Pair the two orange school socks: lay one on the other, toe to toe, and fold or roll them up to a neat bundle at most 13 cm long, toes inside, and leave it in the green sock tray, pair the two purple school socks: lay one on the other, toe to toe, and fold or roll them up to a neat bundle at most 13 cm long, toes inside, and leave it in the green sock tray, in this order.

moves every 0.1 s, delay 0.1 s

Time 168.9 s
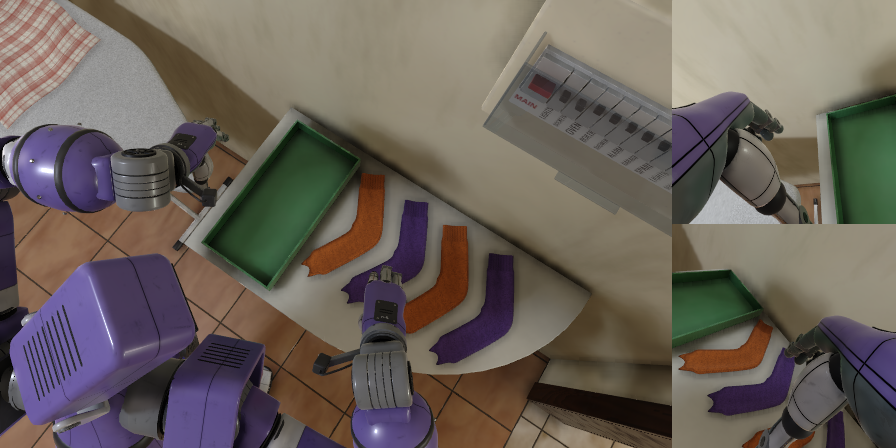C575 R515704263500600500518500598096t515488623i521606624m504606625r487607622e522706186 L445690324500600500482500402096t515512623i521394624m504394625r487393622e366659308

hold
B500499500
B499496498
B499492496
B498487495
B497483494
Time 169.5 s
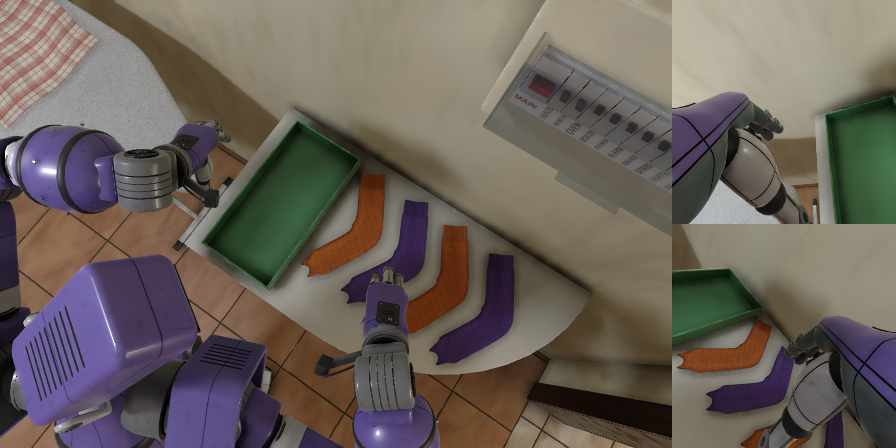C575 R516704262500600500519500598096t515488623i521606624m504606625r487607622e523706185 L446690323500600500481500402096t515512623i521394624m504394625r487393622e368659308

B496479492
B496476490
B495473488
B495470487
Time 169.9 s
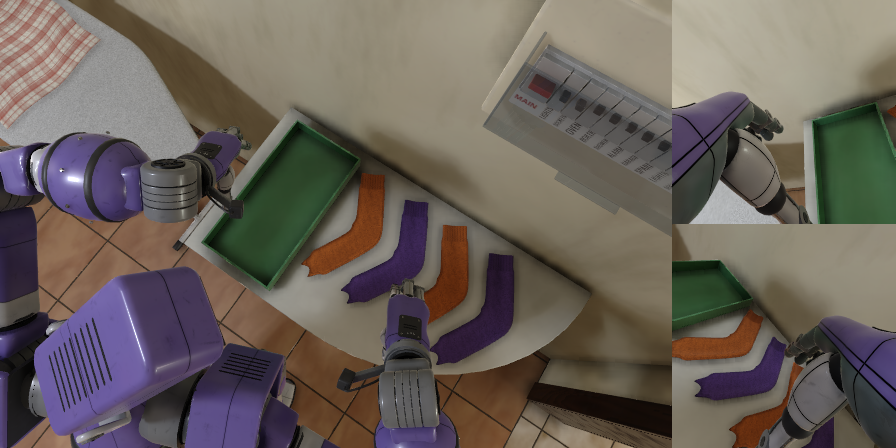C575 R525704257500600500521500598096t515488623i521606624m504606625r487607622e530706180 L456690319500600500479500402096t515512623i521394624m504394625r487393622e378659305

B494467486
B494464485
B493462484
B493461484
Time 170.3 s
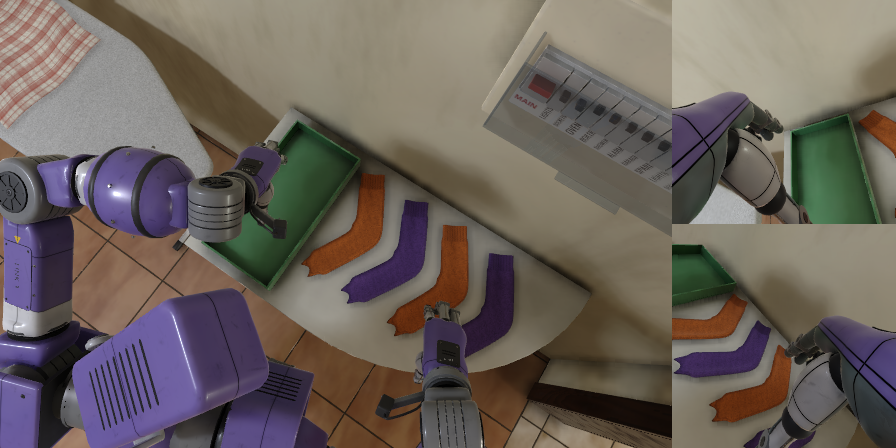C575 R540704247500600500525500597096t515488623i521606624m504606625r487607622e542706170 L473690313500600500475500403096t515512623i521394624m504394625r487393622e394659301

B493460484
B493459483
B492459483
B492460483
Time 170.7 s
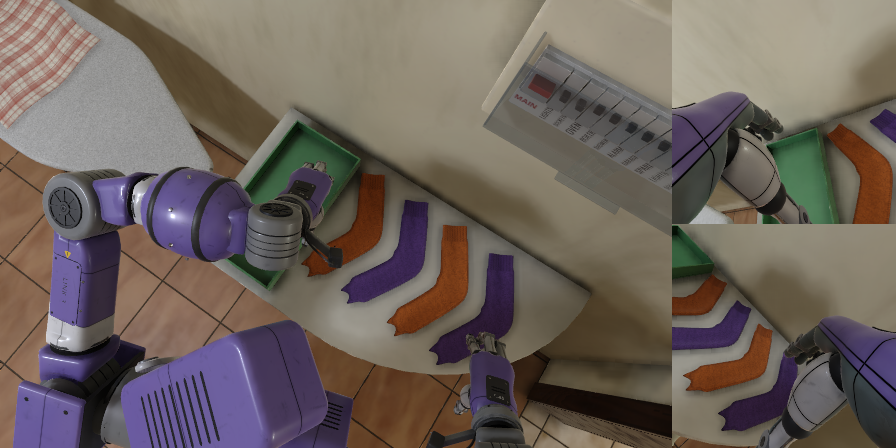C575 R557704235500600500529500596096t515488623i521606624m504606625r487607622e555706157 L494690303500600500471500404096t515512623i521394624m504394625r487393622e414659296

B493460484
B494462484
B494463485
B493465485
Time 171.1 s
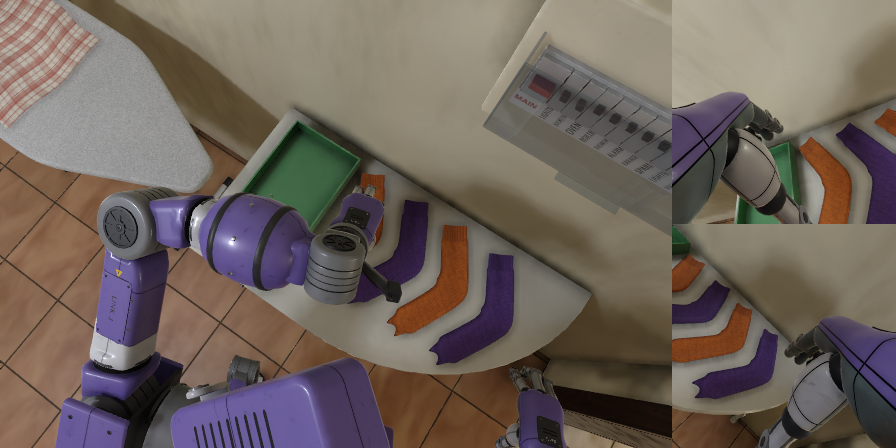C575 R573704221500600500534500594096t515488623i521606624m504606625r487607622e568706144 L513690293500600500466500406096t515512623i521394624m504394625r487393622e433659289

B494468487
B495471488
B496474489
B496477490
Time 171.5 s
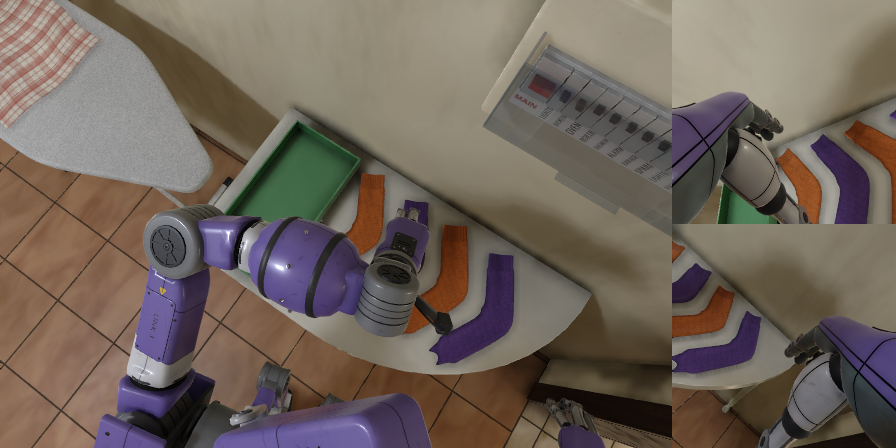C575 R586704210500600500537500593096t515488623i521606624m504606625r487607622e578706133 L529690283500600500463500407096t515512623i521394624m504394625r487393622e449659283

B496480492
B497484494
B498489495
B499494497
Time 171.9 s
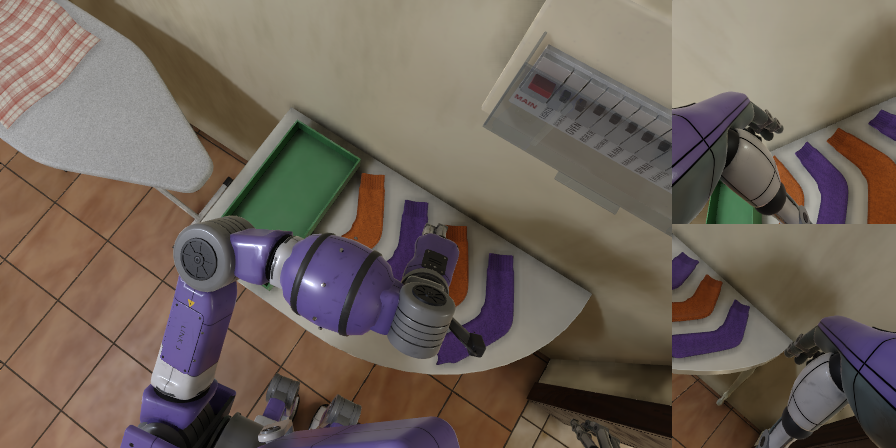C575 R594704202500600500539500592096t515488623i521606624m504606625r487607622e584706125 L539690277500600500460500408096t515512623i521394624m504394625r487393622e459659279

hold
hold
hold
hold
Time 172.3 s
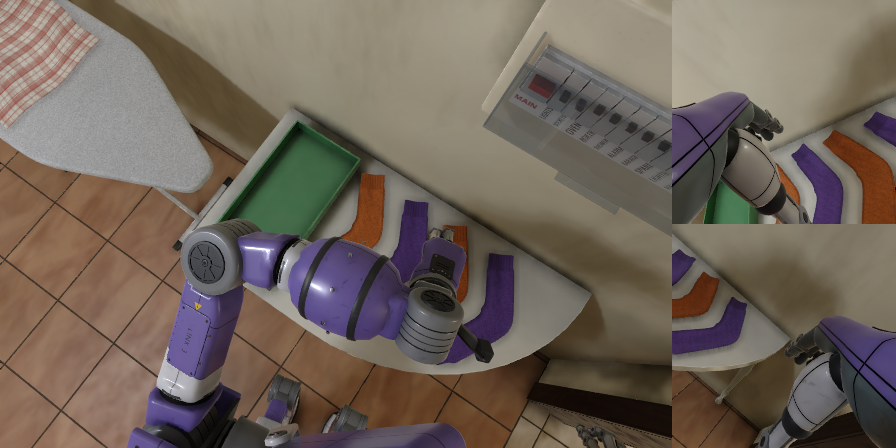C575 R596704201500600500540500592096t515488623i521606624m504606625r487607622e585706124 L541690276500600500460500408096t515512623i521394624m504394625r487393622e461659278

hold
R497505514500499500500t500503501i500497501m500497500r500497500 L501507498500502500500t500497501i500503501m500503500r500503500
R493511529500497500500t500508501i500492501m500491500r500491500 L501515497500505500500t500492501i500508501m500509500r500509500
R489517543500496500500t500512501i500489501m500488500r500488500 L501523496500508500500t500488501i500511501m500512500r500512500
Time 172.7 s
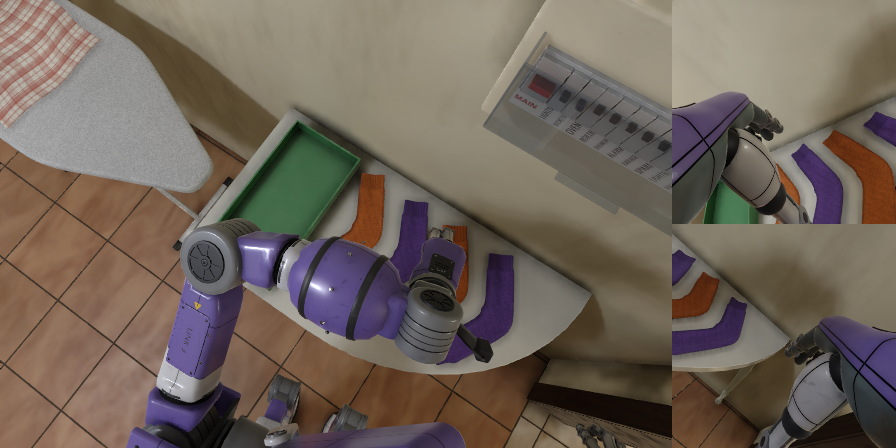C575 R595704202500600500540500592096t515488623i521605624m504606625r487606622e585706125 L541691276500600500459500409096t515511623i521395624m504394625r488394622e461659278

R487519549500496500500t500512500i500488500m500488500r500488500 L501527495500509500500t500488500i500512500m500512500r500512500
R486521552500495500500t500511500i500489500m500488500r500488500 L502530493500509500500t500489500i500511500m500512500r500512500
R486521554501495500500t500512500i500489500m500488500r500488500 L502532493500510500500t500488500i500511500m500512500r500512500
R487520553501495500500t500513500i500489500m500488500r500488500 L502533493500511500500t500487500i500511500m500512500r500512500e497516508
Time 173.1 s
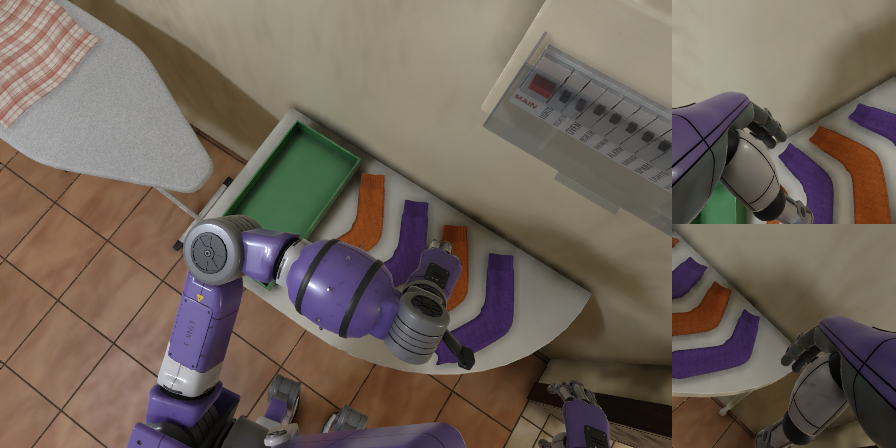C575 R590712221500600499534501594072t515503624i521590626m504590625r488590622e593700135 L541702273500600500449500414072t515497624i521410626m504410625r488409622e459666282

R486521554501495500500t500512500i500489500m500488500r500488500 L502534493500511500500t500488500i500511500m500512500r500512500
R487521553501495500500t500510500i500488500m500488500r500488500 L502532493499511500500t500490500i500512500m500512500r500512500
R487521552501495500500t500508500i500495500m500495500r500495500 L502532493499511500500t500492500i500505500m500505500r500505500
R487520552501496499500t500502500i500495500m500496500r500496500 L502532493500510499500t500498500i500505500m500504500r500504500
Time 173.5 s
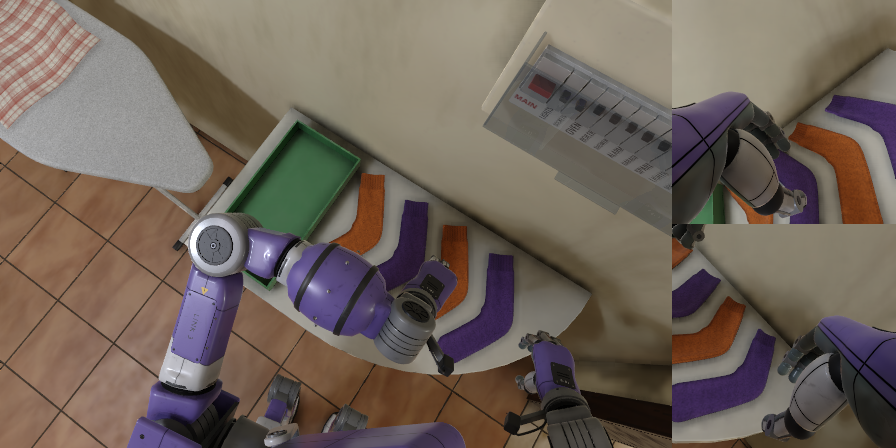C575 R585720243500600499527501596042t515518624i521575626m504575625r488575622e601695152 L542715270500600500436500423042t515482624i521425626m504425625r488425622e458673285

R487520553501496499500t500503500m500498500e509497553 L501533493500510499500t500497500m500502500
R487520553501495500500t500506499i500494499m500497499 L501532493500511500500t500494499i500506499m500503499e498518505
R487521553501495500500t500501500i500499500m500499500 L502533493500511500500t500499500i500501500m500501500e499517504
R487520553501495500500t500501500e498496550 L502532493500510500500t499500500e499517504
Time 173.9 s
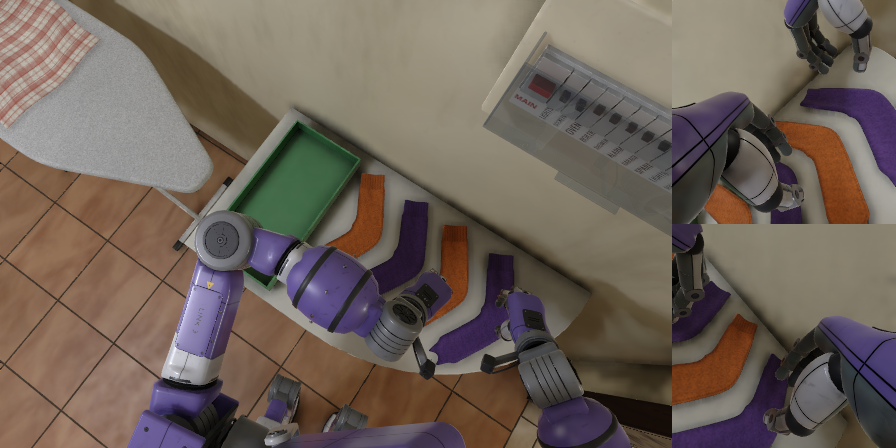C575 R579729265500600499520501598032t515523624i521570625m504571625r488571622e604693173 L543729268500600500425500434032t515477624i521430625m504429625r488429622e457681288

R487521553500495500500t500499500e494498550 L501534493500510500500t500501500e499521504
R487519554501495500500e491496551 L501533494500509500500e499519503
R487521552501496500500e488496547 L501533496499506500500
R489522552501496499500e485499546 L501532497499504500500
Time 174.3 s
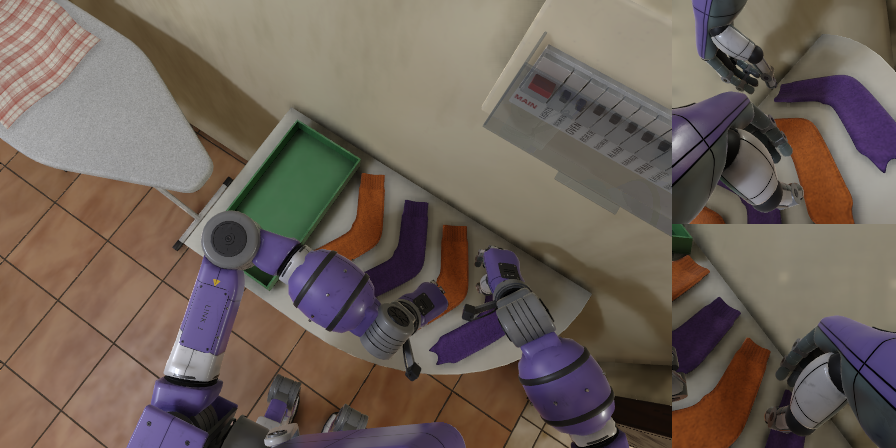C575 R573737286499600499513501599031t515524624i521570626m504570625r488571622e602692194 L543742265500600501416500445032t515476624i521430626m504430625r488429622e457689289

R491525549501496499500e483508545 L500530499
R496535538e486512533 L500526500
R502542525501499500500e490511521 L500523500
R505537513 L501516500
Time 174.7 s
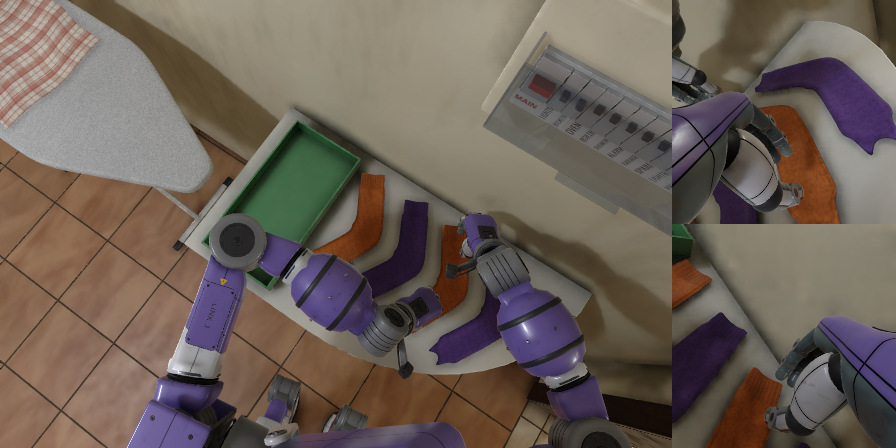C575 R569748305500600499508501600031t515524624i521570626m504570625r488571622e596694212 L543755264499600500415499448032t515476624i521430626m504430625r488429622e457696290

R504528506 L500513499
R502515502 L500506500
L500502500
hold
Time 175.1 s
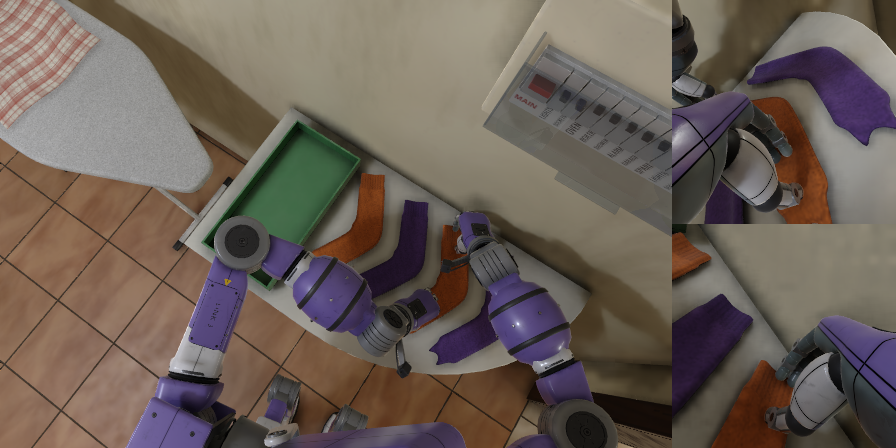C575 R571760309500600499508501600031t515524624i521570626m504570625r488571622e594697215 L544760264500600500414499448032t515476624i521430626m504430625r488429622e458700290

hold
R500501500 L499501500
R500504500 L499503501
R500506500501500500500 L499505501501500499500
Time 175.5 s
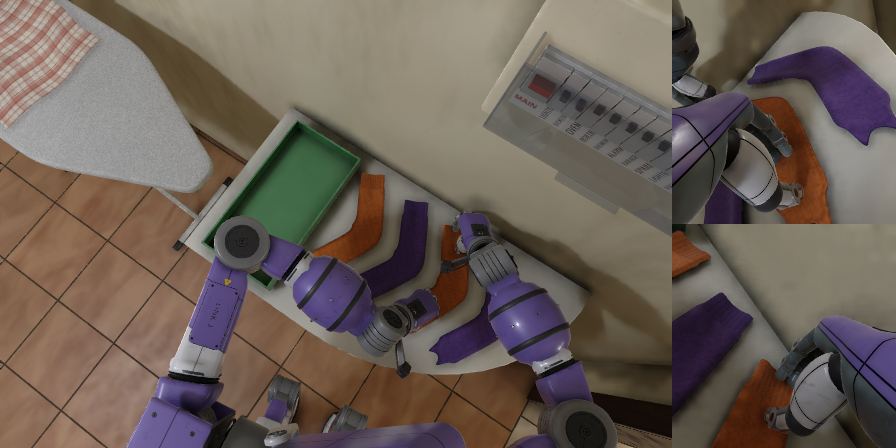C575 R571760309500600500508500600031t515524624i521570626m504570625r488571622e594697215 L544760264500600500415500448032t515476624i521430626m504430625r488429622e458700290

R500506500 L500506501
R500506500 L500506500500500500500
R500506500e499497502 L500506500
R500507500e498495504 L499507500
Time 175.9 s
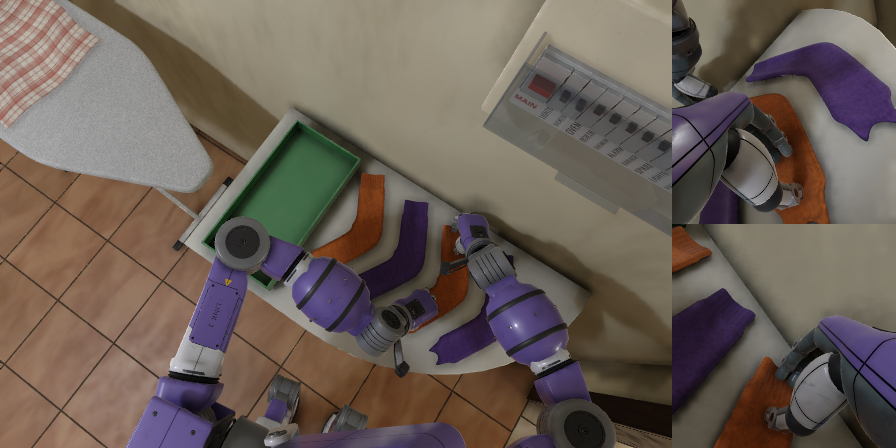C575 R571762309500600501508499600031t515524624i521570626m504570625r488571622e594699215 L544762264500600500415501448031t515476624i521430626m504430625r488429622e457701290

R500500500e500502500 L499499500
Rt500500501i500501500 Lt500501500
hold
L500501500
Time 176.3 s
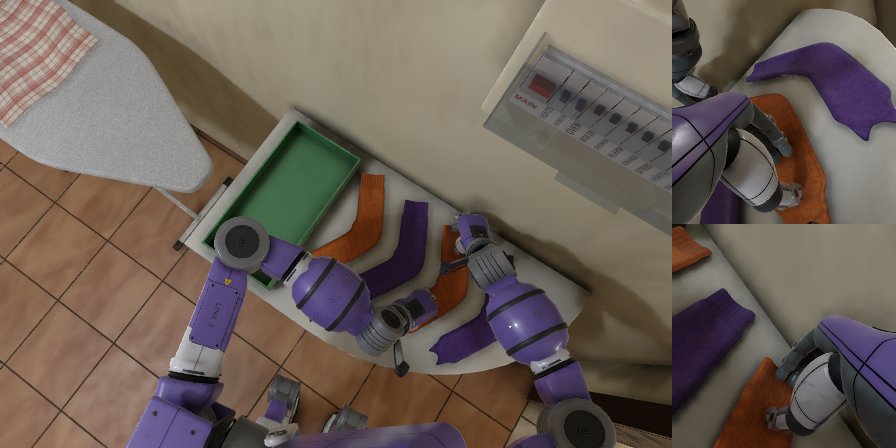C575 R571762309500600501508499600032t515523624i521570625m504570625r488571622e594698215 L543762264500600500415500448032t515476624i521430626m504430625r488429622e457701290

hold
Rt500499500
R500501499t500507500i500495500m500495500r500495500 L501501500t500496500i500506500m500505500r500505500
R500502498t500506500 L501502501
R500503497t500507500i500495500m500495500r500495500 L502503501i500506500m500505500r500505500
R500503497t500506499i500494500m500495500r500495500 L502504502t500497501i500506500m500505500r500505500
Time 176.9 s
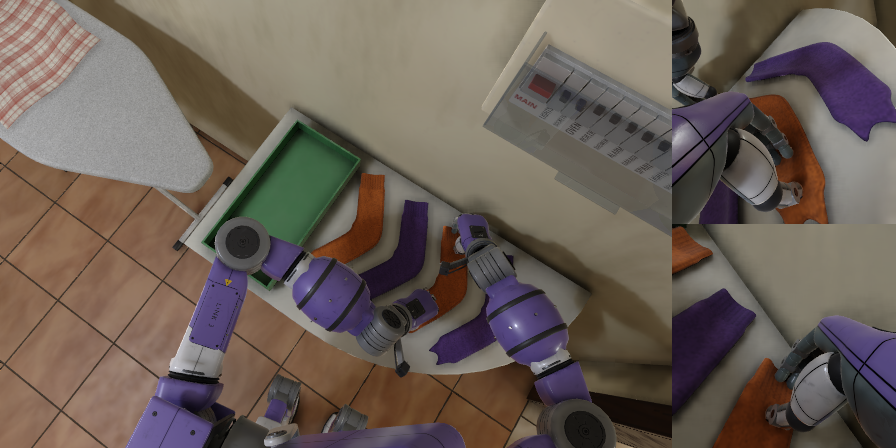C575 R570762308500600501508499600024t515527625i521567626m504567625r488567622e594698215 L544762264500600500415500448026t515474624i521434626m504433625r488433622e458701290

R500503497t500506499m500495500r500495500 L503504502t500497501i500506500m500505500r500505500
R500503497t500506500i500494500m500495500r500494500 L503504502t500496500i500507500m500505500r500505500
R500503497i500494500m500495500r500494500 L502504502t500493500i500507500m500505500r500505500
R500504497t500505500i500494500m500495500r500494500 L502503502t500493499i500507499m500505500r500505500
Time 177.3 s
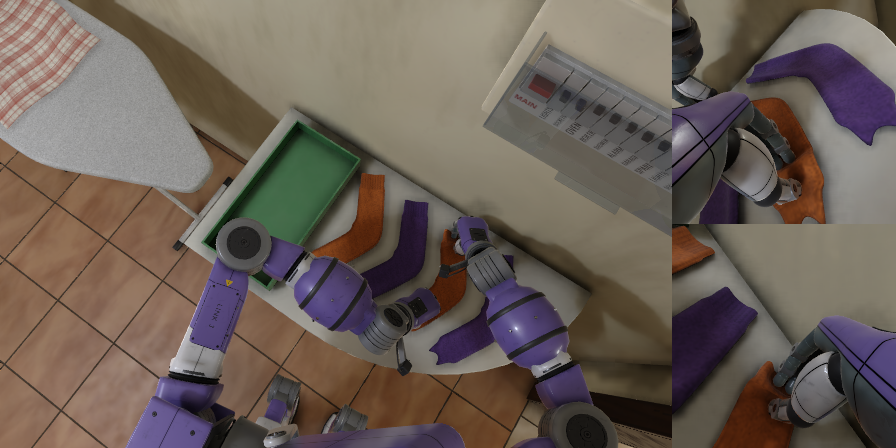C575 R570762307500600501508499600013t515533624i521561626m504561625r488561622e595698214 L545762265501600500415501448018t515472625i521440626m504439625r488439622e458702290

R500504497t501506500i500494500m500495500r500494500 L502503501t500494500i500508499m500505500r500505500
R501504496t500506500i500493500m500495500r500494500 L503504502t500494500i500507499m500505500r500505500
R501504496t501506500i500493499m500494500r500494500 L503503502t500495500i500506499m500505500r500505500
R500504496t500508499i500492498m500494500r500494500 L503503502t501493500i500505499m500505500r500506500
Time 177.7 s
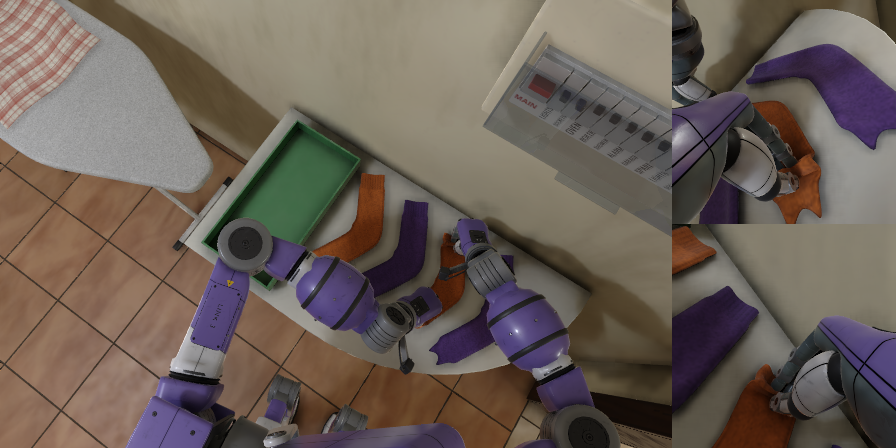C575 R570762306500600501508499600002t515538625i521555627m504555626r487553622e595698213 L546762266500600500415501448004t514466625i521448626m504446625r488445622e459702289

R500504497i500495498m500494499 Lt501498499m500505500r500506500
Rt500505498i499494498m500497498 Lt501494499i500502500m500501500
Rt501511496i499491497m500496498 Lt501488497i499505498m500502499
Rt502516494i499489496m501495497 Lt502483495i499508497m500502498
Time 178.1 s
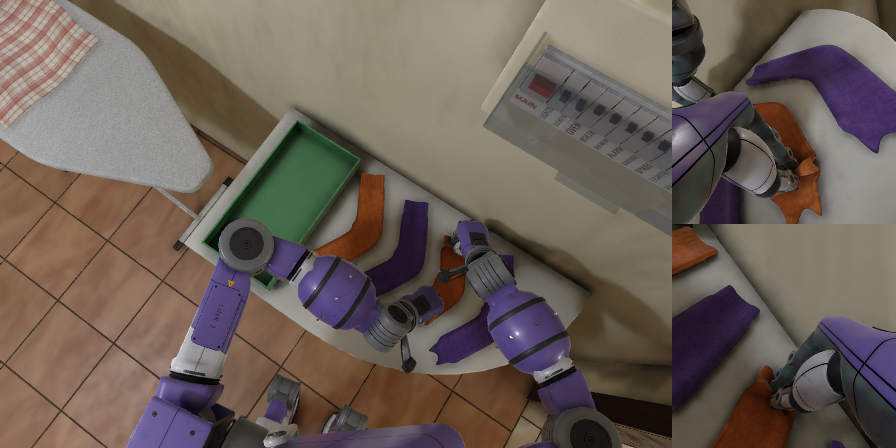C575 R570762305500600501508499600000t514540626i522553626m504552626r487548622e596698212 L547762266500600500415500448000t514466625i521450625m504451626r487452622e459702289

Rt502517494i499488496m501494497 Lt502481494i499510496m500504498r500501500
hold
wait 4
R501498500 L500497500
R501491501 L499491500
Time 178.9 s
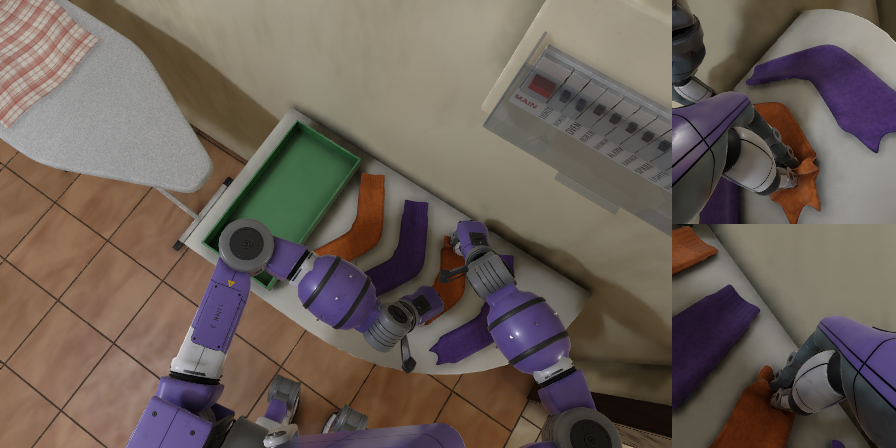C575 R570762305500600501508499600000t515540625i522552626m504552626r487547622e596698212 L547762266500600500414500448000t514463625i522450626m504451625r488453622e459702289

R501482502 L499481500
R499476503 L498475499
R499474503 L498473499
R500478502 L498478499e498485500
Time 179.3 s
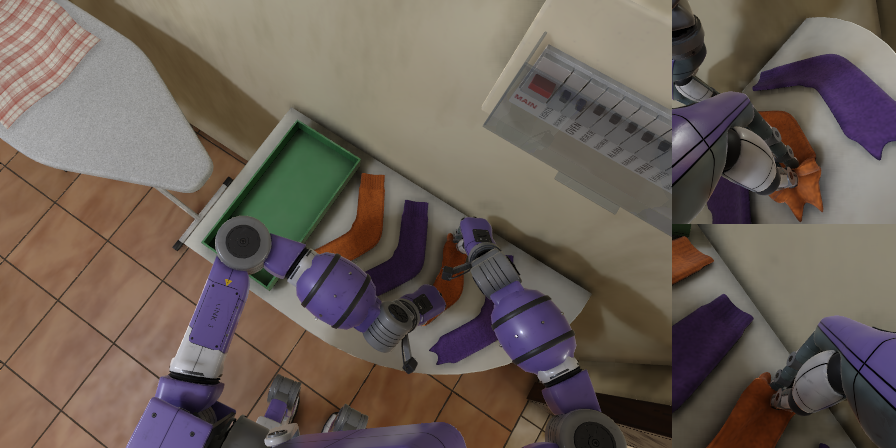C575 R570756306500600501508499600000t515540625i522552626m504552626r487547622e596695212 L546756266500600500415500448000t514463625i522449626m504451625r488453622e459698290

R501486501 L499486499e499489500
R501494501 Le500495500
R500500500 L500499500
hold
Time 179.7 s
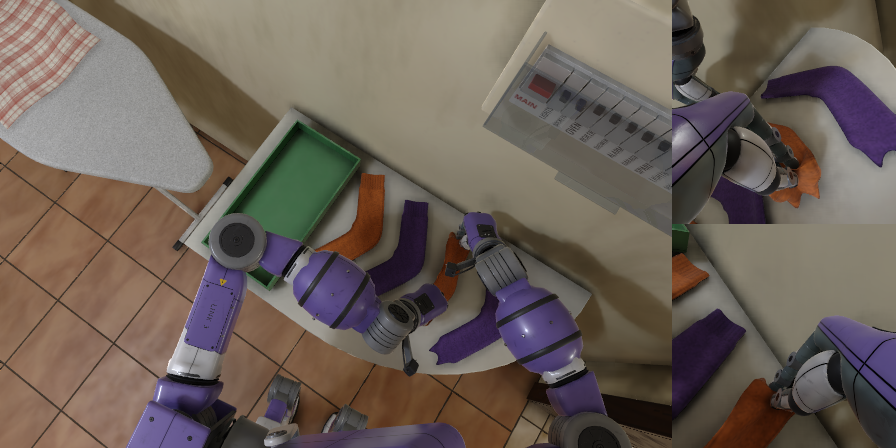C575 R570750306500600501508499600000t515540625i522552626m504552626r487547622e595692212 L546750266500600500415500448000t514463625i522449626m504451625r488453622e458694290

hold
hold
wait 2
R501500499 L501501499 B500500501
R503500498 L502500498 B500500503
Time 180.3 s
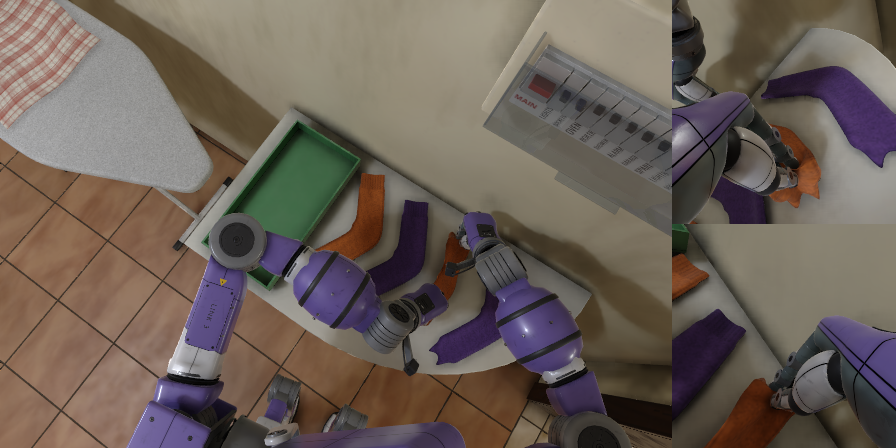C575 R570750306500600501508499600000t515540625i522552626m504552626r487547622e595692212 L546750266500600500415500448000t514463625i522449626m504451625r488453622e458694290

R505500496500501500500 L503500497500501500500 B500500505
R506500495 L504500496500502500500 B501500507
R508500493500502500500 L506500495500502500500 B501500509
R510500492500503500500 L507500493500502500500 B501500512
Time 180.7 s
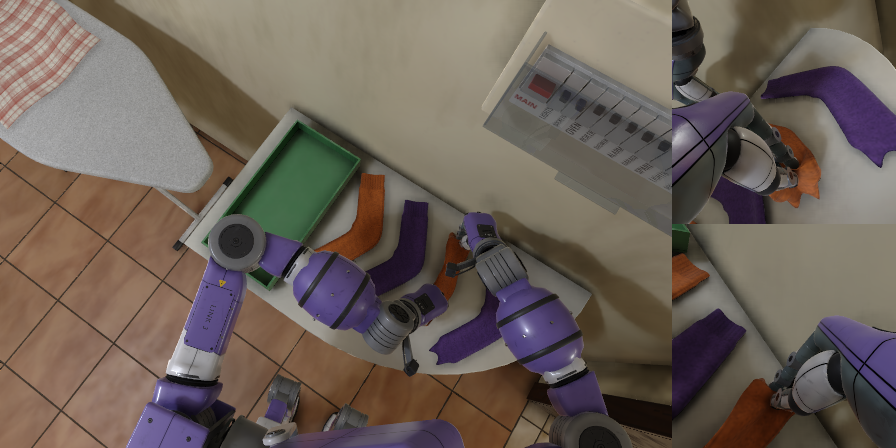C575 R570750306500600501507499600000t515540625i522552626m504552626r487547622e596692212 L546750266500600500414500448000t514463625i522449626m504451625r488453622e458694289

R512500490500503500500 L508500492500503500500 B501500513
R513500488500503500500 L508500491500503500500 B501500515
R514500487500503500500 L510500491500503500500 B501500517
R516500487499503500500e507503484 L511500489500504500500 B501500519
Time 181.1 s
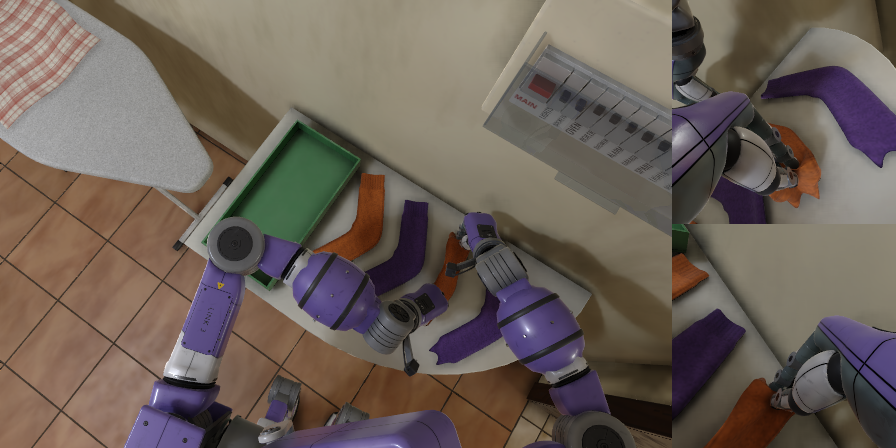C575 R570750306500600501508499600000t515540625i522552626m504552626r487547622e597692212 L546750266500600500415500448000t514463625i522449626m504451625r488453622e457694288

R517500486499504500500 L512500488500504499500 B502500519
R519501484500504500500 L512500487500504499500 B502500521
R520501483500505500500 L513500488500504500500 B502500523
R520500482500505500500 L514500487500505500500 B502500524
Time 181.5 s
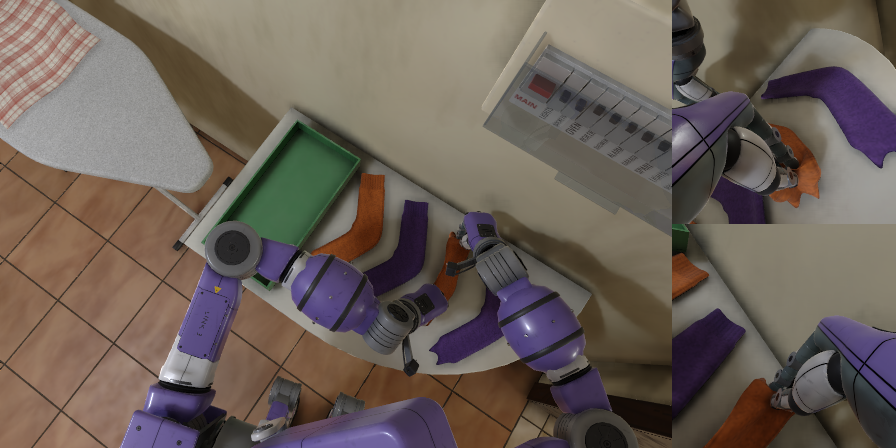C575 R571750306500600501507499600000t515540625i522552626m504552626r487547622e598693213 L546750266501600500415501448000t514463625i522449626m504451625r488453622e456695286

R520499481500505500500 L514500486500505500500 B502500524
R521500481500505500500 L514500486500505500500e515497495 B502500525
R521500481499505500500 L514500485500505500500 B501500525
R522500481499505500500 L515500485500505500500 B502500526
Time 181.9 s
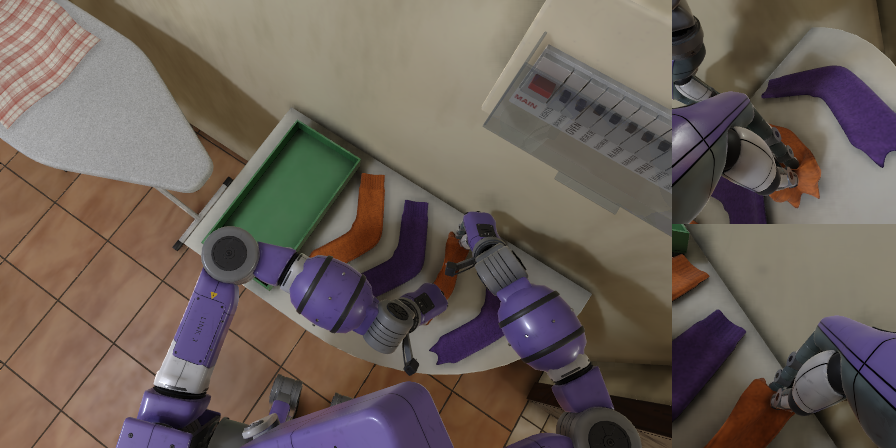C575 R570750306500600501508499600000t515540625i522552626m504552626r487547622e599693213 L546750266500600500415500448000t514463625i522449626m504451625r488453622e455695284

R521500481500505500500 L515500485500505500500 B502500525
R522500482500505500500 L515500486500505500500 B502500525
R521500481500505500500 L514500486500505500500 B502500525
R521500481500504500500 L514500485500505499500 B502500525
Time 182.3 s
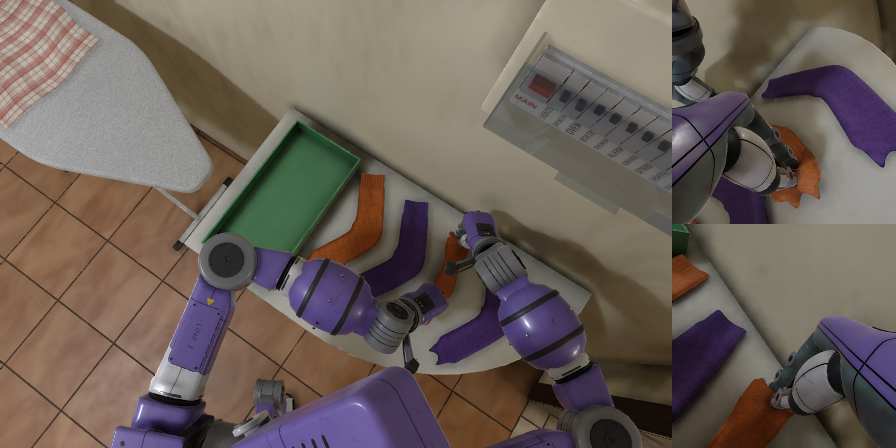C575 R570750307500600500508500600000t515540625i522552626m504552626r487547622e600693214 L546750266500600500415500448000t514463625i522449626m504451625r488453622e454695281

R520501482500504500500 L514500486500505499500 B502500524
R520500484500505500500 L513500488500504500500 B501500523
R519500483500505500500 L512500487500504500500 B501500522
R518500484499504500500 L512500487500504500500e511496496 B501500521
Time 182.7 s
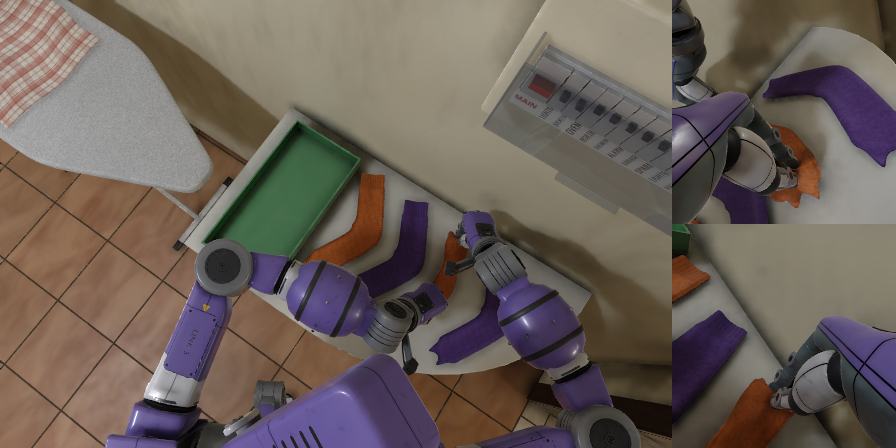C575 R570750307500600501507499600000t515540625i522552626m504552626r487547622e600695214 L545750266500600501415501447000t514463625i522449626m504451625r488453622e453696279

R516500486499503500500 L511500489500504500500e511497496 B502500519
R515500487500503500500 L511500490500504500500 B502500518
R514500488500503499500 L510500491500503500500 B502500517
R513500489500503499500 L508500491500503500500 B501500515
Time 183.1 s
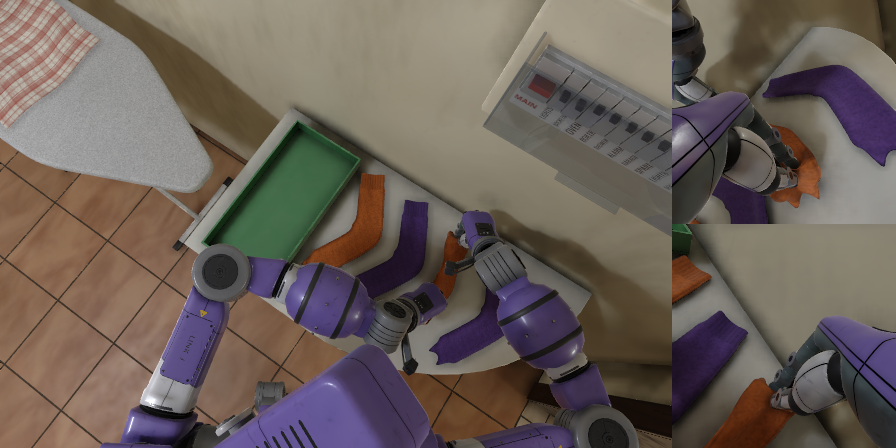C575 R570750307500600500507500600000t515540625i522552626m504552626r487547622e600696214 L545750266500600501415501448000t514463625i522449626m504451625r488453622e452695277

R510500491500503500500 L507500493500503500500 B501499513
R509500492 L506500494 B500500511
R508500494500502500500 L505500495500501500500 B500500509
R506500495 L504500496500501500500 B500500506
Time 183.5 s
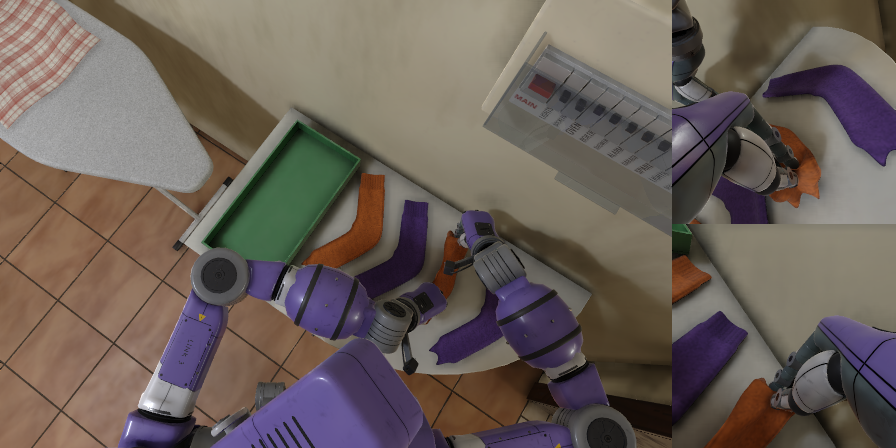C575 R570750307500600500507500600000t515540625i522552626m504552626r487547622e600697214 L545750266500600501415500447000t514463625i522449626m504451625r488453622e451695275

R503500497 B501500504
L502500499
R501500500
hold
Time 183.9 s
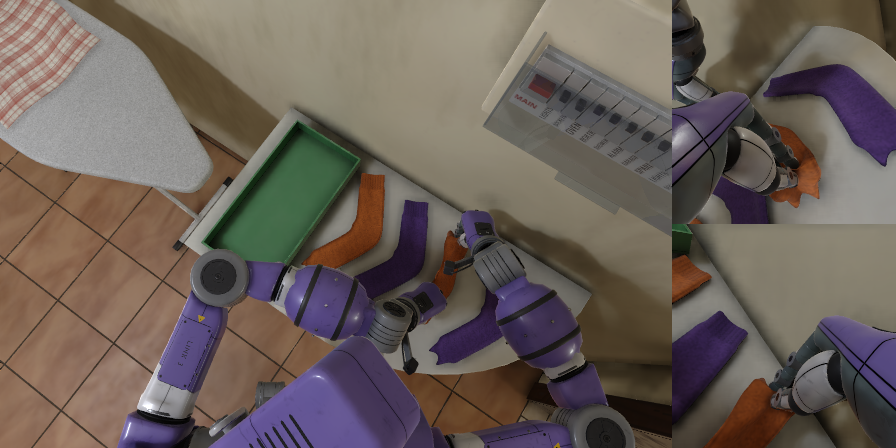C575 R569750307500600500507500600000t515540625i522552626m504552626r487547622e600698214 L545750266500600501415500447000t514463625i522449626m504451625r488453622e451695275

hold
hold
hold
R490493503 L490493504e488507504
R479485507 L479485508e477507507
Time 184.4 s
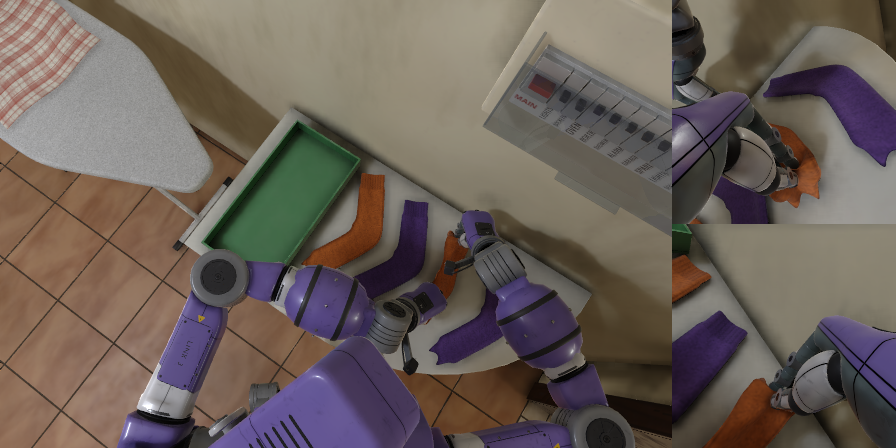C575 R570750307500600500507499600000t515540625i522552626m504552626r487547622e600698214 L545750266500600501415500447000t514463625i522449626m504450625r488453622e451695275

R467480511 L467482514
R460482513 L460483516
R456490514501501500500 L456490517500501500500
R453496515 L454497518
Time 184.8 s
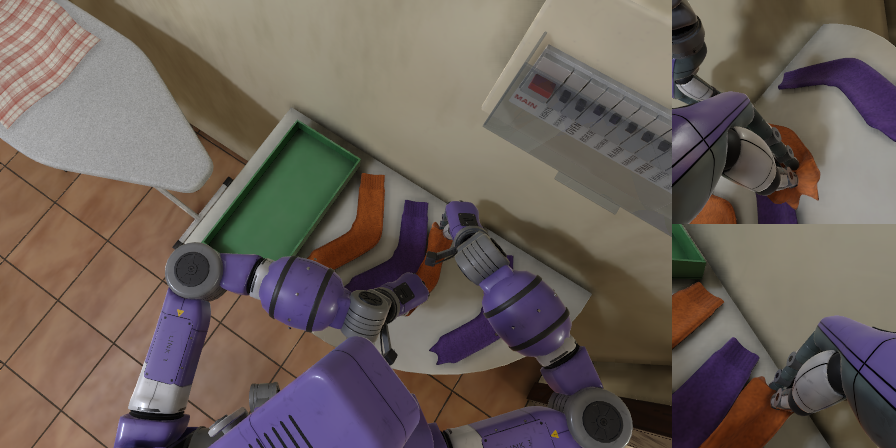C575 R558743311500600500507499600000t515540625i522552626m504552626r487547622e598694223 L533743271501600501415501447000t514463625i522449626m504450625r488453622e439696278

R451500515501501500500 L452501519499501501500e449499501
R453501515501501500500e481493539 L453501518499501501500
R456502514501501500500e479497538 L456501517499501501500
R460502514501501500500 L460503516
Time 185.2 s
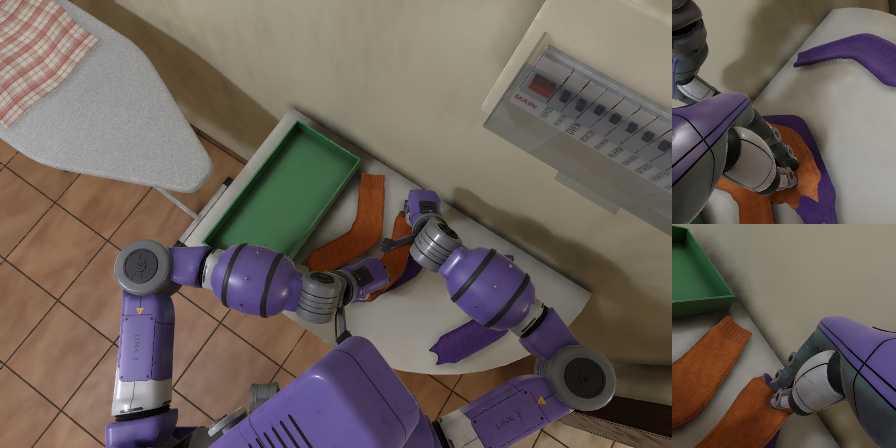C575 R538743317501600502508498600000t515540625i522552626m504552626r487547622e591690239 L514743278500600500414501448000t514463625i522449626m504451625r488453622e418696278

R469506516 L468509517500501500500
R478510518 L476516518
R487511521 L484520522
R492510523 L489521525500500501500
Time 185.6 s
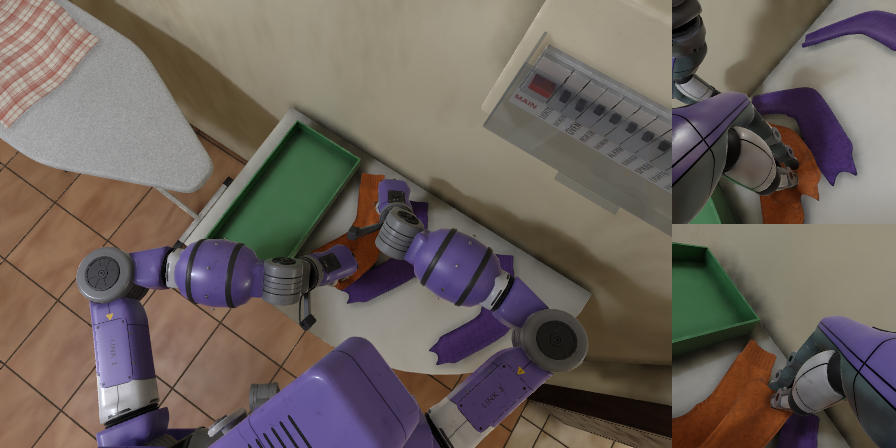C575 R525745323501600503509497600000t515540625i522552626m504552626r487547622e582689251 L500746285501600500414501450000t514463625i522449626m504451625r488453622e403699275

R496510524 L493521526
R498510524 L496520524
R500511522 L500518519
R501512520 L502517513
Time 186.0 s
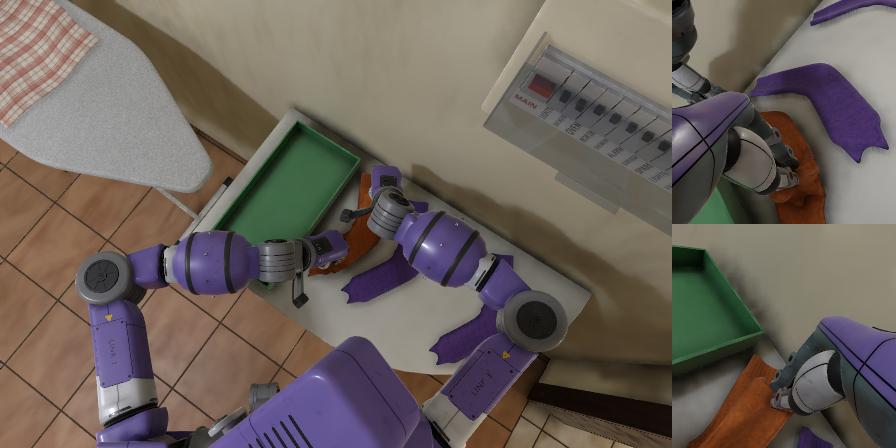C575 R523749333501600502509497600000t515540625i522552626m504552626r487547622e577690257 L497754295500600500414500450000t514463625i522449626m504451625r488453622e401704274

R502512516 L502514508
R501514511 L501512505e501504500
R498514503 L500509503e501502500
R495514497 L500507501e500502500
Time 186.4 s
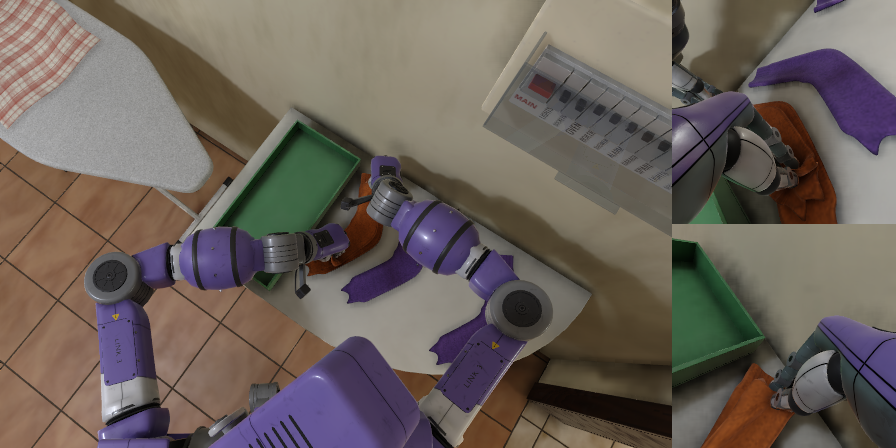C575 R523754340501600502509498600000t515540625i522552626m504552626r487547622e573692261 L497761300500600500414500450000t514463625i522449626m504450625r488453622e402708274

R495514494
R497514494 L500502500
R499511497
R500509499
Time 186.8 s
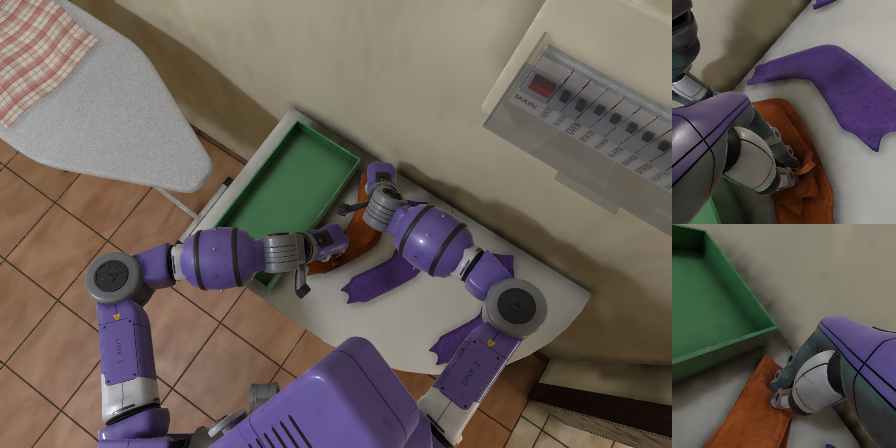C575 R521760338501600503509497600000t515540625i522552626m504552626r487547622e573694262 L497762300500600500414500450000t514463625i522449626m504451625r488453622e402708274

hold
hold
hold
R500503503 L498502499i498510496m501503498
R501503505t501508497i498498499m500502499r499507501 L495502497t501492497i499502499m500496500r499493501
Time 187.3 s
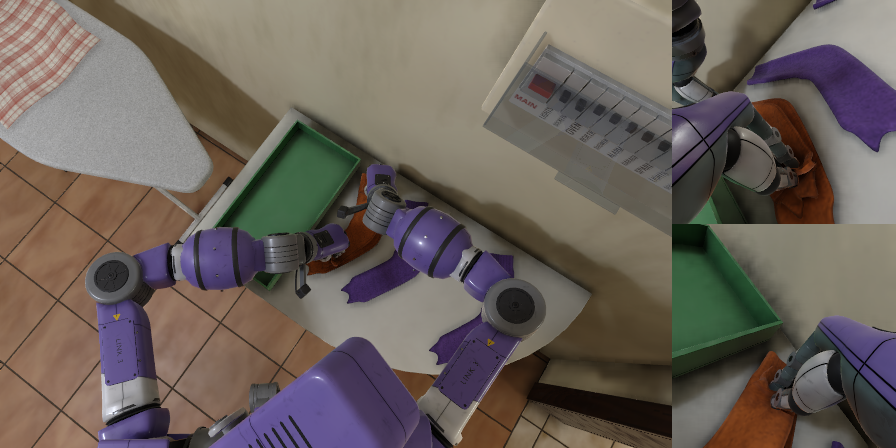C575 R521762338500600503509497600000t514540625i522552626m504552626r487547622e573695262 L497762300500600500414500450000t514463625i522449626m504451625r488453622e402708274

R501503507t501491499i499513500m500515500r499517501 L494502497t501508499i500484502m500485500r499483501
R502503507t501479499i499521500m500522500r499525500 L493502497t501519499i500478500m500481500r499474500
R501503507t501477499i500523499m500518499r500518499 L494502497t500522500i499478499m500478500r500482499
R501502506t500479499i500520498m500516499r501510499e498506502 L494502497t500519500i499480498m500482500r501490499
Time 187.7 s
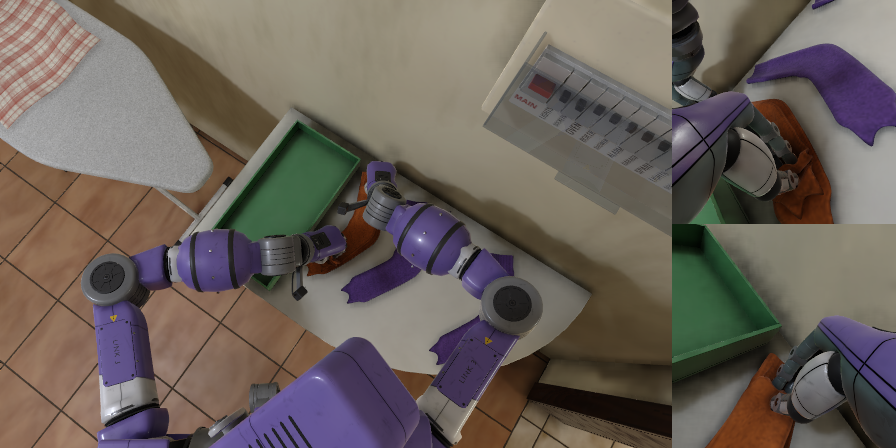C575 R521762340500600503509497600014t515534624i521561626m504564625r486563623e571695263 L495762299500600501414500450015t515468624i521439626m504438625r486437623e400708274

R501502506t500484500i500513498m500506500r501506499e498506502 L495502497t500513500i499485498m500486500r501494499
R501501505t500488500i500509499m500502501e498502502 L495500497t500509499i500490498
R500495503i500500501 L496495498i500494499
R501488501i500495501 L498489499t501500500i500497500m500496500r500500501
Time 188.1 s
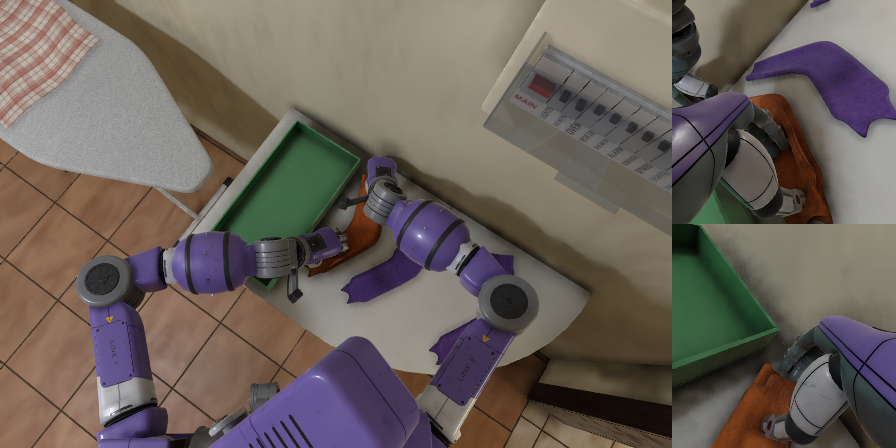C575 R522762343500600503509497600051t515514623i521582624m504577625r487575621e570696264 L493762298500600500414500450050t515485624i520419624m504420625r487425621e398708273

R503474498t501499501i500494501 L502482501t501489500i500505501m500502500r500501500
R507464494t500506501 L505479503t501483499i500509501m500505500
R514460484t500508501 L509479506500497500500t500484499i500510501m500506500e510486504
R523464473500501500500i500499500e527487473 L514484509500494499500t499504501i501502501m500503500r500499500e514489505
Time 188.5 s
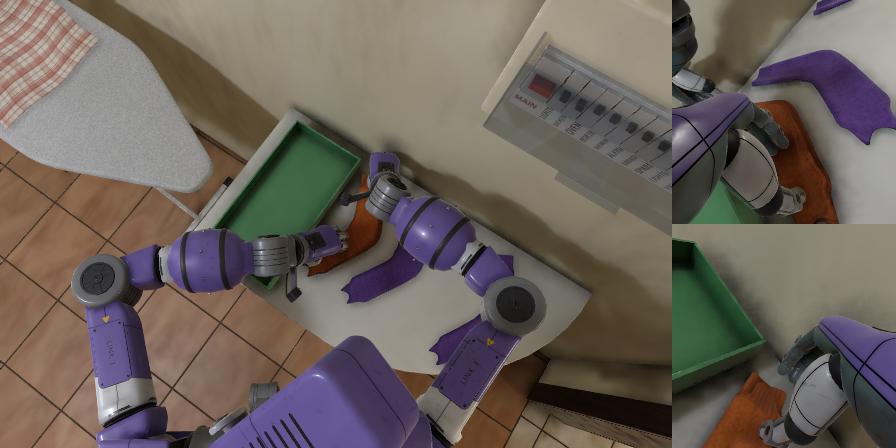C575 R523753342501600503509497600050t515511624i521577625m504576625r487576621e572692262 L494756298500600500414500450043t516478623i520421624m504420625r487425621e398705274

R531472465e533494464 L518491512501491499500i501500501m500502501e518495506
R535483460498501500500 L520499513501489499500e523499507
R537486458 L522501514501488499500m500501500
R537486458498501501500 L522502514501488499500
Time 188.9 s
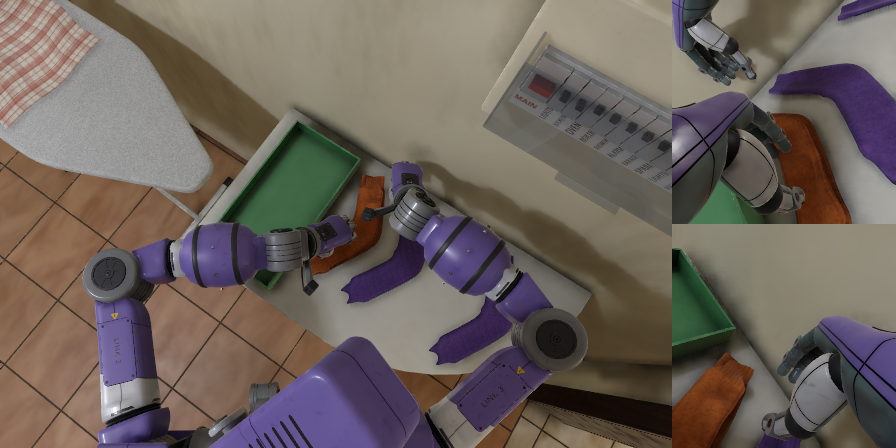C575 R534741329501600503510497599044t515517624i521576625m504576625r487576621e585688248 L500752302501600501420501440042t515481624i521424625m504423626r487424621e406702276

R537486457 L521503514501488498500
R537487457499501500500 L520505513501488498500
R537487458 L514513509501491499500
R538486457498501500500 L509520506501495500500
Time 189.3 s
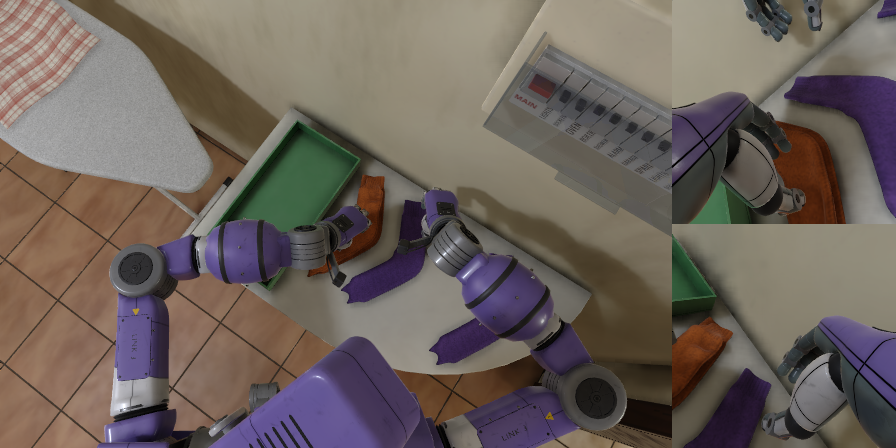C575 R549735311500600502511498599044t515517624i521576625m504576625r487576621e596690228 L509753308503600502432503427043t515482624i521425625m504424625r487424621e416704278

R537487458 L503523502
R534488460498501500500 L501520501
R528490467 L500512500
R522492476
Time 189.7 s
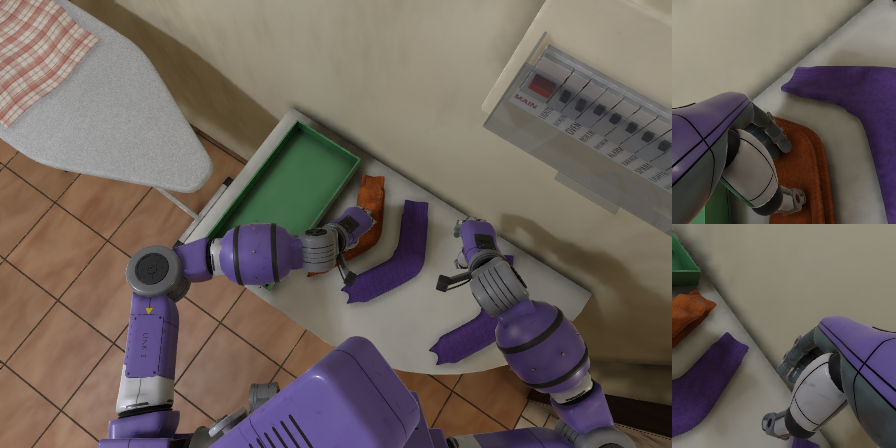C575 R564730294500600501513499599044t515517624i521576625m504576625r487576621e601698207 L511761310503600503435504424043t515482624i521425625m504424625r487424621e419709278

R513496487
hold
Lt501500500
hold
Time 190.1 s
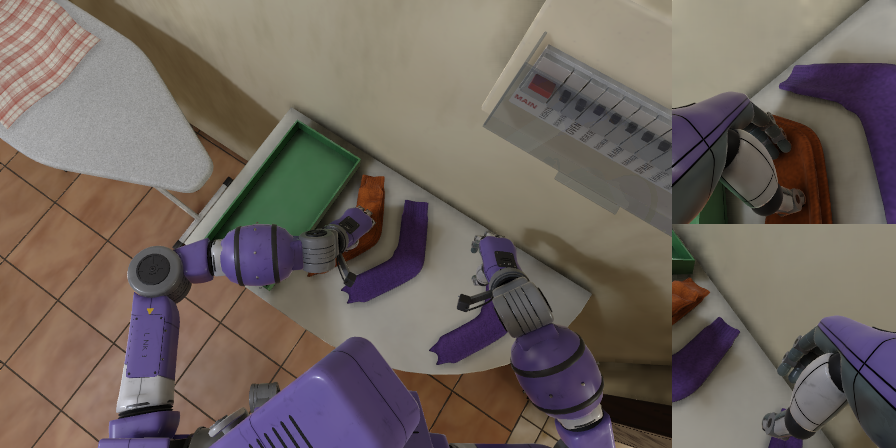C575 R570728288500600500513500599044t515517624i521576625m504576625r487576621e601702199 L512762310503600503435504424043t514482624i521425625m504424625r487424621e419710278

R500500500 L500502500t501497500i500503500m500502500r500503500
L501503501t500495500i500505500m500505500r500505500
L501503502i500505500r500505500
L502503503t500495500i500505500m500505500r500505500
L502503503i500505500m500505500r500505500
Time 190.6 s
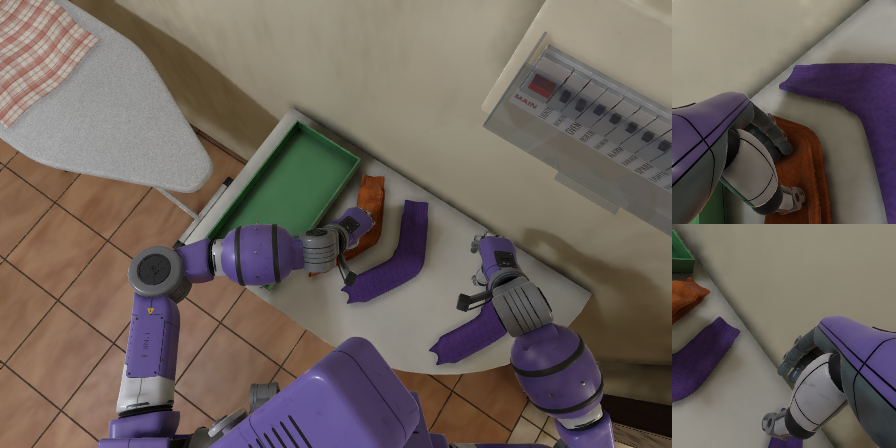C575 R570728288500600500513500599044t515517624i521576625m504576625r487576621e601702200 L512762310503600503435504424037t515480624i521429626m504428625r487429621e420710278

L502503502499500500500t500496500i500505500r500505500
L502504503t501495500i500506500m500505500r500505500
L502504503499500501500t501495500i500506500m500505500r500505500
L502503503t501495500i500506500m500504500r500505500
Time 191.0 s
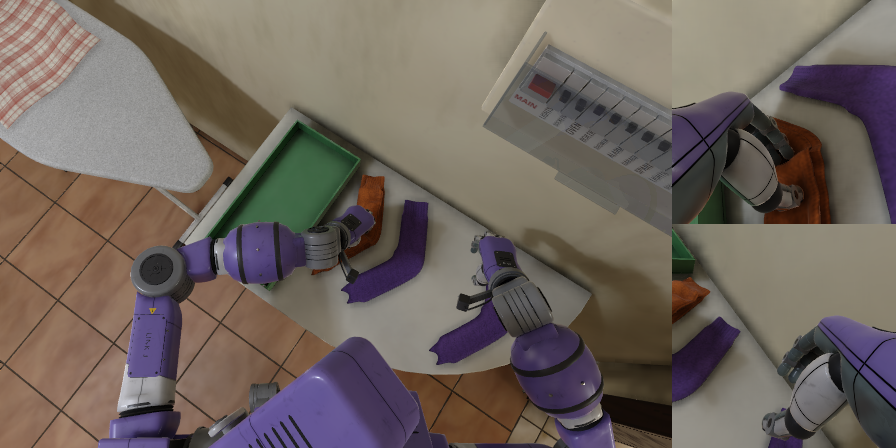C575 R570728288500600500513500599044t515517624i521576625m504576625r487576621e601702200 L513762311503600502435503424029t514478624i521435626m504433625r487435621e421710278

L502504503t501494500i500506500m500505500r500505500
L502504503500500501500t500494500i500506500m500504500r500505500
L502503502t500494500i500506500m500504501r500505500
L502504502t500493499i500507499m500504500r500505500
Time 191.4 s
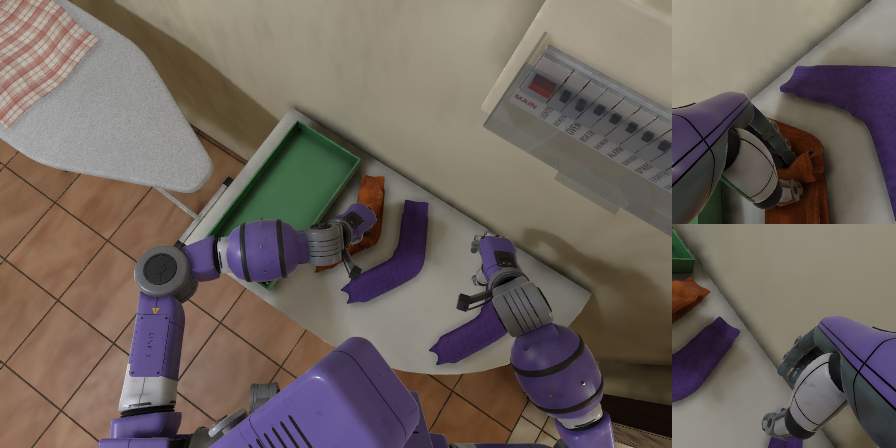C575 R570728288500600500513500599044t515517624i521576625m504576625r487576621e601702200 L514762312501600501435502424018t515473625i521442626m504440625r487441622e423709278

L501504503t500493499i500507499m500505500r500505500
L501504502t500494500i500506499m500505500r500505500
L501504502t500494500i499506499m500505500r500505500
L502504502t500499500m500505500r500505500
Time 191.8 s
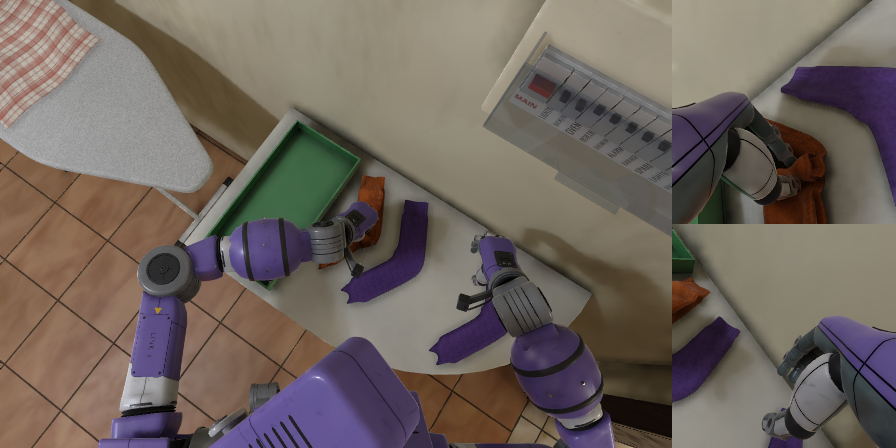C575 R570728288500600500513500599044t515517624i521576625m504576625r487576621e601702200 L515762313501600501435502424007t515469625i522448626m504445625r487447622e424709278

L501504502m500505500r500504500
Lm500506500
Lt501489498i500503499m500501499
Lt502480495i499507497m500502497
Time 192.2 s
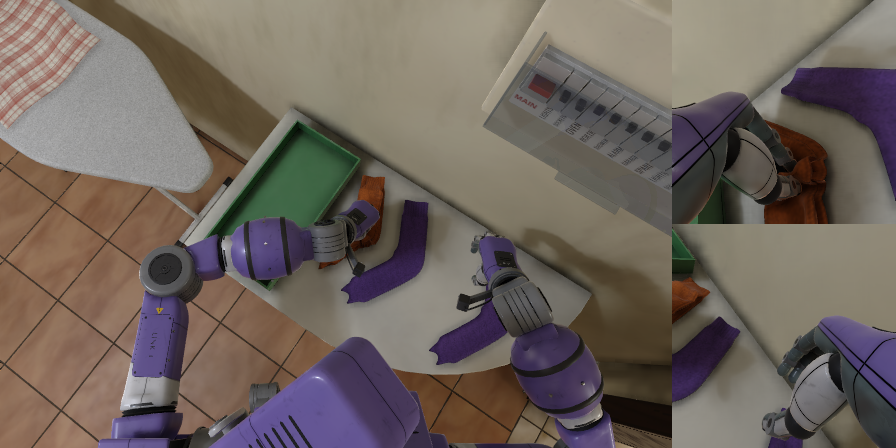C575 R570728288500600500513500599044t515517624i521576625m504576625r487576621e601702200 L515762314501600501435501424005t514471625i521451625m504450626r487452622e425709278

Lt503473491i499511495m501504496
Lt502474491i499513494
hold
Lt502477492i496512495
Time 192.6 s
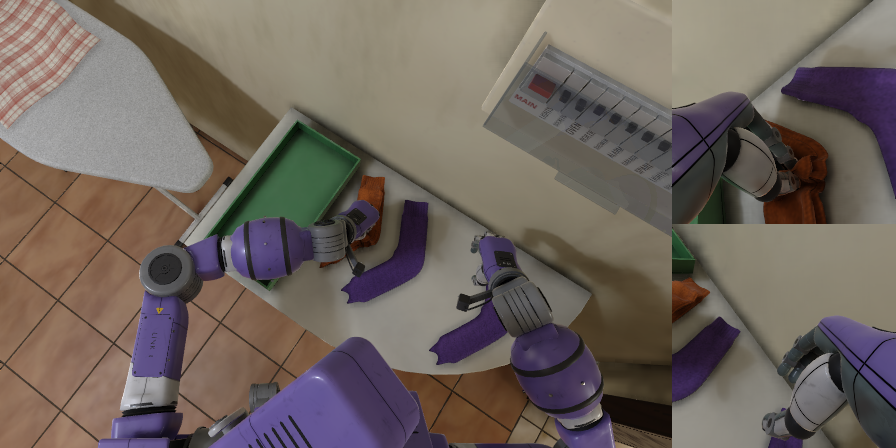C575 R570728288500600500513500599044t515517624i521576625m504576625r487576621e601702200 L515762314501600501435502424001t515466625i524451625m505450625r487453622e425709278

Lt502477492i494509496
L500503500499500500500
Li495510495m500506497
Lt503476491i496511495
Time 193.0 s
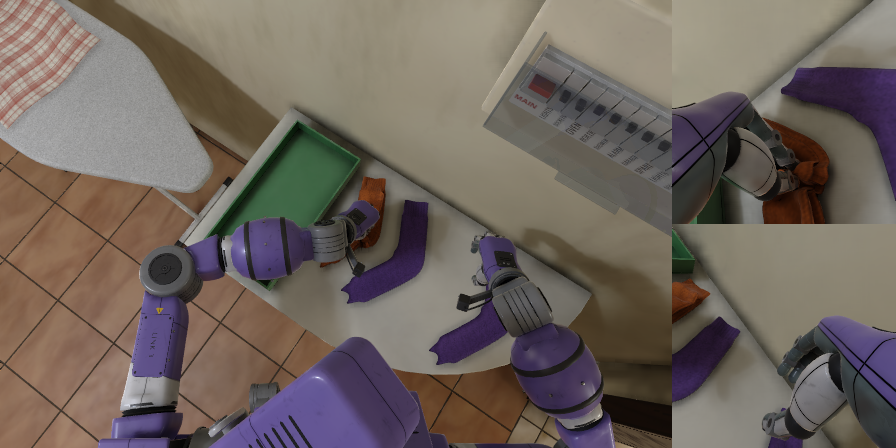C575 R570728288500600500513500599044t515517624i521576625m504576625r487576621e601702200 L515762314501600501435501424000t514466625i523453624m505450625r487453622e425709278

L499493500
L499481500
L499463501498499497500
L498451502496497494500e493477502
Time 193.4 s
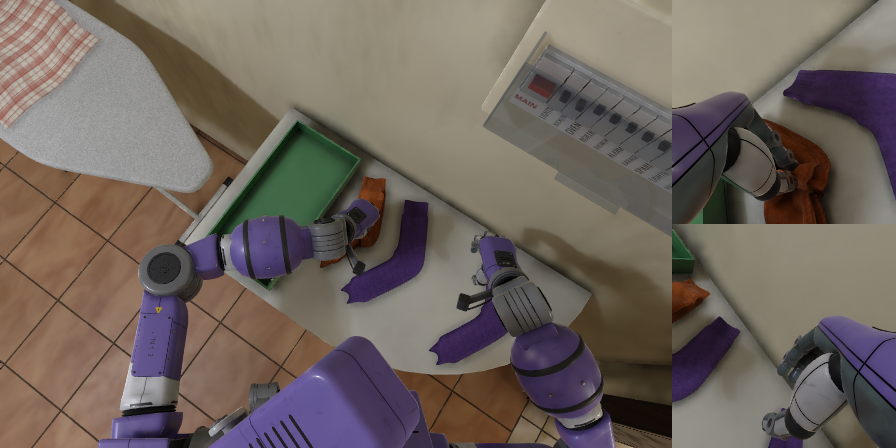C575 R570728288500600500513500599044t515517624i521576625m504576625r487576621e601702200 L515759314501600500435501424000t513466625i522453624m504450625r487453622e425708278

L496444503493496491500
L495444503491495489500
L495442504489495487500
L495443504489495487500e491483499
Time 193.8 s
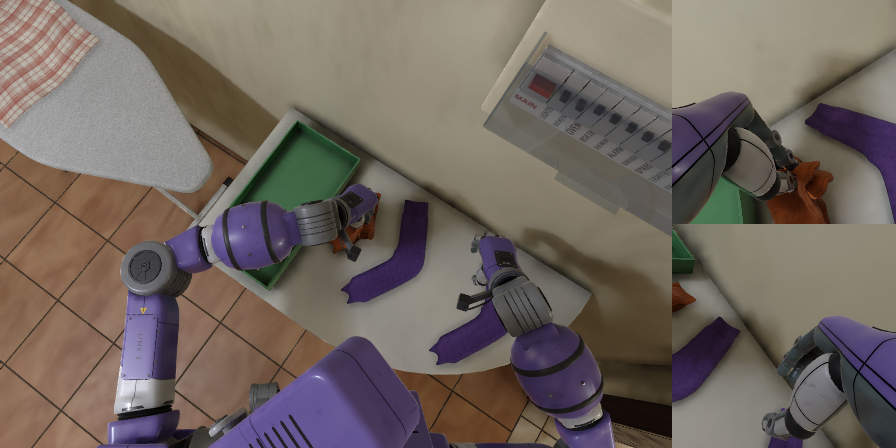C575 R570728288500600500513500599044t515517624i521576625m504576625r487576621e601702200 L514738314513599492439501420000t513466625i522454624m505450625r487453622e421700279

L496448504490495488500e494483499
L496454503492495490500
L497471502495497493500
hold
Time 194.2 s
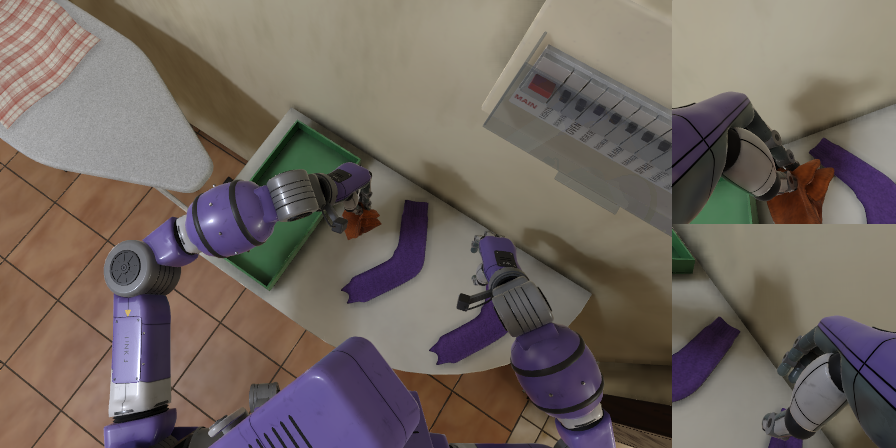C575 R570728288500600500513500599044t515517624i521576625m504576625r487576621e601702199 L513716315530593480445500416000t513466625i522454624m505450625r487453622e418693278

hold
hold
hold
hold
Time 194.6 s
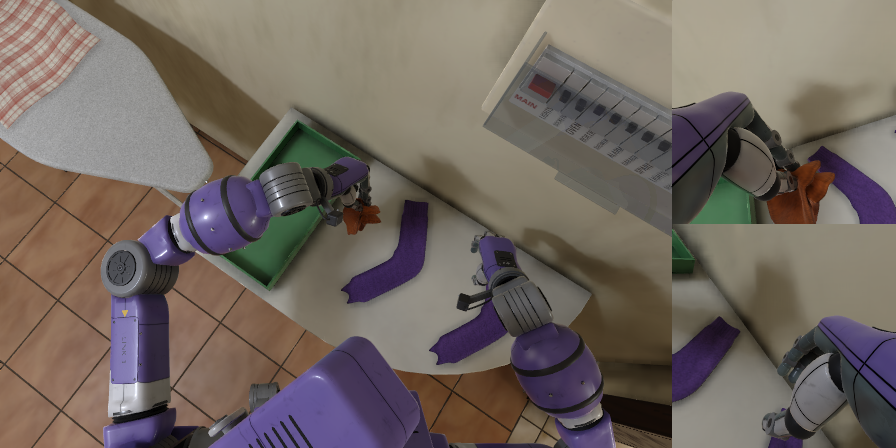C575 R570728288500600500513500599044t515517624i521576625m504576625r487576621e601702199 L513713316533592479446500416000t513466625i522454624m505450625r487453622e417693278

L500500500
hold
hold
hold
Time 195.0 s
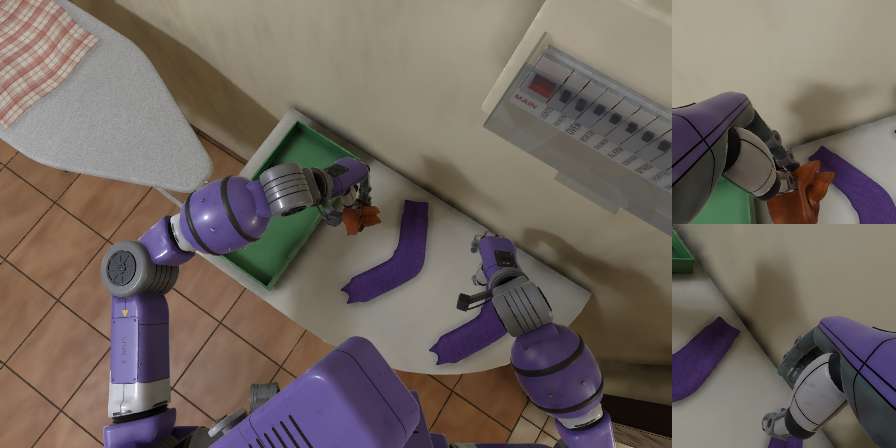C575 R570728288500600500513500599044t515517624i521576625m504576625r487576621e601702199 L513713316533592479446500416000t513466625i522454624m505450625r487453622e417693278

hold
hold
hold
hold
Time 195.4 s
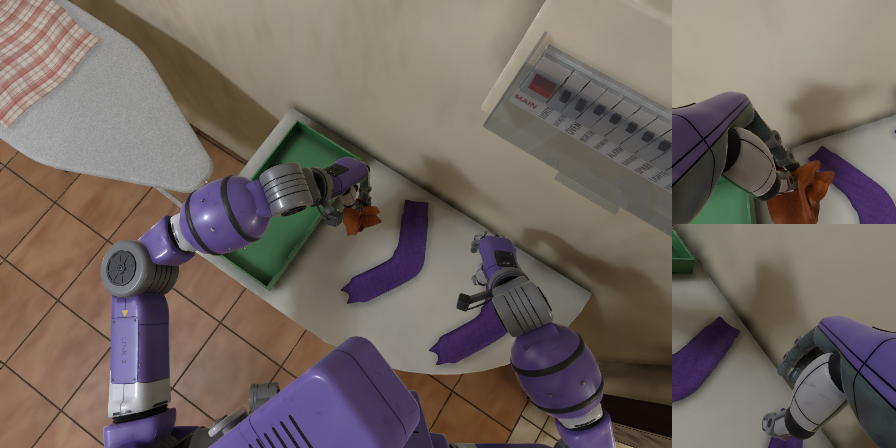C575 R570728288500600500513500599044t515517624i521576625m504576625r487576621e601702199 L513713316533592479446500416000t513466625i522454624m505450625r487453622e417693278

hold
hold
hold
hold
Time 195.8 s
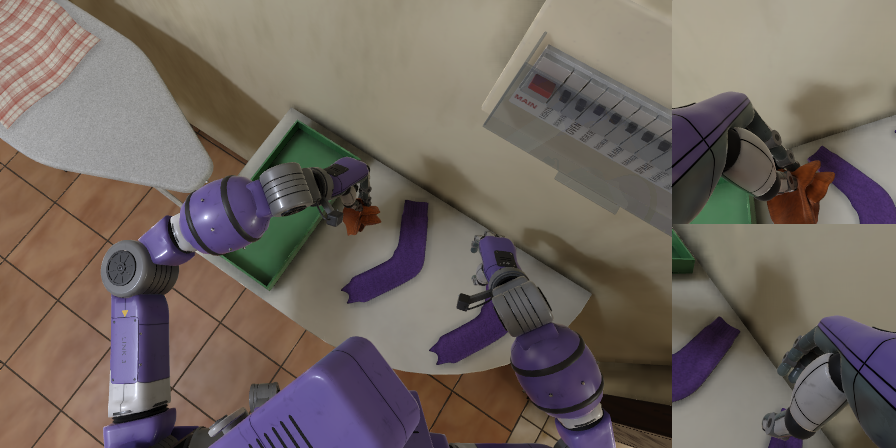C575 R570728288500600500513500599044t515517624i521576625m504576625r487576621e601702199 L513713316533592479446500416000t513466625i522454624m505450625r487453622e417693278

hold
hold
hold
hold
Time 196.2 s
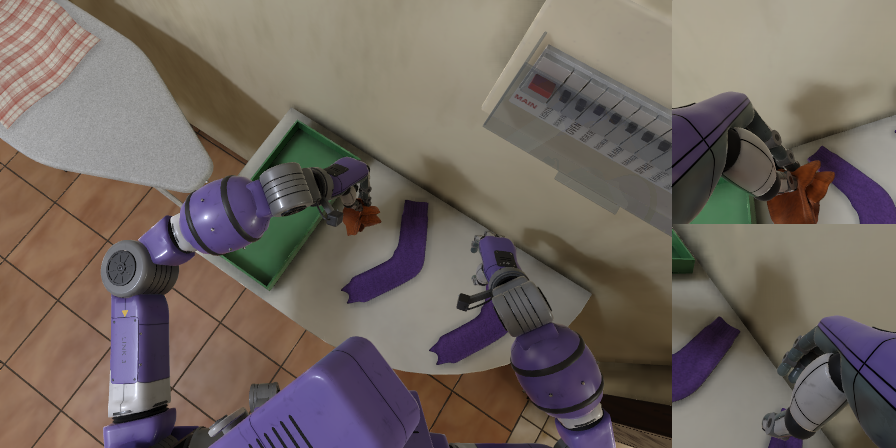C575 R570728288500600500513500599044t515517624i521576625m504576625r487576621e601702199 L513713316533592479446500416000t513466625i522454624m505450625r487453622e417693278

hold
L488493506499497500500
L474487512499494500500
L460488519500490500500
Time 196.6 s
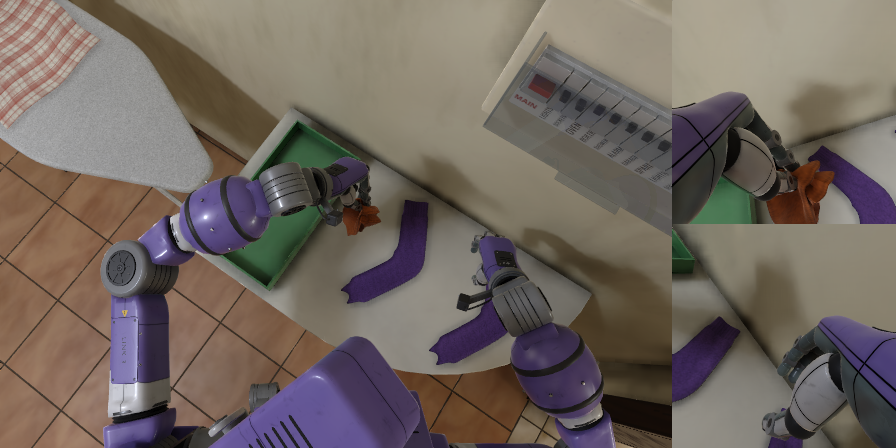C575 R570728288500600500513500599044t515517624i521576625m504576625r487576621e601702199 L511712316533592479447500415000t513466625i522454624m505450625r487453622e416692278

L453495522500489500500
L447499525500488500500e466499492
Re500498500 L448501525500488500500e468499491
L451506525500488500500
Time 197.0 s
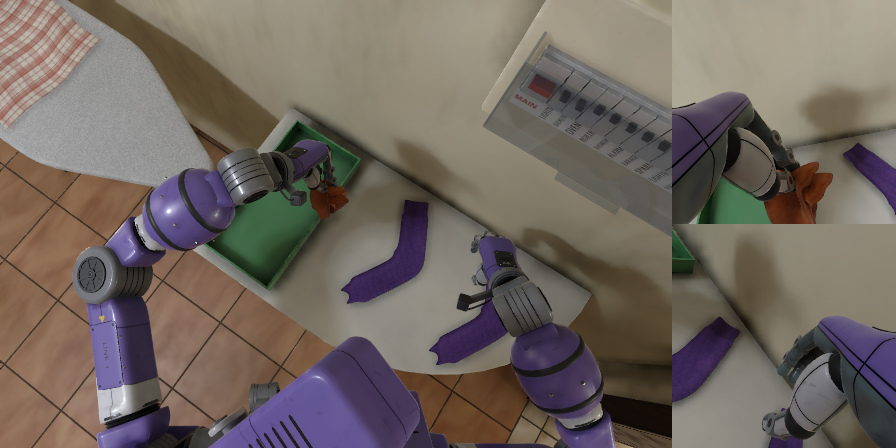C575 R570728288500600500513500599044t515517624i521576625m504576625r487576621e601702200 L493709325536592484461500408000t512466625i522454624m505450625r487453622e404692275

L458513523500489500500
L474526517500493501500
L493533511500497501500
L507533513
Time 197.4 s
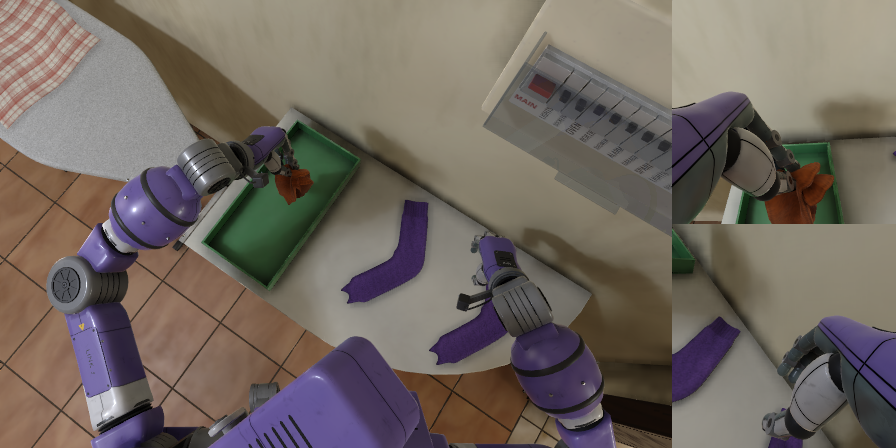C575 R570728288500600500513500599044t515517624i521576625m504576625r487576621e601701199 L476714334538592490474500403000t512466625i522454624m505450625r487453622e395695272

L513527520
L517525524
L518525525e526507508
L518526525
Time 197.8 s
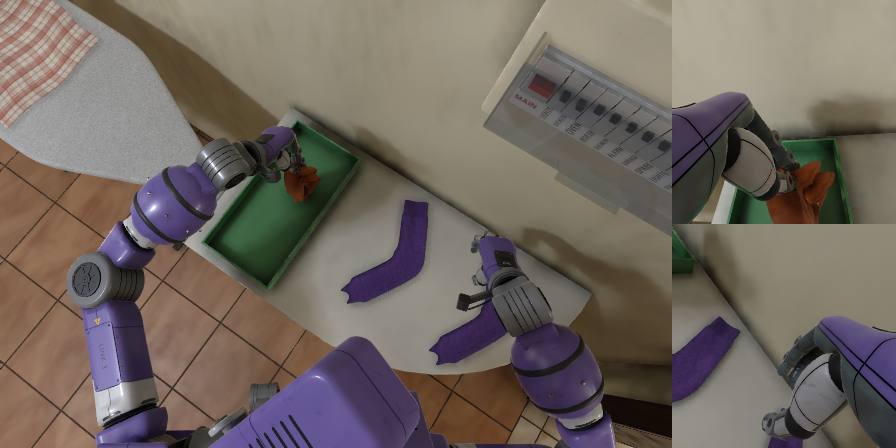C575 R570728288500600500513500599044t515517624i521576625m504576625r487576621e601701199 L481726342537592489475499403000t512466625i522454624m505450625r487453622e401701275

L517525524501501500500
L515526522502503500500
L510525518504505501500
L497517503509507502500
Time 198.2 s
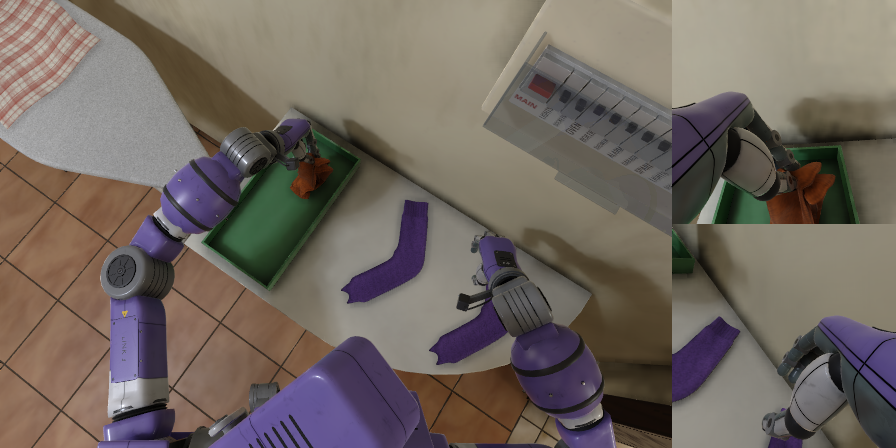C575 R570728288500600500513500599044t515517624i521576625m504576625r487576621e601701199 L487737351537592489473500404000t512466625i522454624m505450625r487453622e413704277

L483510487514508503500
L473508477517508504500
L474512475516508504500e451512482
L476518476515508503500e456513480
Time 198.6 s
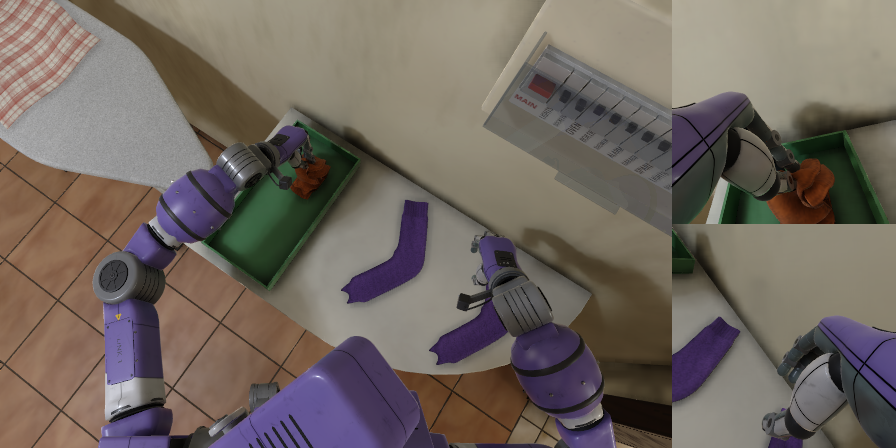C575 R570728288500600500513500599044t515517624i521576625m504576625r487576621e601701199 L482743349532595502463514408000t512465625i522454624m505450625r487453622e403710274

L477522478513507502500e462515479
L480522481510505502500
L484518485507504502500
L492510491504502501500
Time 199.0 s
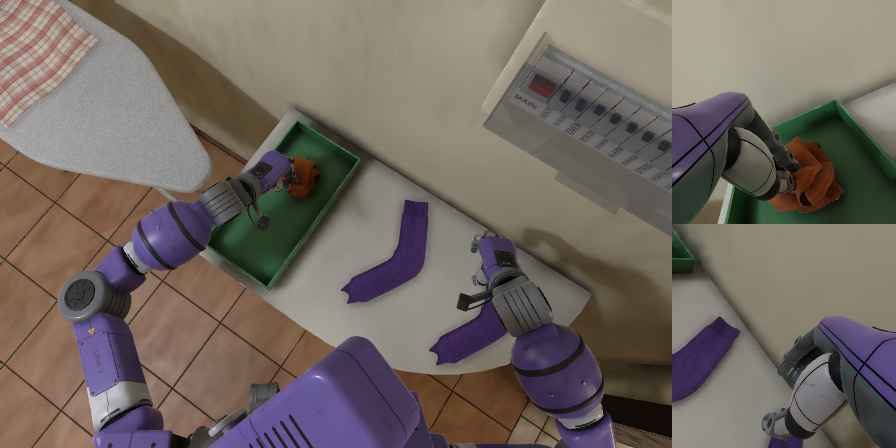C575 R570728288500600500513500599044t515517624i521576625m504576625r487576621e601701199 L473751340529594517453530417000t512465625i522454624m505450625r487453622e387715266

hold
hold
hold
hold
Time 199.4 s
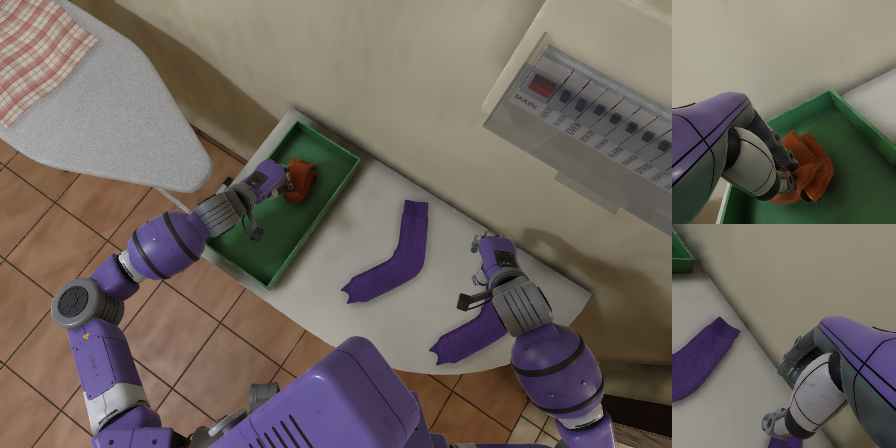C575 R570728288500600500513500599044t515517624i521576625m504576625r487576621e601701199 L471753338529594520452532419000t512465625i522454624m505450625r487453622e384717264

Lt505477492i497510496
Lt504485495i498502499m500500499r500495501
L499499500t503500499i500488502m499489501r500488500
Lt503511500i501481502m500486500r499479500
Lt503515501i500479501m500483500r500485500
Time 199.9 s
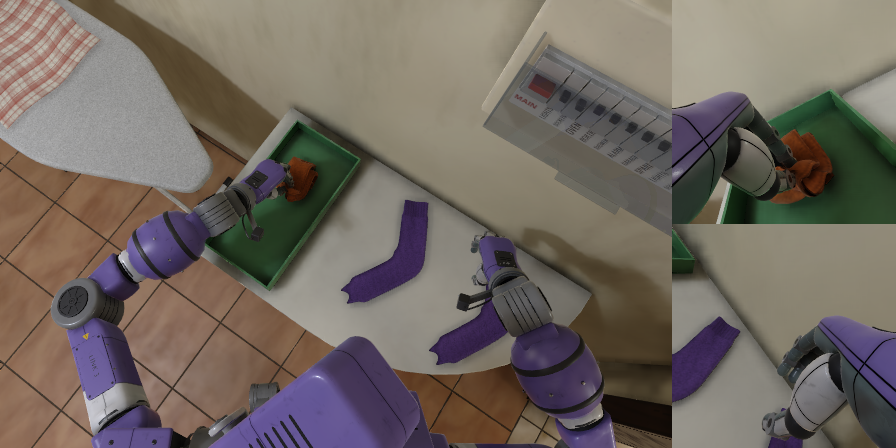C575 R570728288500600500513500599044t515517624i521576625m504576625r487576621e601701199 L470753338529594520452532418004t514463624i521446626m504443625r487445622e384717264

Li500486499r501490499
Lt500505500i500495498m500494500r501495499
Lt500501500
hold
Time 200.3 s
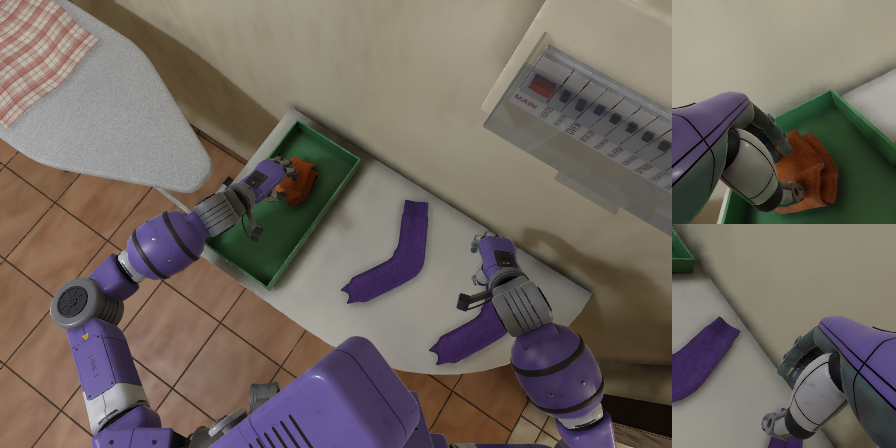C575 R570728288500600500513500599044t515517624i521576625m504576625r487576621e601701199 L470753338529594520452532419033t515477625i521430625m504429625r488430621e384717264

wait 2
L500499500
L500498500
L499497500
L498496499
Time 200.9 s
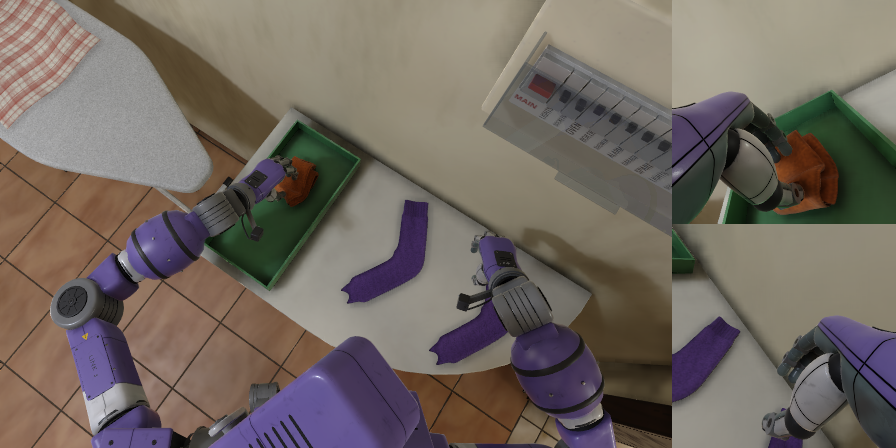C575 R570728288500600500513500599044t515517624i521576625m504576625r487576621e601701199 L470752338529594520452532418033t515477625i521430625m504429625r488429621e384717264

L498493498
L497490498
L495483497
L492476494
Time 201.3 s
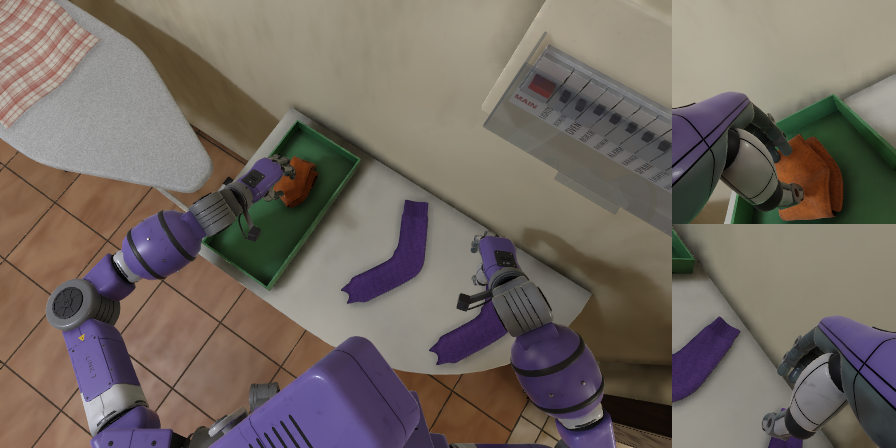C575 R570728288500600500513500599044t515517624i521576625m504576625r487576621e601701199 L469749338529594520452532418033t515477625i521430625m504429625r488429621e383716264

L488471487499503503500
L484470480498507506500
L484474474497510509500e484473492
L484480470496512511500
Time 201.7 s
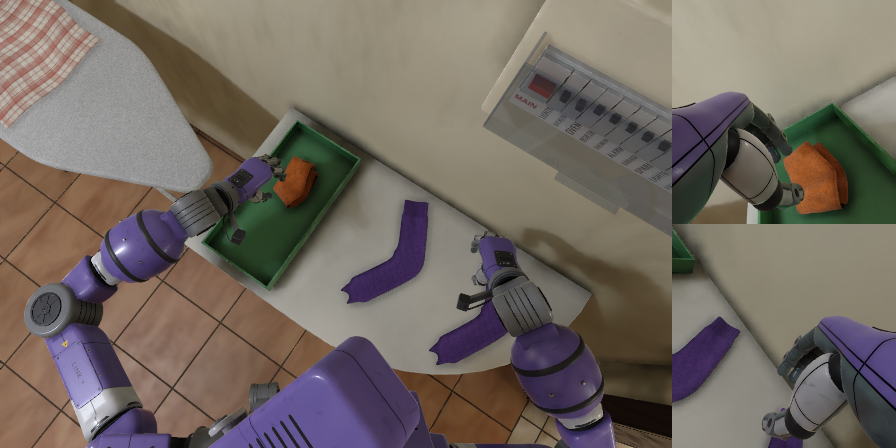C575 R570728288500600500513500599044t515517624i521576625m504576625r487576621e601701199 L464738331525595517446528421033t515477625i521430625m504429625r488429621e378709261

L484485469495513512500
L486487472495512511500
L488489477496510509500
L491492482497508507500
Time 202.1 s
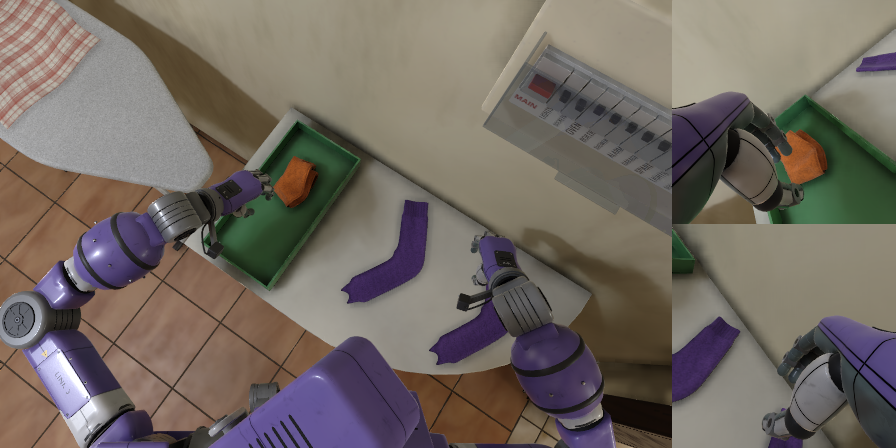C575 R570728288500600500513500599044t515517624i521576625m504576625r487576621e601701199 L457731319512599509430515430033t515477625i521430625m504429625r488429621e373701258

L495496491
hold
L500500500
hold
L501501501t500502499i500497500m500498500r500497500
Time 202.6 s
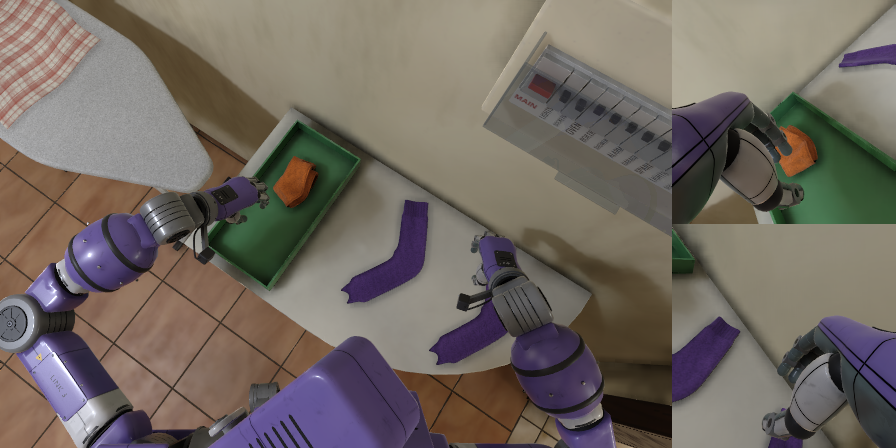C575 R570728288500600500513500599044t515517624i521576625m504576625r487576621e601701199 L455730316508599506426510434033t515477625i521430625m504429625r488429621e372699257

L505508508502500498500t500504499i500496500m500496500r500496500
L511516517504500496500t500503500
L515524525506500494500
L518528529507500493500
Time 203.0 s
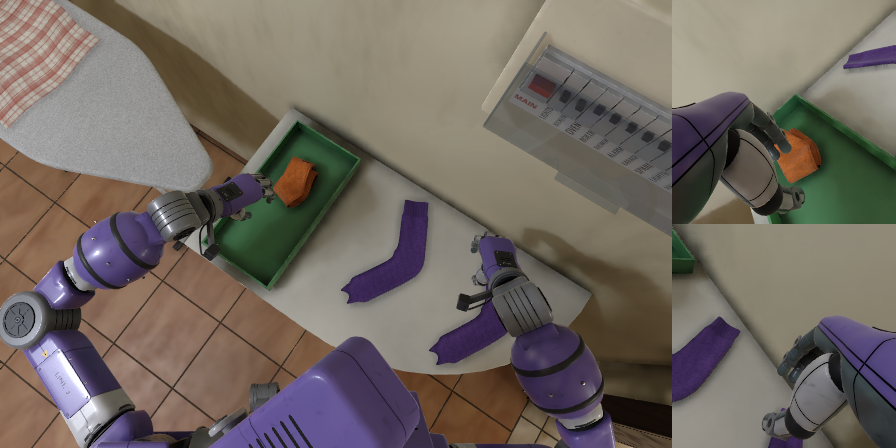C575 R570728288500600500513500599044t515517624i521576625m504576625r487576621e601701199 L458734320511599510426515434040t515480624i521426625m504426625r488426621e373701258

L519534529507500492500e514522509
L518538527506500493500e515523508
L513540519505500496500e512522505
L508539511503500498500
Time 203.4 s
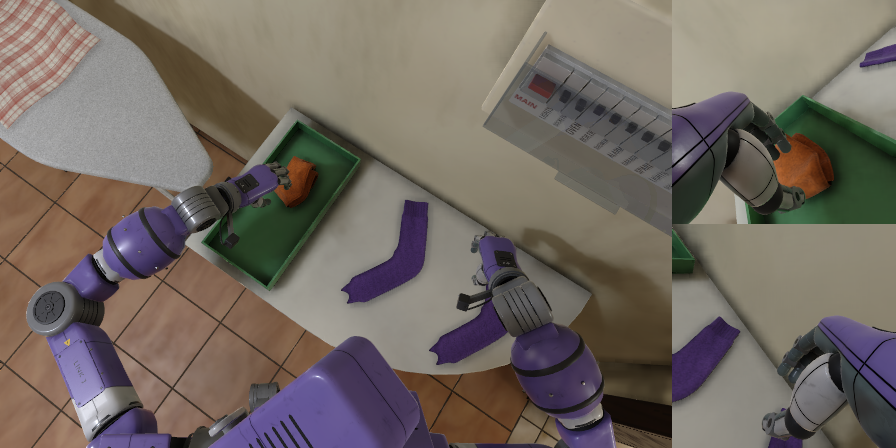C575 R570728288500600500513500599044t515517624i521576625m504576625r487576621e601701199 L466748332521596518428527436040t515480624i521426625m504425625r488425621e379710262

L505532505
L503524503
L501512502
L500505501
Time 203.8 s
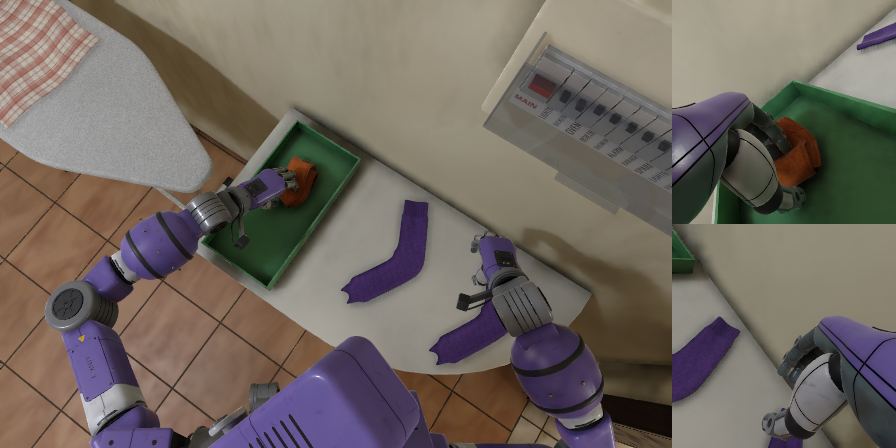C575 R570728288500600500513500599044t515517624i521576625m504576625r487576621e601702199 L468759334522596520428529437040t515480624i521426625m504425625r488425621e382717263

Lt500501500
hold
Lt500497500i500501500m500503500r500502500
Lt500495500i500503500m500505500r500504500
Lr500504500
Lt500496500i500504500m500505500r500504500
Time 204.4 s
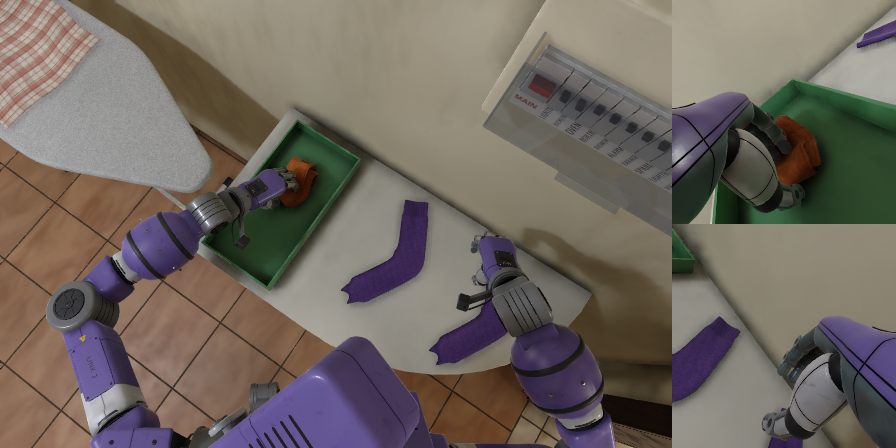C575 R570728288500600500513500599044t515517624i521576625m504576625r487576621e601702199 L468760334522596520428529437034t515477624i521427625m504429625r488428621e382717263

Lt500497500m500505500r500504500
Lt500497500i500503500m500505500r500504500
Lt500497500i500503500m500505500r500504500
Lt499496500i500503500m500505500r500504500
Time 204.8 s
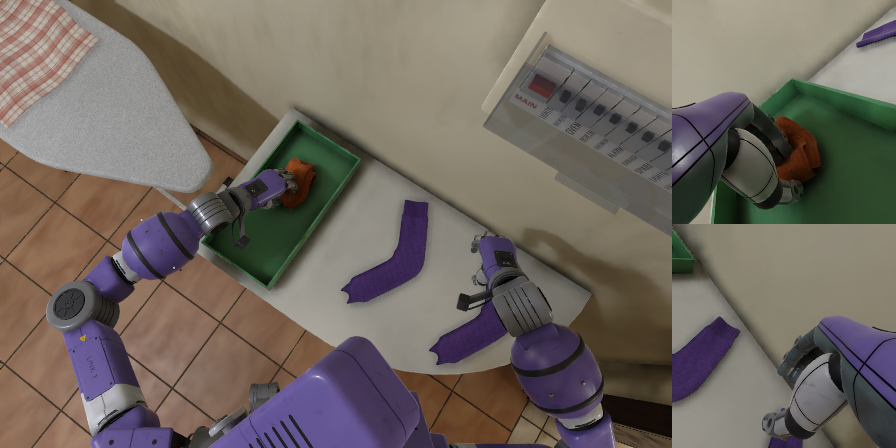C575 R570728288500600500513500599044t515517624i521576625m504576625r487576621e601702199 L468760334522596520428529437026t516473624i521431625m504434625r488433621e382717263

Li500503500m500505500r500504500
Lt500496500i500503501m500505500r500504500
Lt500496500i500503501m500505500r500504500
Lt500496500i500505500m500506500r500504500
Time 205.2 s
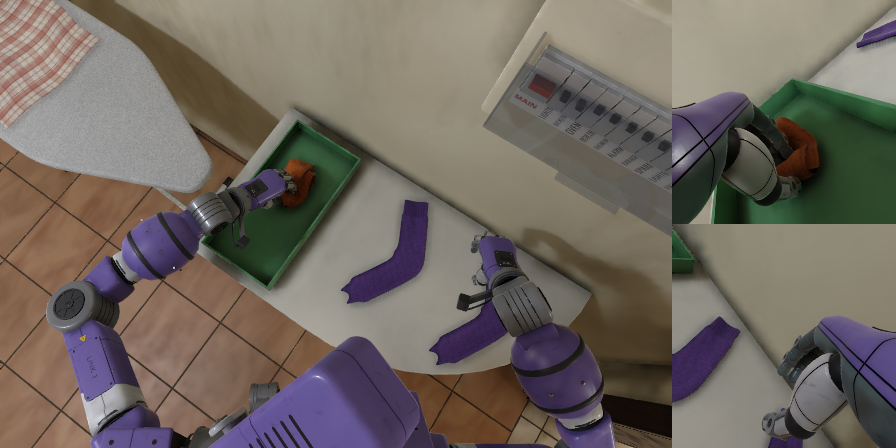C575 R570728288500600500513500599044t515517624i521576625m504576625r487576621e601702199 L468760334522596520428529437017t515469624i521434626m504439626r488438621e382717263

Lt500496500i500507499m500506499r500504500
Lt500496500i500507499m500506499r500504500
Lt500496500i500505500m500506500r500504500
Lt500495500i500504500m500505500r500504500
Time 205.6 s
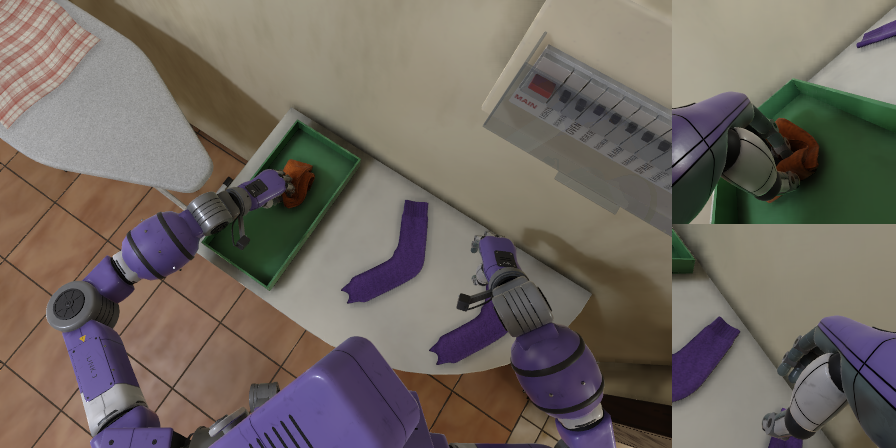C575 R570728288500600500513500599044t515517624i521576625m504576625r487576621e601702199 L468760334522596520428529437006t515464625i521442625m504445626r488443621e382717263

Lt500495500i500505500m500506499r500504500
Lt500494500i500506500m500507499r500504500
Lt500492499i500506500m500502499r500504500
Lt500496499i500508499r500504500
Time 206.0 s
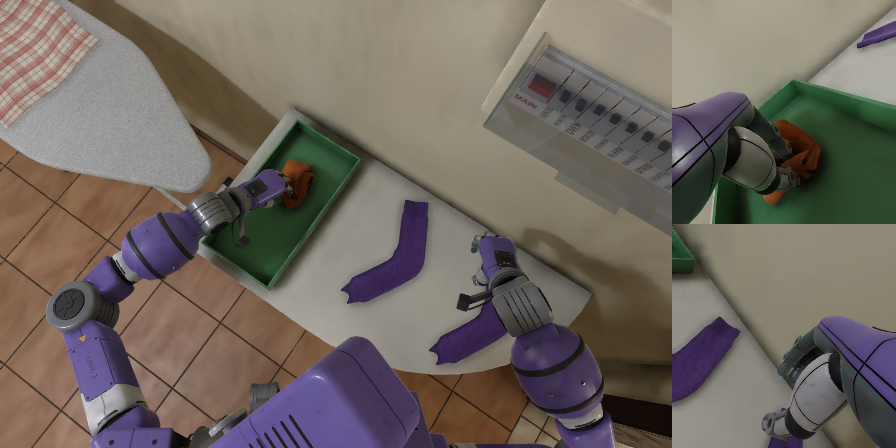C575 R570728288500600500513500599044t515517624i521576625m504576625r487576621e601702199 L468760334522596520428530437002t515464626i521445626m504448627r488448621e382717263

Lt500494498i500506498m500504498r500504500
Lt501486496i499508497m501507498r500503500
Lt502477492i498510496m501509497
Lt502471489i498513494m501509495
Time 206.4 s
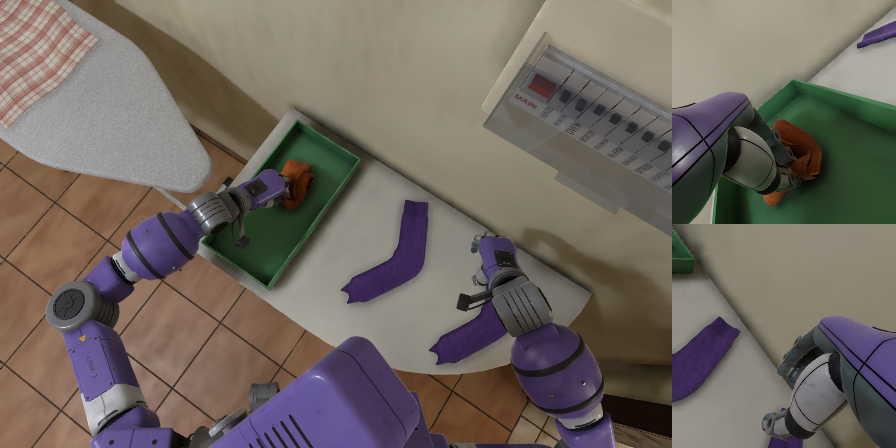C575 R570728288500600500513500599044t515517624i521576625m504576625r487576621e601702199 L468760334522596520428530437001t515465626i521448626m504449626r488452622e382717263

hold
Lm500508496
L500502500
hold
Lm502508496
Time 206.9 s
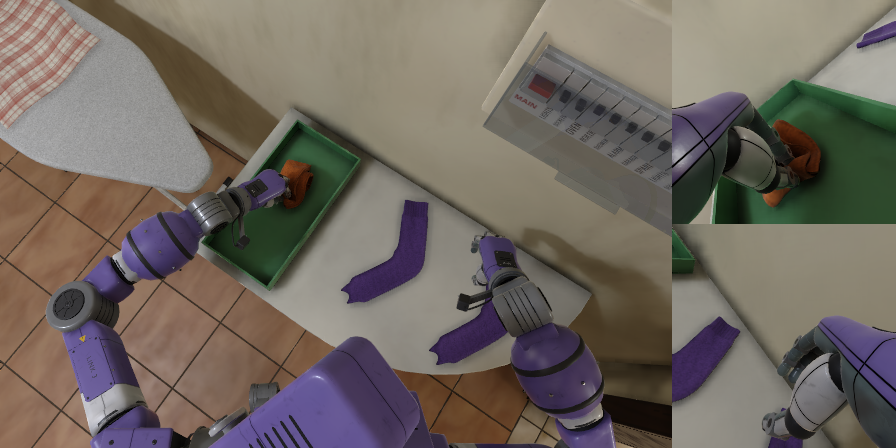C575 R570728288500600500513500599044t515517624i521576625m504576625r487576621e601702199 L468760334522596520428529437000t515463626i520447626m503450626r488453621e382717263

hold
L500500501499500500500
L503491504496498499500
L507480507492496498500
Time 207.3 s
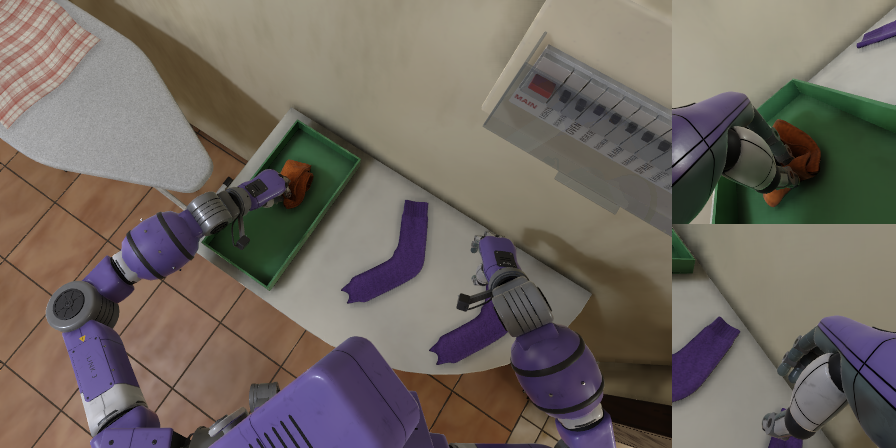C575 R570728288500600500513500599044t515517624i521576625m504576625r487576621e601702199 L468760334522596519428529437000t515463626i520447626m504450626r488453621e382717263

L511466511488494497500
L512455513485493496500
L510449512484493496500e520469516
L507445510484492496500
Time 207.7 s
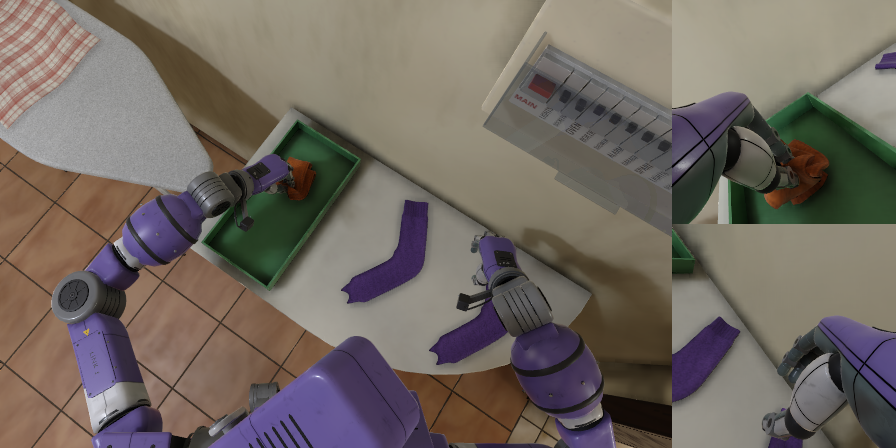C575 R570728288500600500513500599044t515517624i521576625m504576625r487576621e601702199 L471748338525597506435521427000t515463626i520447626m504450626r488453621e388711268

L504442506485492497500
L503442504485493497500
L502448503487494497500
L501458503489495497500
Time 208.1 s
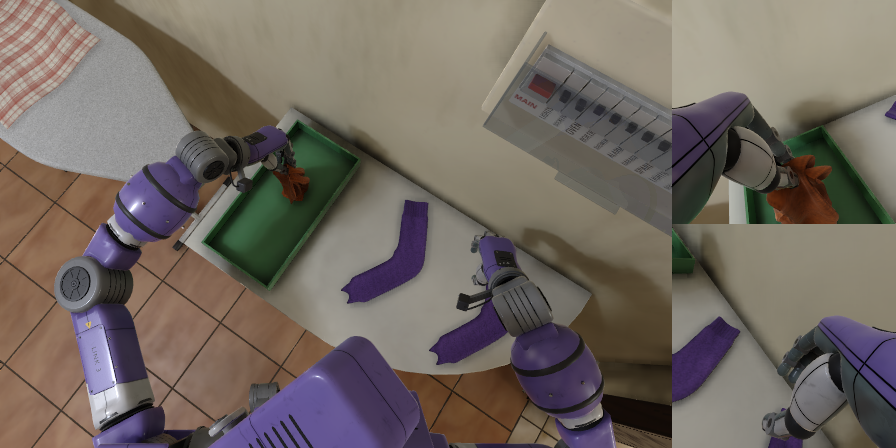C575 R570728288500600500513500599044t515517624i521576625m504576625r487576621e601701199 L474724340530595487444507418000t515463626i520447626m504450626r488453621e396698273

L500474502
L500490500498498500500
hold
hold
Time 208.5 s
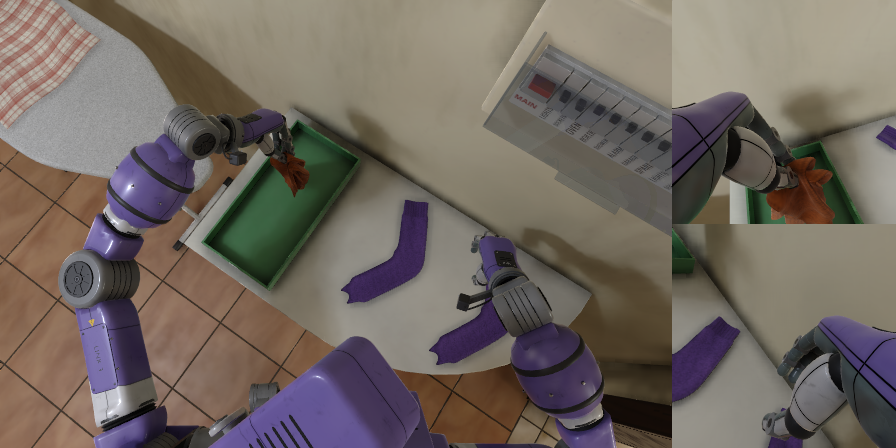C575 R570728288500600500513500599044t515517624i521576625m504576625r487576621e601701199 L474713340533592479448500415000t514463626i520447626m504450626r488453621e401692274

hold
hold
hold
hold
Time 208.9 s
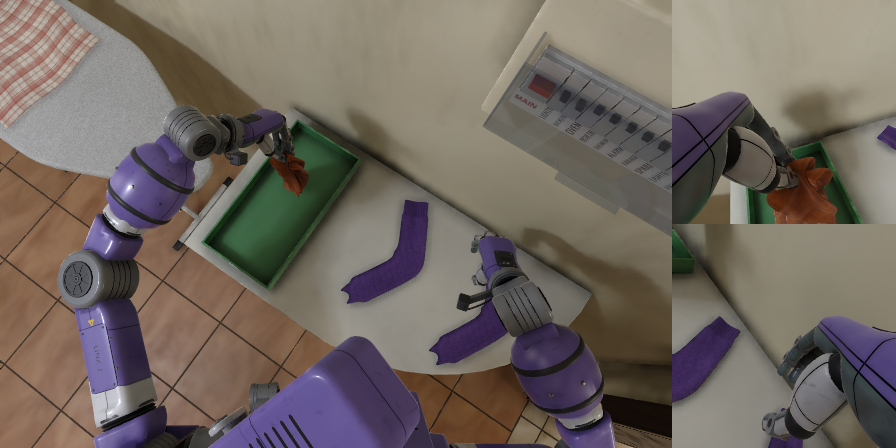C575 R570728288500600500513500599044t515517624i521576625m504576625r487576621e601701199 L474713340533592480448500414000t514463626i520447626m504450626r488453621e401692274

hold
hold
hold
hold
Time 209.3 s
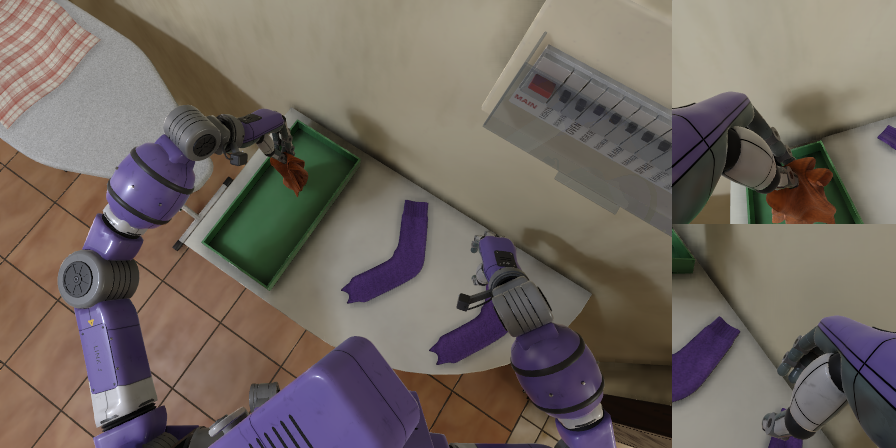C575 R570728288500600500513500599044t515517624i521576625m504576625r487576621e601701199 L474713340533592480448500414000t514463626i520447626m504450626r488453621e401692274

hold
hold
hold
hold
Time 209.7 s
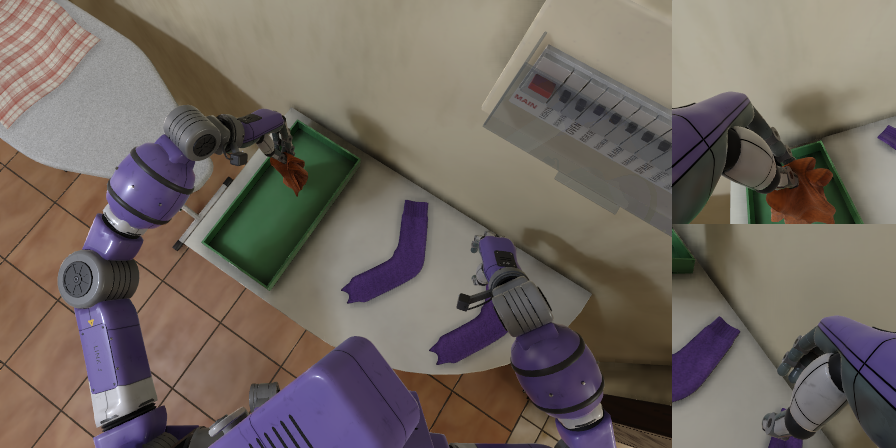C575 R570728288500600500513500599044t515517624i521576625m504576625r487576621e601701199 L474713340533592480448500414000t514463626i520447626m504450626r488453621e401692274

hold
hold
hold
hold
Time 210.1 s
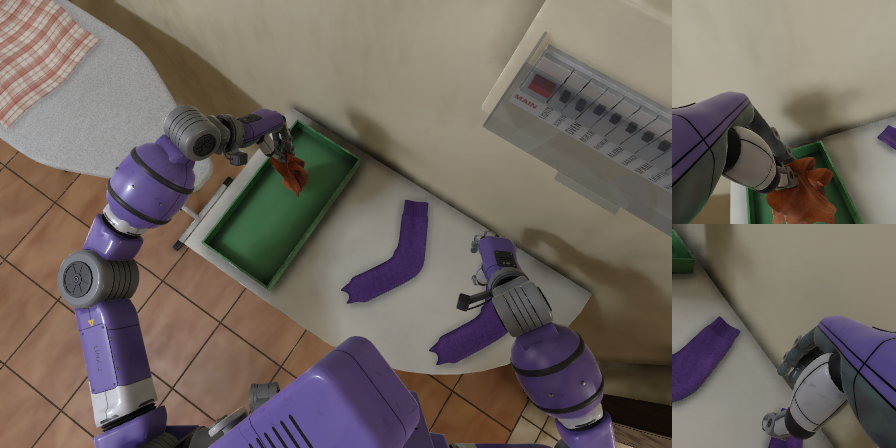C575 R570728288500600500513500599044t515517624i521576625m504576625r487576621e601701199 L474713340533592480448500414000t514463626i520447626m504450626r488453621e401692274

hold
hold
L496501492500499500500
L492502484500498501500e480500492
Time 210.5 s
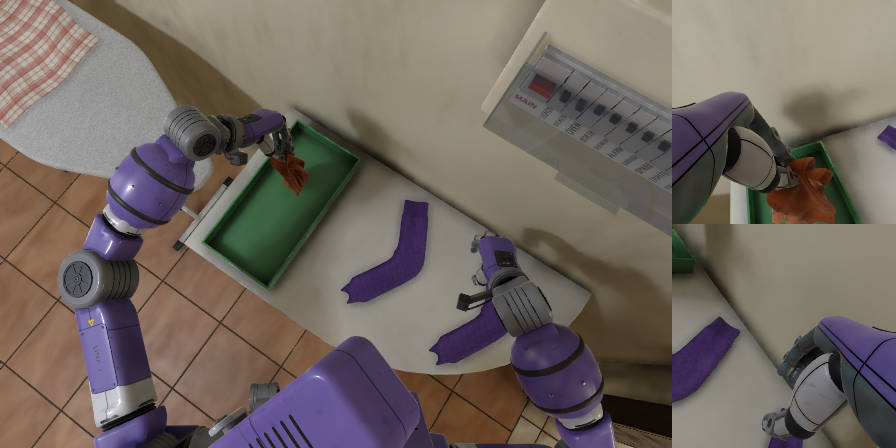C575 R570728288500600500513500599044t515517624i521576625m504576625r487576621e601701199 L474713340533592480448500414000t514463626i520447626m504450626r488453621e401692274

L490503481501497501500e477499491
L492504485501498501500e482500492
L500511498e495503498
L509518512e510506505
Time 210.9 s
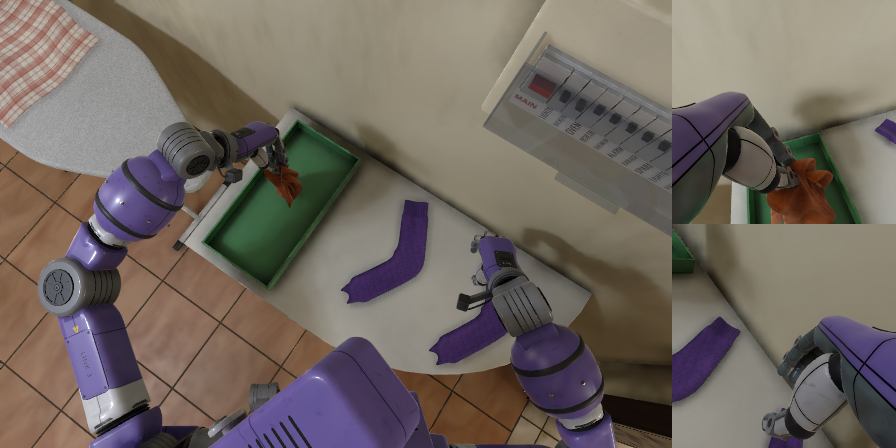C575 R570728288500600500513500599044t515517624i521576625m504576625r487576621e601701199 L471714334533593482451501413000t514463626i520447626m504450626r488453621e392692271

L515525520500500501500e521510510
L517526523
L516527523
L516529523500499501500
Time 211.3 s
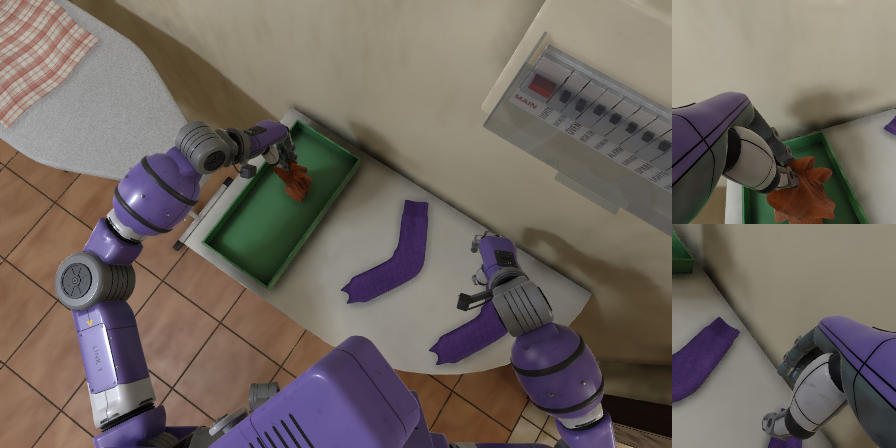C575 R570728288500600500513500599044t515517624i521576625m504576625r487576621e601701199 L476722340532593482451500413000t514463626i520447626m504450626r488453621e399696274

L516527524501500502500
L517526524
L517526524502500502500
L514524522503500502500
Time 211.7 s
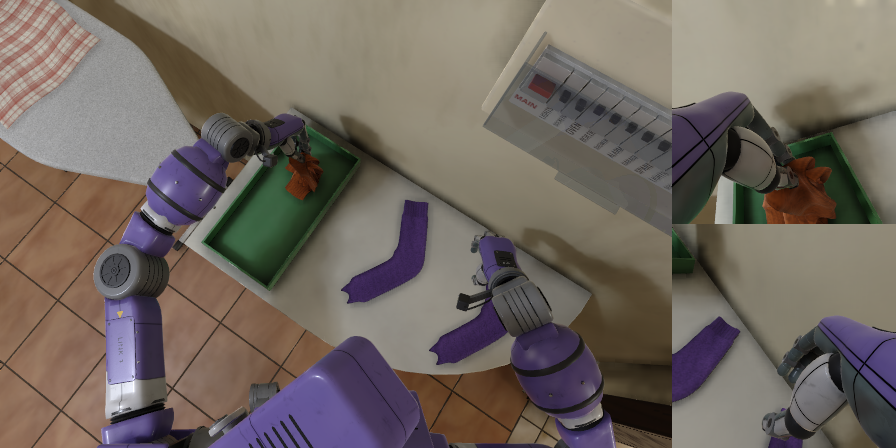C575 R570728288500600500513500599044t515517624i521576625m504576625r487576621e601701199 L482734350530594482451499413000t514463626i520447626m504450626r488453621e413700278

L503521509507502501500
L490516493512503500500
L478514481516504499500e438516488
L476513474517505498500e436515482
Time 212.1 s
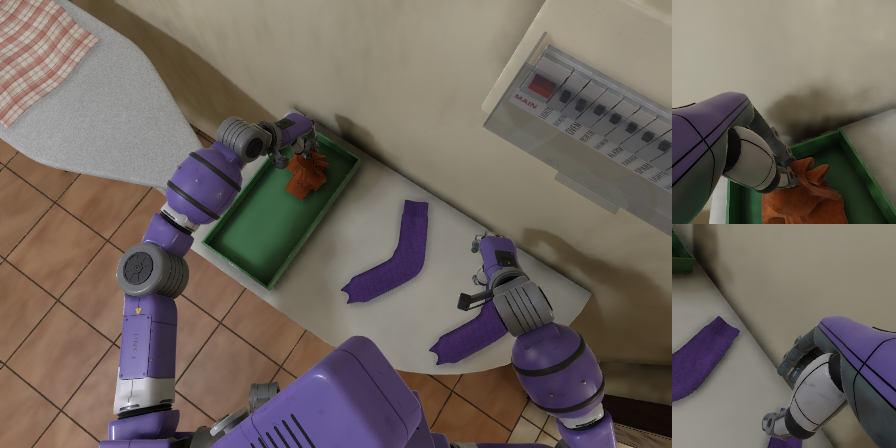C575 R570728288500600500513500599044t515517624i521576625m504576625r487576621e601701199 L484743354528595490448507415000t514463626i520447626m504450626r488453621e415705278

L475517471515506498500e442516478
L478519473513505498500e454517477
L481518479510504498500e465515479
L484517483508503499500e474512483
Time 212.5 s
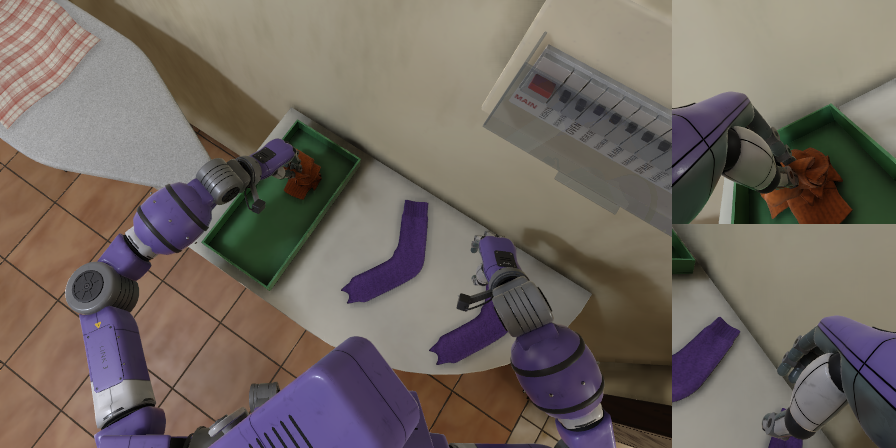C575 R570728288500600500513500599044t515517624i521576625m504576625r487576621e601701199 L474749345530595510443526422000t515463626i520447626m504450626r488453621e392711270

L491509491
L497503496
hold
hold
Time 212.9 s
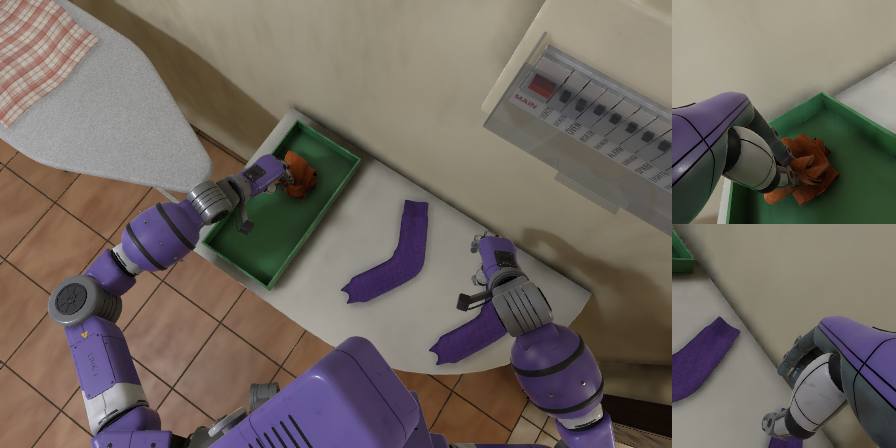C575 R570728288500600500513500599044t515517624i521576625m504576625r487576621e601701199 L470753340531594516441532426000t515463626i520446627m504450626r488453621e385714265

hold
hold
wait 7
L506491507497500501500
L512480513493501503500
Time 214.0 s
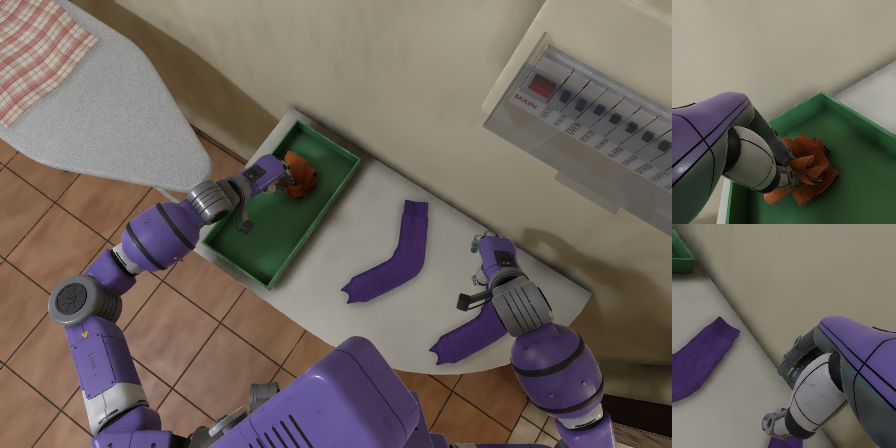C575 R570728288500600500513500599044t515517624i521576625m504576625r487576621e601701199 L470753340531594515441532426000t515463626i520446627m504450626r488453621e385714265

L518467517490502505500
L517461515489502507500
L515453511490502508500
L510451505490503508500
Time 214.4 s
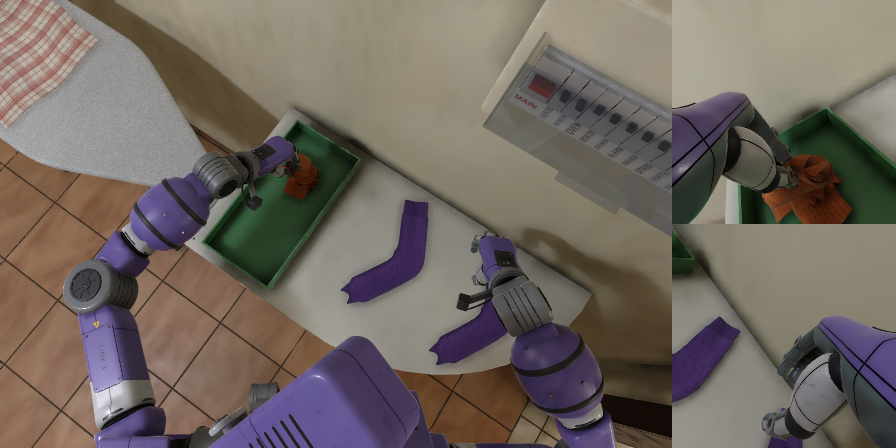C575 R570728288500600500513500599044t515517624i521576625m504576625r487576621e601701199 L476742345526597503438519424000t515463626i520447626m504450626r488453621e396706272

L503452494492503507500e520466506
L496456484494503506500e504467500
L489465475496502504500e487478495
Re500500500 L486472472e478485492
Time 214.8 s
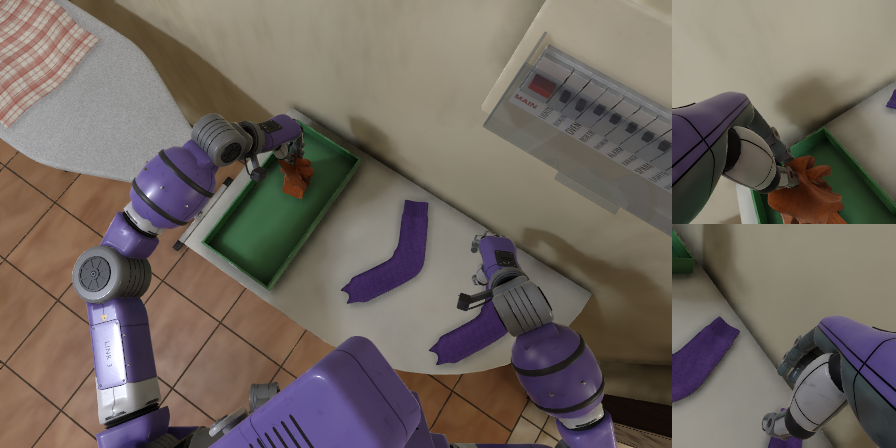C575 R570728288500600500513500599044t515517624i521576625m504576625r487576621e601701199 L477723343516598491434504425000t515463626i520447626m504450626r488453621e405692276

L487478475499501501500
L490483480
L494493489
L498497497499501500500
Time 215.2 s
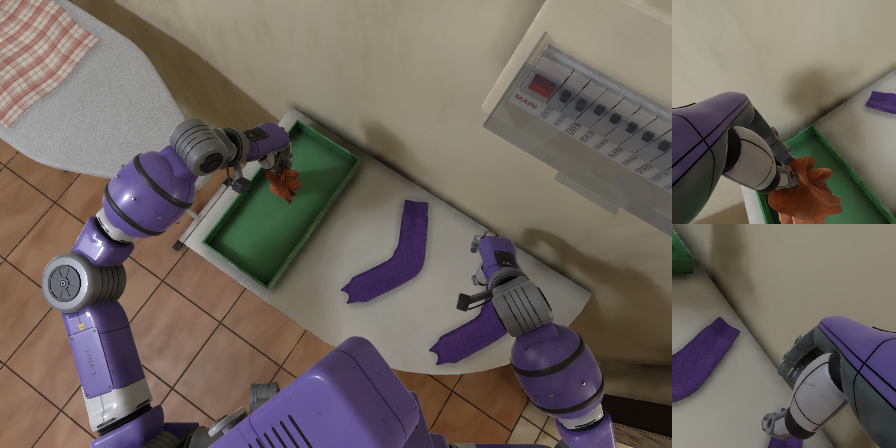C575 R570728288500600500513500599044t515517624i521576625m504576625r487576621e601701199 L472713333514598489433501426000t515463626i520447626m504450626r488453621e397688272

hold
hold
hold
hold
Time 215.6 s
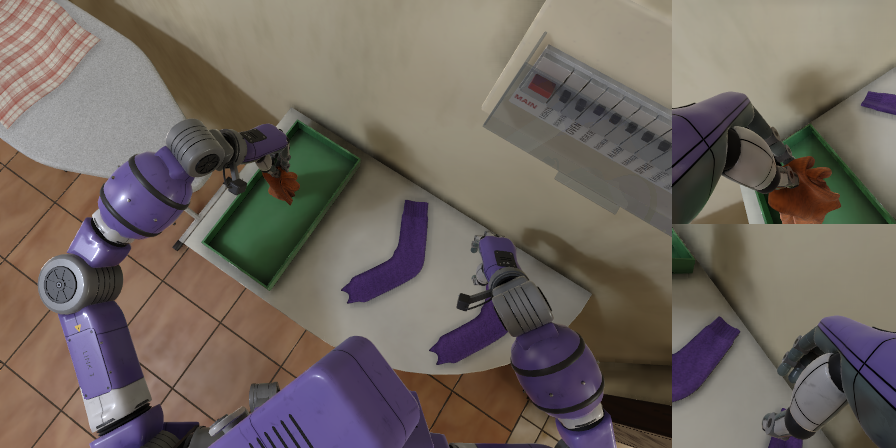C575 R570728288500600500513500599044t515517624i521576625m504576625r487576621e601701199 L472713332514598488432500426000t515463626i520447626m504450626r488453621e396687272

hold
hold
hold
hold
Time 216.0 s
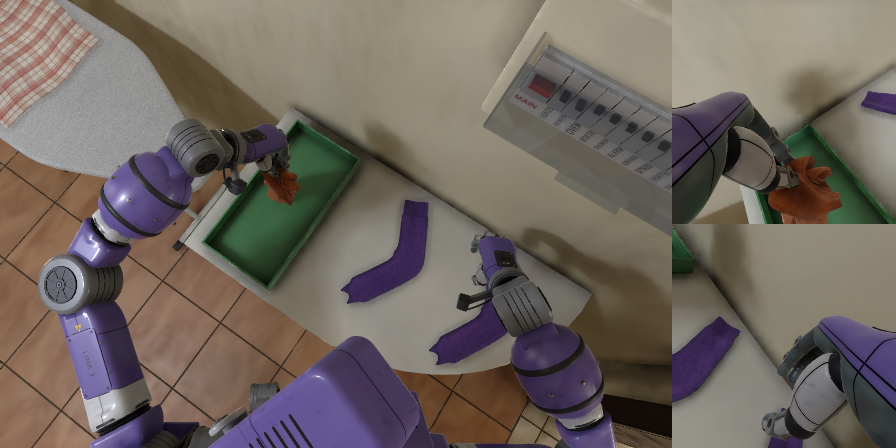C575 R570728288500600500513500599044t515517624i521576625m504576625r487576621e601701199 L471713332514598488432500427000t515463626i520447626m504450626r488453621e396687272

hold
hold
hold
hold
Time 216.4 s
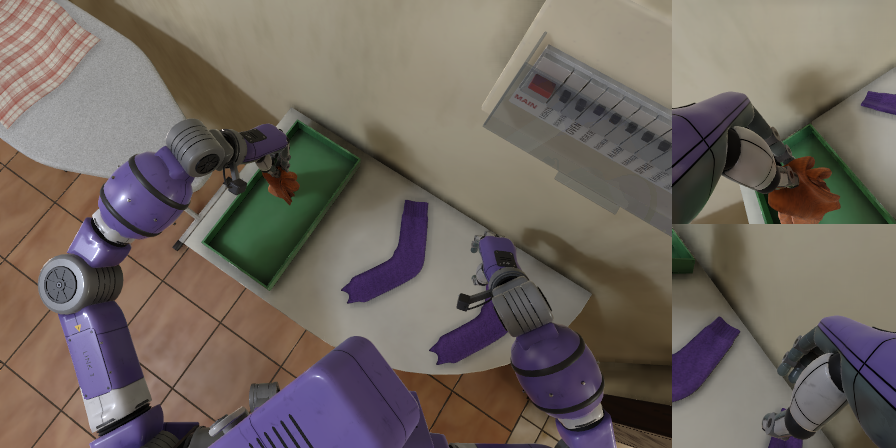C575 R570728288500600500513500599044t515517624i521576625m504576625r487576621e601701199 L472713332514598488432500427000t515463626i520447626m504450626r488453621e396687272

hold
hold
hold
hold
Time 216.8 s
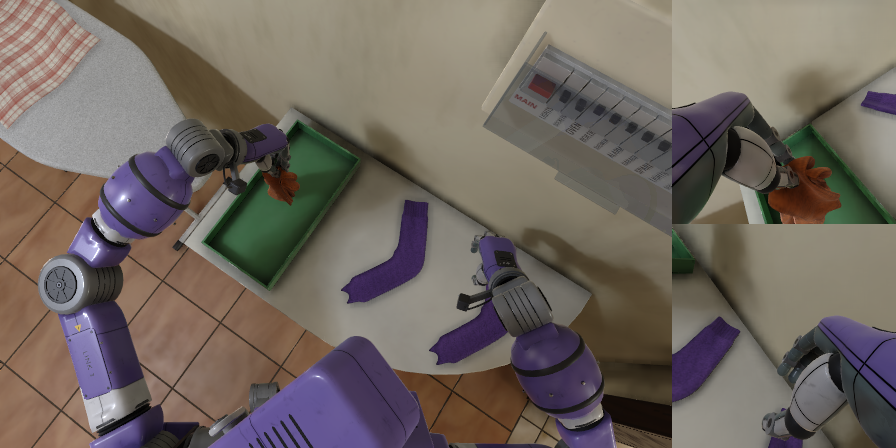C575 R570728288500600500513500599044t515517624i521576625m504576625r487576621e601701199 L472713332514598488432500427000t515463626i520447626m504450626r488453621e396687272

hold
hold
hold
hold
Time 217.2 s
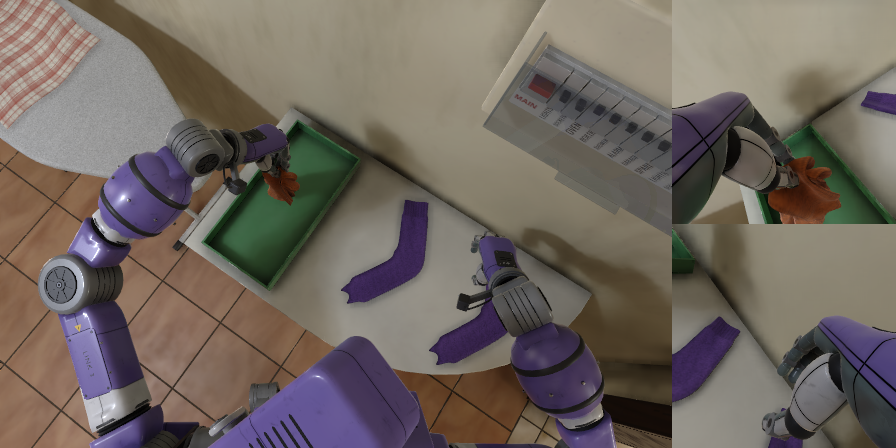C575 R570728288500600500513500599044t515517624i521576625m504576625r487576621e601701199 L472713332514598488432500427000t515463626i520447626m504450626r488453621e396687272

hold
hold
hold
hold
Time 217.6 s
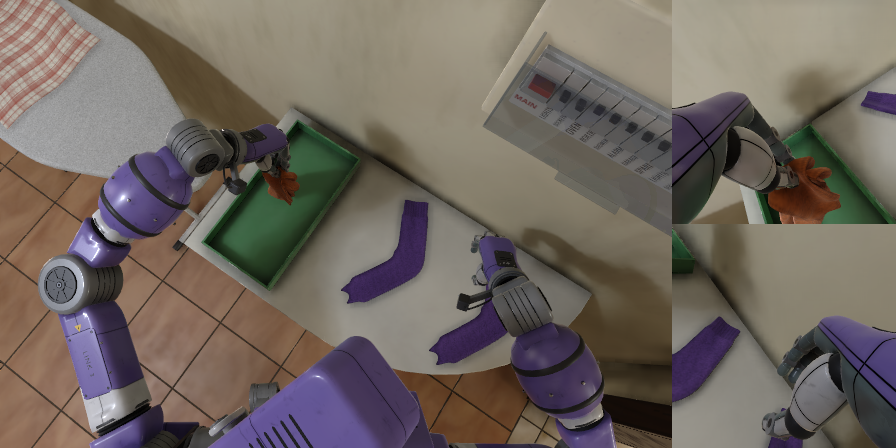C575 R570728288500600500513500599044t515517624i521576625m504576625r487576621e601701199 L471713332514598488432500427000t515463626i520447626m504450626r488453621e396687272

hold
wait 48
L500501499498496498500
L501502499496493496500
L502502499495490494500
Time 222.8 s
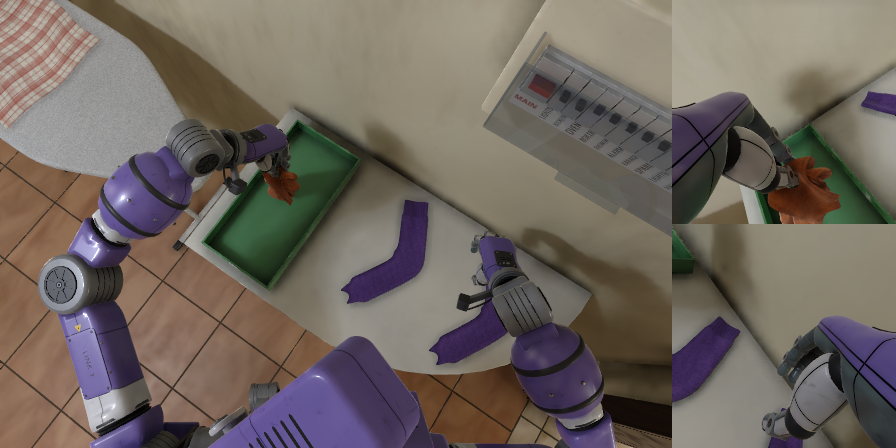C575 R570728288500600500513500599044t515517624i521576625m504576625r487576621e601701199 L472713332515598487433500425000t515463626i520447626m504450626r488453621e396688272

L502502498495489493500
L501502498495489493500
L502504500496492495500
L506511508
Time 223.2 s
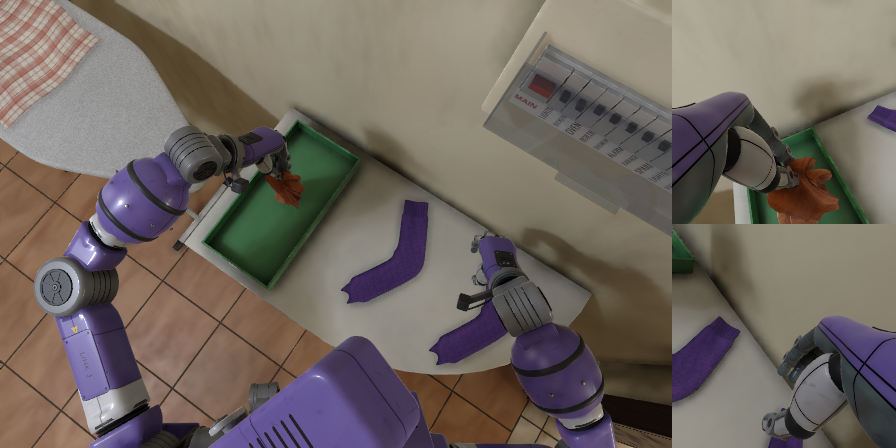C575 R570728288500600500513500599044t515517624i521576625m504576625r487576621e601701199 L473714331526595484445500416000t515463626i520447626m504450626r488453621e393689271

L510519516499500500500
L513525522500502500500
L513526523501502500500
L513527524501502501500
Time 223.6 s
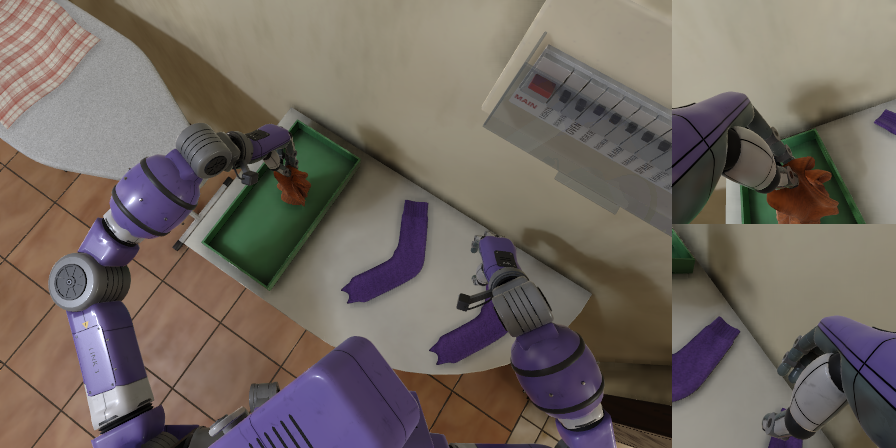C575 R570728288500600500513500599044t515517624i521576625m504576625r487576621e601701199 L476720337528594482447499415000t515463626i520447626m504450626r488453621e398693274

L514528525501502501500
L514527525501503502500
L512526526502504502500
L510523526503505503500
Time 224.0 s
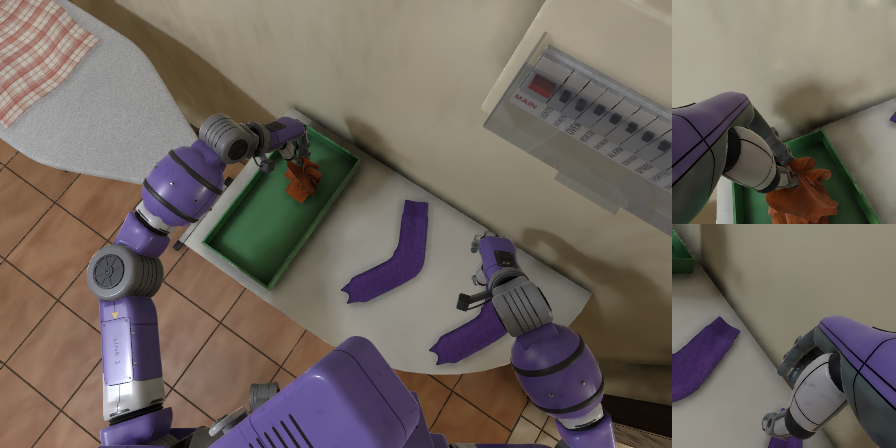C575 R570728288500600500513500599044t515517624i521576625m504576625r487576621e601701199 L482732347526595482444499417000t515463626i520447626m504450626r488453621e411698277

L508522525503505503500
L502520515506504502500
L495517501510503500500e474511498
L486514489512501498500e442516494
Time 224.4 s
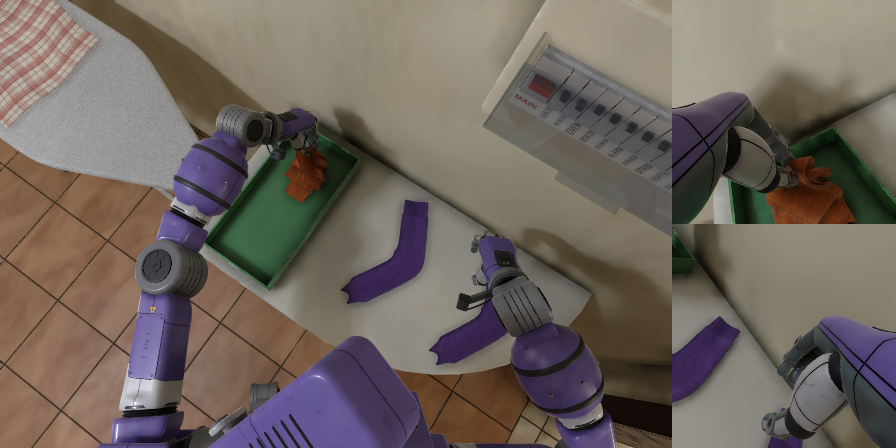C575 R570728288500600500513500599044t515517624i521576625m504576625r487576621e601701199 L485741356521596484438501422000t515463626i520447626m504450626r488453621e427701279

L484511479512499495500e435516489
L483512473512497494500
L484514470512496495500
L484518469511496495500
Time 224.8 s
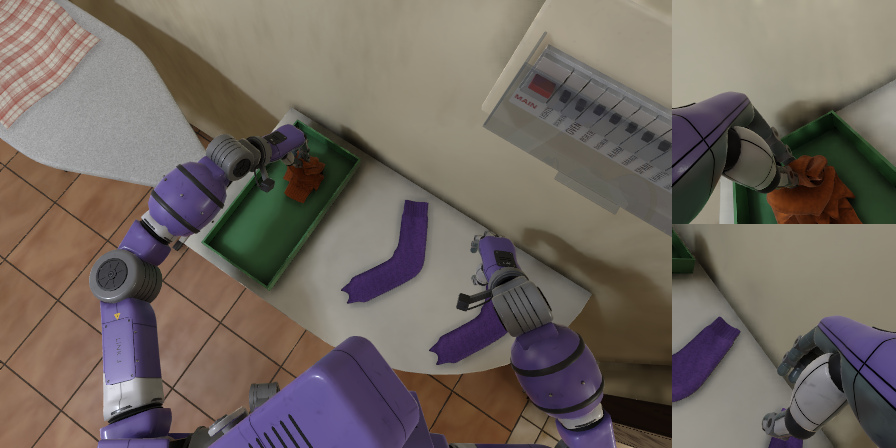C575 R570728288500600500513500599044t515517624i521576625m504576625r487576621e601701199 L479746350526597501439517422000t515463626i520447626m504450626r488453621e402707275

L488517473509496496500
L491514479507497497500
L496508488
hold
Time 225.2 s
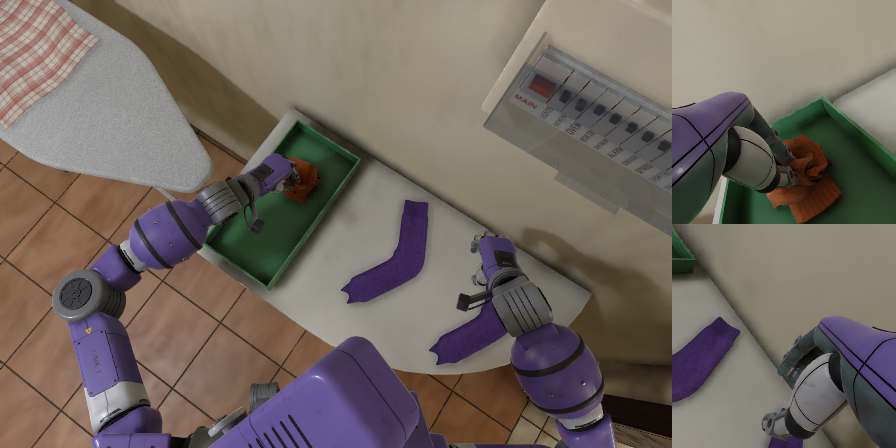C575 R570728288500600500513500599044t515517624i521576625m504576625r487576621e601701199 L474752339530594517445532423000t515463626i520446627m504450626r488453621e386713266

hold
hold
hold
hold
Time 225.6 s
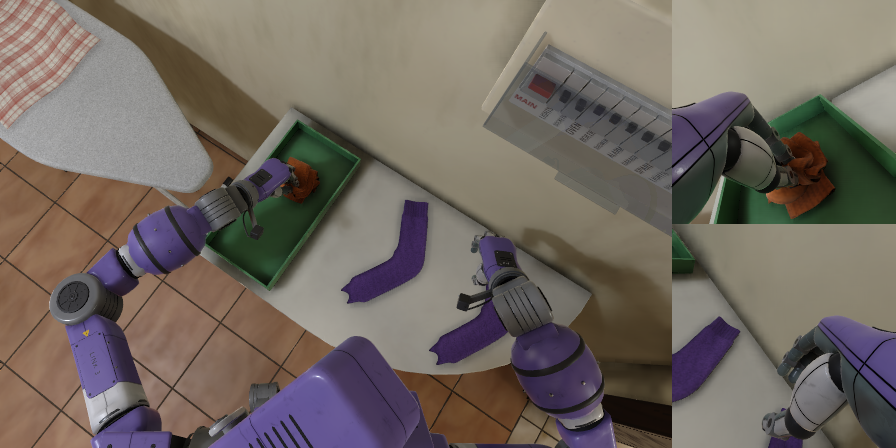C575 R570728288500600500513500599044t515517624i521576625m504576625r487576621e601701199 L473753338531594517445532423000t515463626i520446627m504450626r488453621e385714266

L502500499
L503501498
L504501498
L503501498
hold
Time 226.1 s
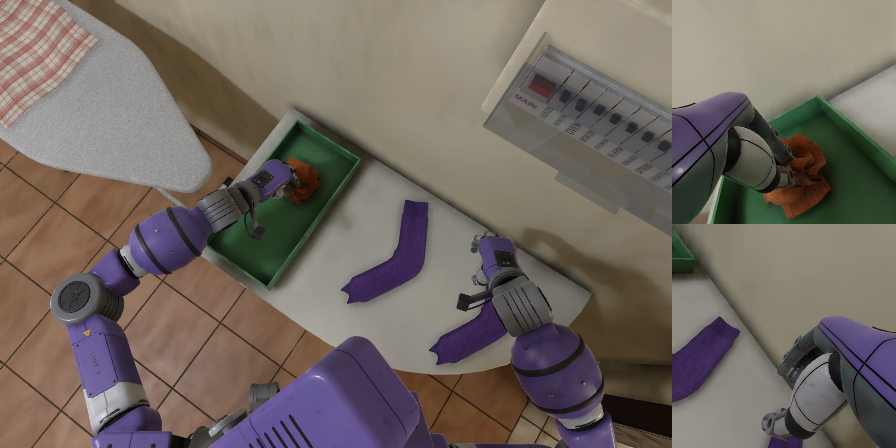C575 R570728288500600500513500599044t515517624i521576625m504576625r487576621e601701199 L474754338531594517445532423000t515463626i520446627m504450626r488453621e386714266

hold
hold
hold
hold
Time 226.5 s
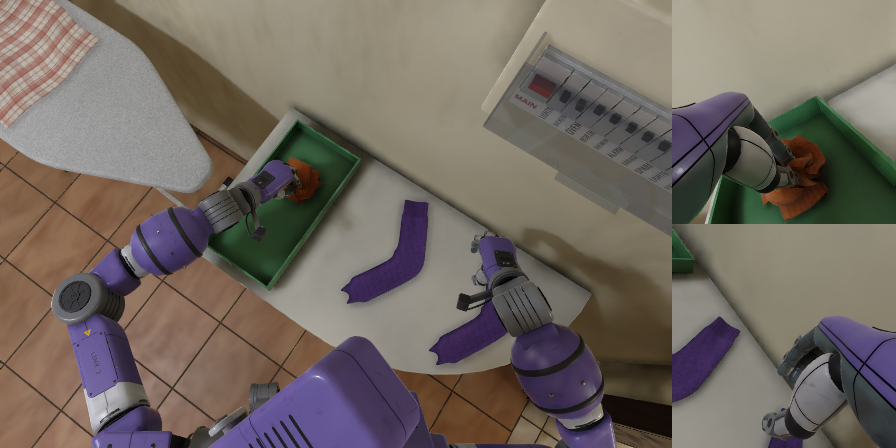C575 R570728288500600500513500599044t515517624i521576625m504576625r487576621e601701199 L475754337531594517445532423000t515463626i520446627m504450626r488453621e386714266

hold
Lt502474490i499514494m500508496
Lt502485494i500506497m500500498r499493501
L499499500t501502498i501491500m500487500r499485501
L499497499t500514499i501485499m501482499r500482500
L499496499t500517500i500485499m500484499
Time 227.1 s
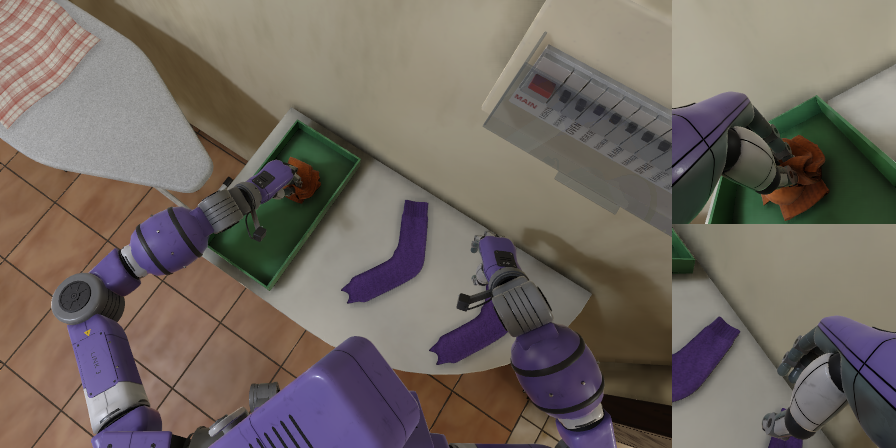C575 R570728288500600500513500599044t515517624i521576625m504576625r487576621e601701199 L475754337531594517445532423002t515461625i521443626m504446626r487446622e386714266

L499495499m500490499r501490499
L498494499t500505500i500497500m500496500r500494500
L497490498
L495484497e494490498
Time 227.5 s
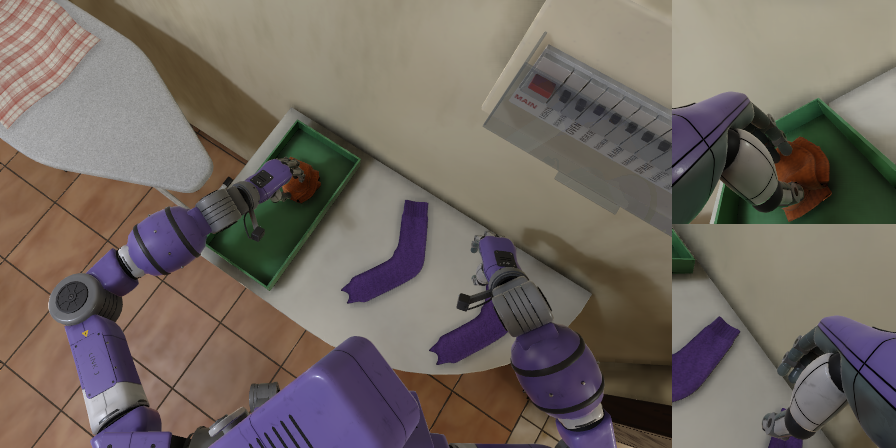C575 R570728288500600500513500599044t515517624i521576625m504576625r487576621e601701199 L474751337531594517445532423033t515477625i521429625m504429625r488431621e385713266

L493478495500500501500e491484497
L489472489499501503500
L486470481498504505500
L484473474498507509500
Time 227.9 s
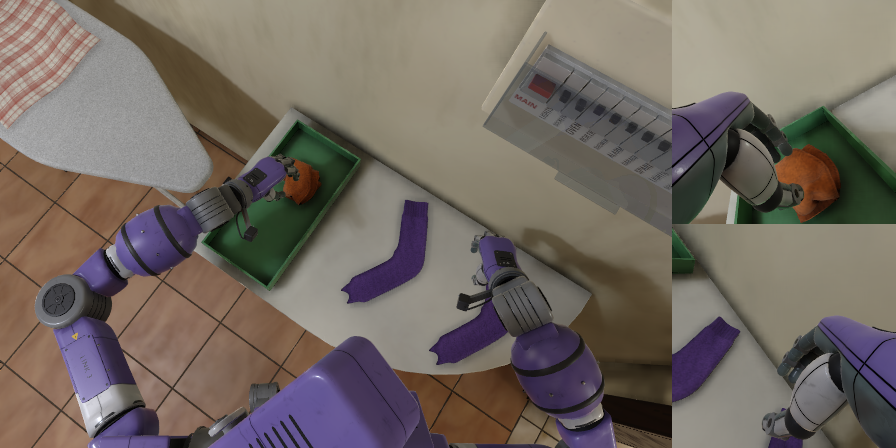C575 R570728288500600500513500599044t515517624i521576625m504576625r487576621e601701199 L471743334529594517445531423033t515477624i521429626m504429625r487429622e382708264

L483478469497509512500
L485483468496509512500
L486485469496509512500
L488489475497507510500
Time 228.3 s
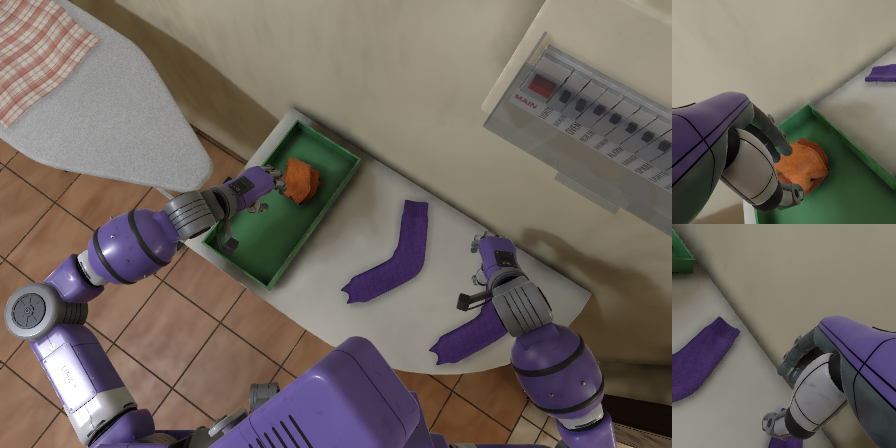C575 R570728288500600500513500599044t515517624i521576625m504576625r487576621e601701199 L464734323517598511433520428033t515477624i521429626m504429625r487429622e376699261

L491491481497506507500
L495495490498503504500
L499498497
hold
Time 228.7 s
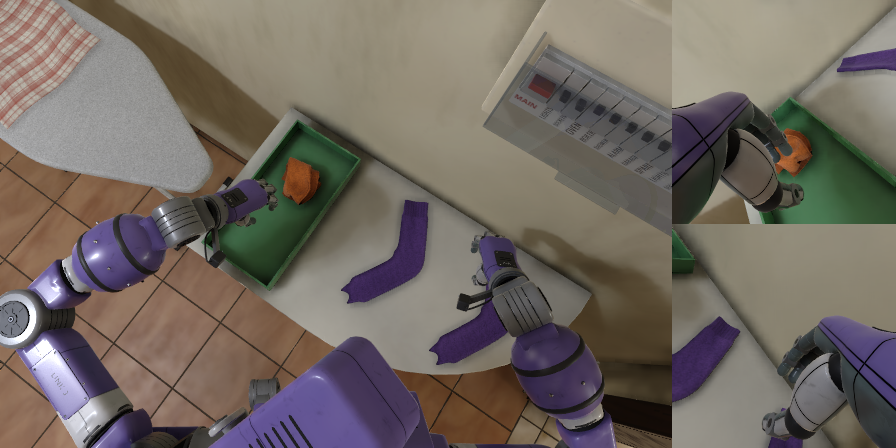C575 R570728288500600500513500599044t515517624i521576625m504576625r487576621e601701199 L460730314508599507426510433033t515477624i521429626m504429625r487429622e373695258

hold
hold
B497495497
B493487491
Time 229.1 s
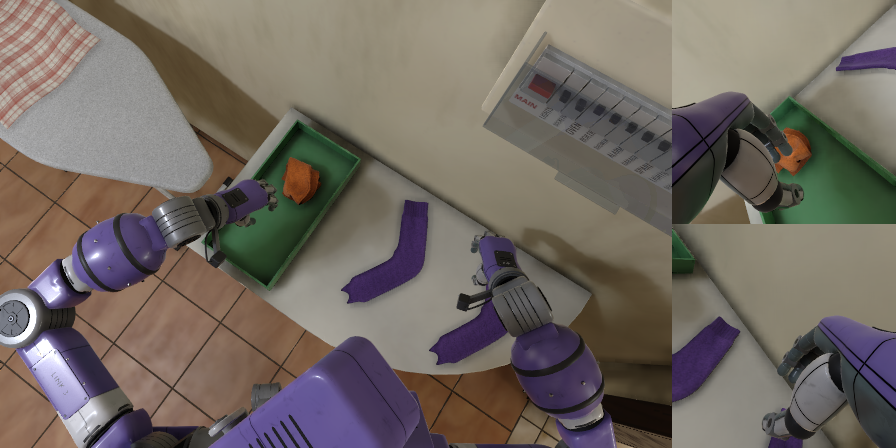C575 R570728288500600500513500599044t515517624i521576625m504576625r487576621e601701199 L460730314507600507426510434033t515477624i521429626m504429625r487429622e374695259

B488479485
B485473481
B483470480
B483471480
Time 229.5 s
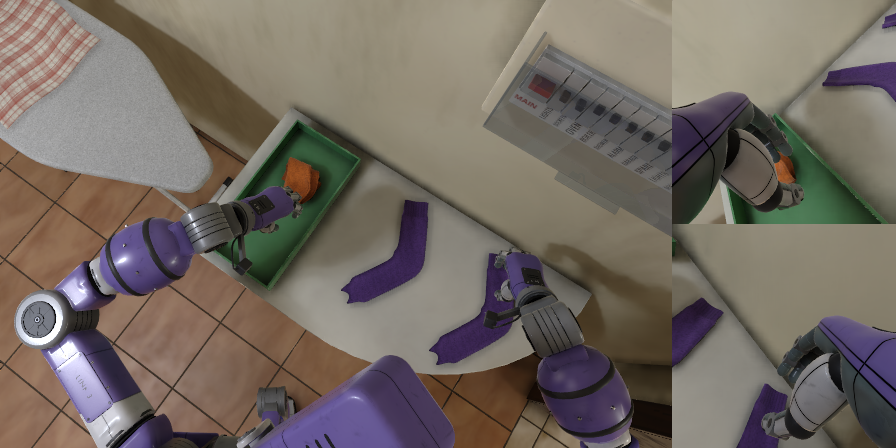C575 R584728278500600500517500598044t515517624i521576625m504576625r487576621e609701191 L475730310508600506423510437033t515477624i521429626m504429625r487429622e384695258

B486476483
B490483488
hold
hold
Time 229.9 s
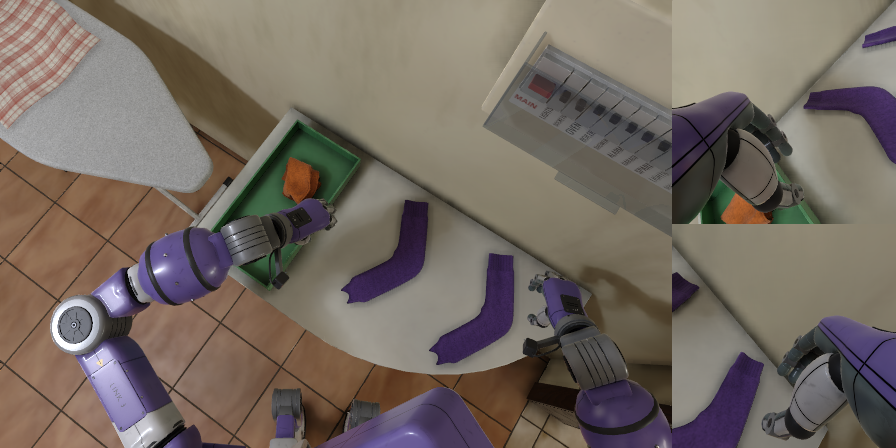C575 R598728268500600500522500598044t515517624i521576625m504576625r487576621e619701178 L490730304507600506420510440033t515477624i521429626m504429625r487429622e398695257

hold
R499503504t500505500i500495500m500495500r500495500 L511502492500501500500 B500499500
R500507508500499500500 L525504482500501501500
R500510511500498500500i500496500m500495500 L537506474499502501500
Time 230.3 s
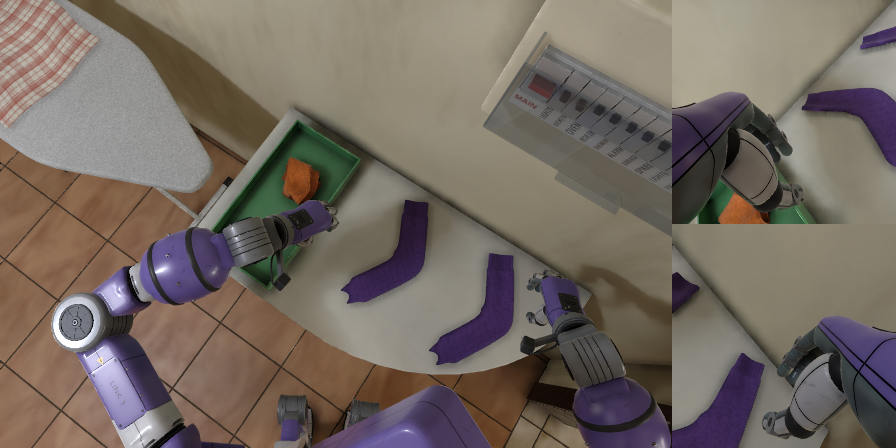C575 R597729270500600500521500598039t515520625i521573625m504574626r487574621e620701178 L492731303508600506420510441033t515477624i521429626m504429625r487429622e399695257

R498511514500498500500t500503500m500499500 L541507471499502501500
R496513516500498500500t500507498i500496499m500498499 L543508468499503501500e530497517
R497514517500498500500t500501500i500499500m500499500 L544508467499503501500e535496517
R498515518500498500500 L545508467499502502500e538497517
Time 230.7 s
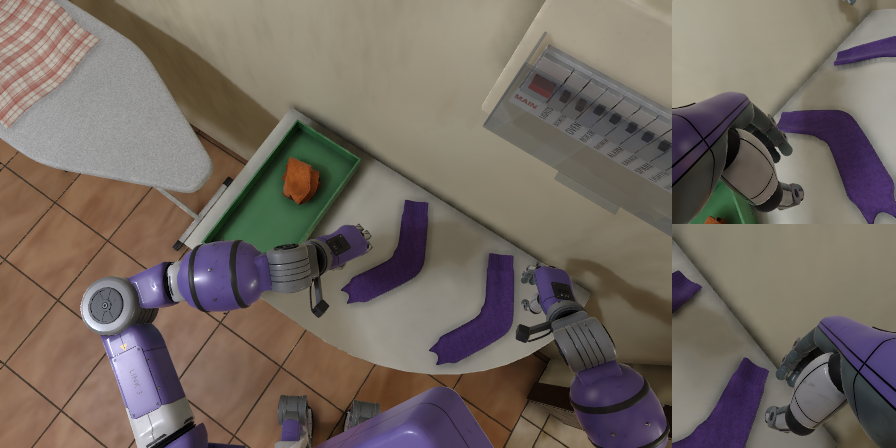C575 R596733275500600500518500598029t515526624i521569625m504570625r487571621e620699182 L509733290506600505418508443033t515477624i521429626m504429625r487429622e410695263

R497515519500498500500 L544508468499502502500e542500516
R497516519501498500500 L544508468499503501500e544499513
R498516518501498500500 L544508468499503501500
R499518516501498500500 L544507468499502501500
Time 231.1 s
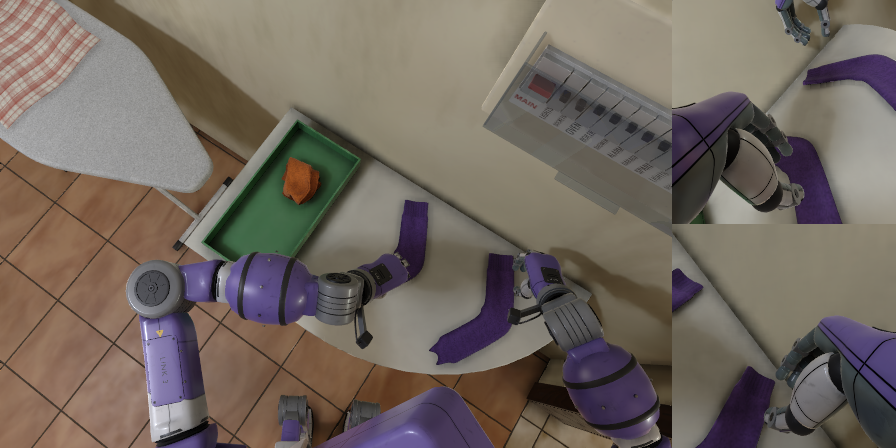C575 R595740283500600500515500599031t515523624i521570625m504570625r487571621e621697189 L527737277504600503416505446033t515477624i521429626m504429625r487429622e427694270

R499520514500498500500 L544508467499502501500
R501522512 L545508468499503501500
R502522509 L544508468e549500499
R502522507 L544508468499502501500e551499495
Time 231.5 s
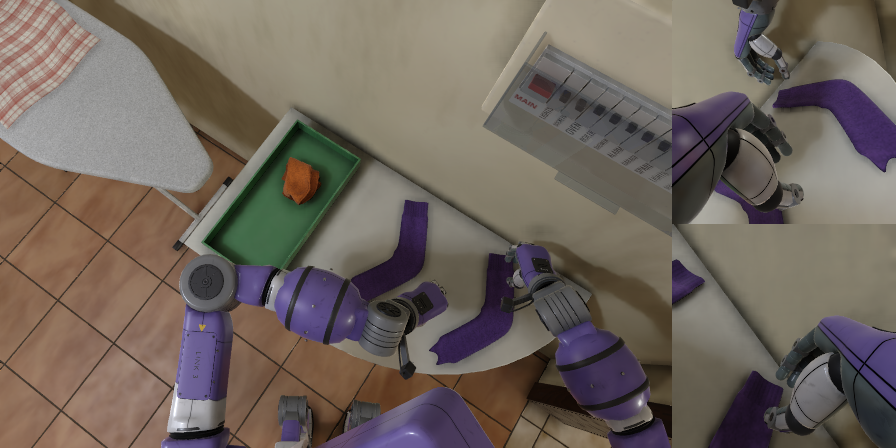C575 R595748289500600499513501599031t515523624i521570625m504570625r487571621e620696194 L546740264502600501414502449033t515477624i521429626m504429625r487429622e448695272

R502522505 L544508468499503501500e549501492
R503519504 L540514471
R502518503 L535524473500502500500
R502515502 L522535484e524528491
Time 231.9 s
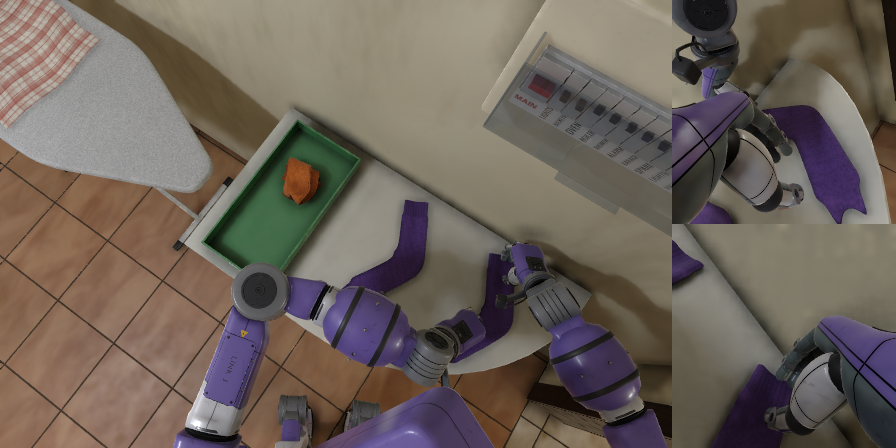C575 R596757291500600500513500599031t515523624i521570625m504570625r487571621e620697197 L563745251500600500413500451033t515477624i521429626m504429625r487429622e469696269

R501513501 L510542493500501500500e508545494
R500510501 L501537499e499548495
R500508500 L499527500e497538495
R500504500 L500514500
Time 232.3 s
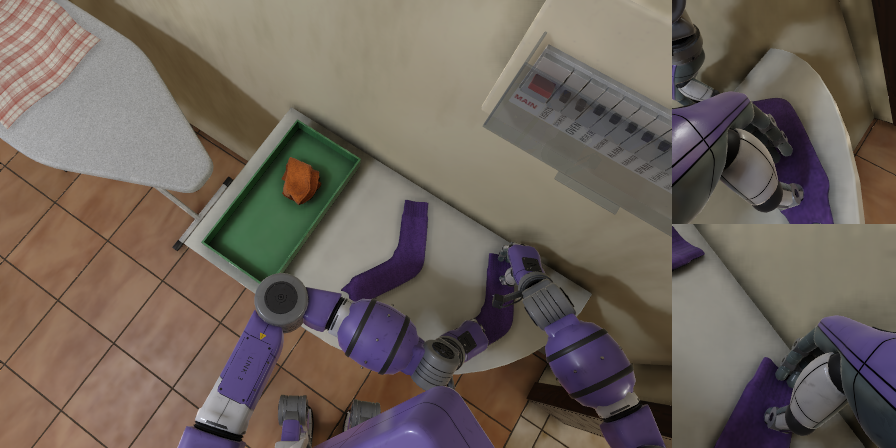C575 R596762291500600500513500599031t515523624i521570625m504570625r487571621e620698198 L567760248500600500412500453033t515477624i521429626m504429625r487429622e475711266

hold
Rm500501500 L500501500
Ri500501500
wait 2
R500501499t500505500i500496500m500495500r500496500 L501501501t500494500i500506500m500505500r500505500
R500502498 L502502502
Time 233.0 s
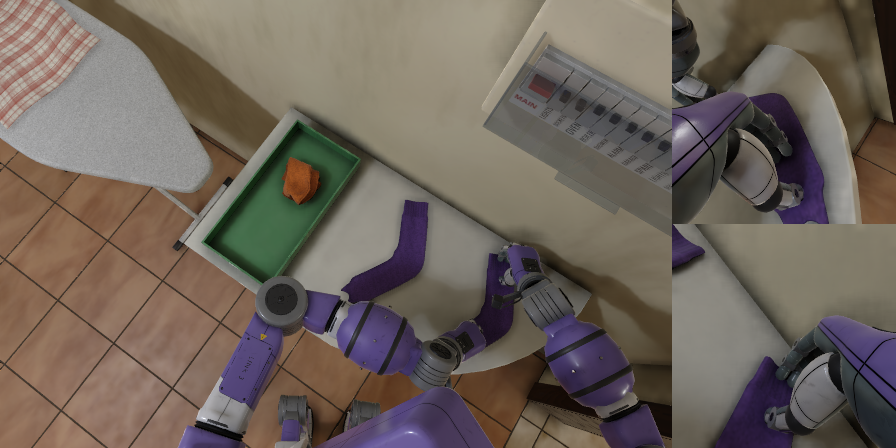C575 R596762291500600500513500599032t515524624i521570625m504570625r487571621e620698198 L567762248500600500412500453033t515477624i521430626m504429625r487430622e475716265

R500502497t500505500i500496500m500495500r500495500 L502502502i500506500m500505500r500505500
R500503497t500505500i500496500m500495500r500496500 L502503501t500495500i500507500m500505500r500505500
R500503497t500505500i500496500m500495500r500496500 L503503501i500507500m500505500r500505500
R500503497t500505500i500496500m500495500r500496500 L503503502t500496500i500507499m500505500r500506500
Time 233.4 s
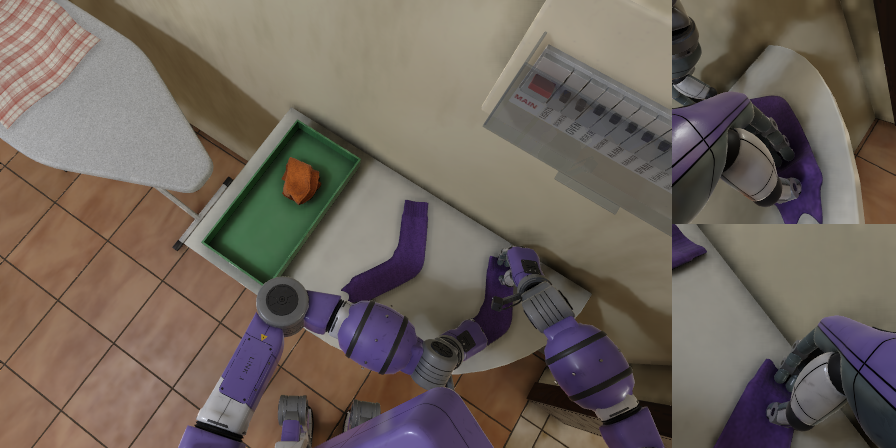C575 R596762290500600500513500599020t515529625i521565625m504563625r487565621e620698197 L568762249500600500412501452019t515470625i521437626m504436625r487437622e475716265

R500503497t500505500i500496500m500495500r500495500 L503503502t500495500i500508499m500505500r500506500
R500504496t500505500i500496500m500495500r500495500 L503503501t500495500m500505500r500506500
R501503496t500505500i500496500m500495500r500495500 L503503501t500495500i500505500m500505500r500506500
R501503497t500506500i500496500m500495500r500495500 L503503501t500494500i500505500m500505500r500506500
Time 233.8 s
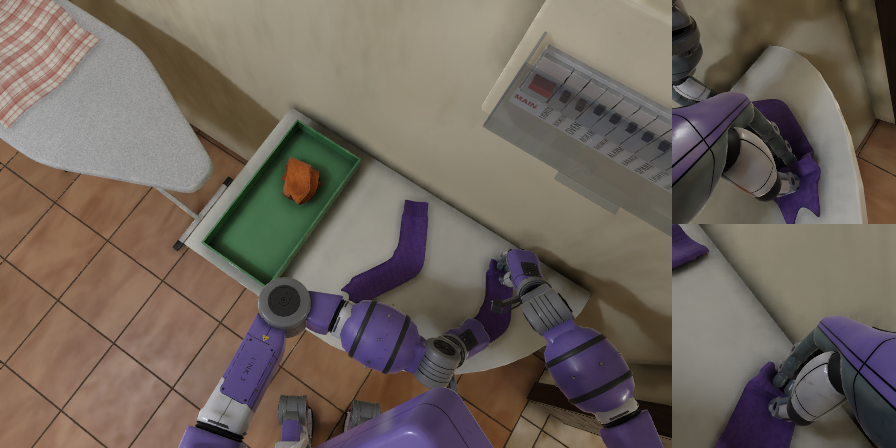C575 R596762289500600500513500599009t515534625i521560625m504557625r487559621e620698196 L569763249500600500412500452006t515465625i521445625m504443625r487444622e476716264

R500504497t500505500i500496500m500495500r500495500 L503503502t500494500i500505500m500505500r500506500
R500504497t500506500i500495500m500495500r500495500 L503503502t500493499i500506499m500505500r500506500
R501504497t500507500i500495500m500495500r500495500 L502504502t501497499m500505500
Rt501507500i500494500m500494500r500495500 Lm500505500
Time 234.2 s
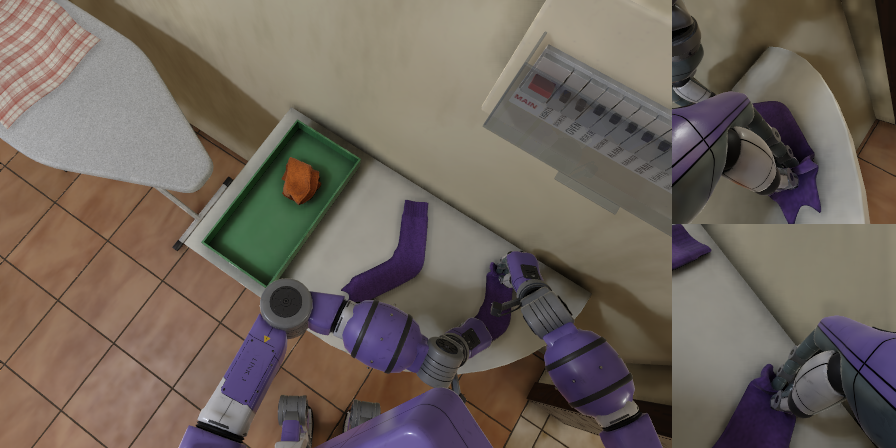C575 R595762288500600500513500599000t515539625i521555626m504552626r487553622e620698195 L570762250500600500412500453000t514464626i521449626m504449625r487451622e477716264

Rt500505499i500494499r500495500 Lt501491498m500500499
Rt500502499i500492498m500499499 Lt501485496i499506498m500500499
Rt500513497i499494498m500496498 Lt502481494i499509496m500502498
Rt501518495i499492497m500495497 Lt502481493
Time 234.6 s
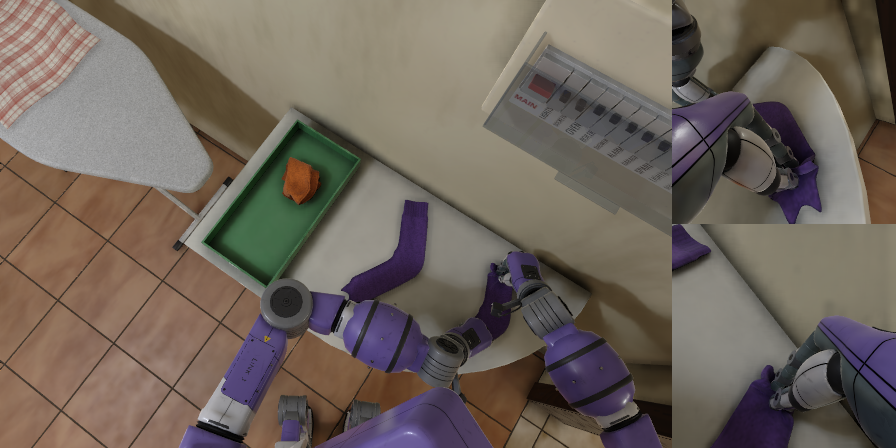C575 R595762288500600500513500599000t515539626i522552626m504551626r487548622e620698195 L570762250500600500412500453000t514464626i522449626m504450625r487453622e477716264

Rt502522493i499490496m501493497 Lt502482494
hold
hold
hold
R501498500 L500497500
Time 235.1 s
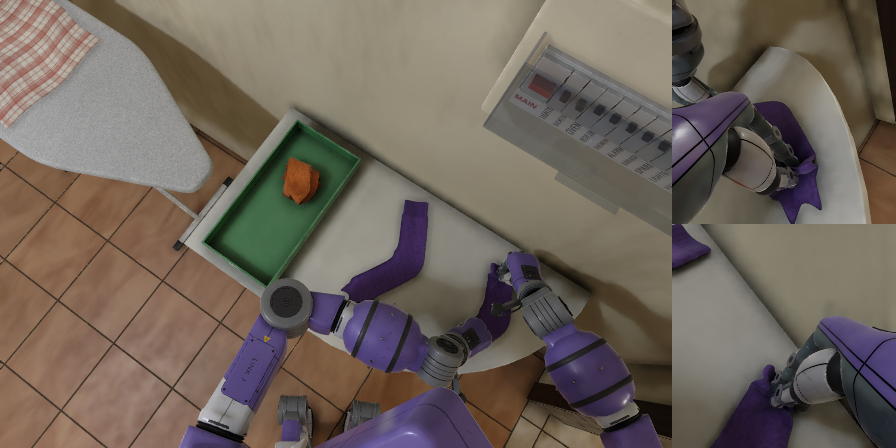C575 R596762288500600500513500599000t515540626i522552626m504550627r487547622e620699195 L570762250500600500412500453000t515462625i522448626m504450625r487453622e477716264

R501492500 L499490500
R500483501 L499481500
R500476502 L498475499
R500474503 L498474498e500484503
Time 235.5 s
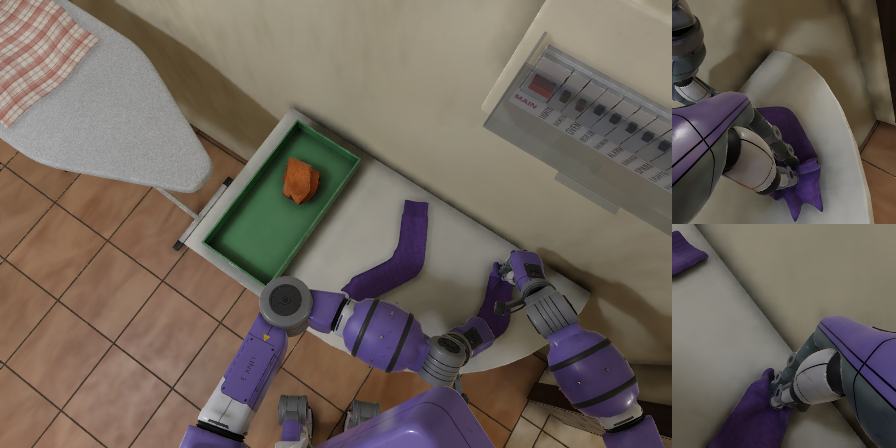C575 R596757288500600500513500599000t515540626i522552626m505550627r487547622e620698194 L570757250500600500412500452000t515462625i523448626m504450625r487453622e477714264

R500478503 L498477499e500480503
R500486502 L499486500e500484502
hold
hold
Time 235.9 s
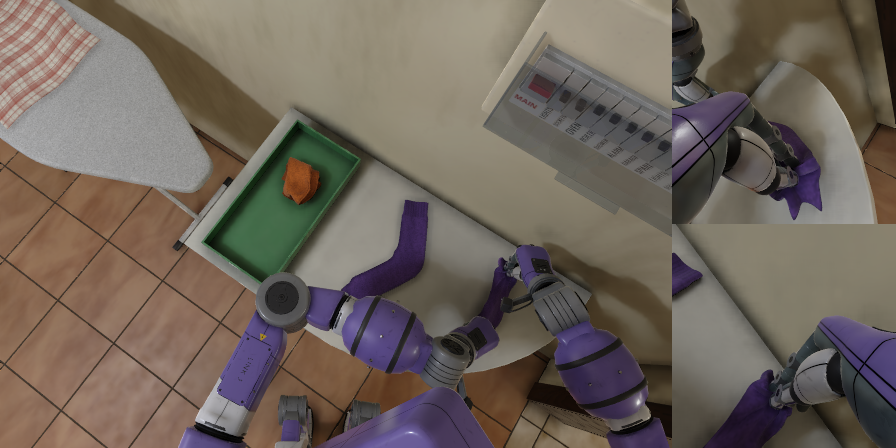C575 R596750289500600500513500599000t515540626i522552626m505550627r487547622e620697194 L569750249500600500412500453000t515462625i523448626m504450625r487453622e477707265

hold
R500500500
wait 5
R490493503 L490493503e490492505
R479486506 L479486507e479479510
R466481510 L466481512e467477513
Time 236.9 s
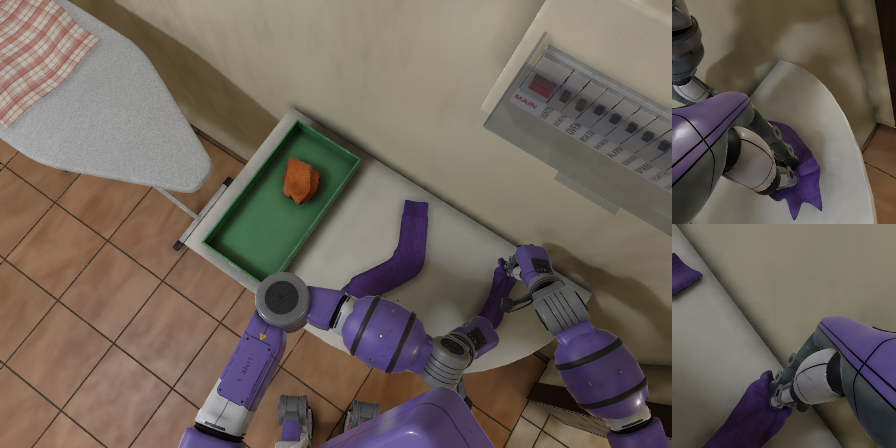C575 R595749289500600500513500599000t515540626i522552626m505550627r487547622e620696195 L568749250500600500412500453000t515462625i523448626m504450625r487453622e476706266

R459482512 L460483515e458491513
R455489514501500499500 L455490517e453503511
R452497515 L452498517499501500500e449506508
R452501514501500500500 L453502517
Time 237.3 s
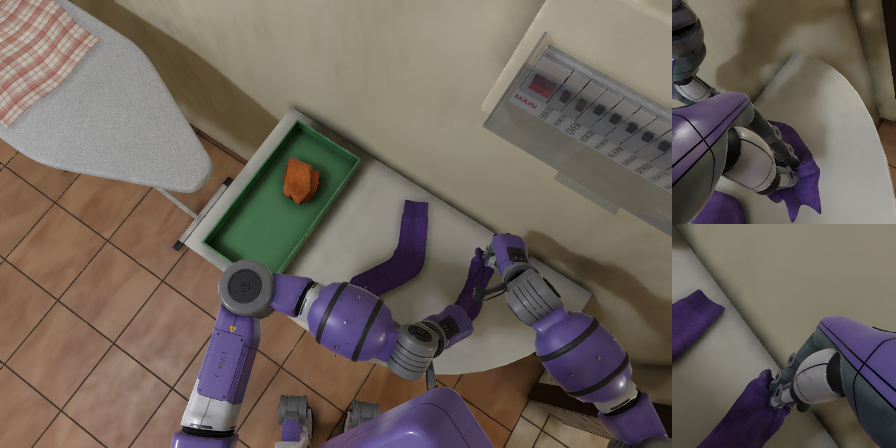C575 R579742294500600500513499599000t515540626i522552626m505550627r487547622e618692206 L553742255501600500412501452000t515462625i523448626m504450625r487453622e460701271

R452501514502500500500 L453502517
R454502513e482493538 L455502516500501501500
R458503513501500500500e481495536 L459502516
R469506515501501500500e482499531 L468509517
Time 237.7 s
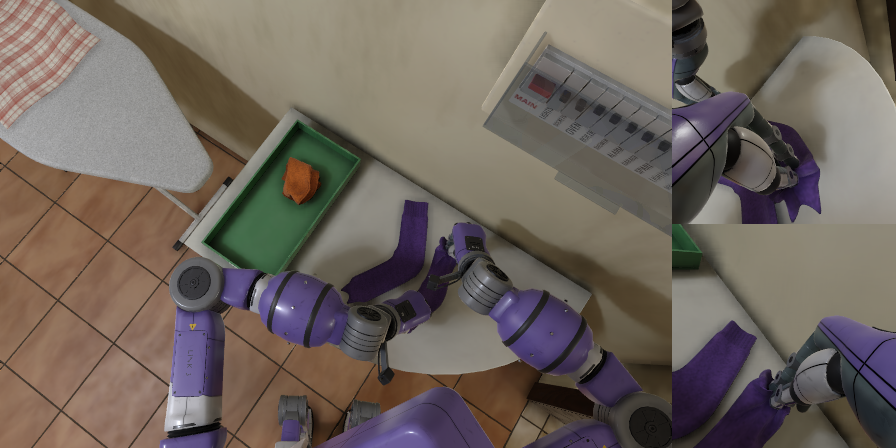C575 R560743299501600502513497599000t515540626i522552626m505550627r487547622e611687222 L534743262501600500411501454000t515462625i523448626m504450625r487453622e439703272

R480508518 L478515518
R489511521 L485521522
R493511524 L489522526
R497510524 L494521526
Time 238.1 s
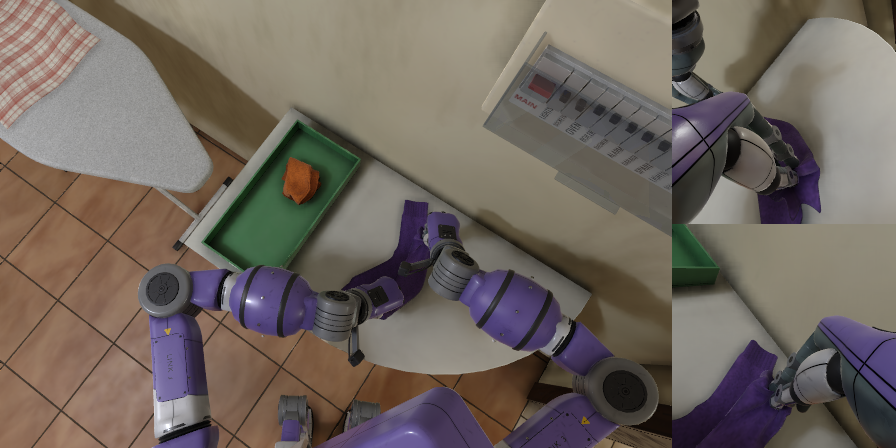C575 R550746306501600503514497599000t515540626i522552626m505550627r487547622e605687233 L523748270500600500411500454000t515462625i523448626m504450625r487453622e426707269

R499510523 L498520524
R501510523 L501518519e501506499
R502512521 L503516513
R503513516 L503514508
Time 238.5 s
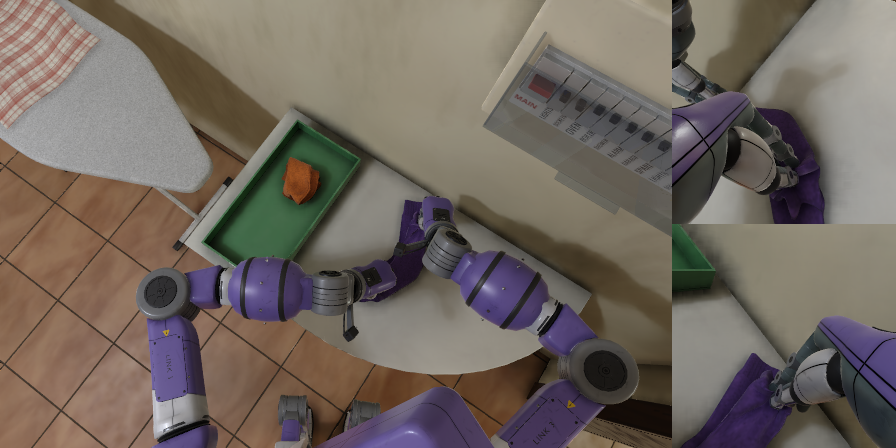C575 R549750316501600503514497599000t515540626i522552626m505550627r487547622e600688239 L522757280500600500411500454000t515462625i523448626m504450625r487453622e424711268

R501514511 L502513504
R498514503 L501510502
R495514497e500509501 L500507501
R495514494
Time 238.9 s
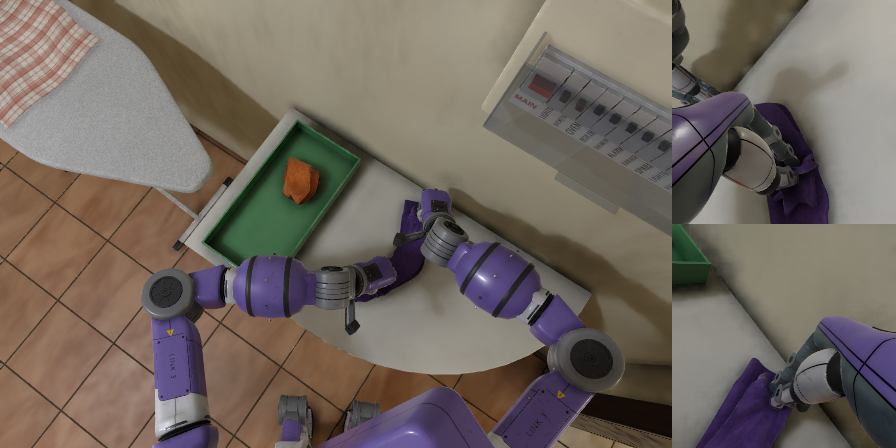C575 R549756321501600503514497599000t515540626i522552626m505550627r487547622e597691242 L522762282500600500411500454000t515462625i523448626m504450625r487453622e425714268

R497514494
R498511497
R500507500
R501504501
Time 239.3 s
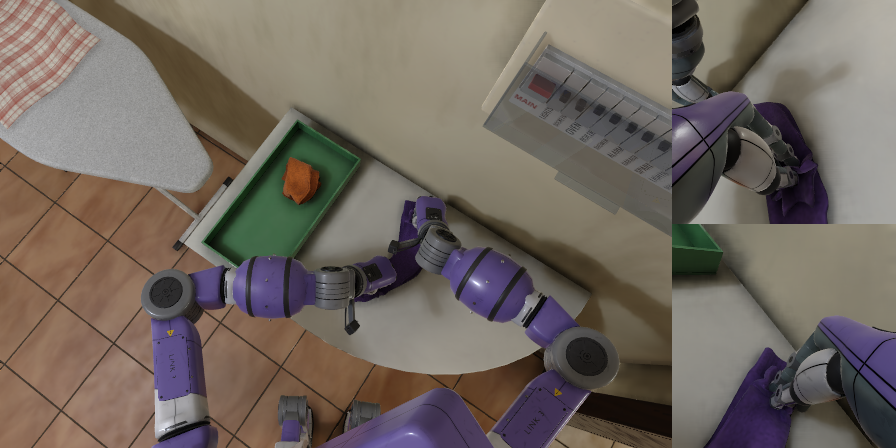C575 R548761319501600503514497599000t515540626i522552626m505550627r487547622e597694242 L522762282500600500411500454000t515462625i523448626m504450625r487453622e425714268

R501503500
hold
hold
R502503503t501517494i498494497m500496497r500502501 L497503499t501486495i498508497m501500499r500498500
R502503505t500501498i499506500m499508499r499513501 L495502498t501500498i499495500m500490501r500491500
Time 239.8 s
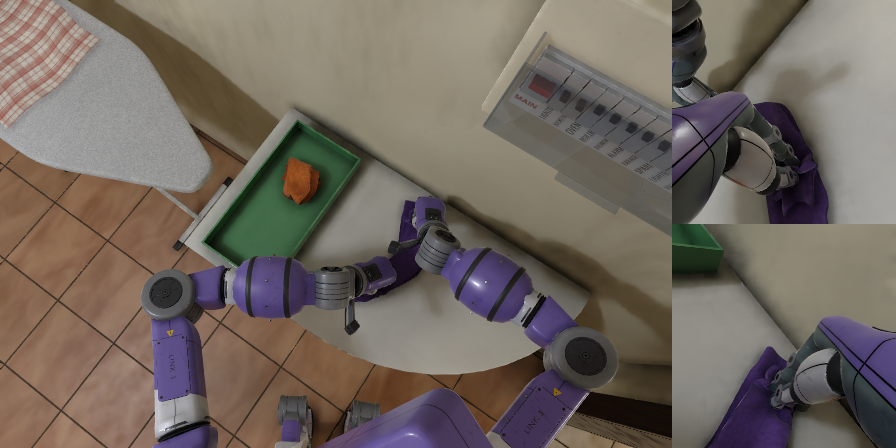C575 R548762319501600504514496599000t515540626i522552626m505550627r487547622e597694242 L522762282501600500411501454000t515462625i523448626m504450625r487453622e425714268

R502503507t500484499i499519500m499517500r499522501 L494502497t500515499i500478501m500483500r499474502
R501502507t501477498i500522499m500520500r500524500 L493503497t500521500i499480500m500481500r500475500
R501502507t501476498i500522498m500517499r501515499 L493502498t500522500i499479498m500480500r501483499
R501502506t501480498i500515498m501515499r501509499 L494502498t500516500i498484498m500484500r501493498
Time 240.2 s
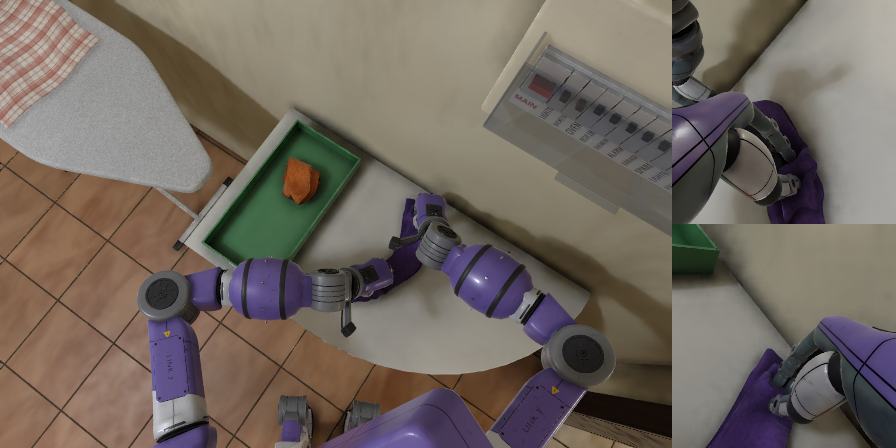C575 R548762321501600503514496599020t515530625i521566626m504565626r486568623e596694243 L520762281501600500411501454023t515472624i522435626m504435625r487431623e423714267

R501502506t500486499i500510499m500512499 L495502498t500512499i499487498m500488500
R501500505i500503500m500507500r500502500 L495501497
R500495503t500497500i500501501m500501500r500499500 L496496498t501500500i500496500m500495500r500501500
R501488501t500508501i500496501m500496500r500498500 L498489499t501489500i500504501m500502500
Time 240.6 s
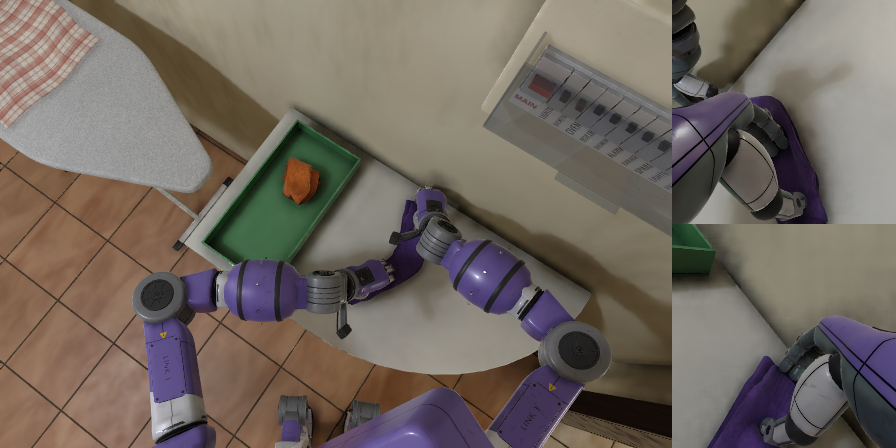C575 R549762324501600503514497599055t515512623i521582624m504581625r487576622e595694245 L518762280500600500411500454054t515487623i520418624m504419624r488424621e421714266

R503476499t500516500i500493500m500495500 L501483501t501482499i500509501m500506500
R506466495t501516499i500492500m500495500 L504480502t501483498i500510500m500507500
R511462486t500499501i500499501m500499501r500502500e516486483 L507481504500499500500i500506500m500504500
R518465477499501500500i500501501r500502500 L510483507500497500500t499510502i501499501m500501501r500498500
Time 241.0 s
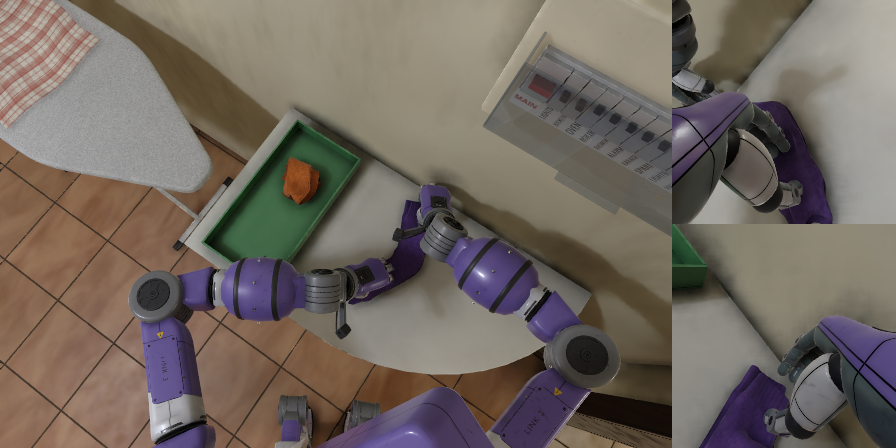C575 R550753323501600503514496599036t516524623i521575625m504576625r487575622e597690243 L518757280500600500411500454033t516472623i520425624m504423624r488425621e421711267

R526473468t499493501 L514489509500493499500
R531481463499502501500 L517495511501490499500e519496506
R532487460 L518501512501489499500e520497506
R533488459499502500500 L519502513501489499500e522500505
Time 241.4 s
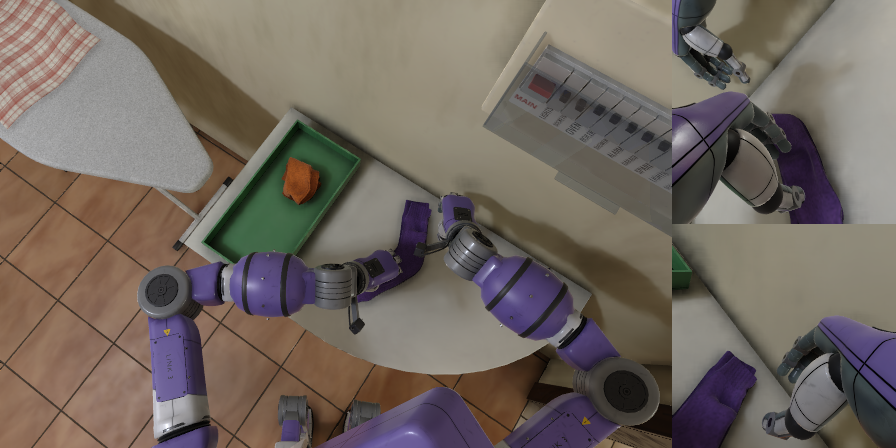C575 R559742311501600503516497599043t515518624i521576626m504576626r487576622e607686230 L524752284501600500415501447042t515481624i521424625m504424625r488424621e427708269

R533488459499502500500 L519501513501489499500t500501500
R533488459498502500500 L519501513501489499500
R533488459498502500500 L517505512501490499500
R533488460498502500500 L515509510501491499500
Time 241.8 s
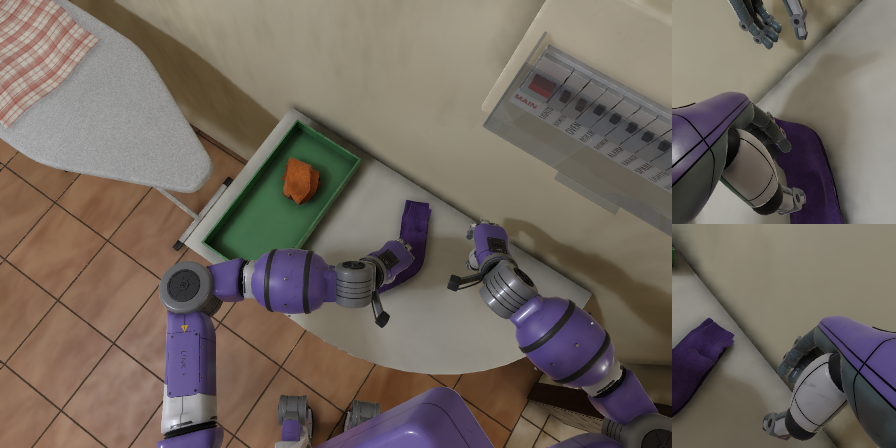C575 R573737295500600502519498598043t515518624i521576626m504576626r487577622e616689211 L531752289502600501425503434043t515482625i521424625m504424625r488424621e436709271

R533488459 L510516506501494500500
R532488460498502500500 L505519503501497500500
R531489461 L501520501
R530489464499502500500 L500517500
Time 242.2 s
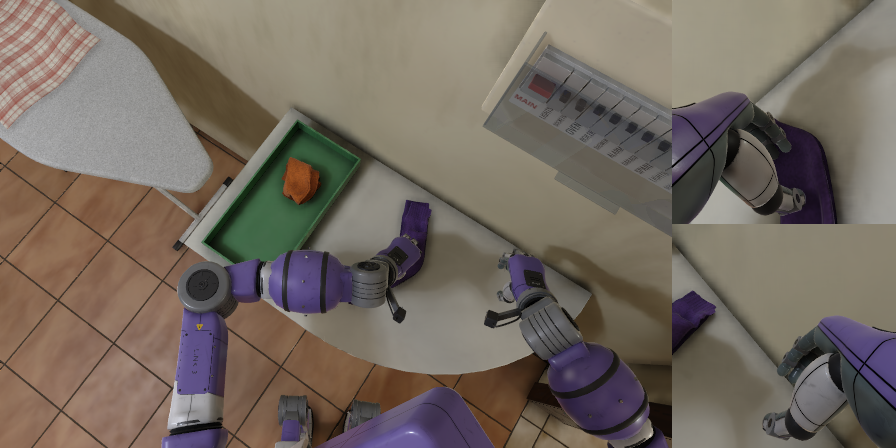C575 R586732278500600501521499598043t515518624i521576626m504576626r487577622e620695190 L536758292502600503431503428043t515482625i521424625m504424625r488423621e442712271

R525491471 L500510500
R519493478499501500500
R510497488
R504499496
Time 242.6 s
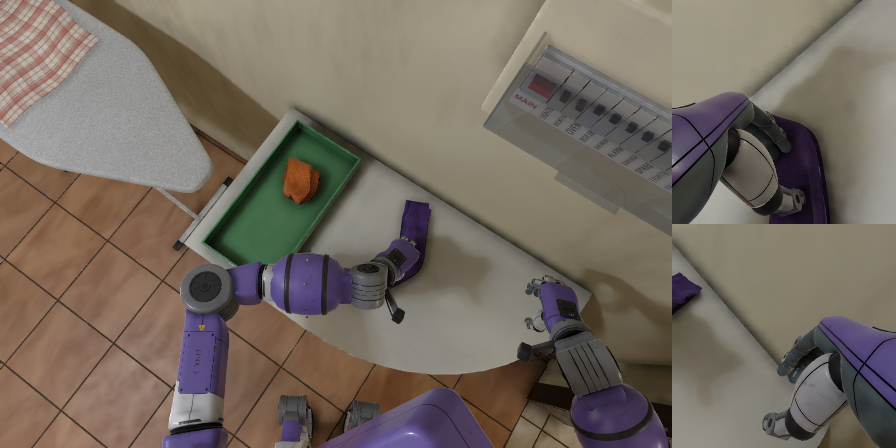C575 R596728266500600501523499597043t515518624i521576626m504576626r487577622e620704176 L536762292503600503431504427043t514482624i521424625m504424625r488423621e442715270

Lt501500500
hold
Lt501497500i500503500m500503500r500502500
L501503501t500495500i500505500m500505500r500505500
L502503502i500505500m500505500
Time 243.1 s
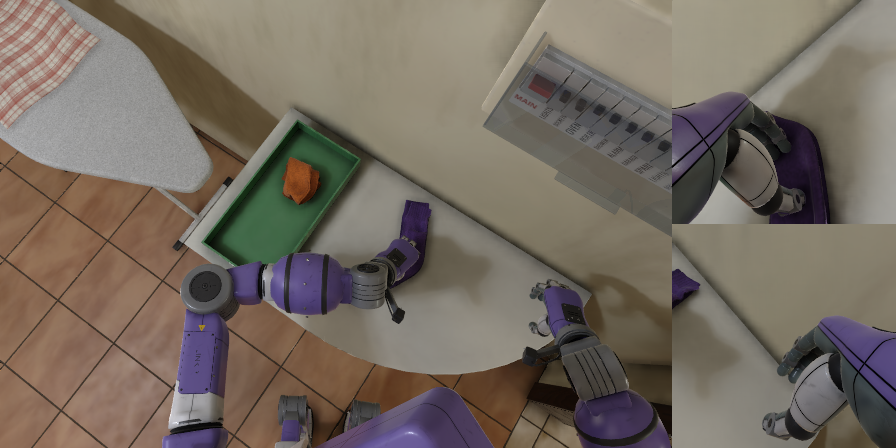C575 R597728265500600500523500597043t515518624i521576626m504576626r487577622e619704175 L536762292502600503431504427041t515482624i521426625m504426625r488425621e442715270

L502503502t500495500i500505500m500505500r500505500
L502503503t501495500i500505500m500505500r500505500
L502503503499500500500t501495500i500505500m500505500
L502503503t501495500i500505500m500505500r500505500
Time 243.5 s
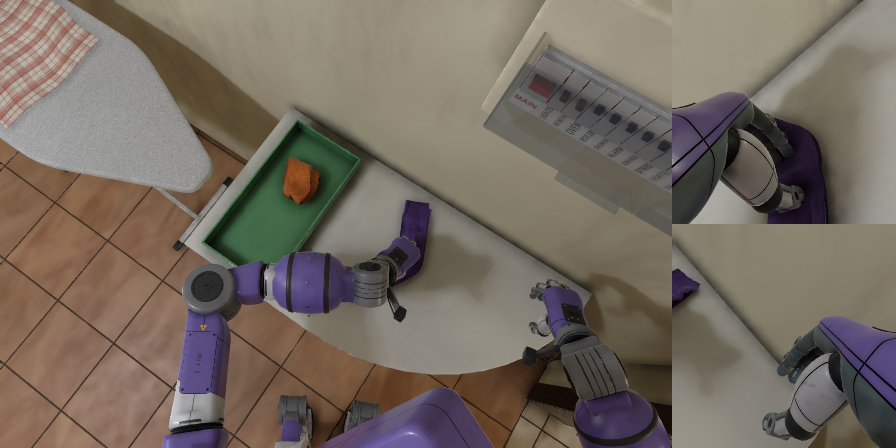C575 R597728265500600500523500597043t515518624i521576626m504576626r487577622e620704175 L537762293502600503431504427032t514479625i521432625m504432625r488431621e443715270

L502503503500500501500t501495500i500505500m500505500r500504500
L502503503500500501500t500494500i500506500m500505500r500504500
L502504503t500494500i500506500m500505500r500505500
L503503503t500494500i500506500m500505500
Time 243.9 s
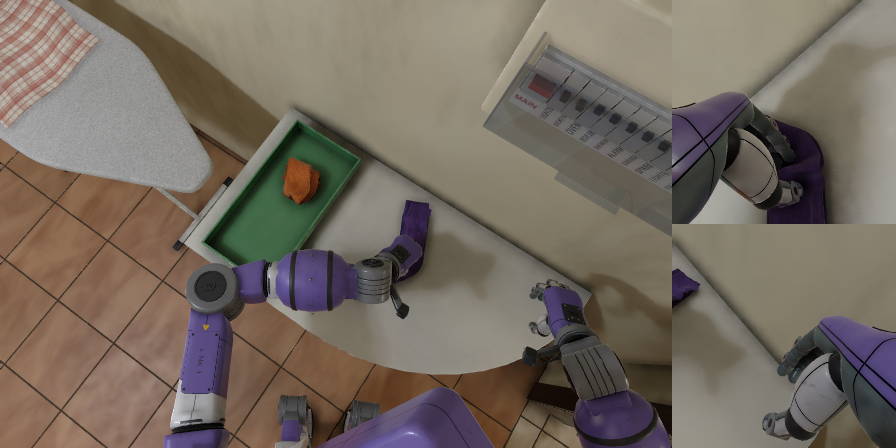C575 R597728265500600500523500597043t515518624i521576626m504576626r487577622e620704175 L538762294501600502431502427021t515474625i521438626m504438625r488436621e444714271

L502503502499500501500t500494500i500506500m500505500r500505500
L502504502t501493500i500506500m500505500r500505500
L502504502t501493500i500507500m500505500r500505500
L502504502t501493499i500507499m500505500r500505500
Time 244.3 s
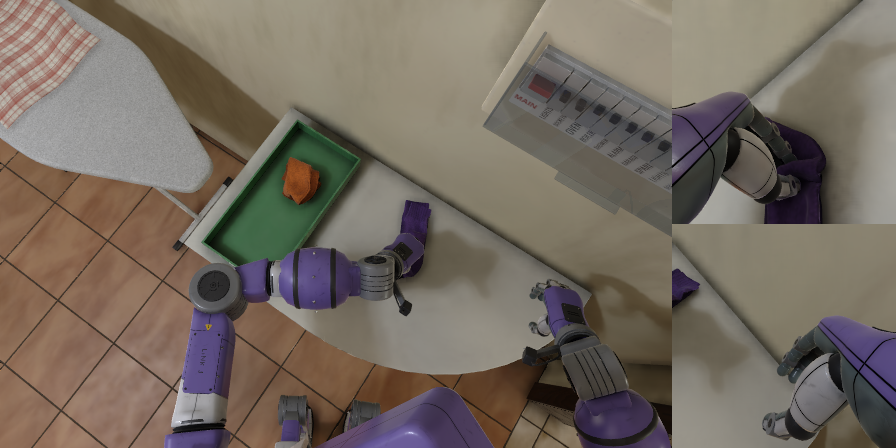C575 R597728265500600500523500597043t515518624i521576626m504576626r487577622e620704175 L539762295501600501431501427009t515468625i521445626m504444625r488443621e446714271

L502504503t500492499i500507498m500506500r500505500
L502504503t500496499m500506499r500505500
Lm500506500r500505500
Lt501487496i499505498m500502498r500505500
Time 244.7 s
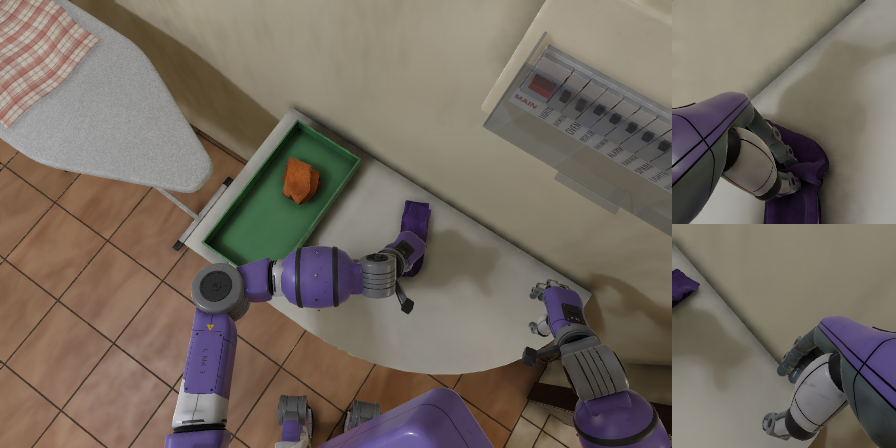C575 R597728265500600500523500597043t515518624i521576626m504576626r487577622e620704175 L540762296501600501431501427004t515469626i522450625m504450626r487449622e447714271

Lt502479493i498509496m501503497
Lt503473491i498513495m501505497
Lm501506497
hold
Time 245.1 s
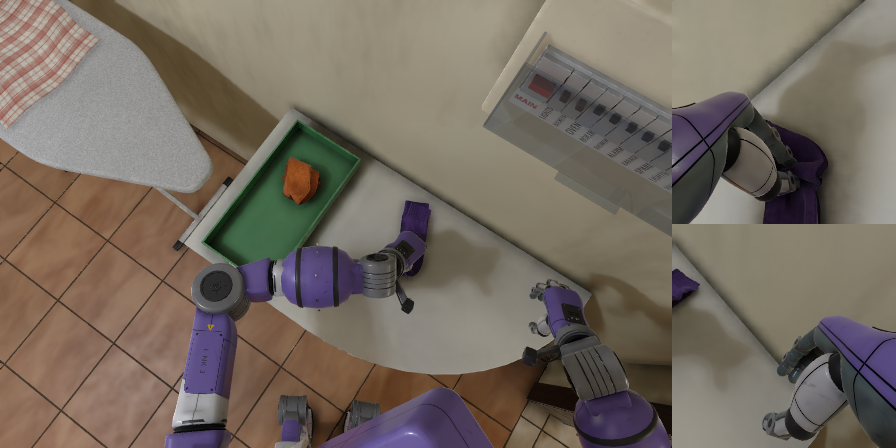C575 R597728265500600500523500597043t515518624i521576626m504576626r487577622e620704175 L540762296501600501431501427002t515466625i521450626m504449625r487453622e447714271

hold
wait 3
L500491500
L499477500499500499500
L499460501497499496500
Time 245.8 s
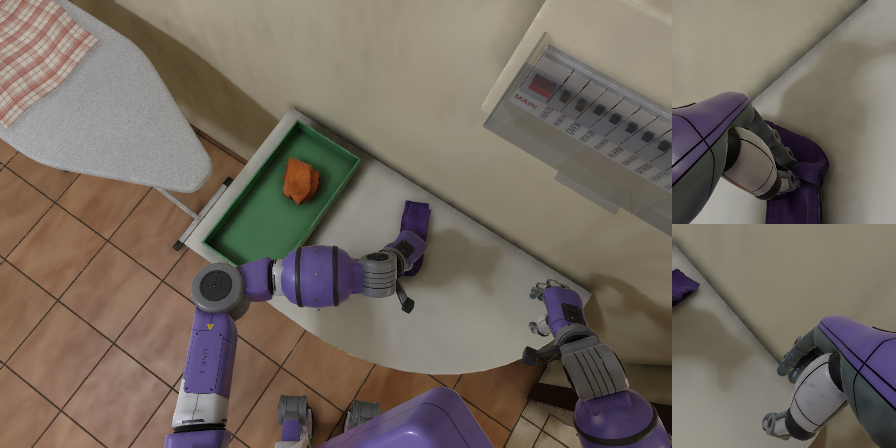C575 R597728265500600500523500597043t515518624i521576626m504576626r487577622e620704175 L540760296501600501431501427002t515466625i521450625m505450625r487453622e447714271

L497449501495498494500e492478503
L496444502492496491500e490476503
Re500497500 L494443503490495489500
L494443503489495488500
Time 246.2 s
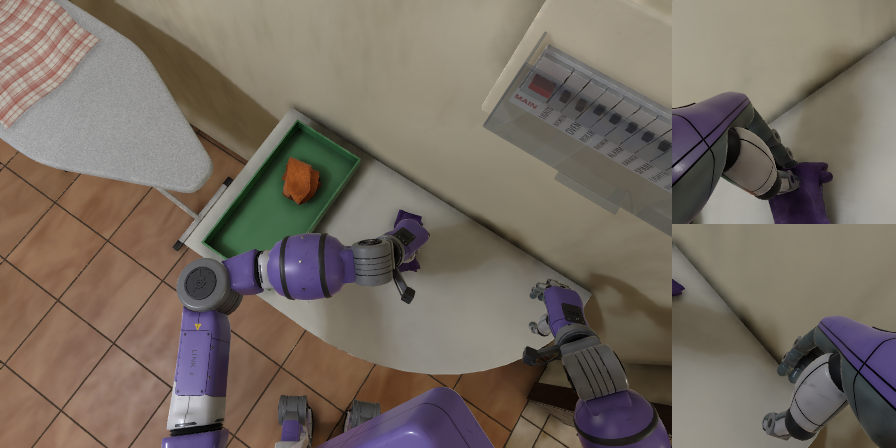C575 R597728265500600500523500597043t515518624i521576626m504576626r487577622e620704175 L539739296511599492435501424002t515466625i521450625m505449625r487453622e444706272

L494444502489495488500
L495450502490495489500
L496456502491495490500
L498473501
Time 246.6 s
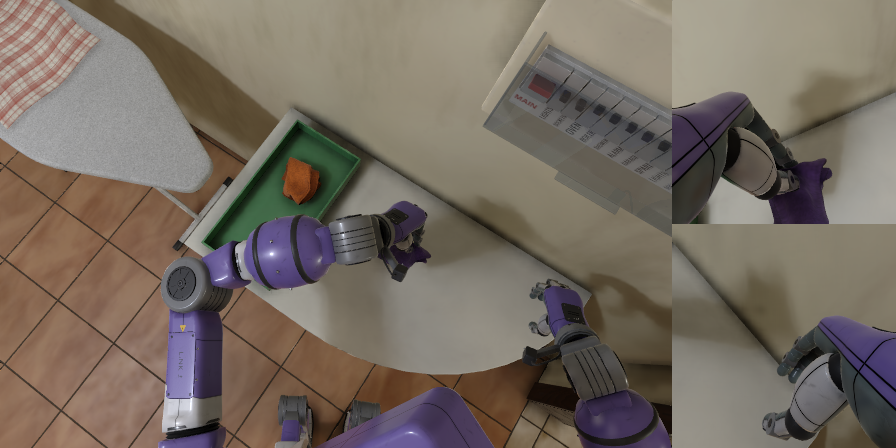C575 R597728265500600500523500597043t515518624i521576626m504576626r487577622e620703175 L537717297528594480440500420002t514466625i521450625m505449625r487453622e440699272

L499490500498499498500
hold
hold
hold
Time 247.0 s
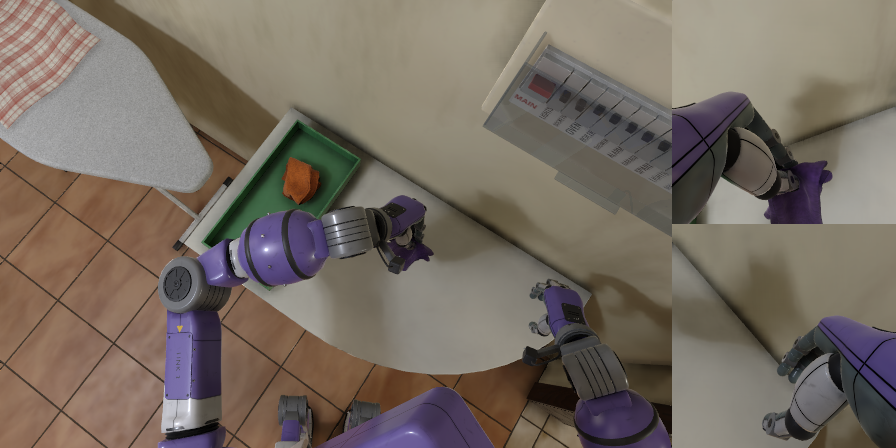C575 R597728265500600500523500597043t515518624i521576626m504576626r487577622e620703175 L537712297531592477442500419002t514466625i521450625m505449625r487453622e439698272

hold
hold
hold
hold
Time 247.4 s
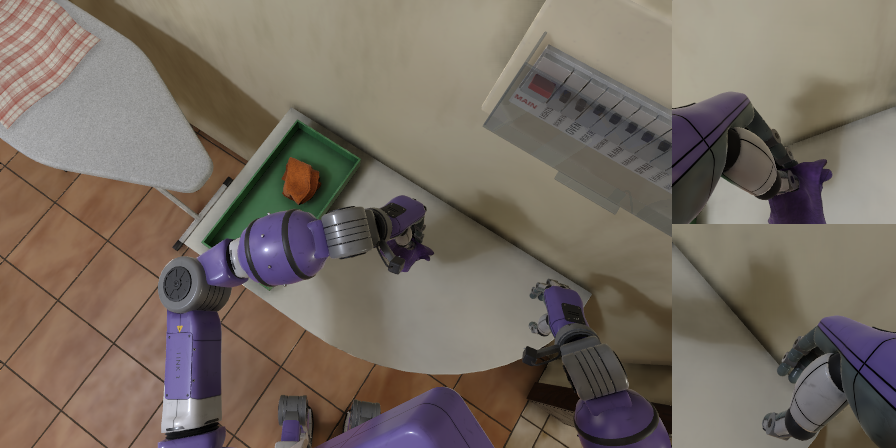C575 R597728265500600500523500597043t515518624i521576626m504576626r487577622e620703175 L537713297531592477442500419002t514466625i521450625m505449625r487453622e439698272

hold
hold
hold
hold
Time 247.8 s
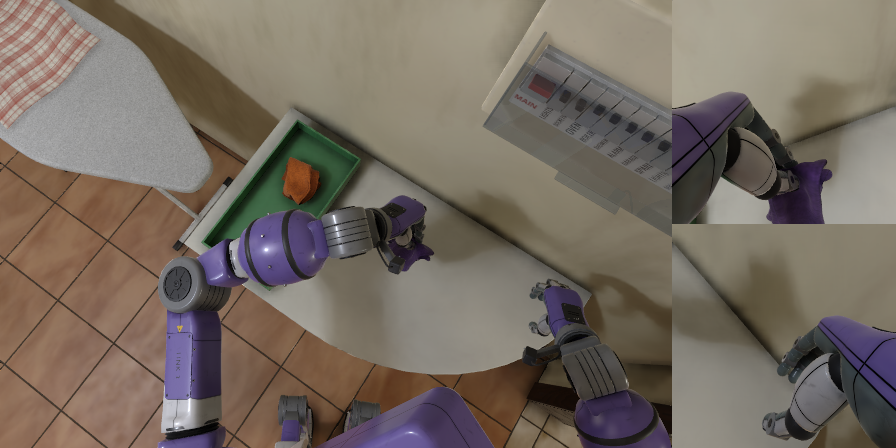C575 R597728265500600500523500597043t515518624i521576626m504576626r487577622e620703175 L537713297531592477442500419002t514466625i521450625m505449625r487453622e439698272

hold
hold
hold
hold
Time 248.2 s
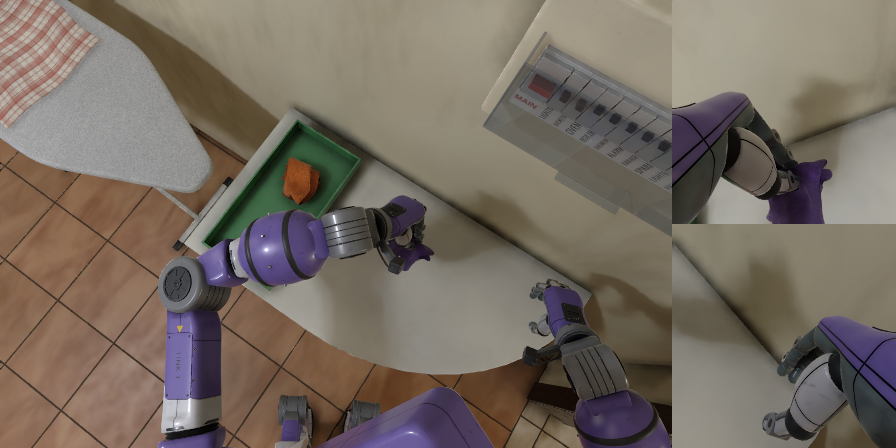C575 R597728265500600500523500597043t515518624i521576626m504576626r487577622e620703175 L537713297531592477442500419002t514466625i521450625m505449625r487453622e439698272

hold
hold
hold
hold
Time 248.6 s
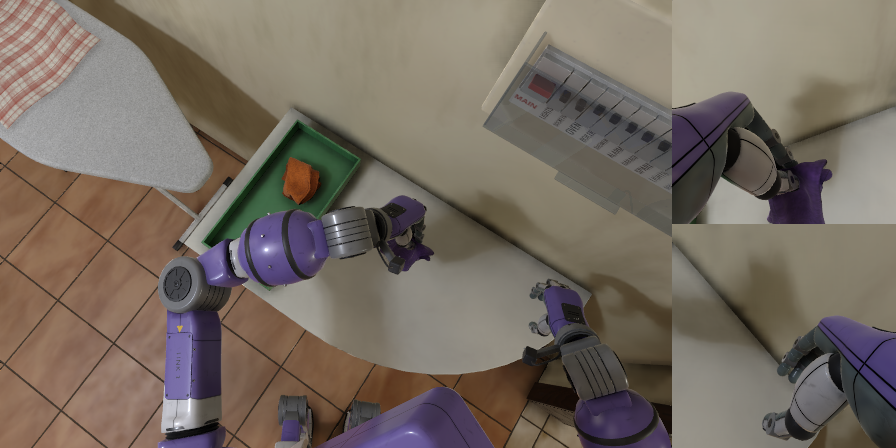C575 R597728265500600500523500597043t515518624i521576626m504576626r487577622e620703175 L537713297531592477442500419002t514466625i521450625m505449625r487453622e439698272

L487496501500498500500
L472493503500497500500
L458491504500495499500e463498494
L450493504500494500500
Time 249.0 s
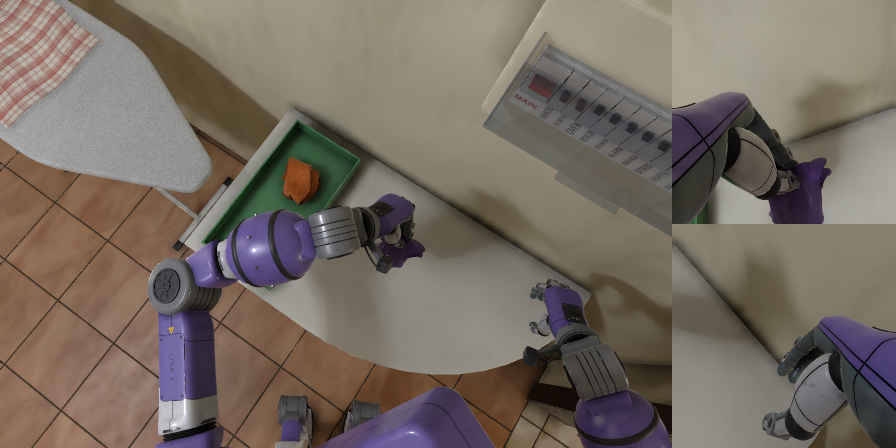C575 R597728265500600500523500597043t515518624i521576626m504576626r487577622e620703175 L530711297532592478444500417002t514466625i521450625m505449625r487453622e435698271

L446495504500493500500
L447498503499493500500
L445500504499493500500
L446501504499494501500
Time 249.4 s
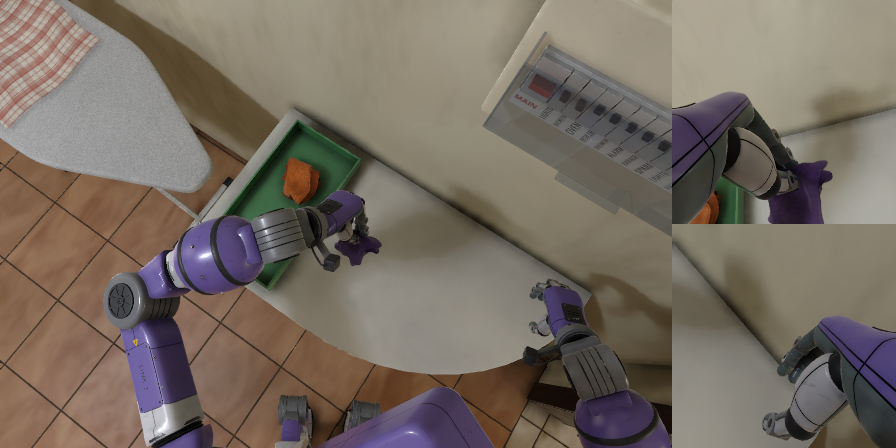C575 R597728265500600500523500597043t515518624i521576626m504576626r487577622e620704175 L508709299535592482453501412002t514466625i521450625m505449626r487453622e417699266

L446501504500494501500e460501477
L446500504500493500500e460500474
L445499504500493500500e462501472
L446500503499493500500e467501472
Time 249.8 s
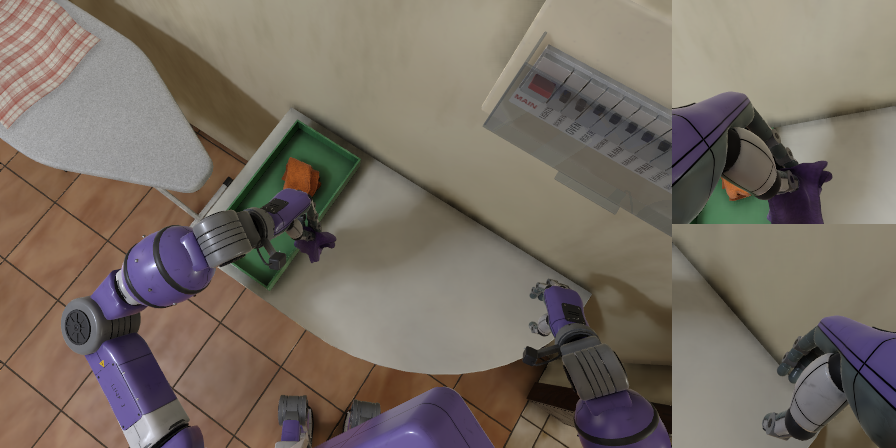C575 R597728265500600500523500597043t515518624i521576626m504576626r487577622e620704175 L486709301537592485462501408002t514466625i521450625m505449626r487453622e400700257

L447500504499493501500
L447502504500493501500
L450509505500494500500
L459517505500495500500
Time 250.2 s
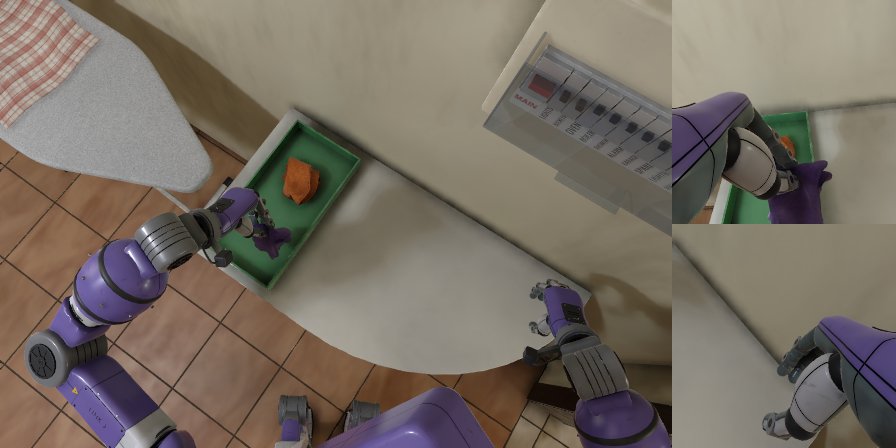C575 R597728265500600500523500597043t515518624i521576626m504576626r487577622e620704175 L464710302538592489471500404002t514466625i521450625m505449626r487453622e387701245

L476526506
L494530507
L508530513
L514527520
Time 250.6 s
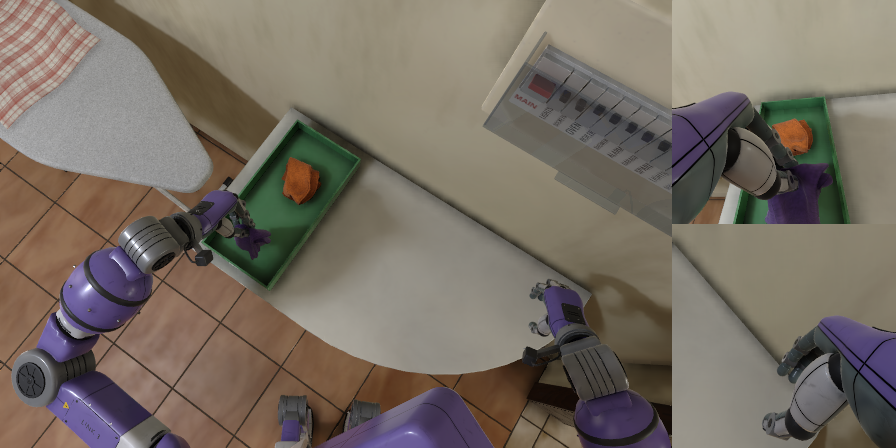C575 R597728265500600500523500597043t515518624i521576626m504576626r487577622e620704175 L456720305538592490474500403002t513466625i521450625m505449626r487453622e381704237

L517526524e515510518
L518526526500499500500e516508519
L518526526500500500500
L518526526
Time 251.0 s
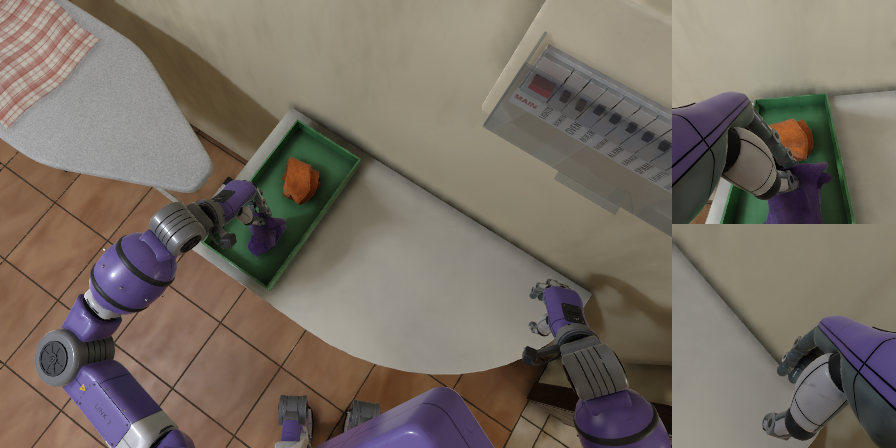C575 R597728265500600500523500597043t515518624i521576626m504576626r487577622e620703175 L463731315538592490474500403002t513466625i521450625m505449626r487453622e386708243

L518526525500501500500
L515526523501502501500
L503520510506505502500
L490516495512508503500
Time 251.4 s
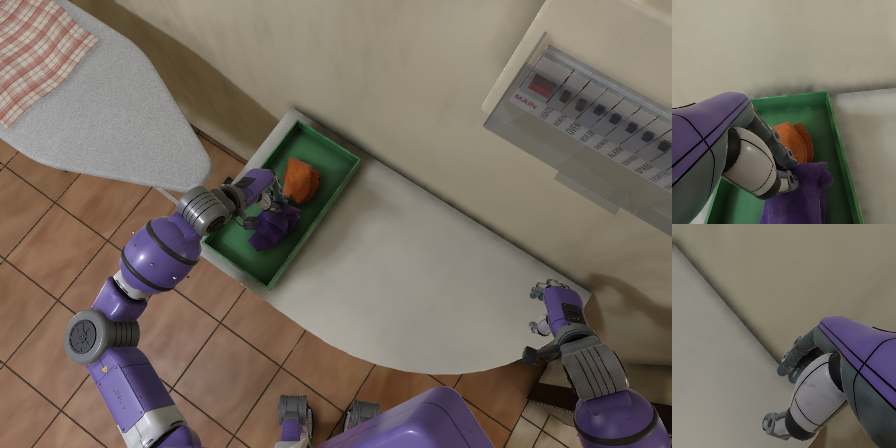C575 R597728265500600500523500597043t515518624i521576626m504576626r487577622e620704175 L469742325537592489471500404002t514466625i521450625m505449626r487453622e395713251

L479511483516508503500
L476512477517508503500
L474515475516508504500
L474517476515508504500
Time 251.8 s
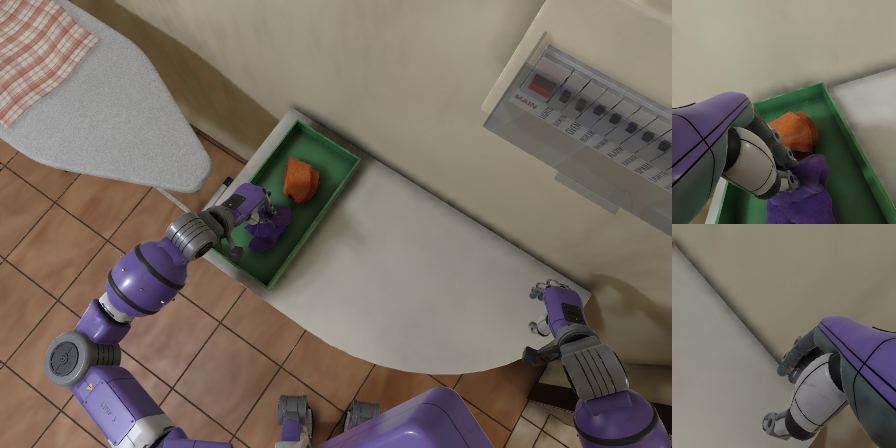C575 R597728265500600500523500597043t515518624i521576626m504576626r487577622e620704175 L461747318532595506460519410001t514466625i521450625m505449626r487453622e386716241

L477517479513506502500
L481515483510505501500
L489509490505503501500
hold
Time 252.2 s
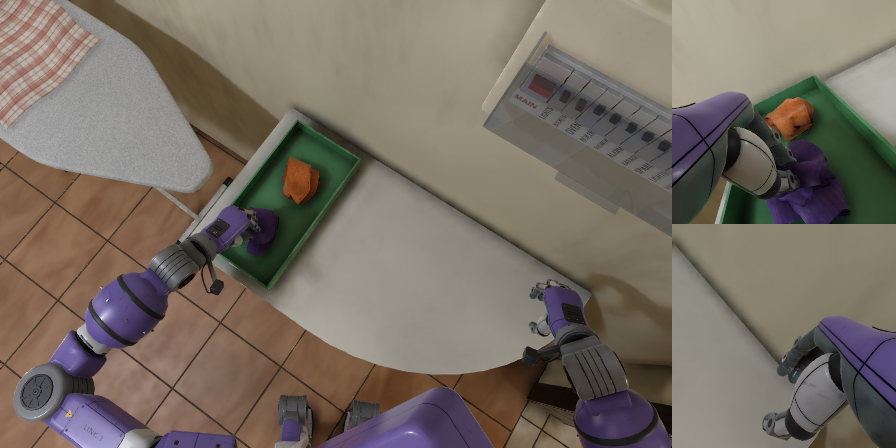C575 R597728265500600500523500597043t515518624i521576626m504576626r487577622e620704175 L452753311530593519452532418001t514466625i521450626m505449626r487453622e377714227

hold
hold
hold
L504491502497498499500
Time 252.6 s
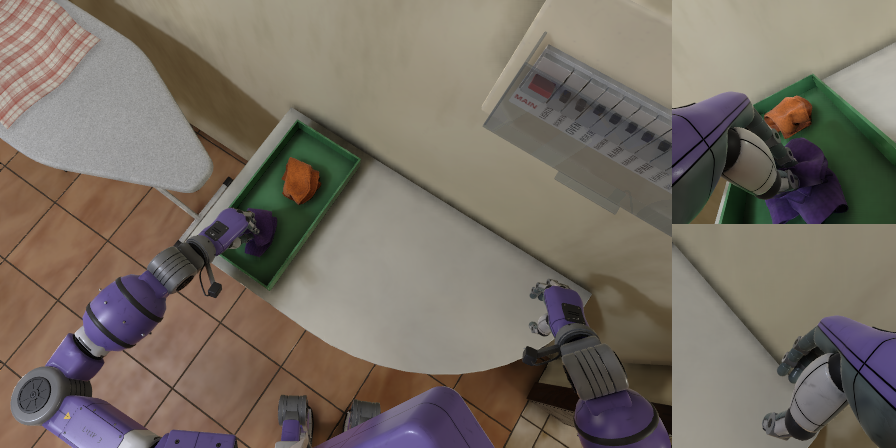C575 R597728265500600500523500597043t515518624i521576626m504576626r487577622e620704175 L452754311529594520451532419001t514466625i521450626m505449626r487453622e376714225

L508481505494497499500
L511473508491496498500
L513472509490495498500
L516478512488494498500e515495527
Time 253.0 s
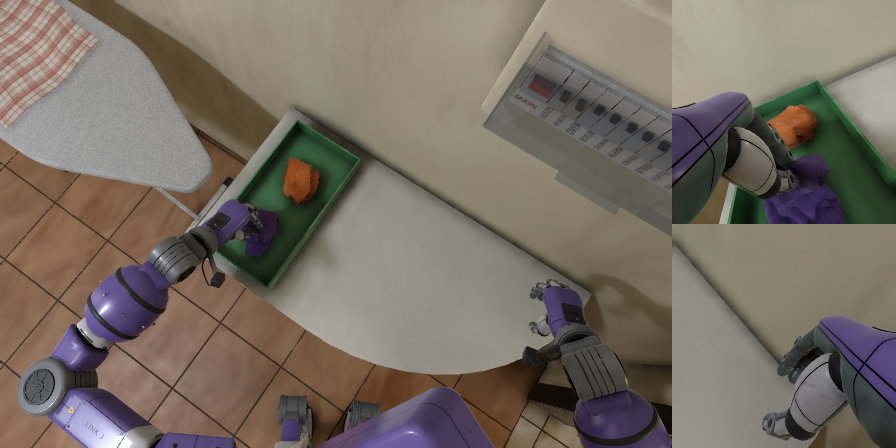C575 R597728265500600500523500597043t515518624i521576626m504576626r487577622e620704175 L455746313531594512456525414001t514466625i521450625m505449626r487453622e378714230

L518484515486493497500e520497531
L519489516486493497500
L518492516486492497500
L516494513488493497500
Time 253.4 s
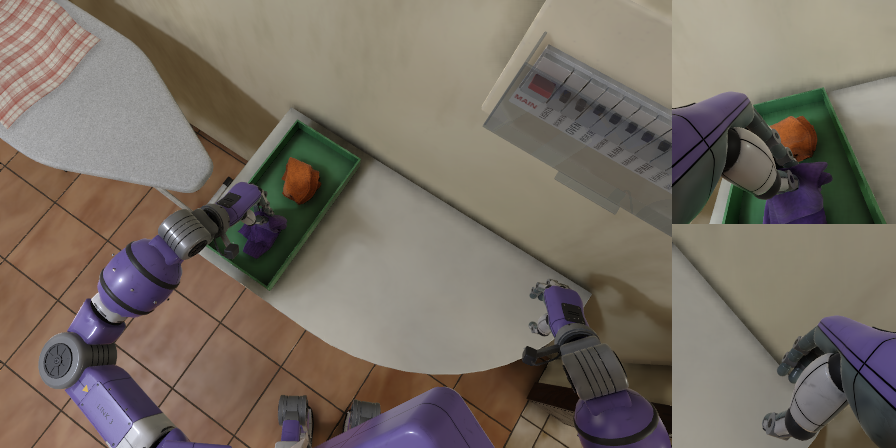C575 R597728265500600500523500597043t515518624i521576626m504576626r487577622e620703175 L462739318534594497465510407001t514466625i521450625m505449626r487453622e386713241

L512497509492494498500
L502500501499499500500
L491503492507504502500
L482506485513507503500
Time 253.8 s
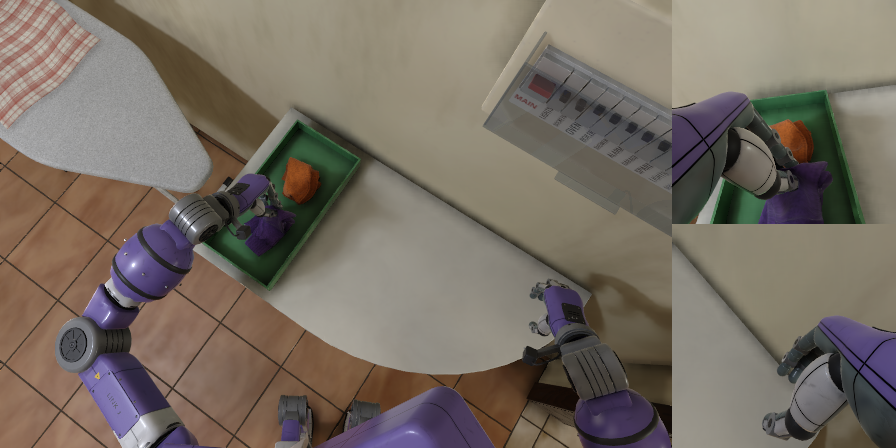C575 R597728265500600500523500597043t515518624i521576626m504576626r487577622e620703175 L466739320536593492470503405001t514466625i521450625m505449626r487453622e391713248

L479509481514508503500
L477512479515508503500
L476516478515507503500
L479520479512506503500
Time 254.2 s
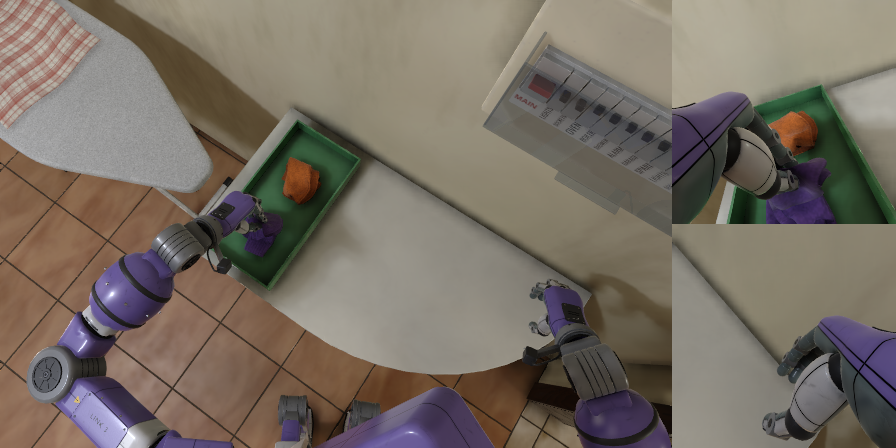C575 R597728265500600500523500597043t515518624i521576626m504576626r487577622e620704175 L457743313532595508459521411001t514466625i521450625m505449626r487453622e381713235

L481524481510505502500
L484522485508504501500t503475491
L487518489506503501500
L493510494
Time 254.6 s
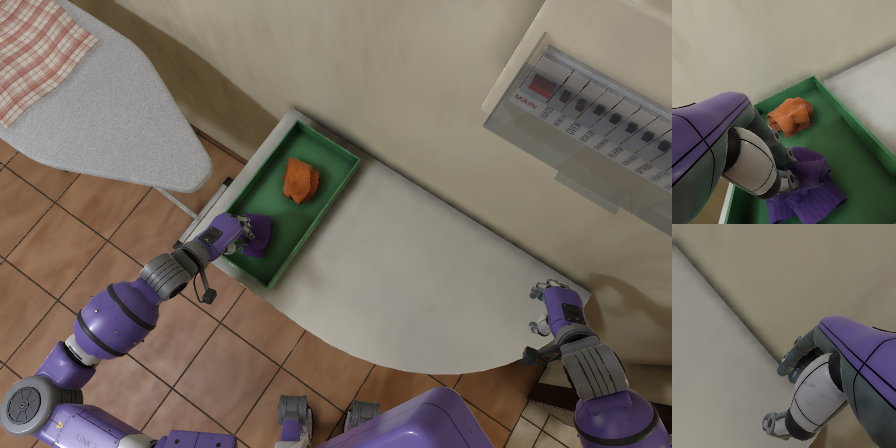C575 R597728265500600500523500597043t515518624i521576626m504576626r487577622e620704175 L449751306530594519453532418001t514466625i521450626m505449626r487453622e374711222

L498504498
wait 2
L500500500
Lt503476491
Lt502485494i499505498m500500498r499493501
L500499500t501502499i500488501m499487500r500485501
Lt501514499i500479501m499481500r499478500
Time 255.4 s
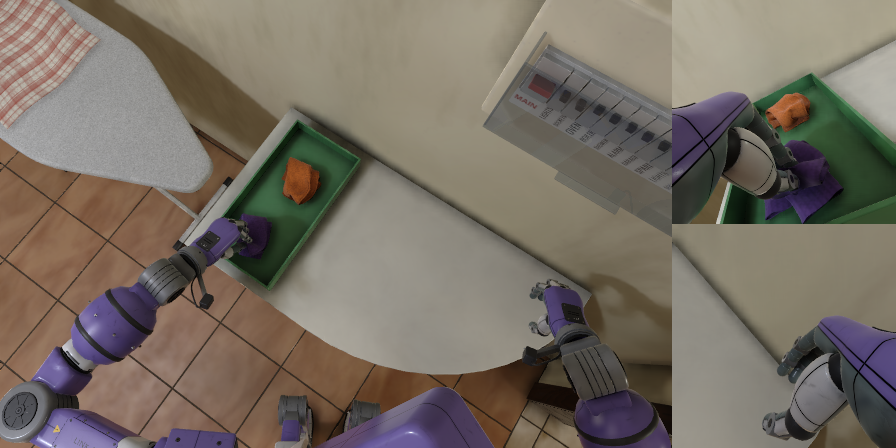C575 R597728265500600500523500597043t515518624i521576626m504576626r487577622e620704175 L448753305530593520452533418002t514465625i521450626m505448626r487451622e373710220

Lt501517500i500477499m500483500r500484500
Lm500488499r501490499
Lt500505500i500494499m500494500r501493499
hold
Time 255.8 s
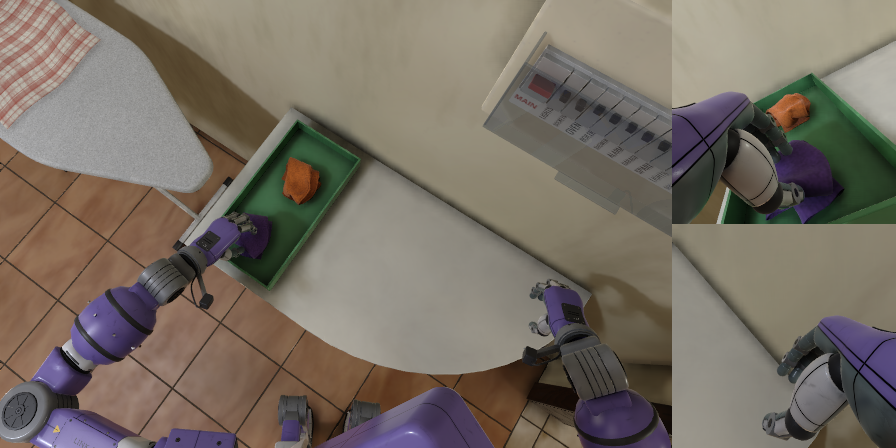C575 R597728265500600500523500597043t515518624i521576626m504576626r487577622e620704175 L448753305530593520452533418038t515480624i521427626m504428625r487430622e373710220

hold
hold
hold
L499499500
L499498499
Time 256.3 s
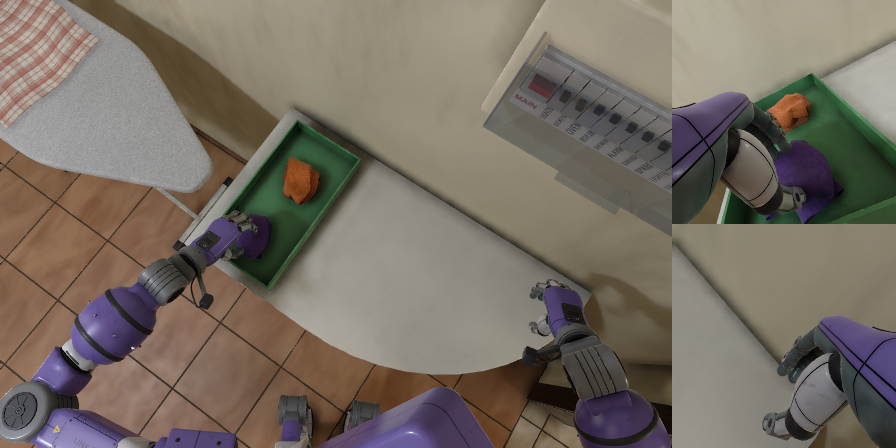C575 R597728265500600500523500597043t515518624i521576626m504576626r487577622e620704175 L448753305530593520452533418041t515481624i521425625m504425625r488425621e373710220

L499497499
L499496499
L498493499
L497490498
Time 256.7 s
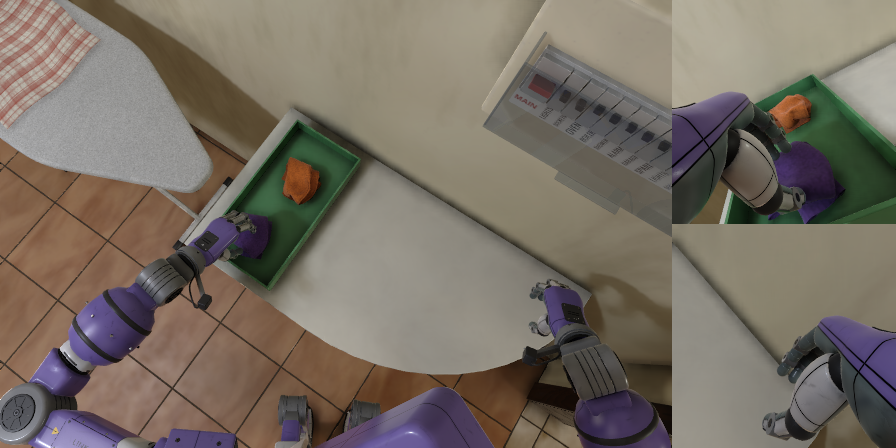C575 R597728265500600500523500597043t515518624i521576626m504576626r487577622e620704175 L447751305530593520452532418041t515481624i521425625m504425625r488425621e373710219

L494483496
L492475494500500501500
L488466488499503503500
L486461481498506506500
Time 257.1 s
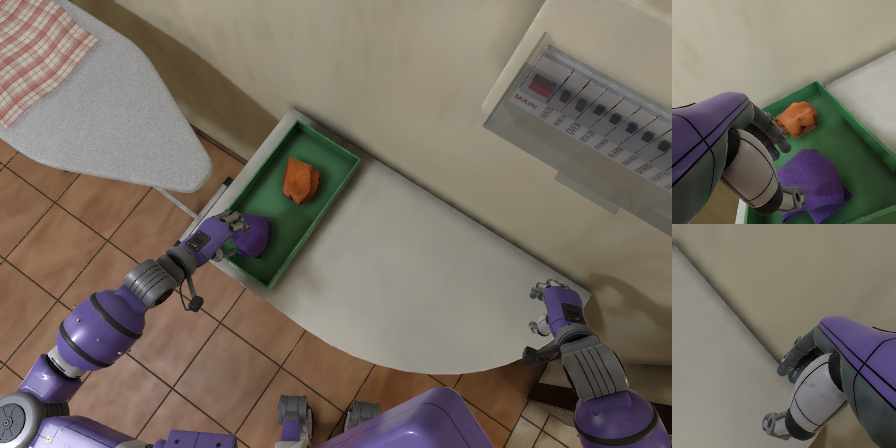C575 R597728265500600500523500597043t515518624i521576626m504576626r487577622e620704175 L445743303529594520452532419041t515481624i521425625m504425626r488425621e372706217

L484460474497510509500
L485463470496512511500
L485466470496513512500
L485467471496513512500
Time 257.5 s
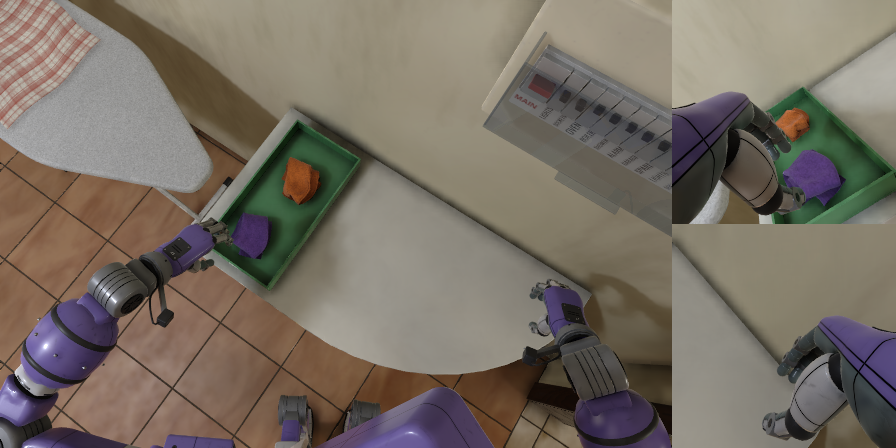C575 R597728265500600500523500597043t515518624i521576626m504576626r487577622e620704175 L438728292518597513437522425041t515481624i521425625m504425626r488425621e370699210

L488474476496510509500
L491480482496507507500
L495490490498504504500
hold
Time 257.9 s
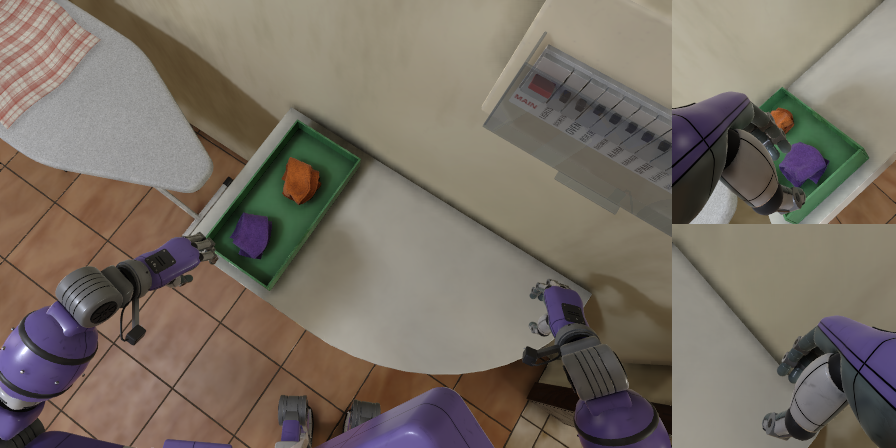C575 R597728265500600500523500597043t515518624i521576626m504576626r487577622e620704175 L433718283508599507426510433041t515481624i521425625m504425626r488425621e369696208

hold
hold
hold
hold
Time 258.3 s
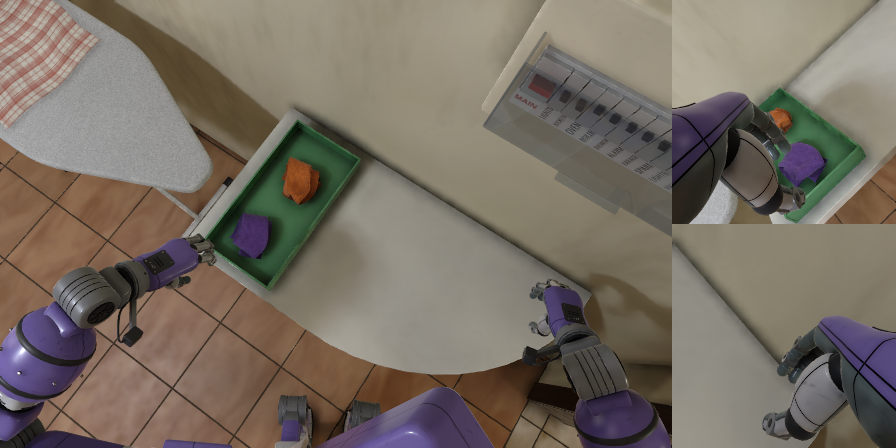C575 R597728265500600500523500597043t515518624i521576626m504576626r487577622e620704175 L433718282507599507426510434041t515481624i521425625m504425626r488425621e369696208

hold
hold
hold
hold
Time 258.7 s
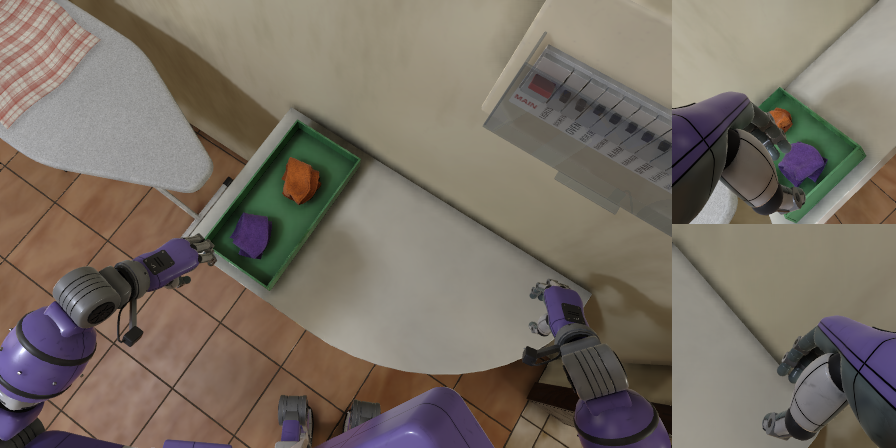C575 R597728265500600500523500597043t515518624i521576626m504576626r487577622e620704175 L433718282507600507426510434041t515481624i521425625m504425626r488425621e369696208

done
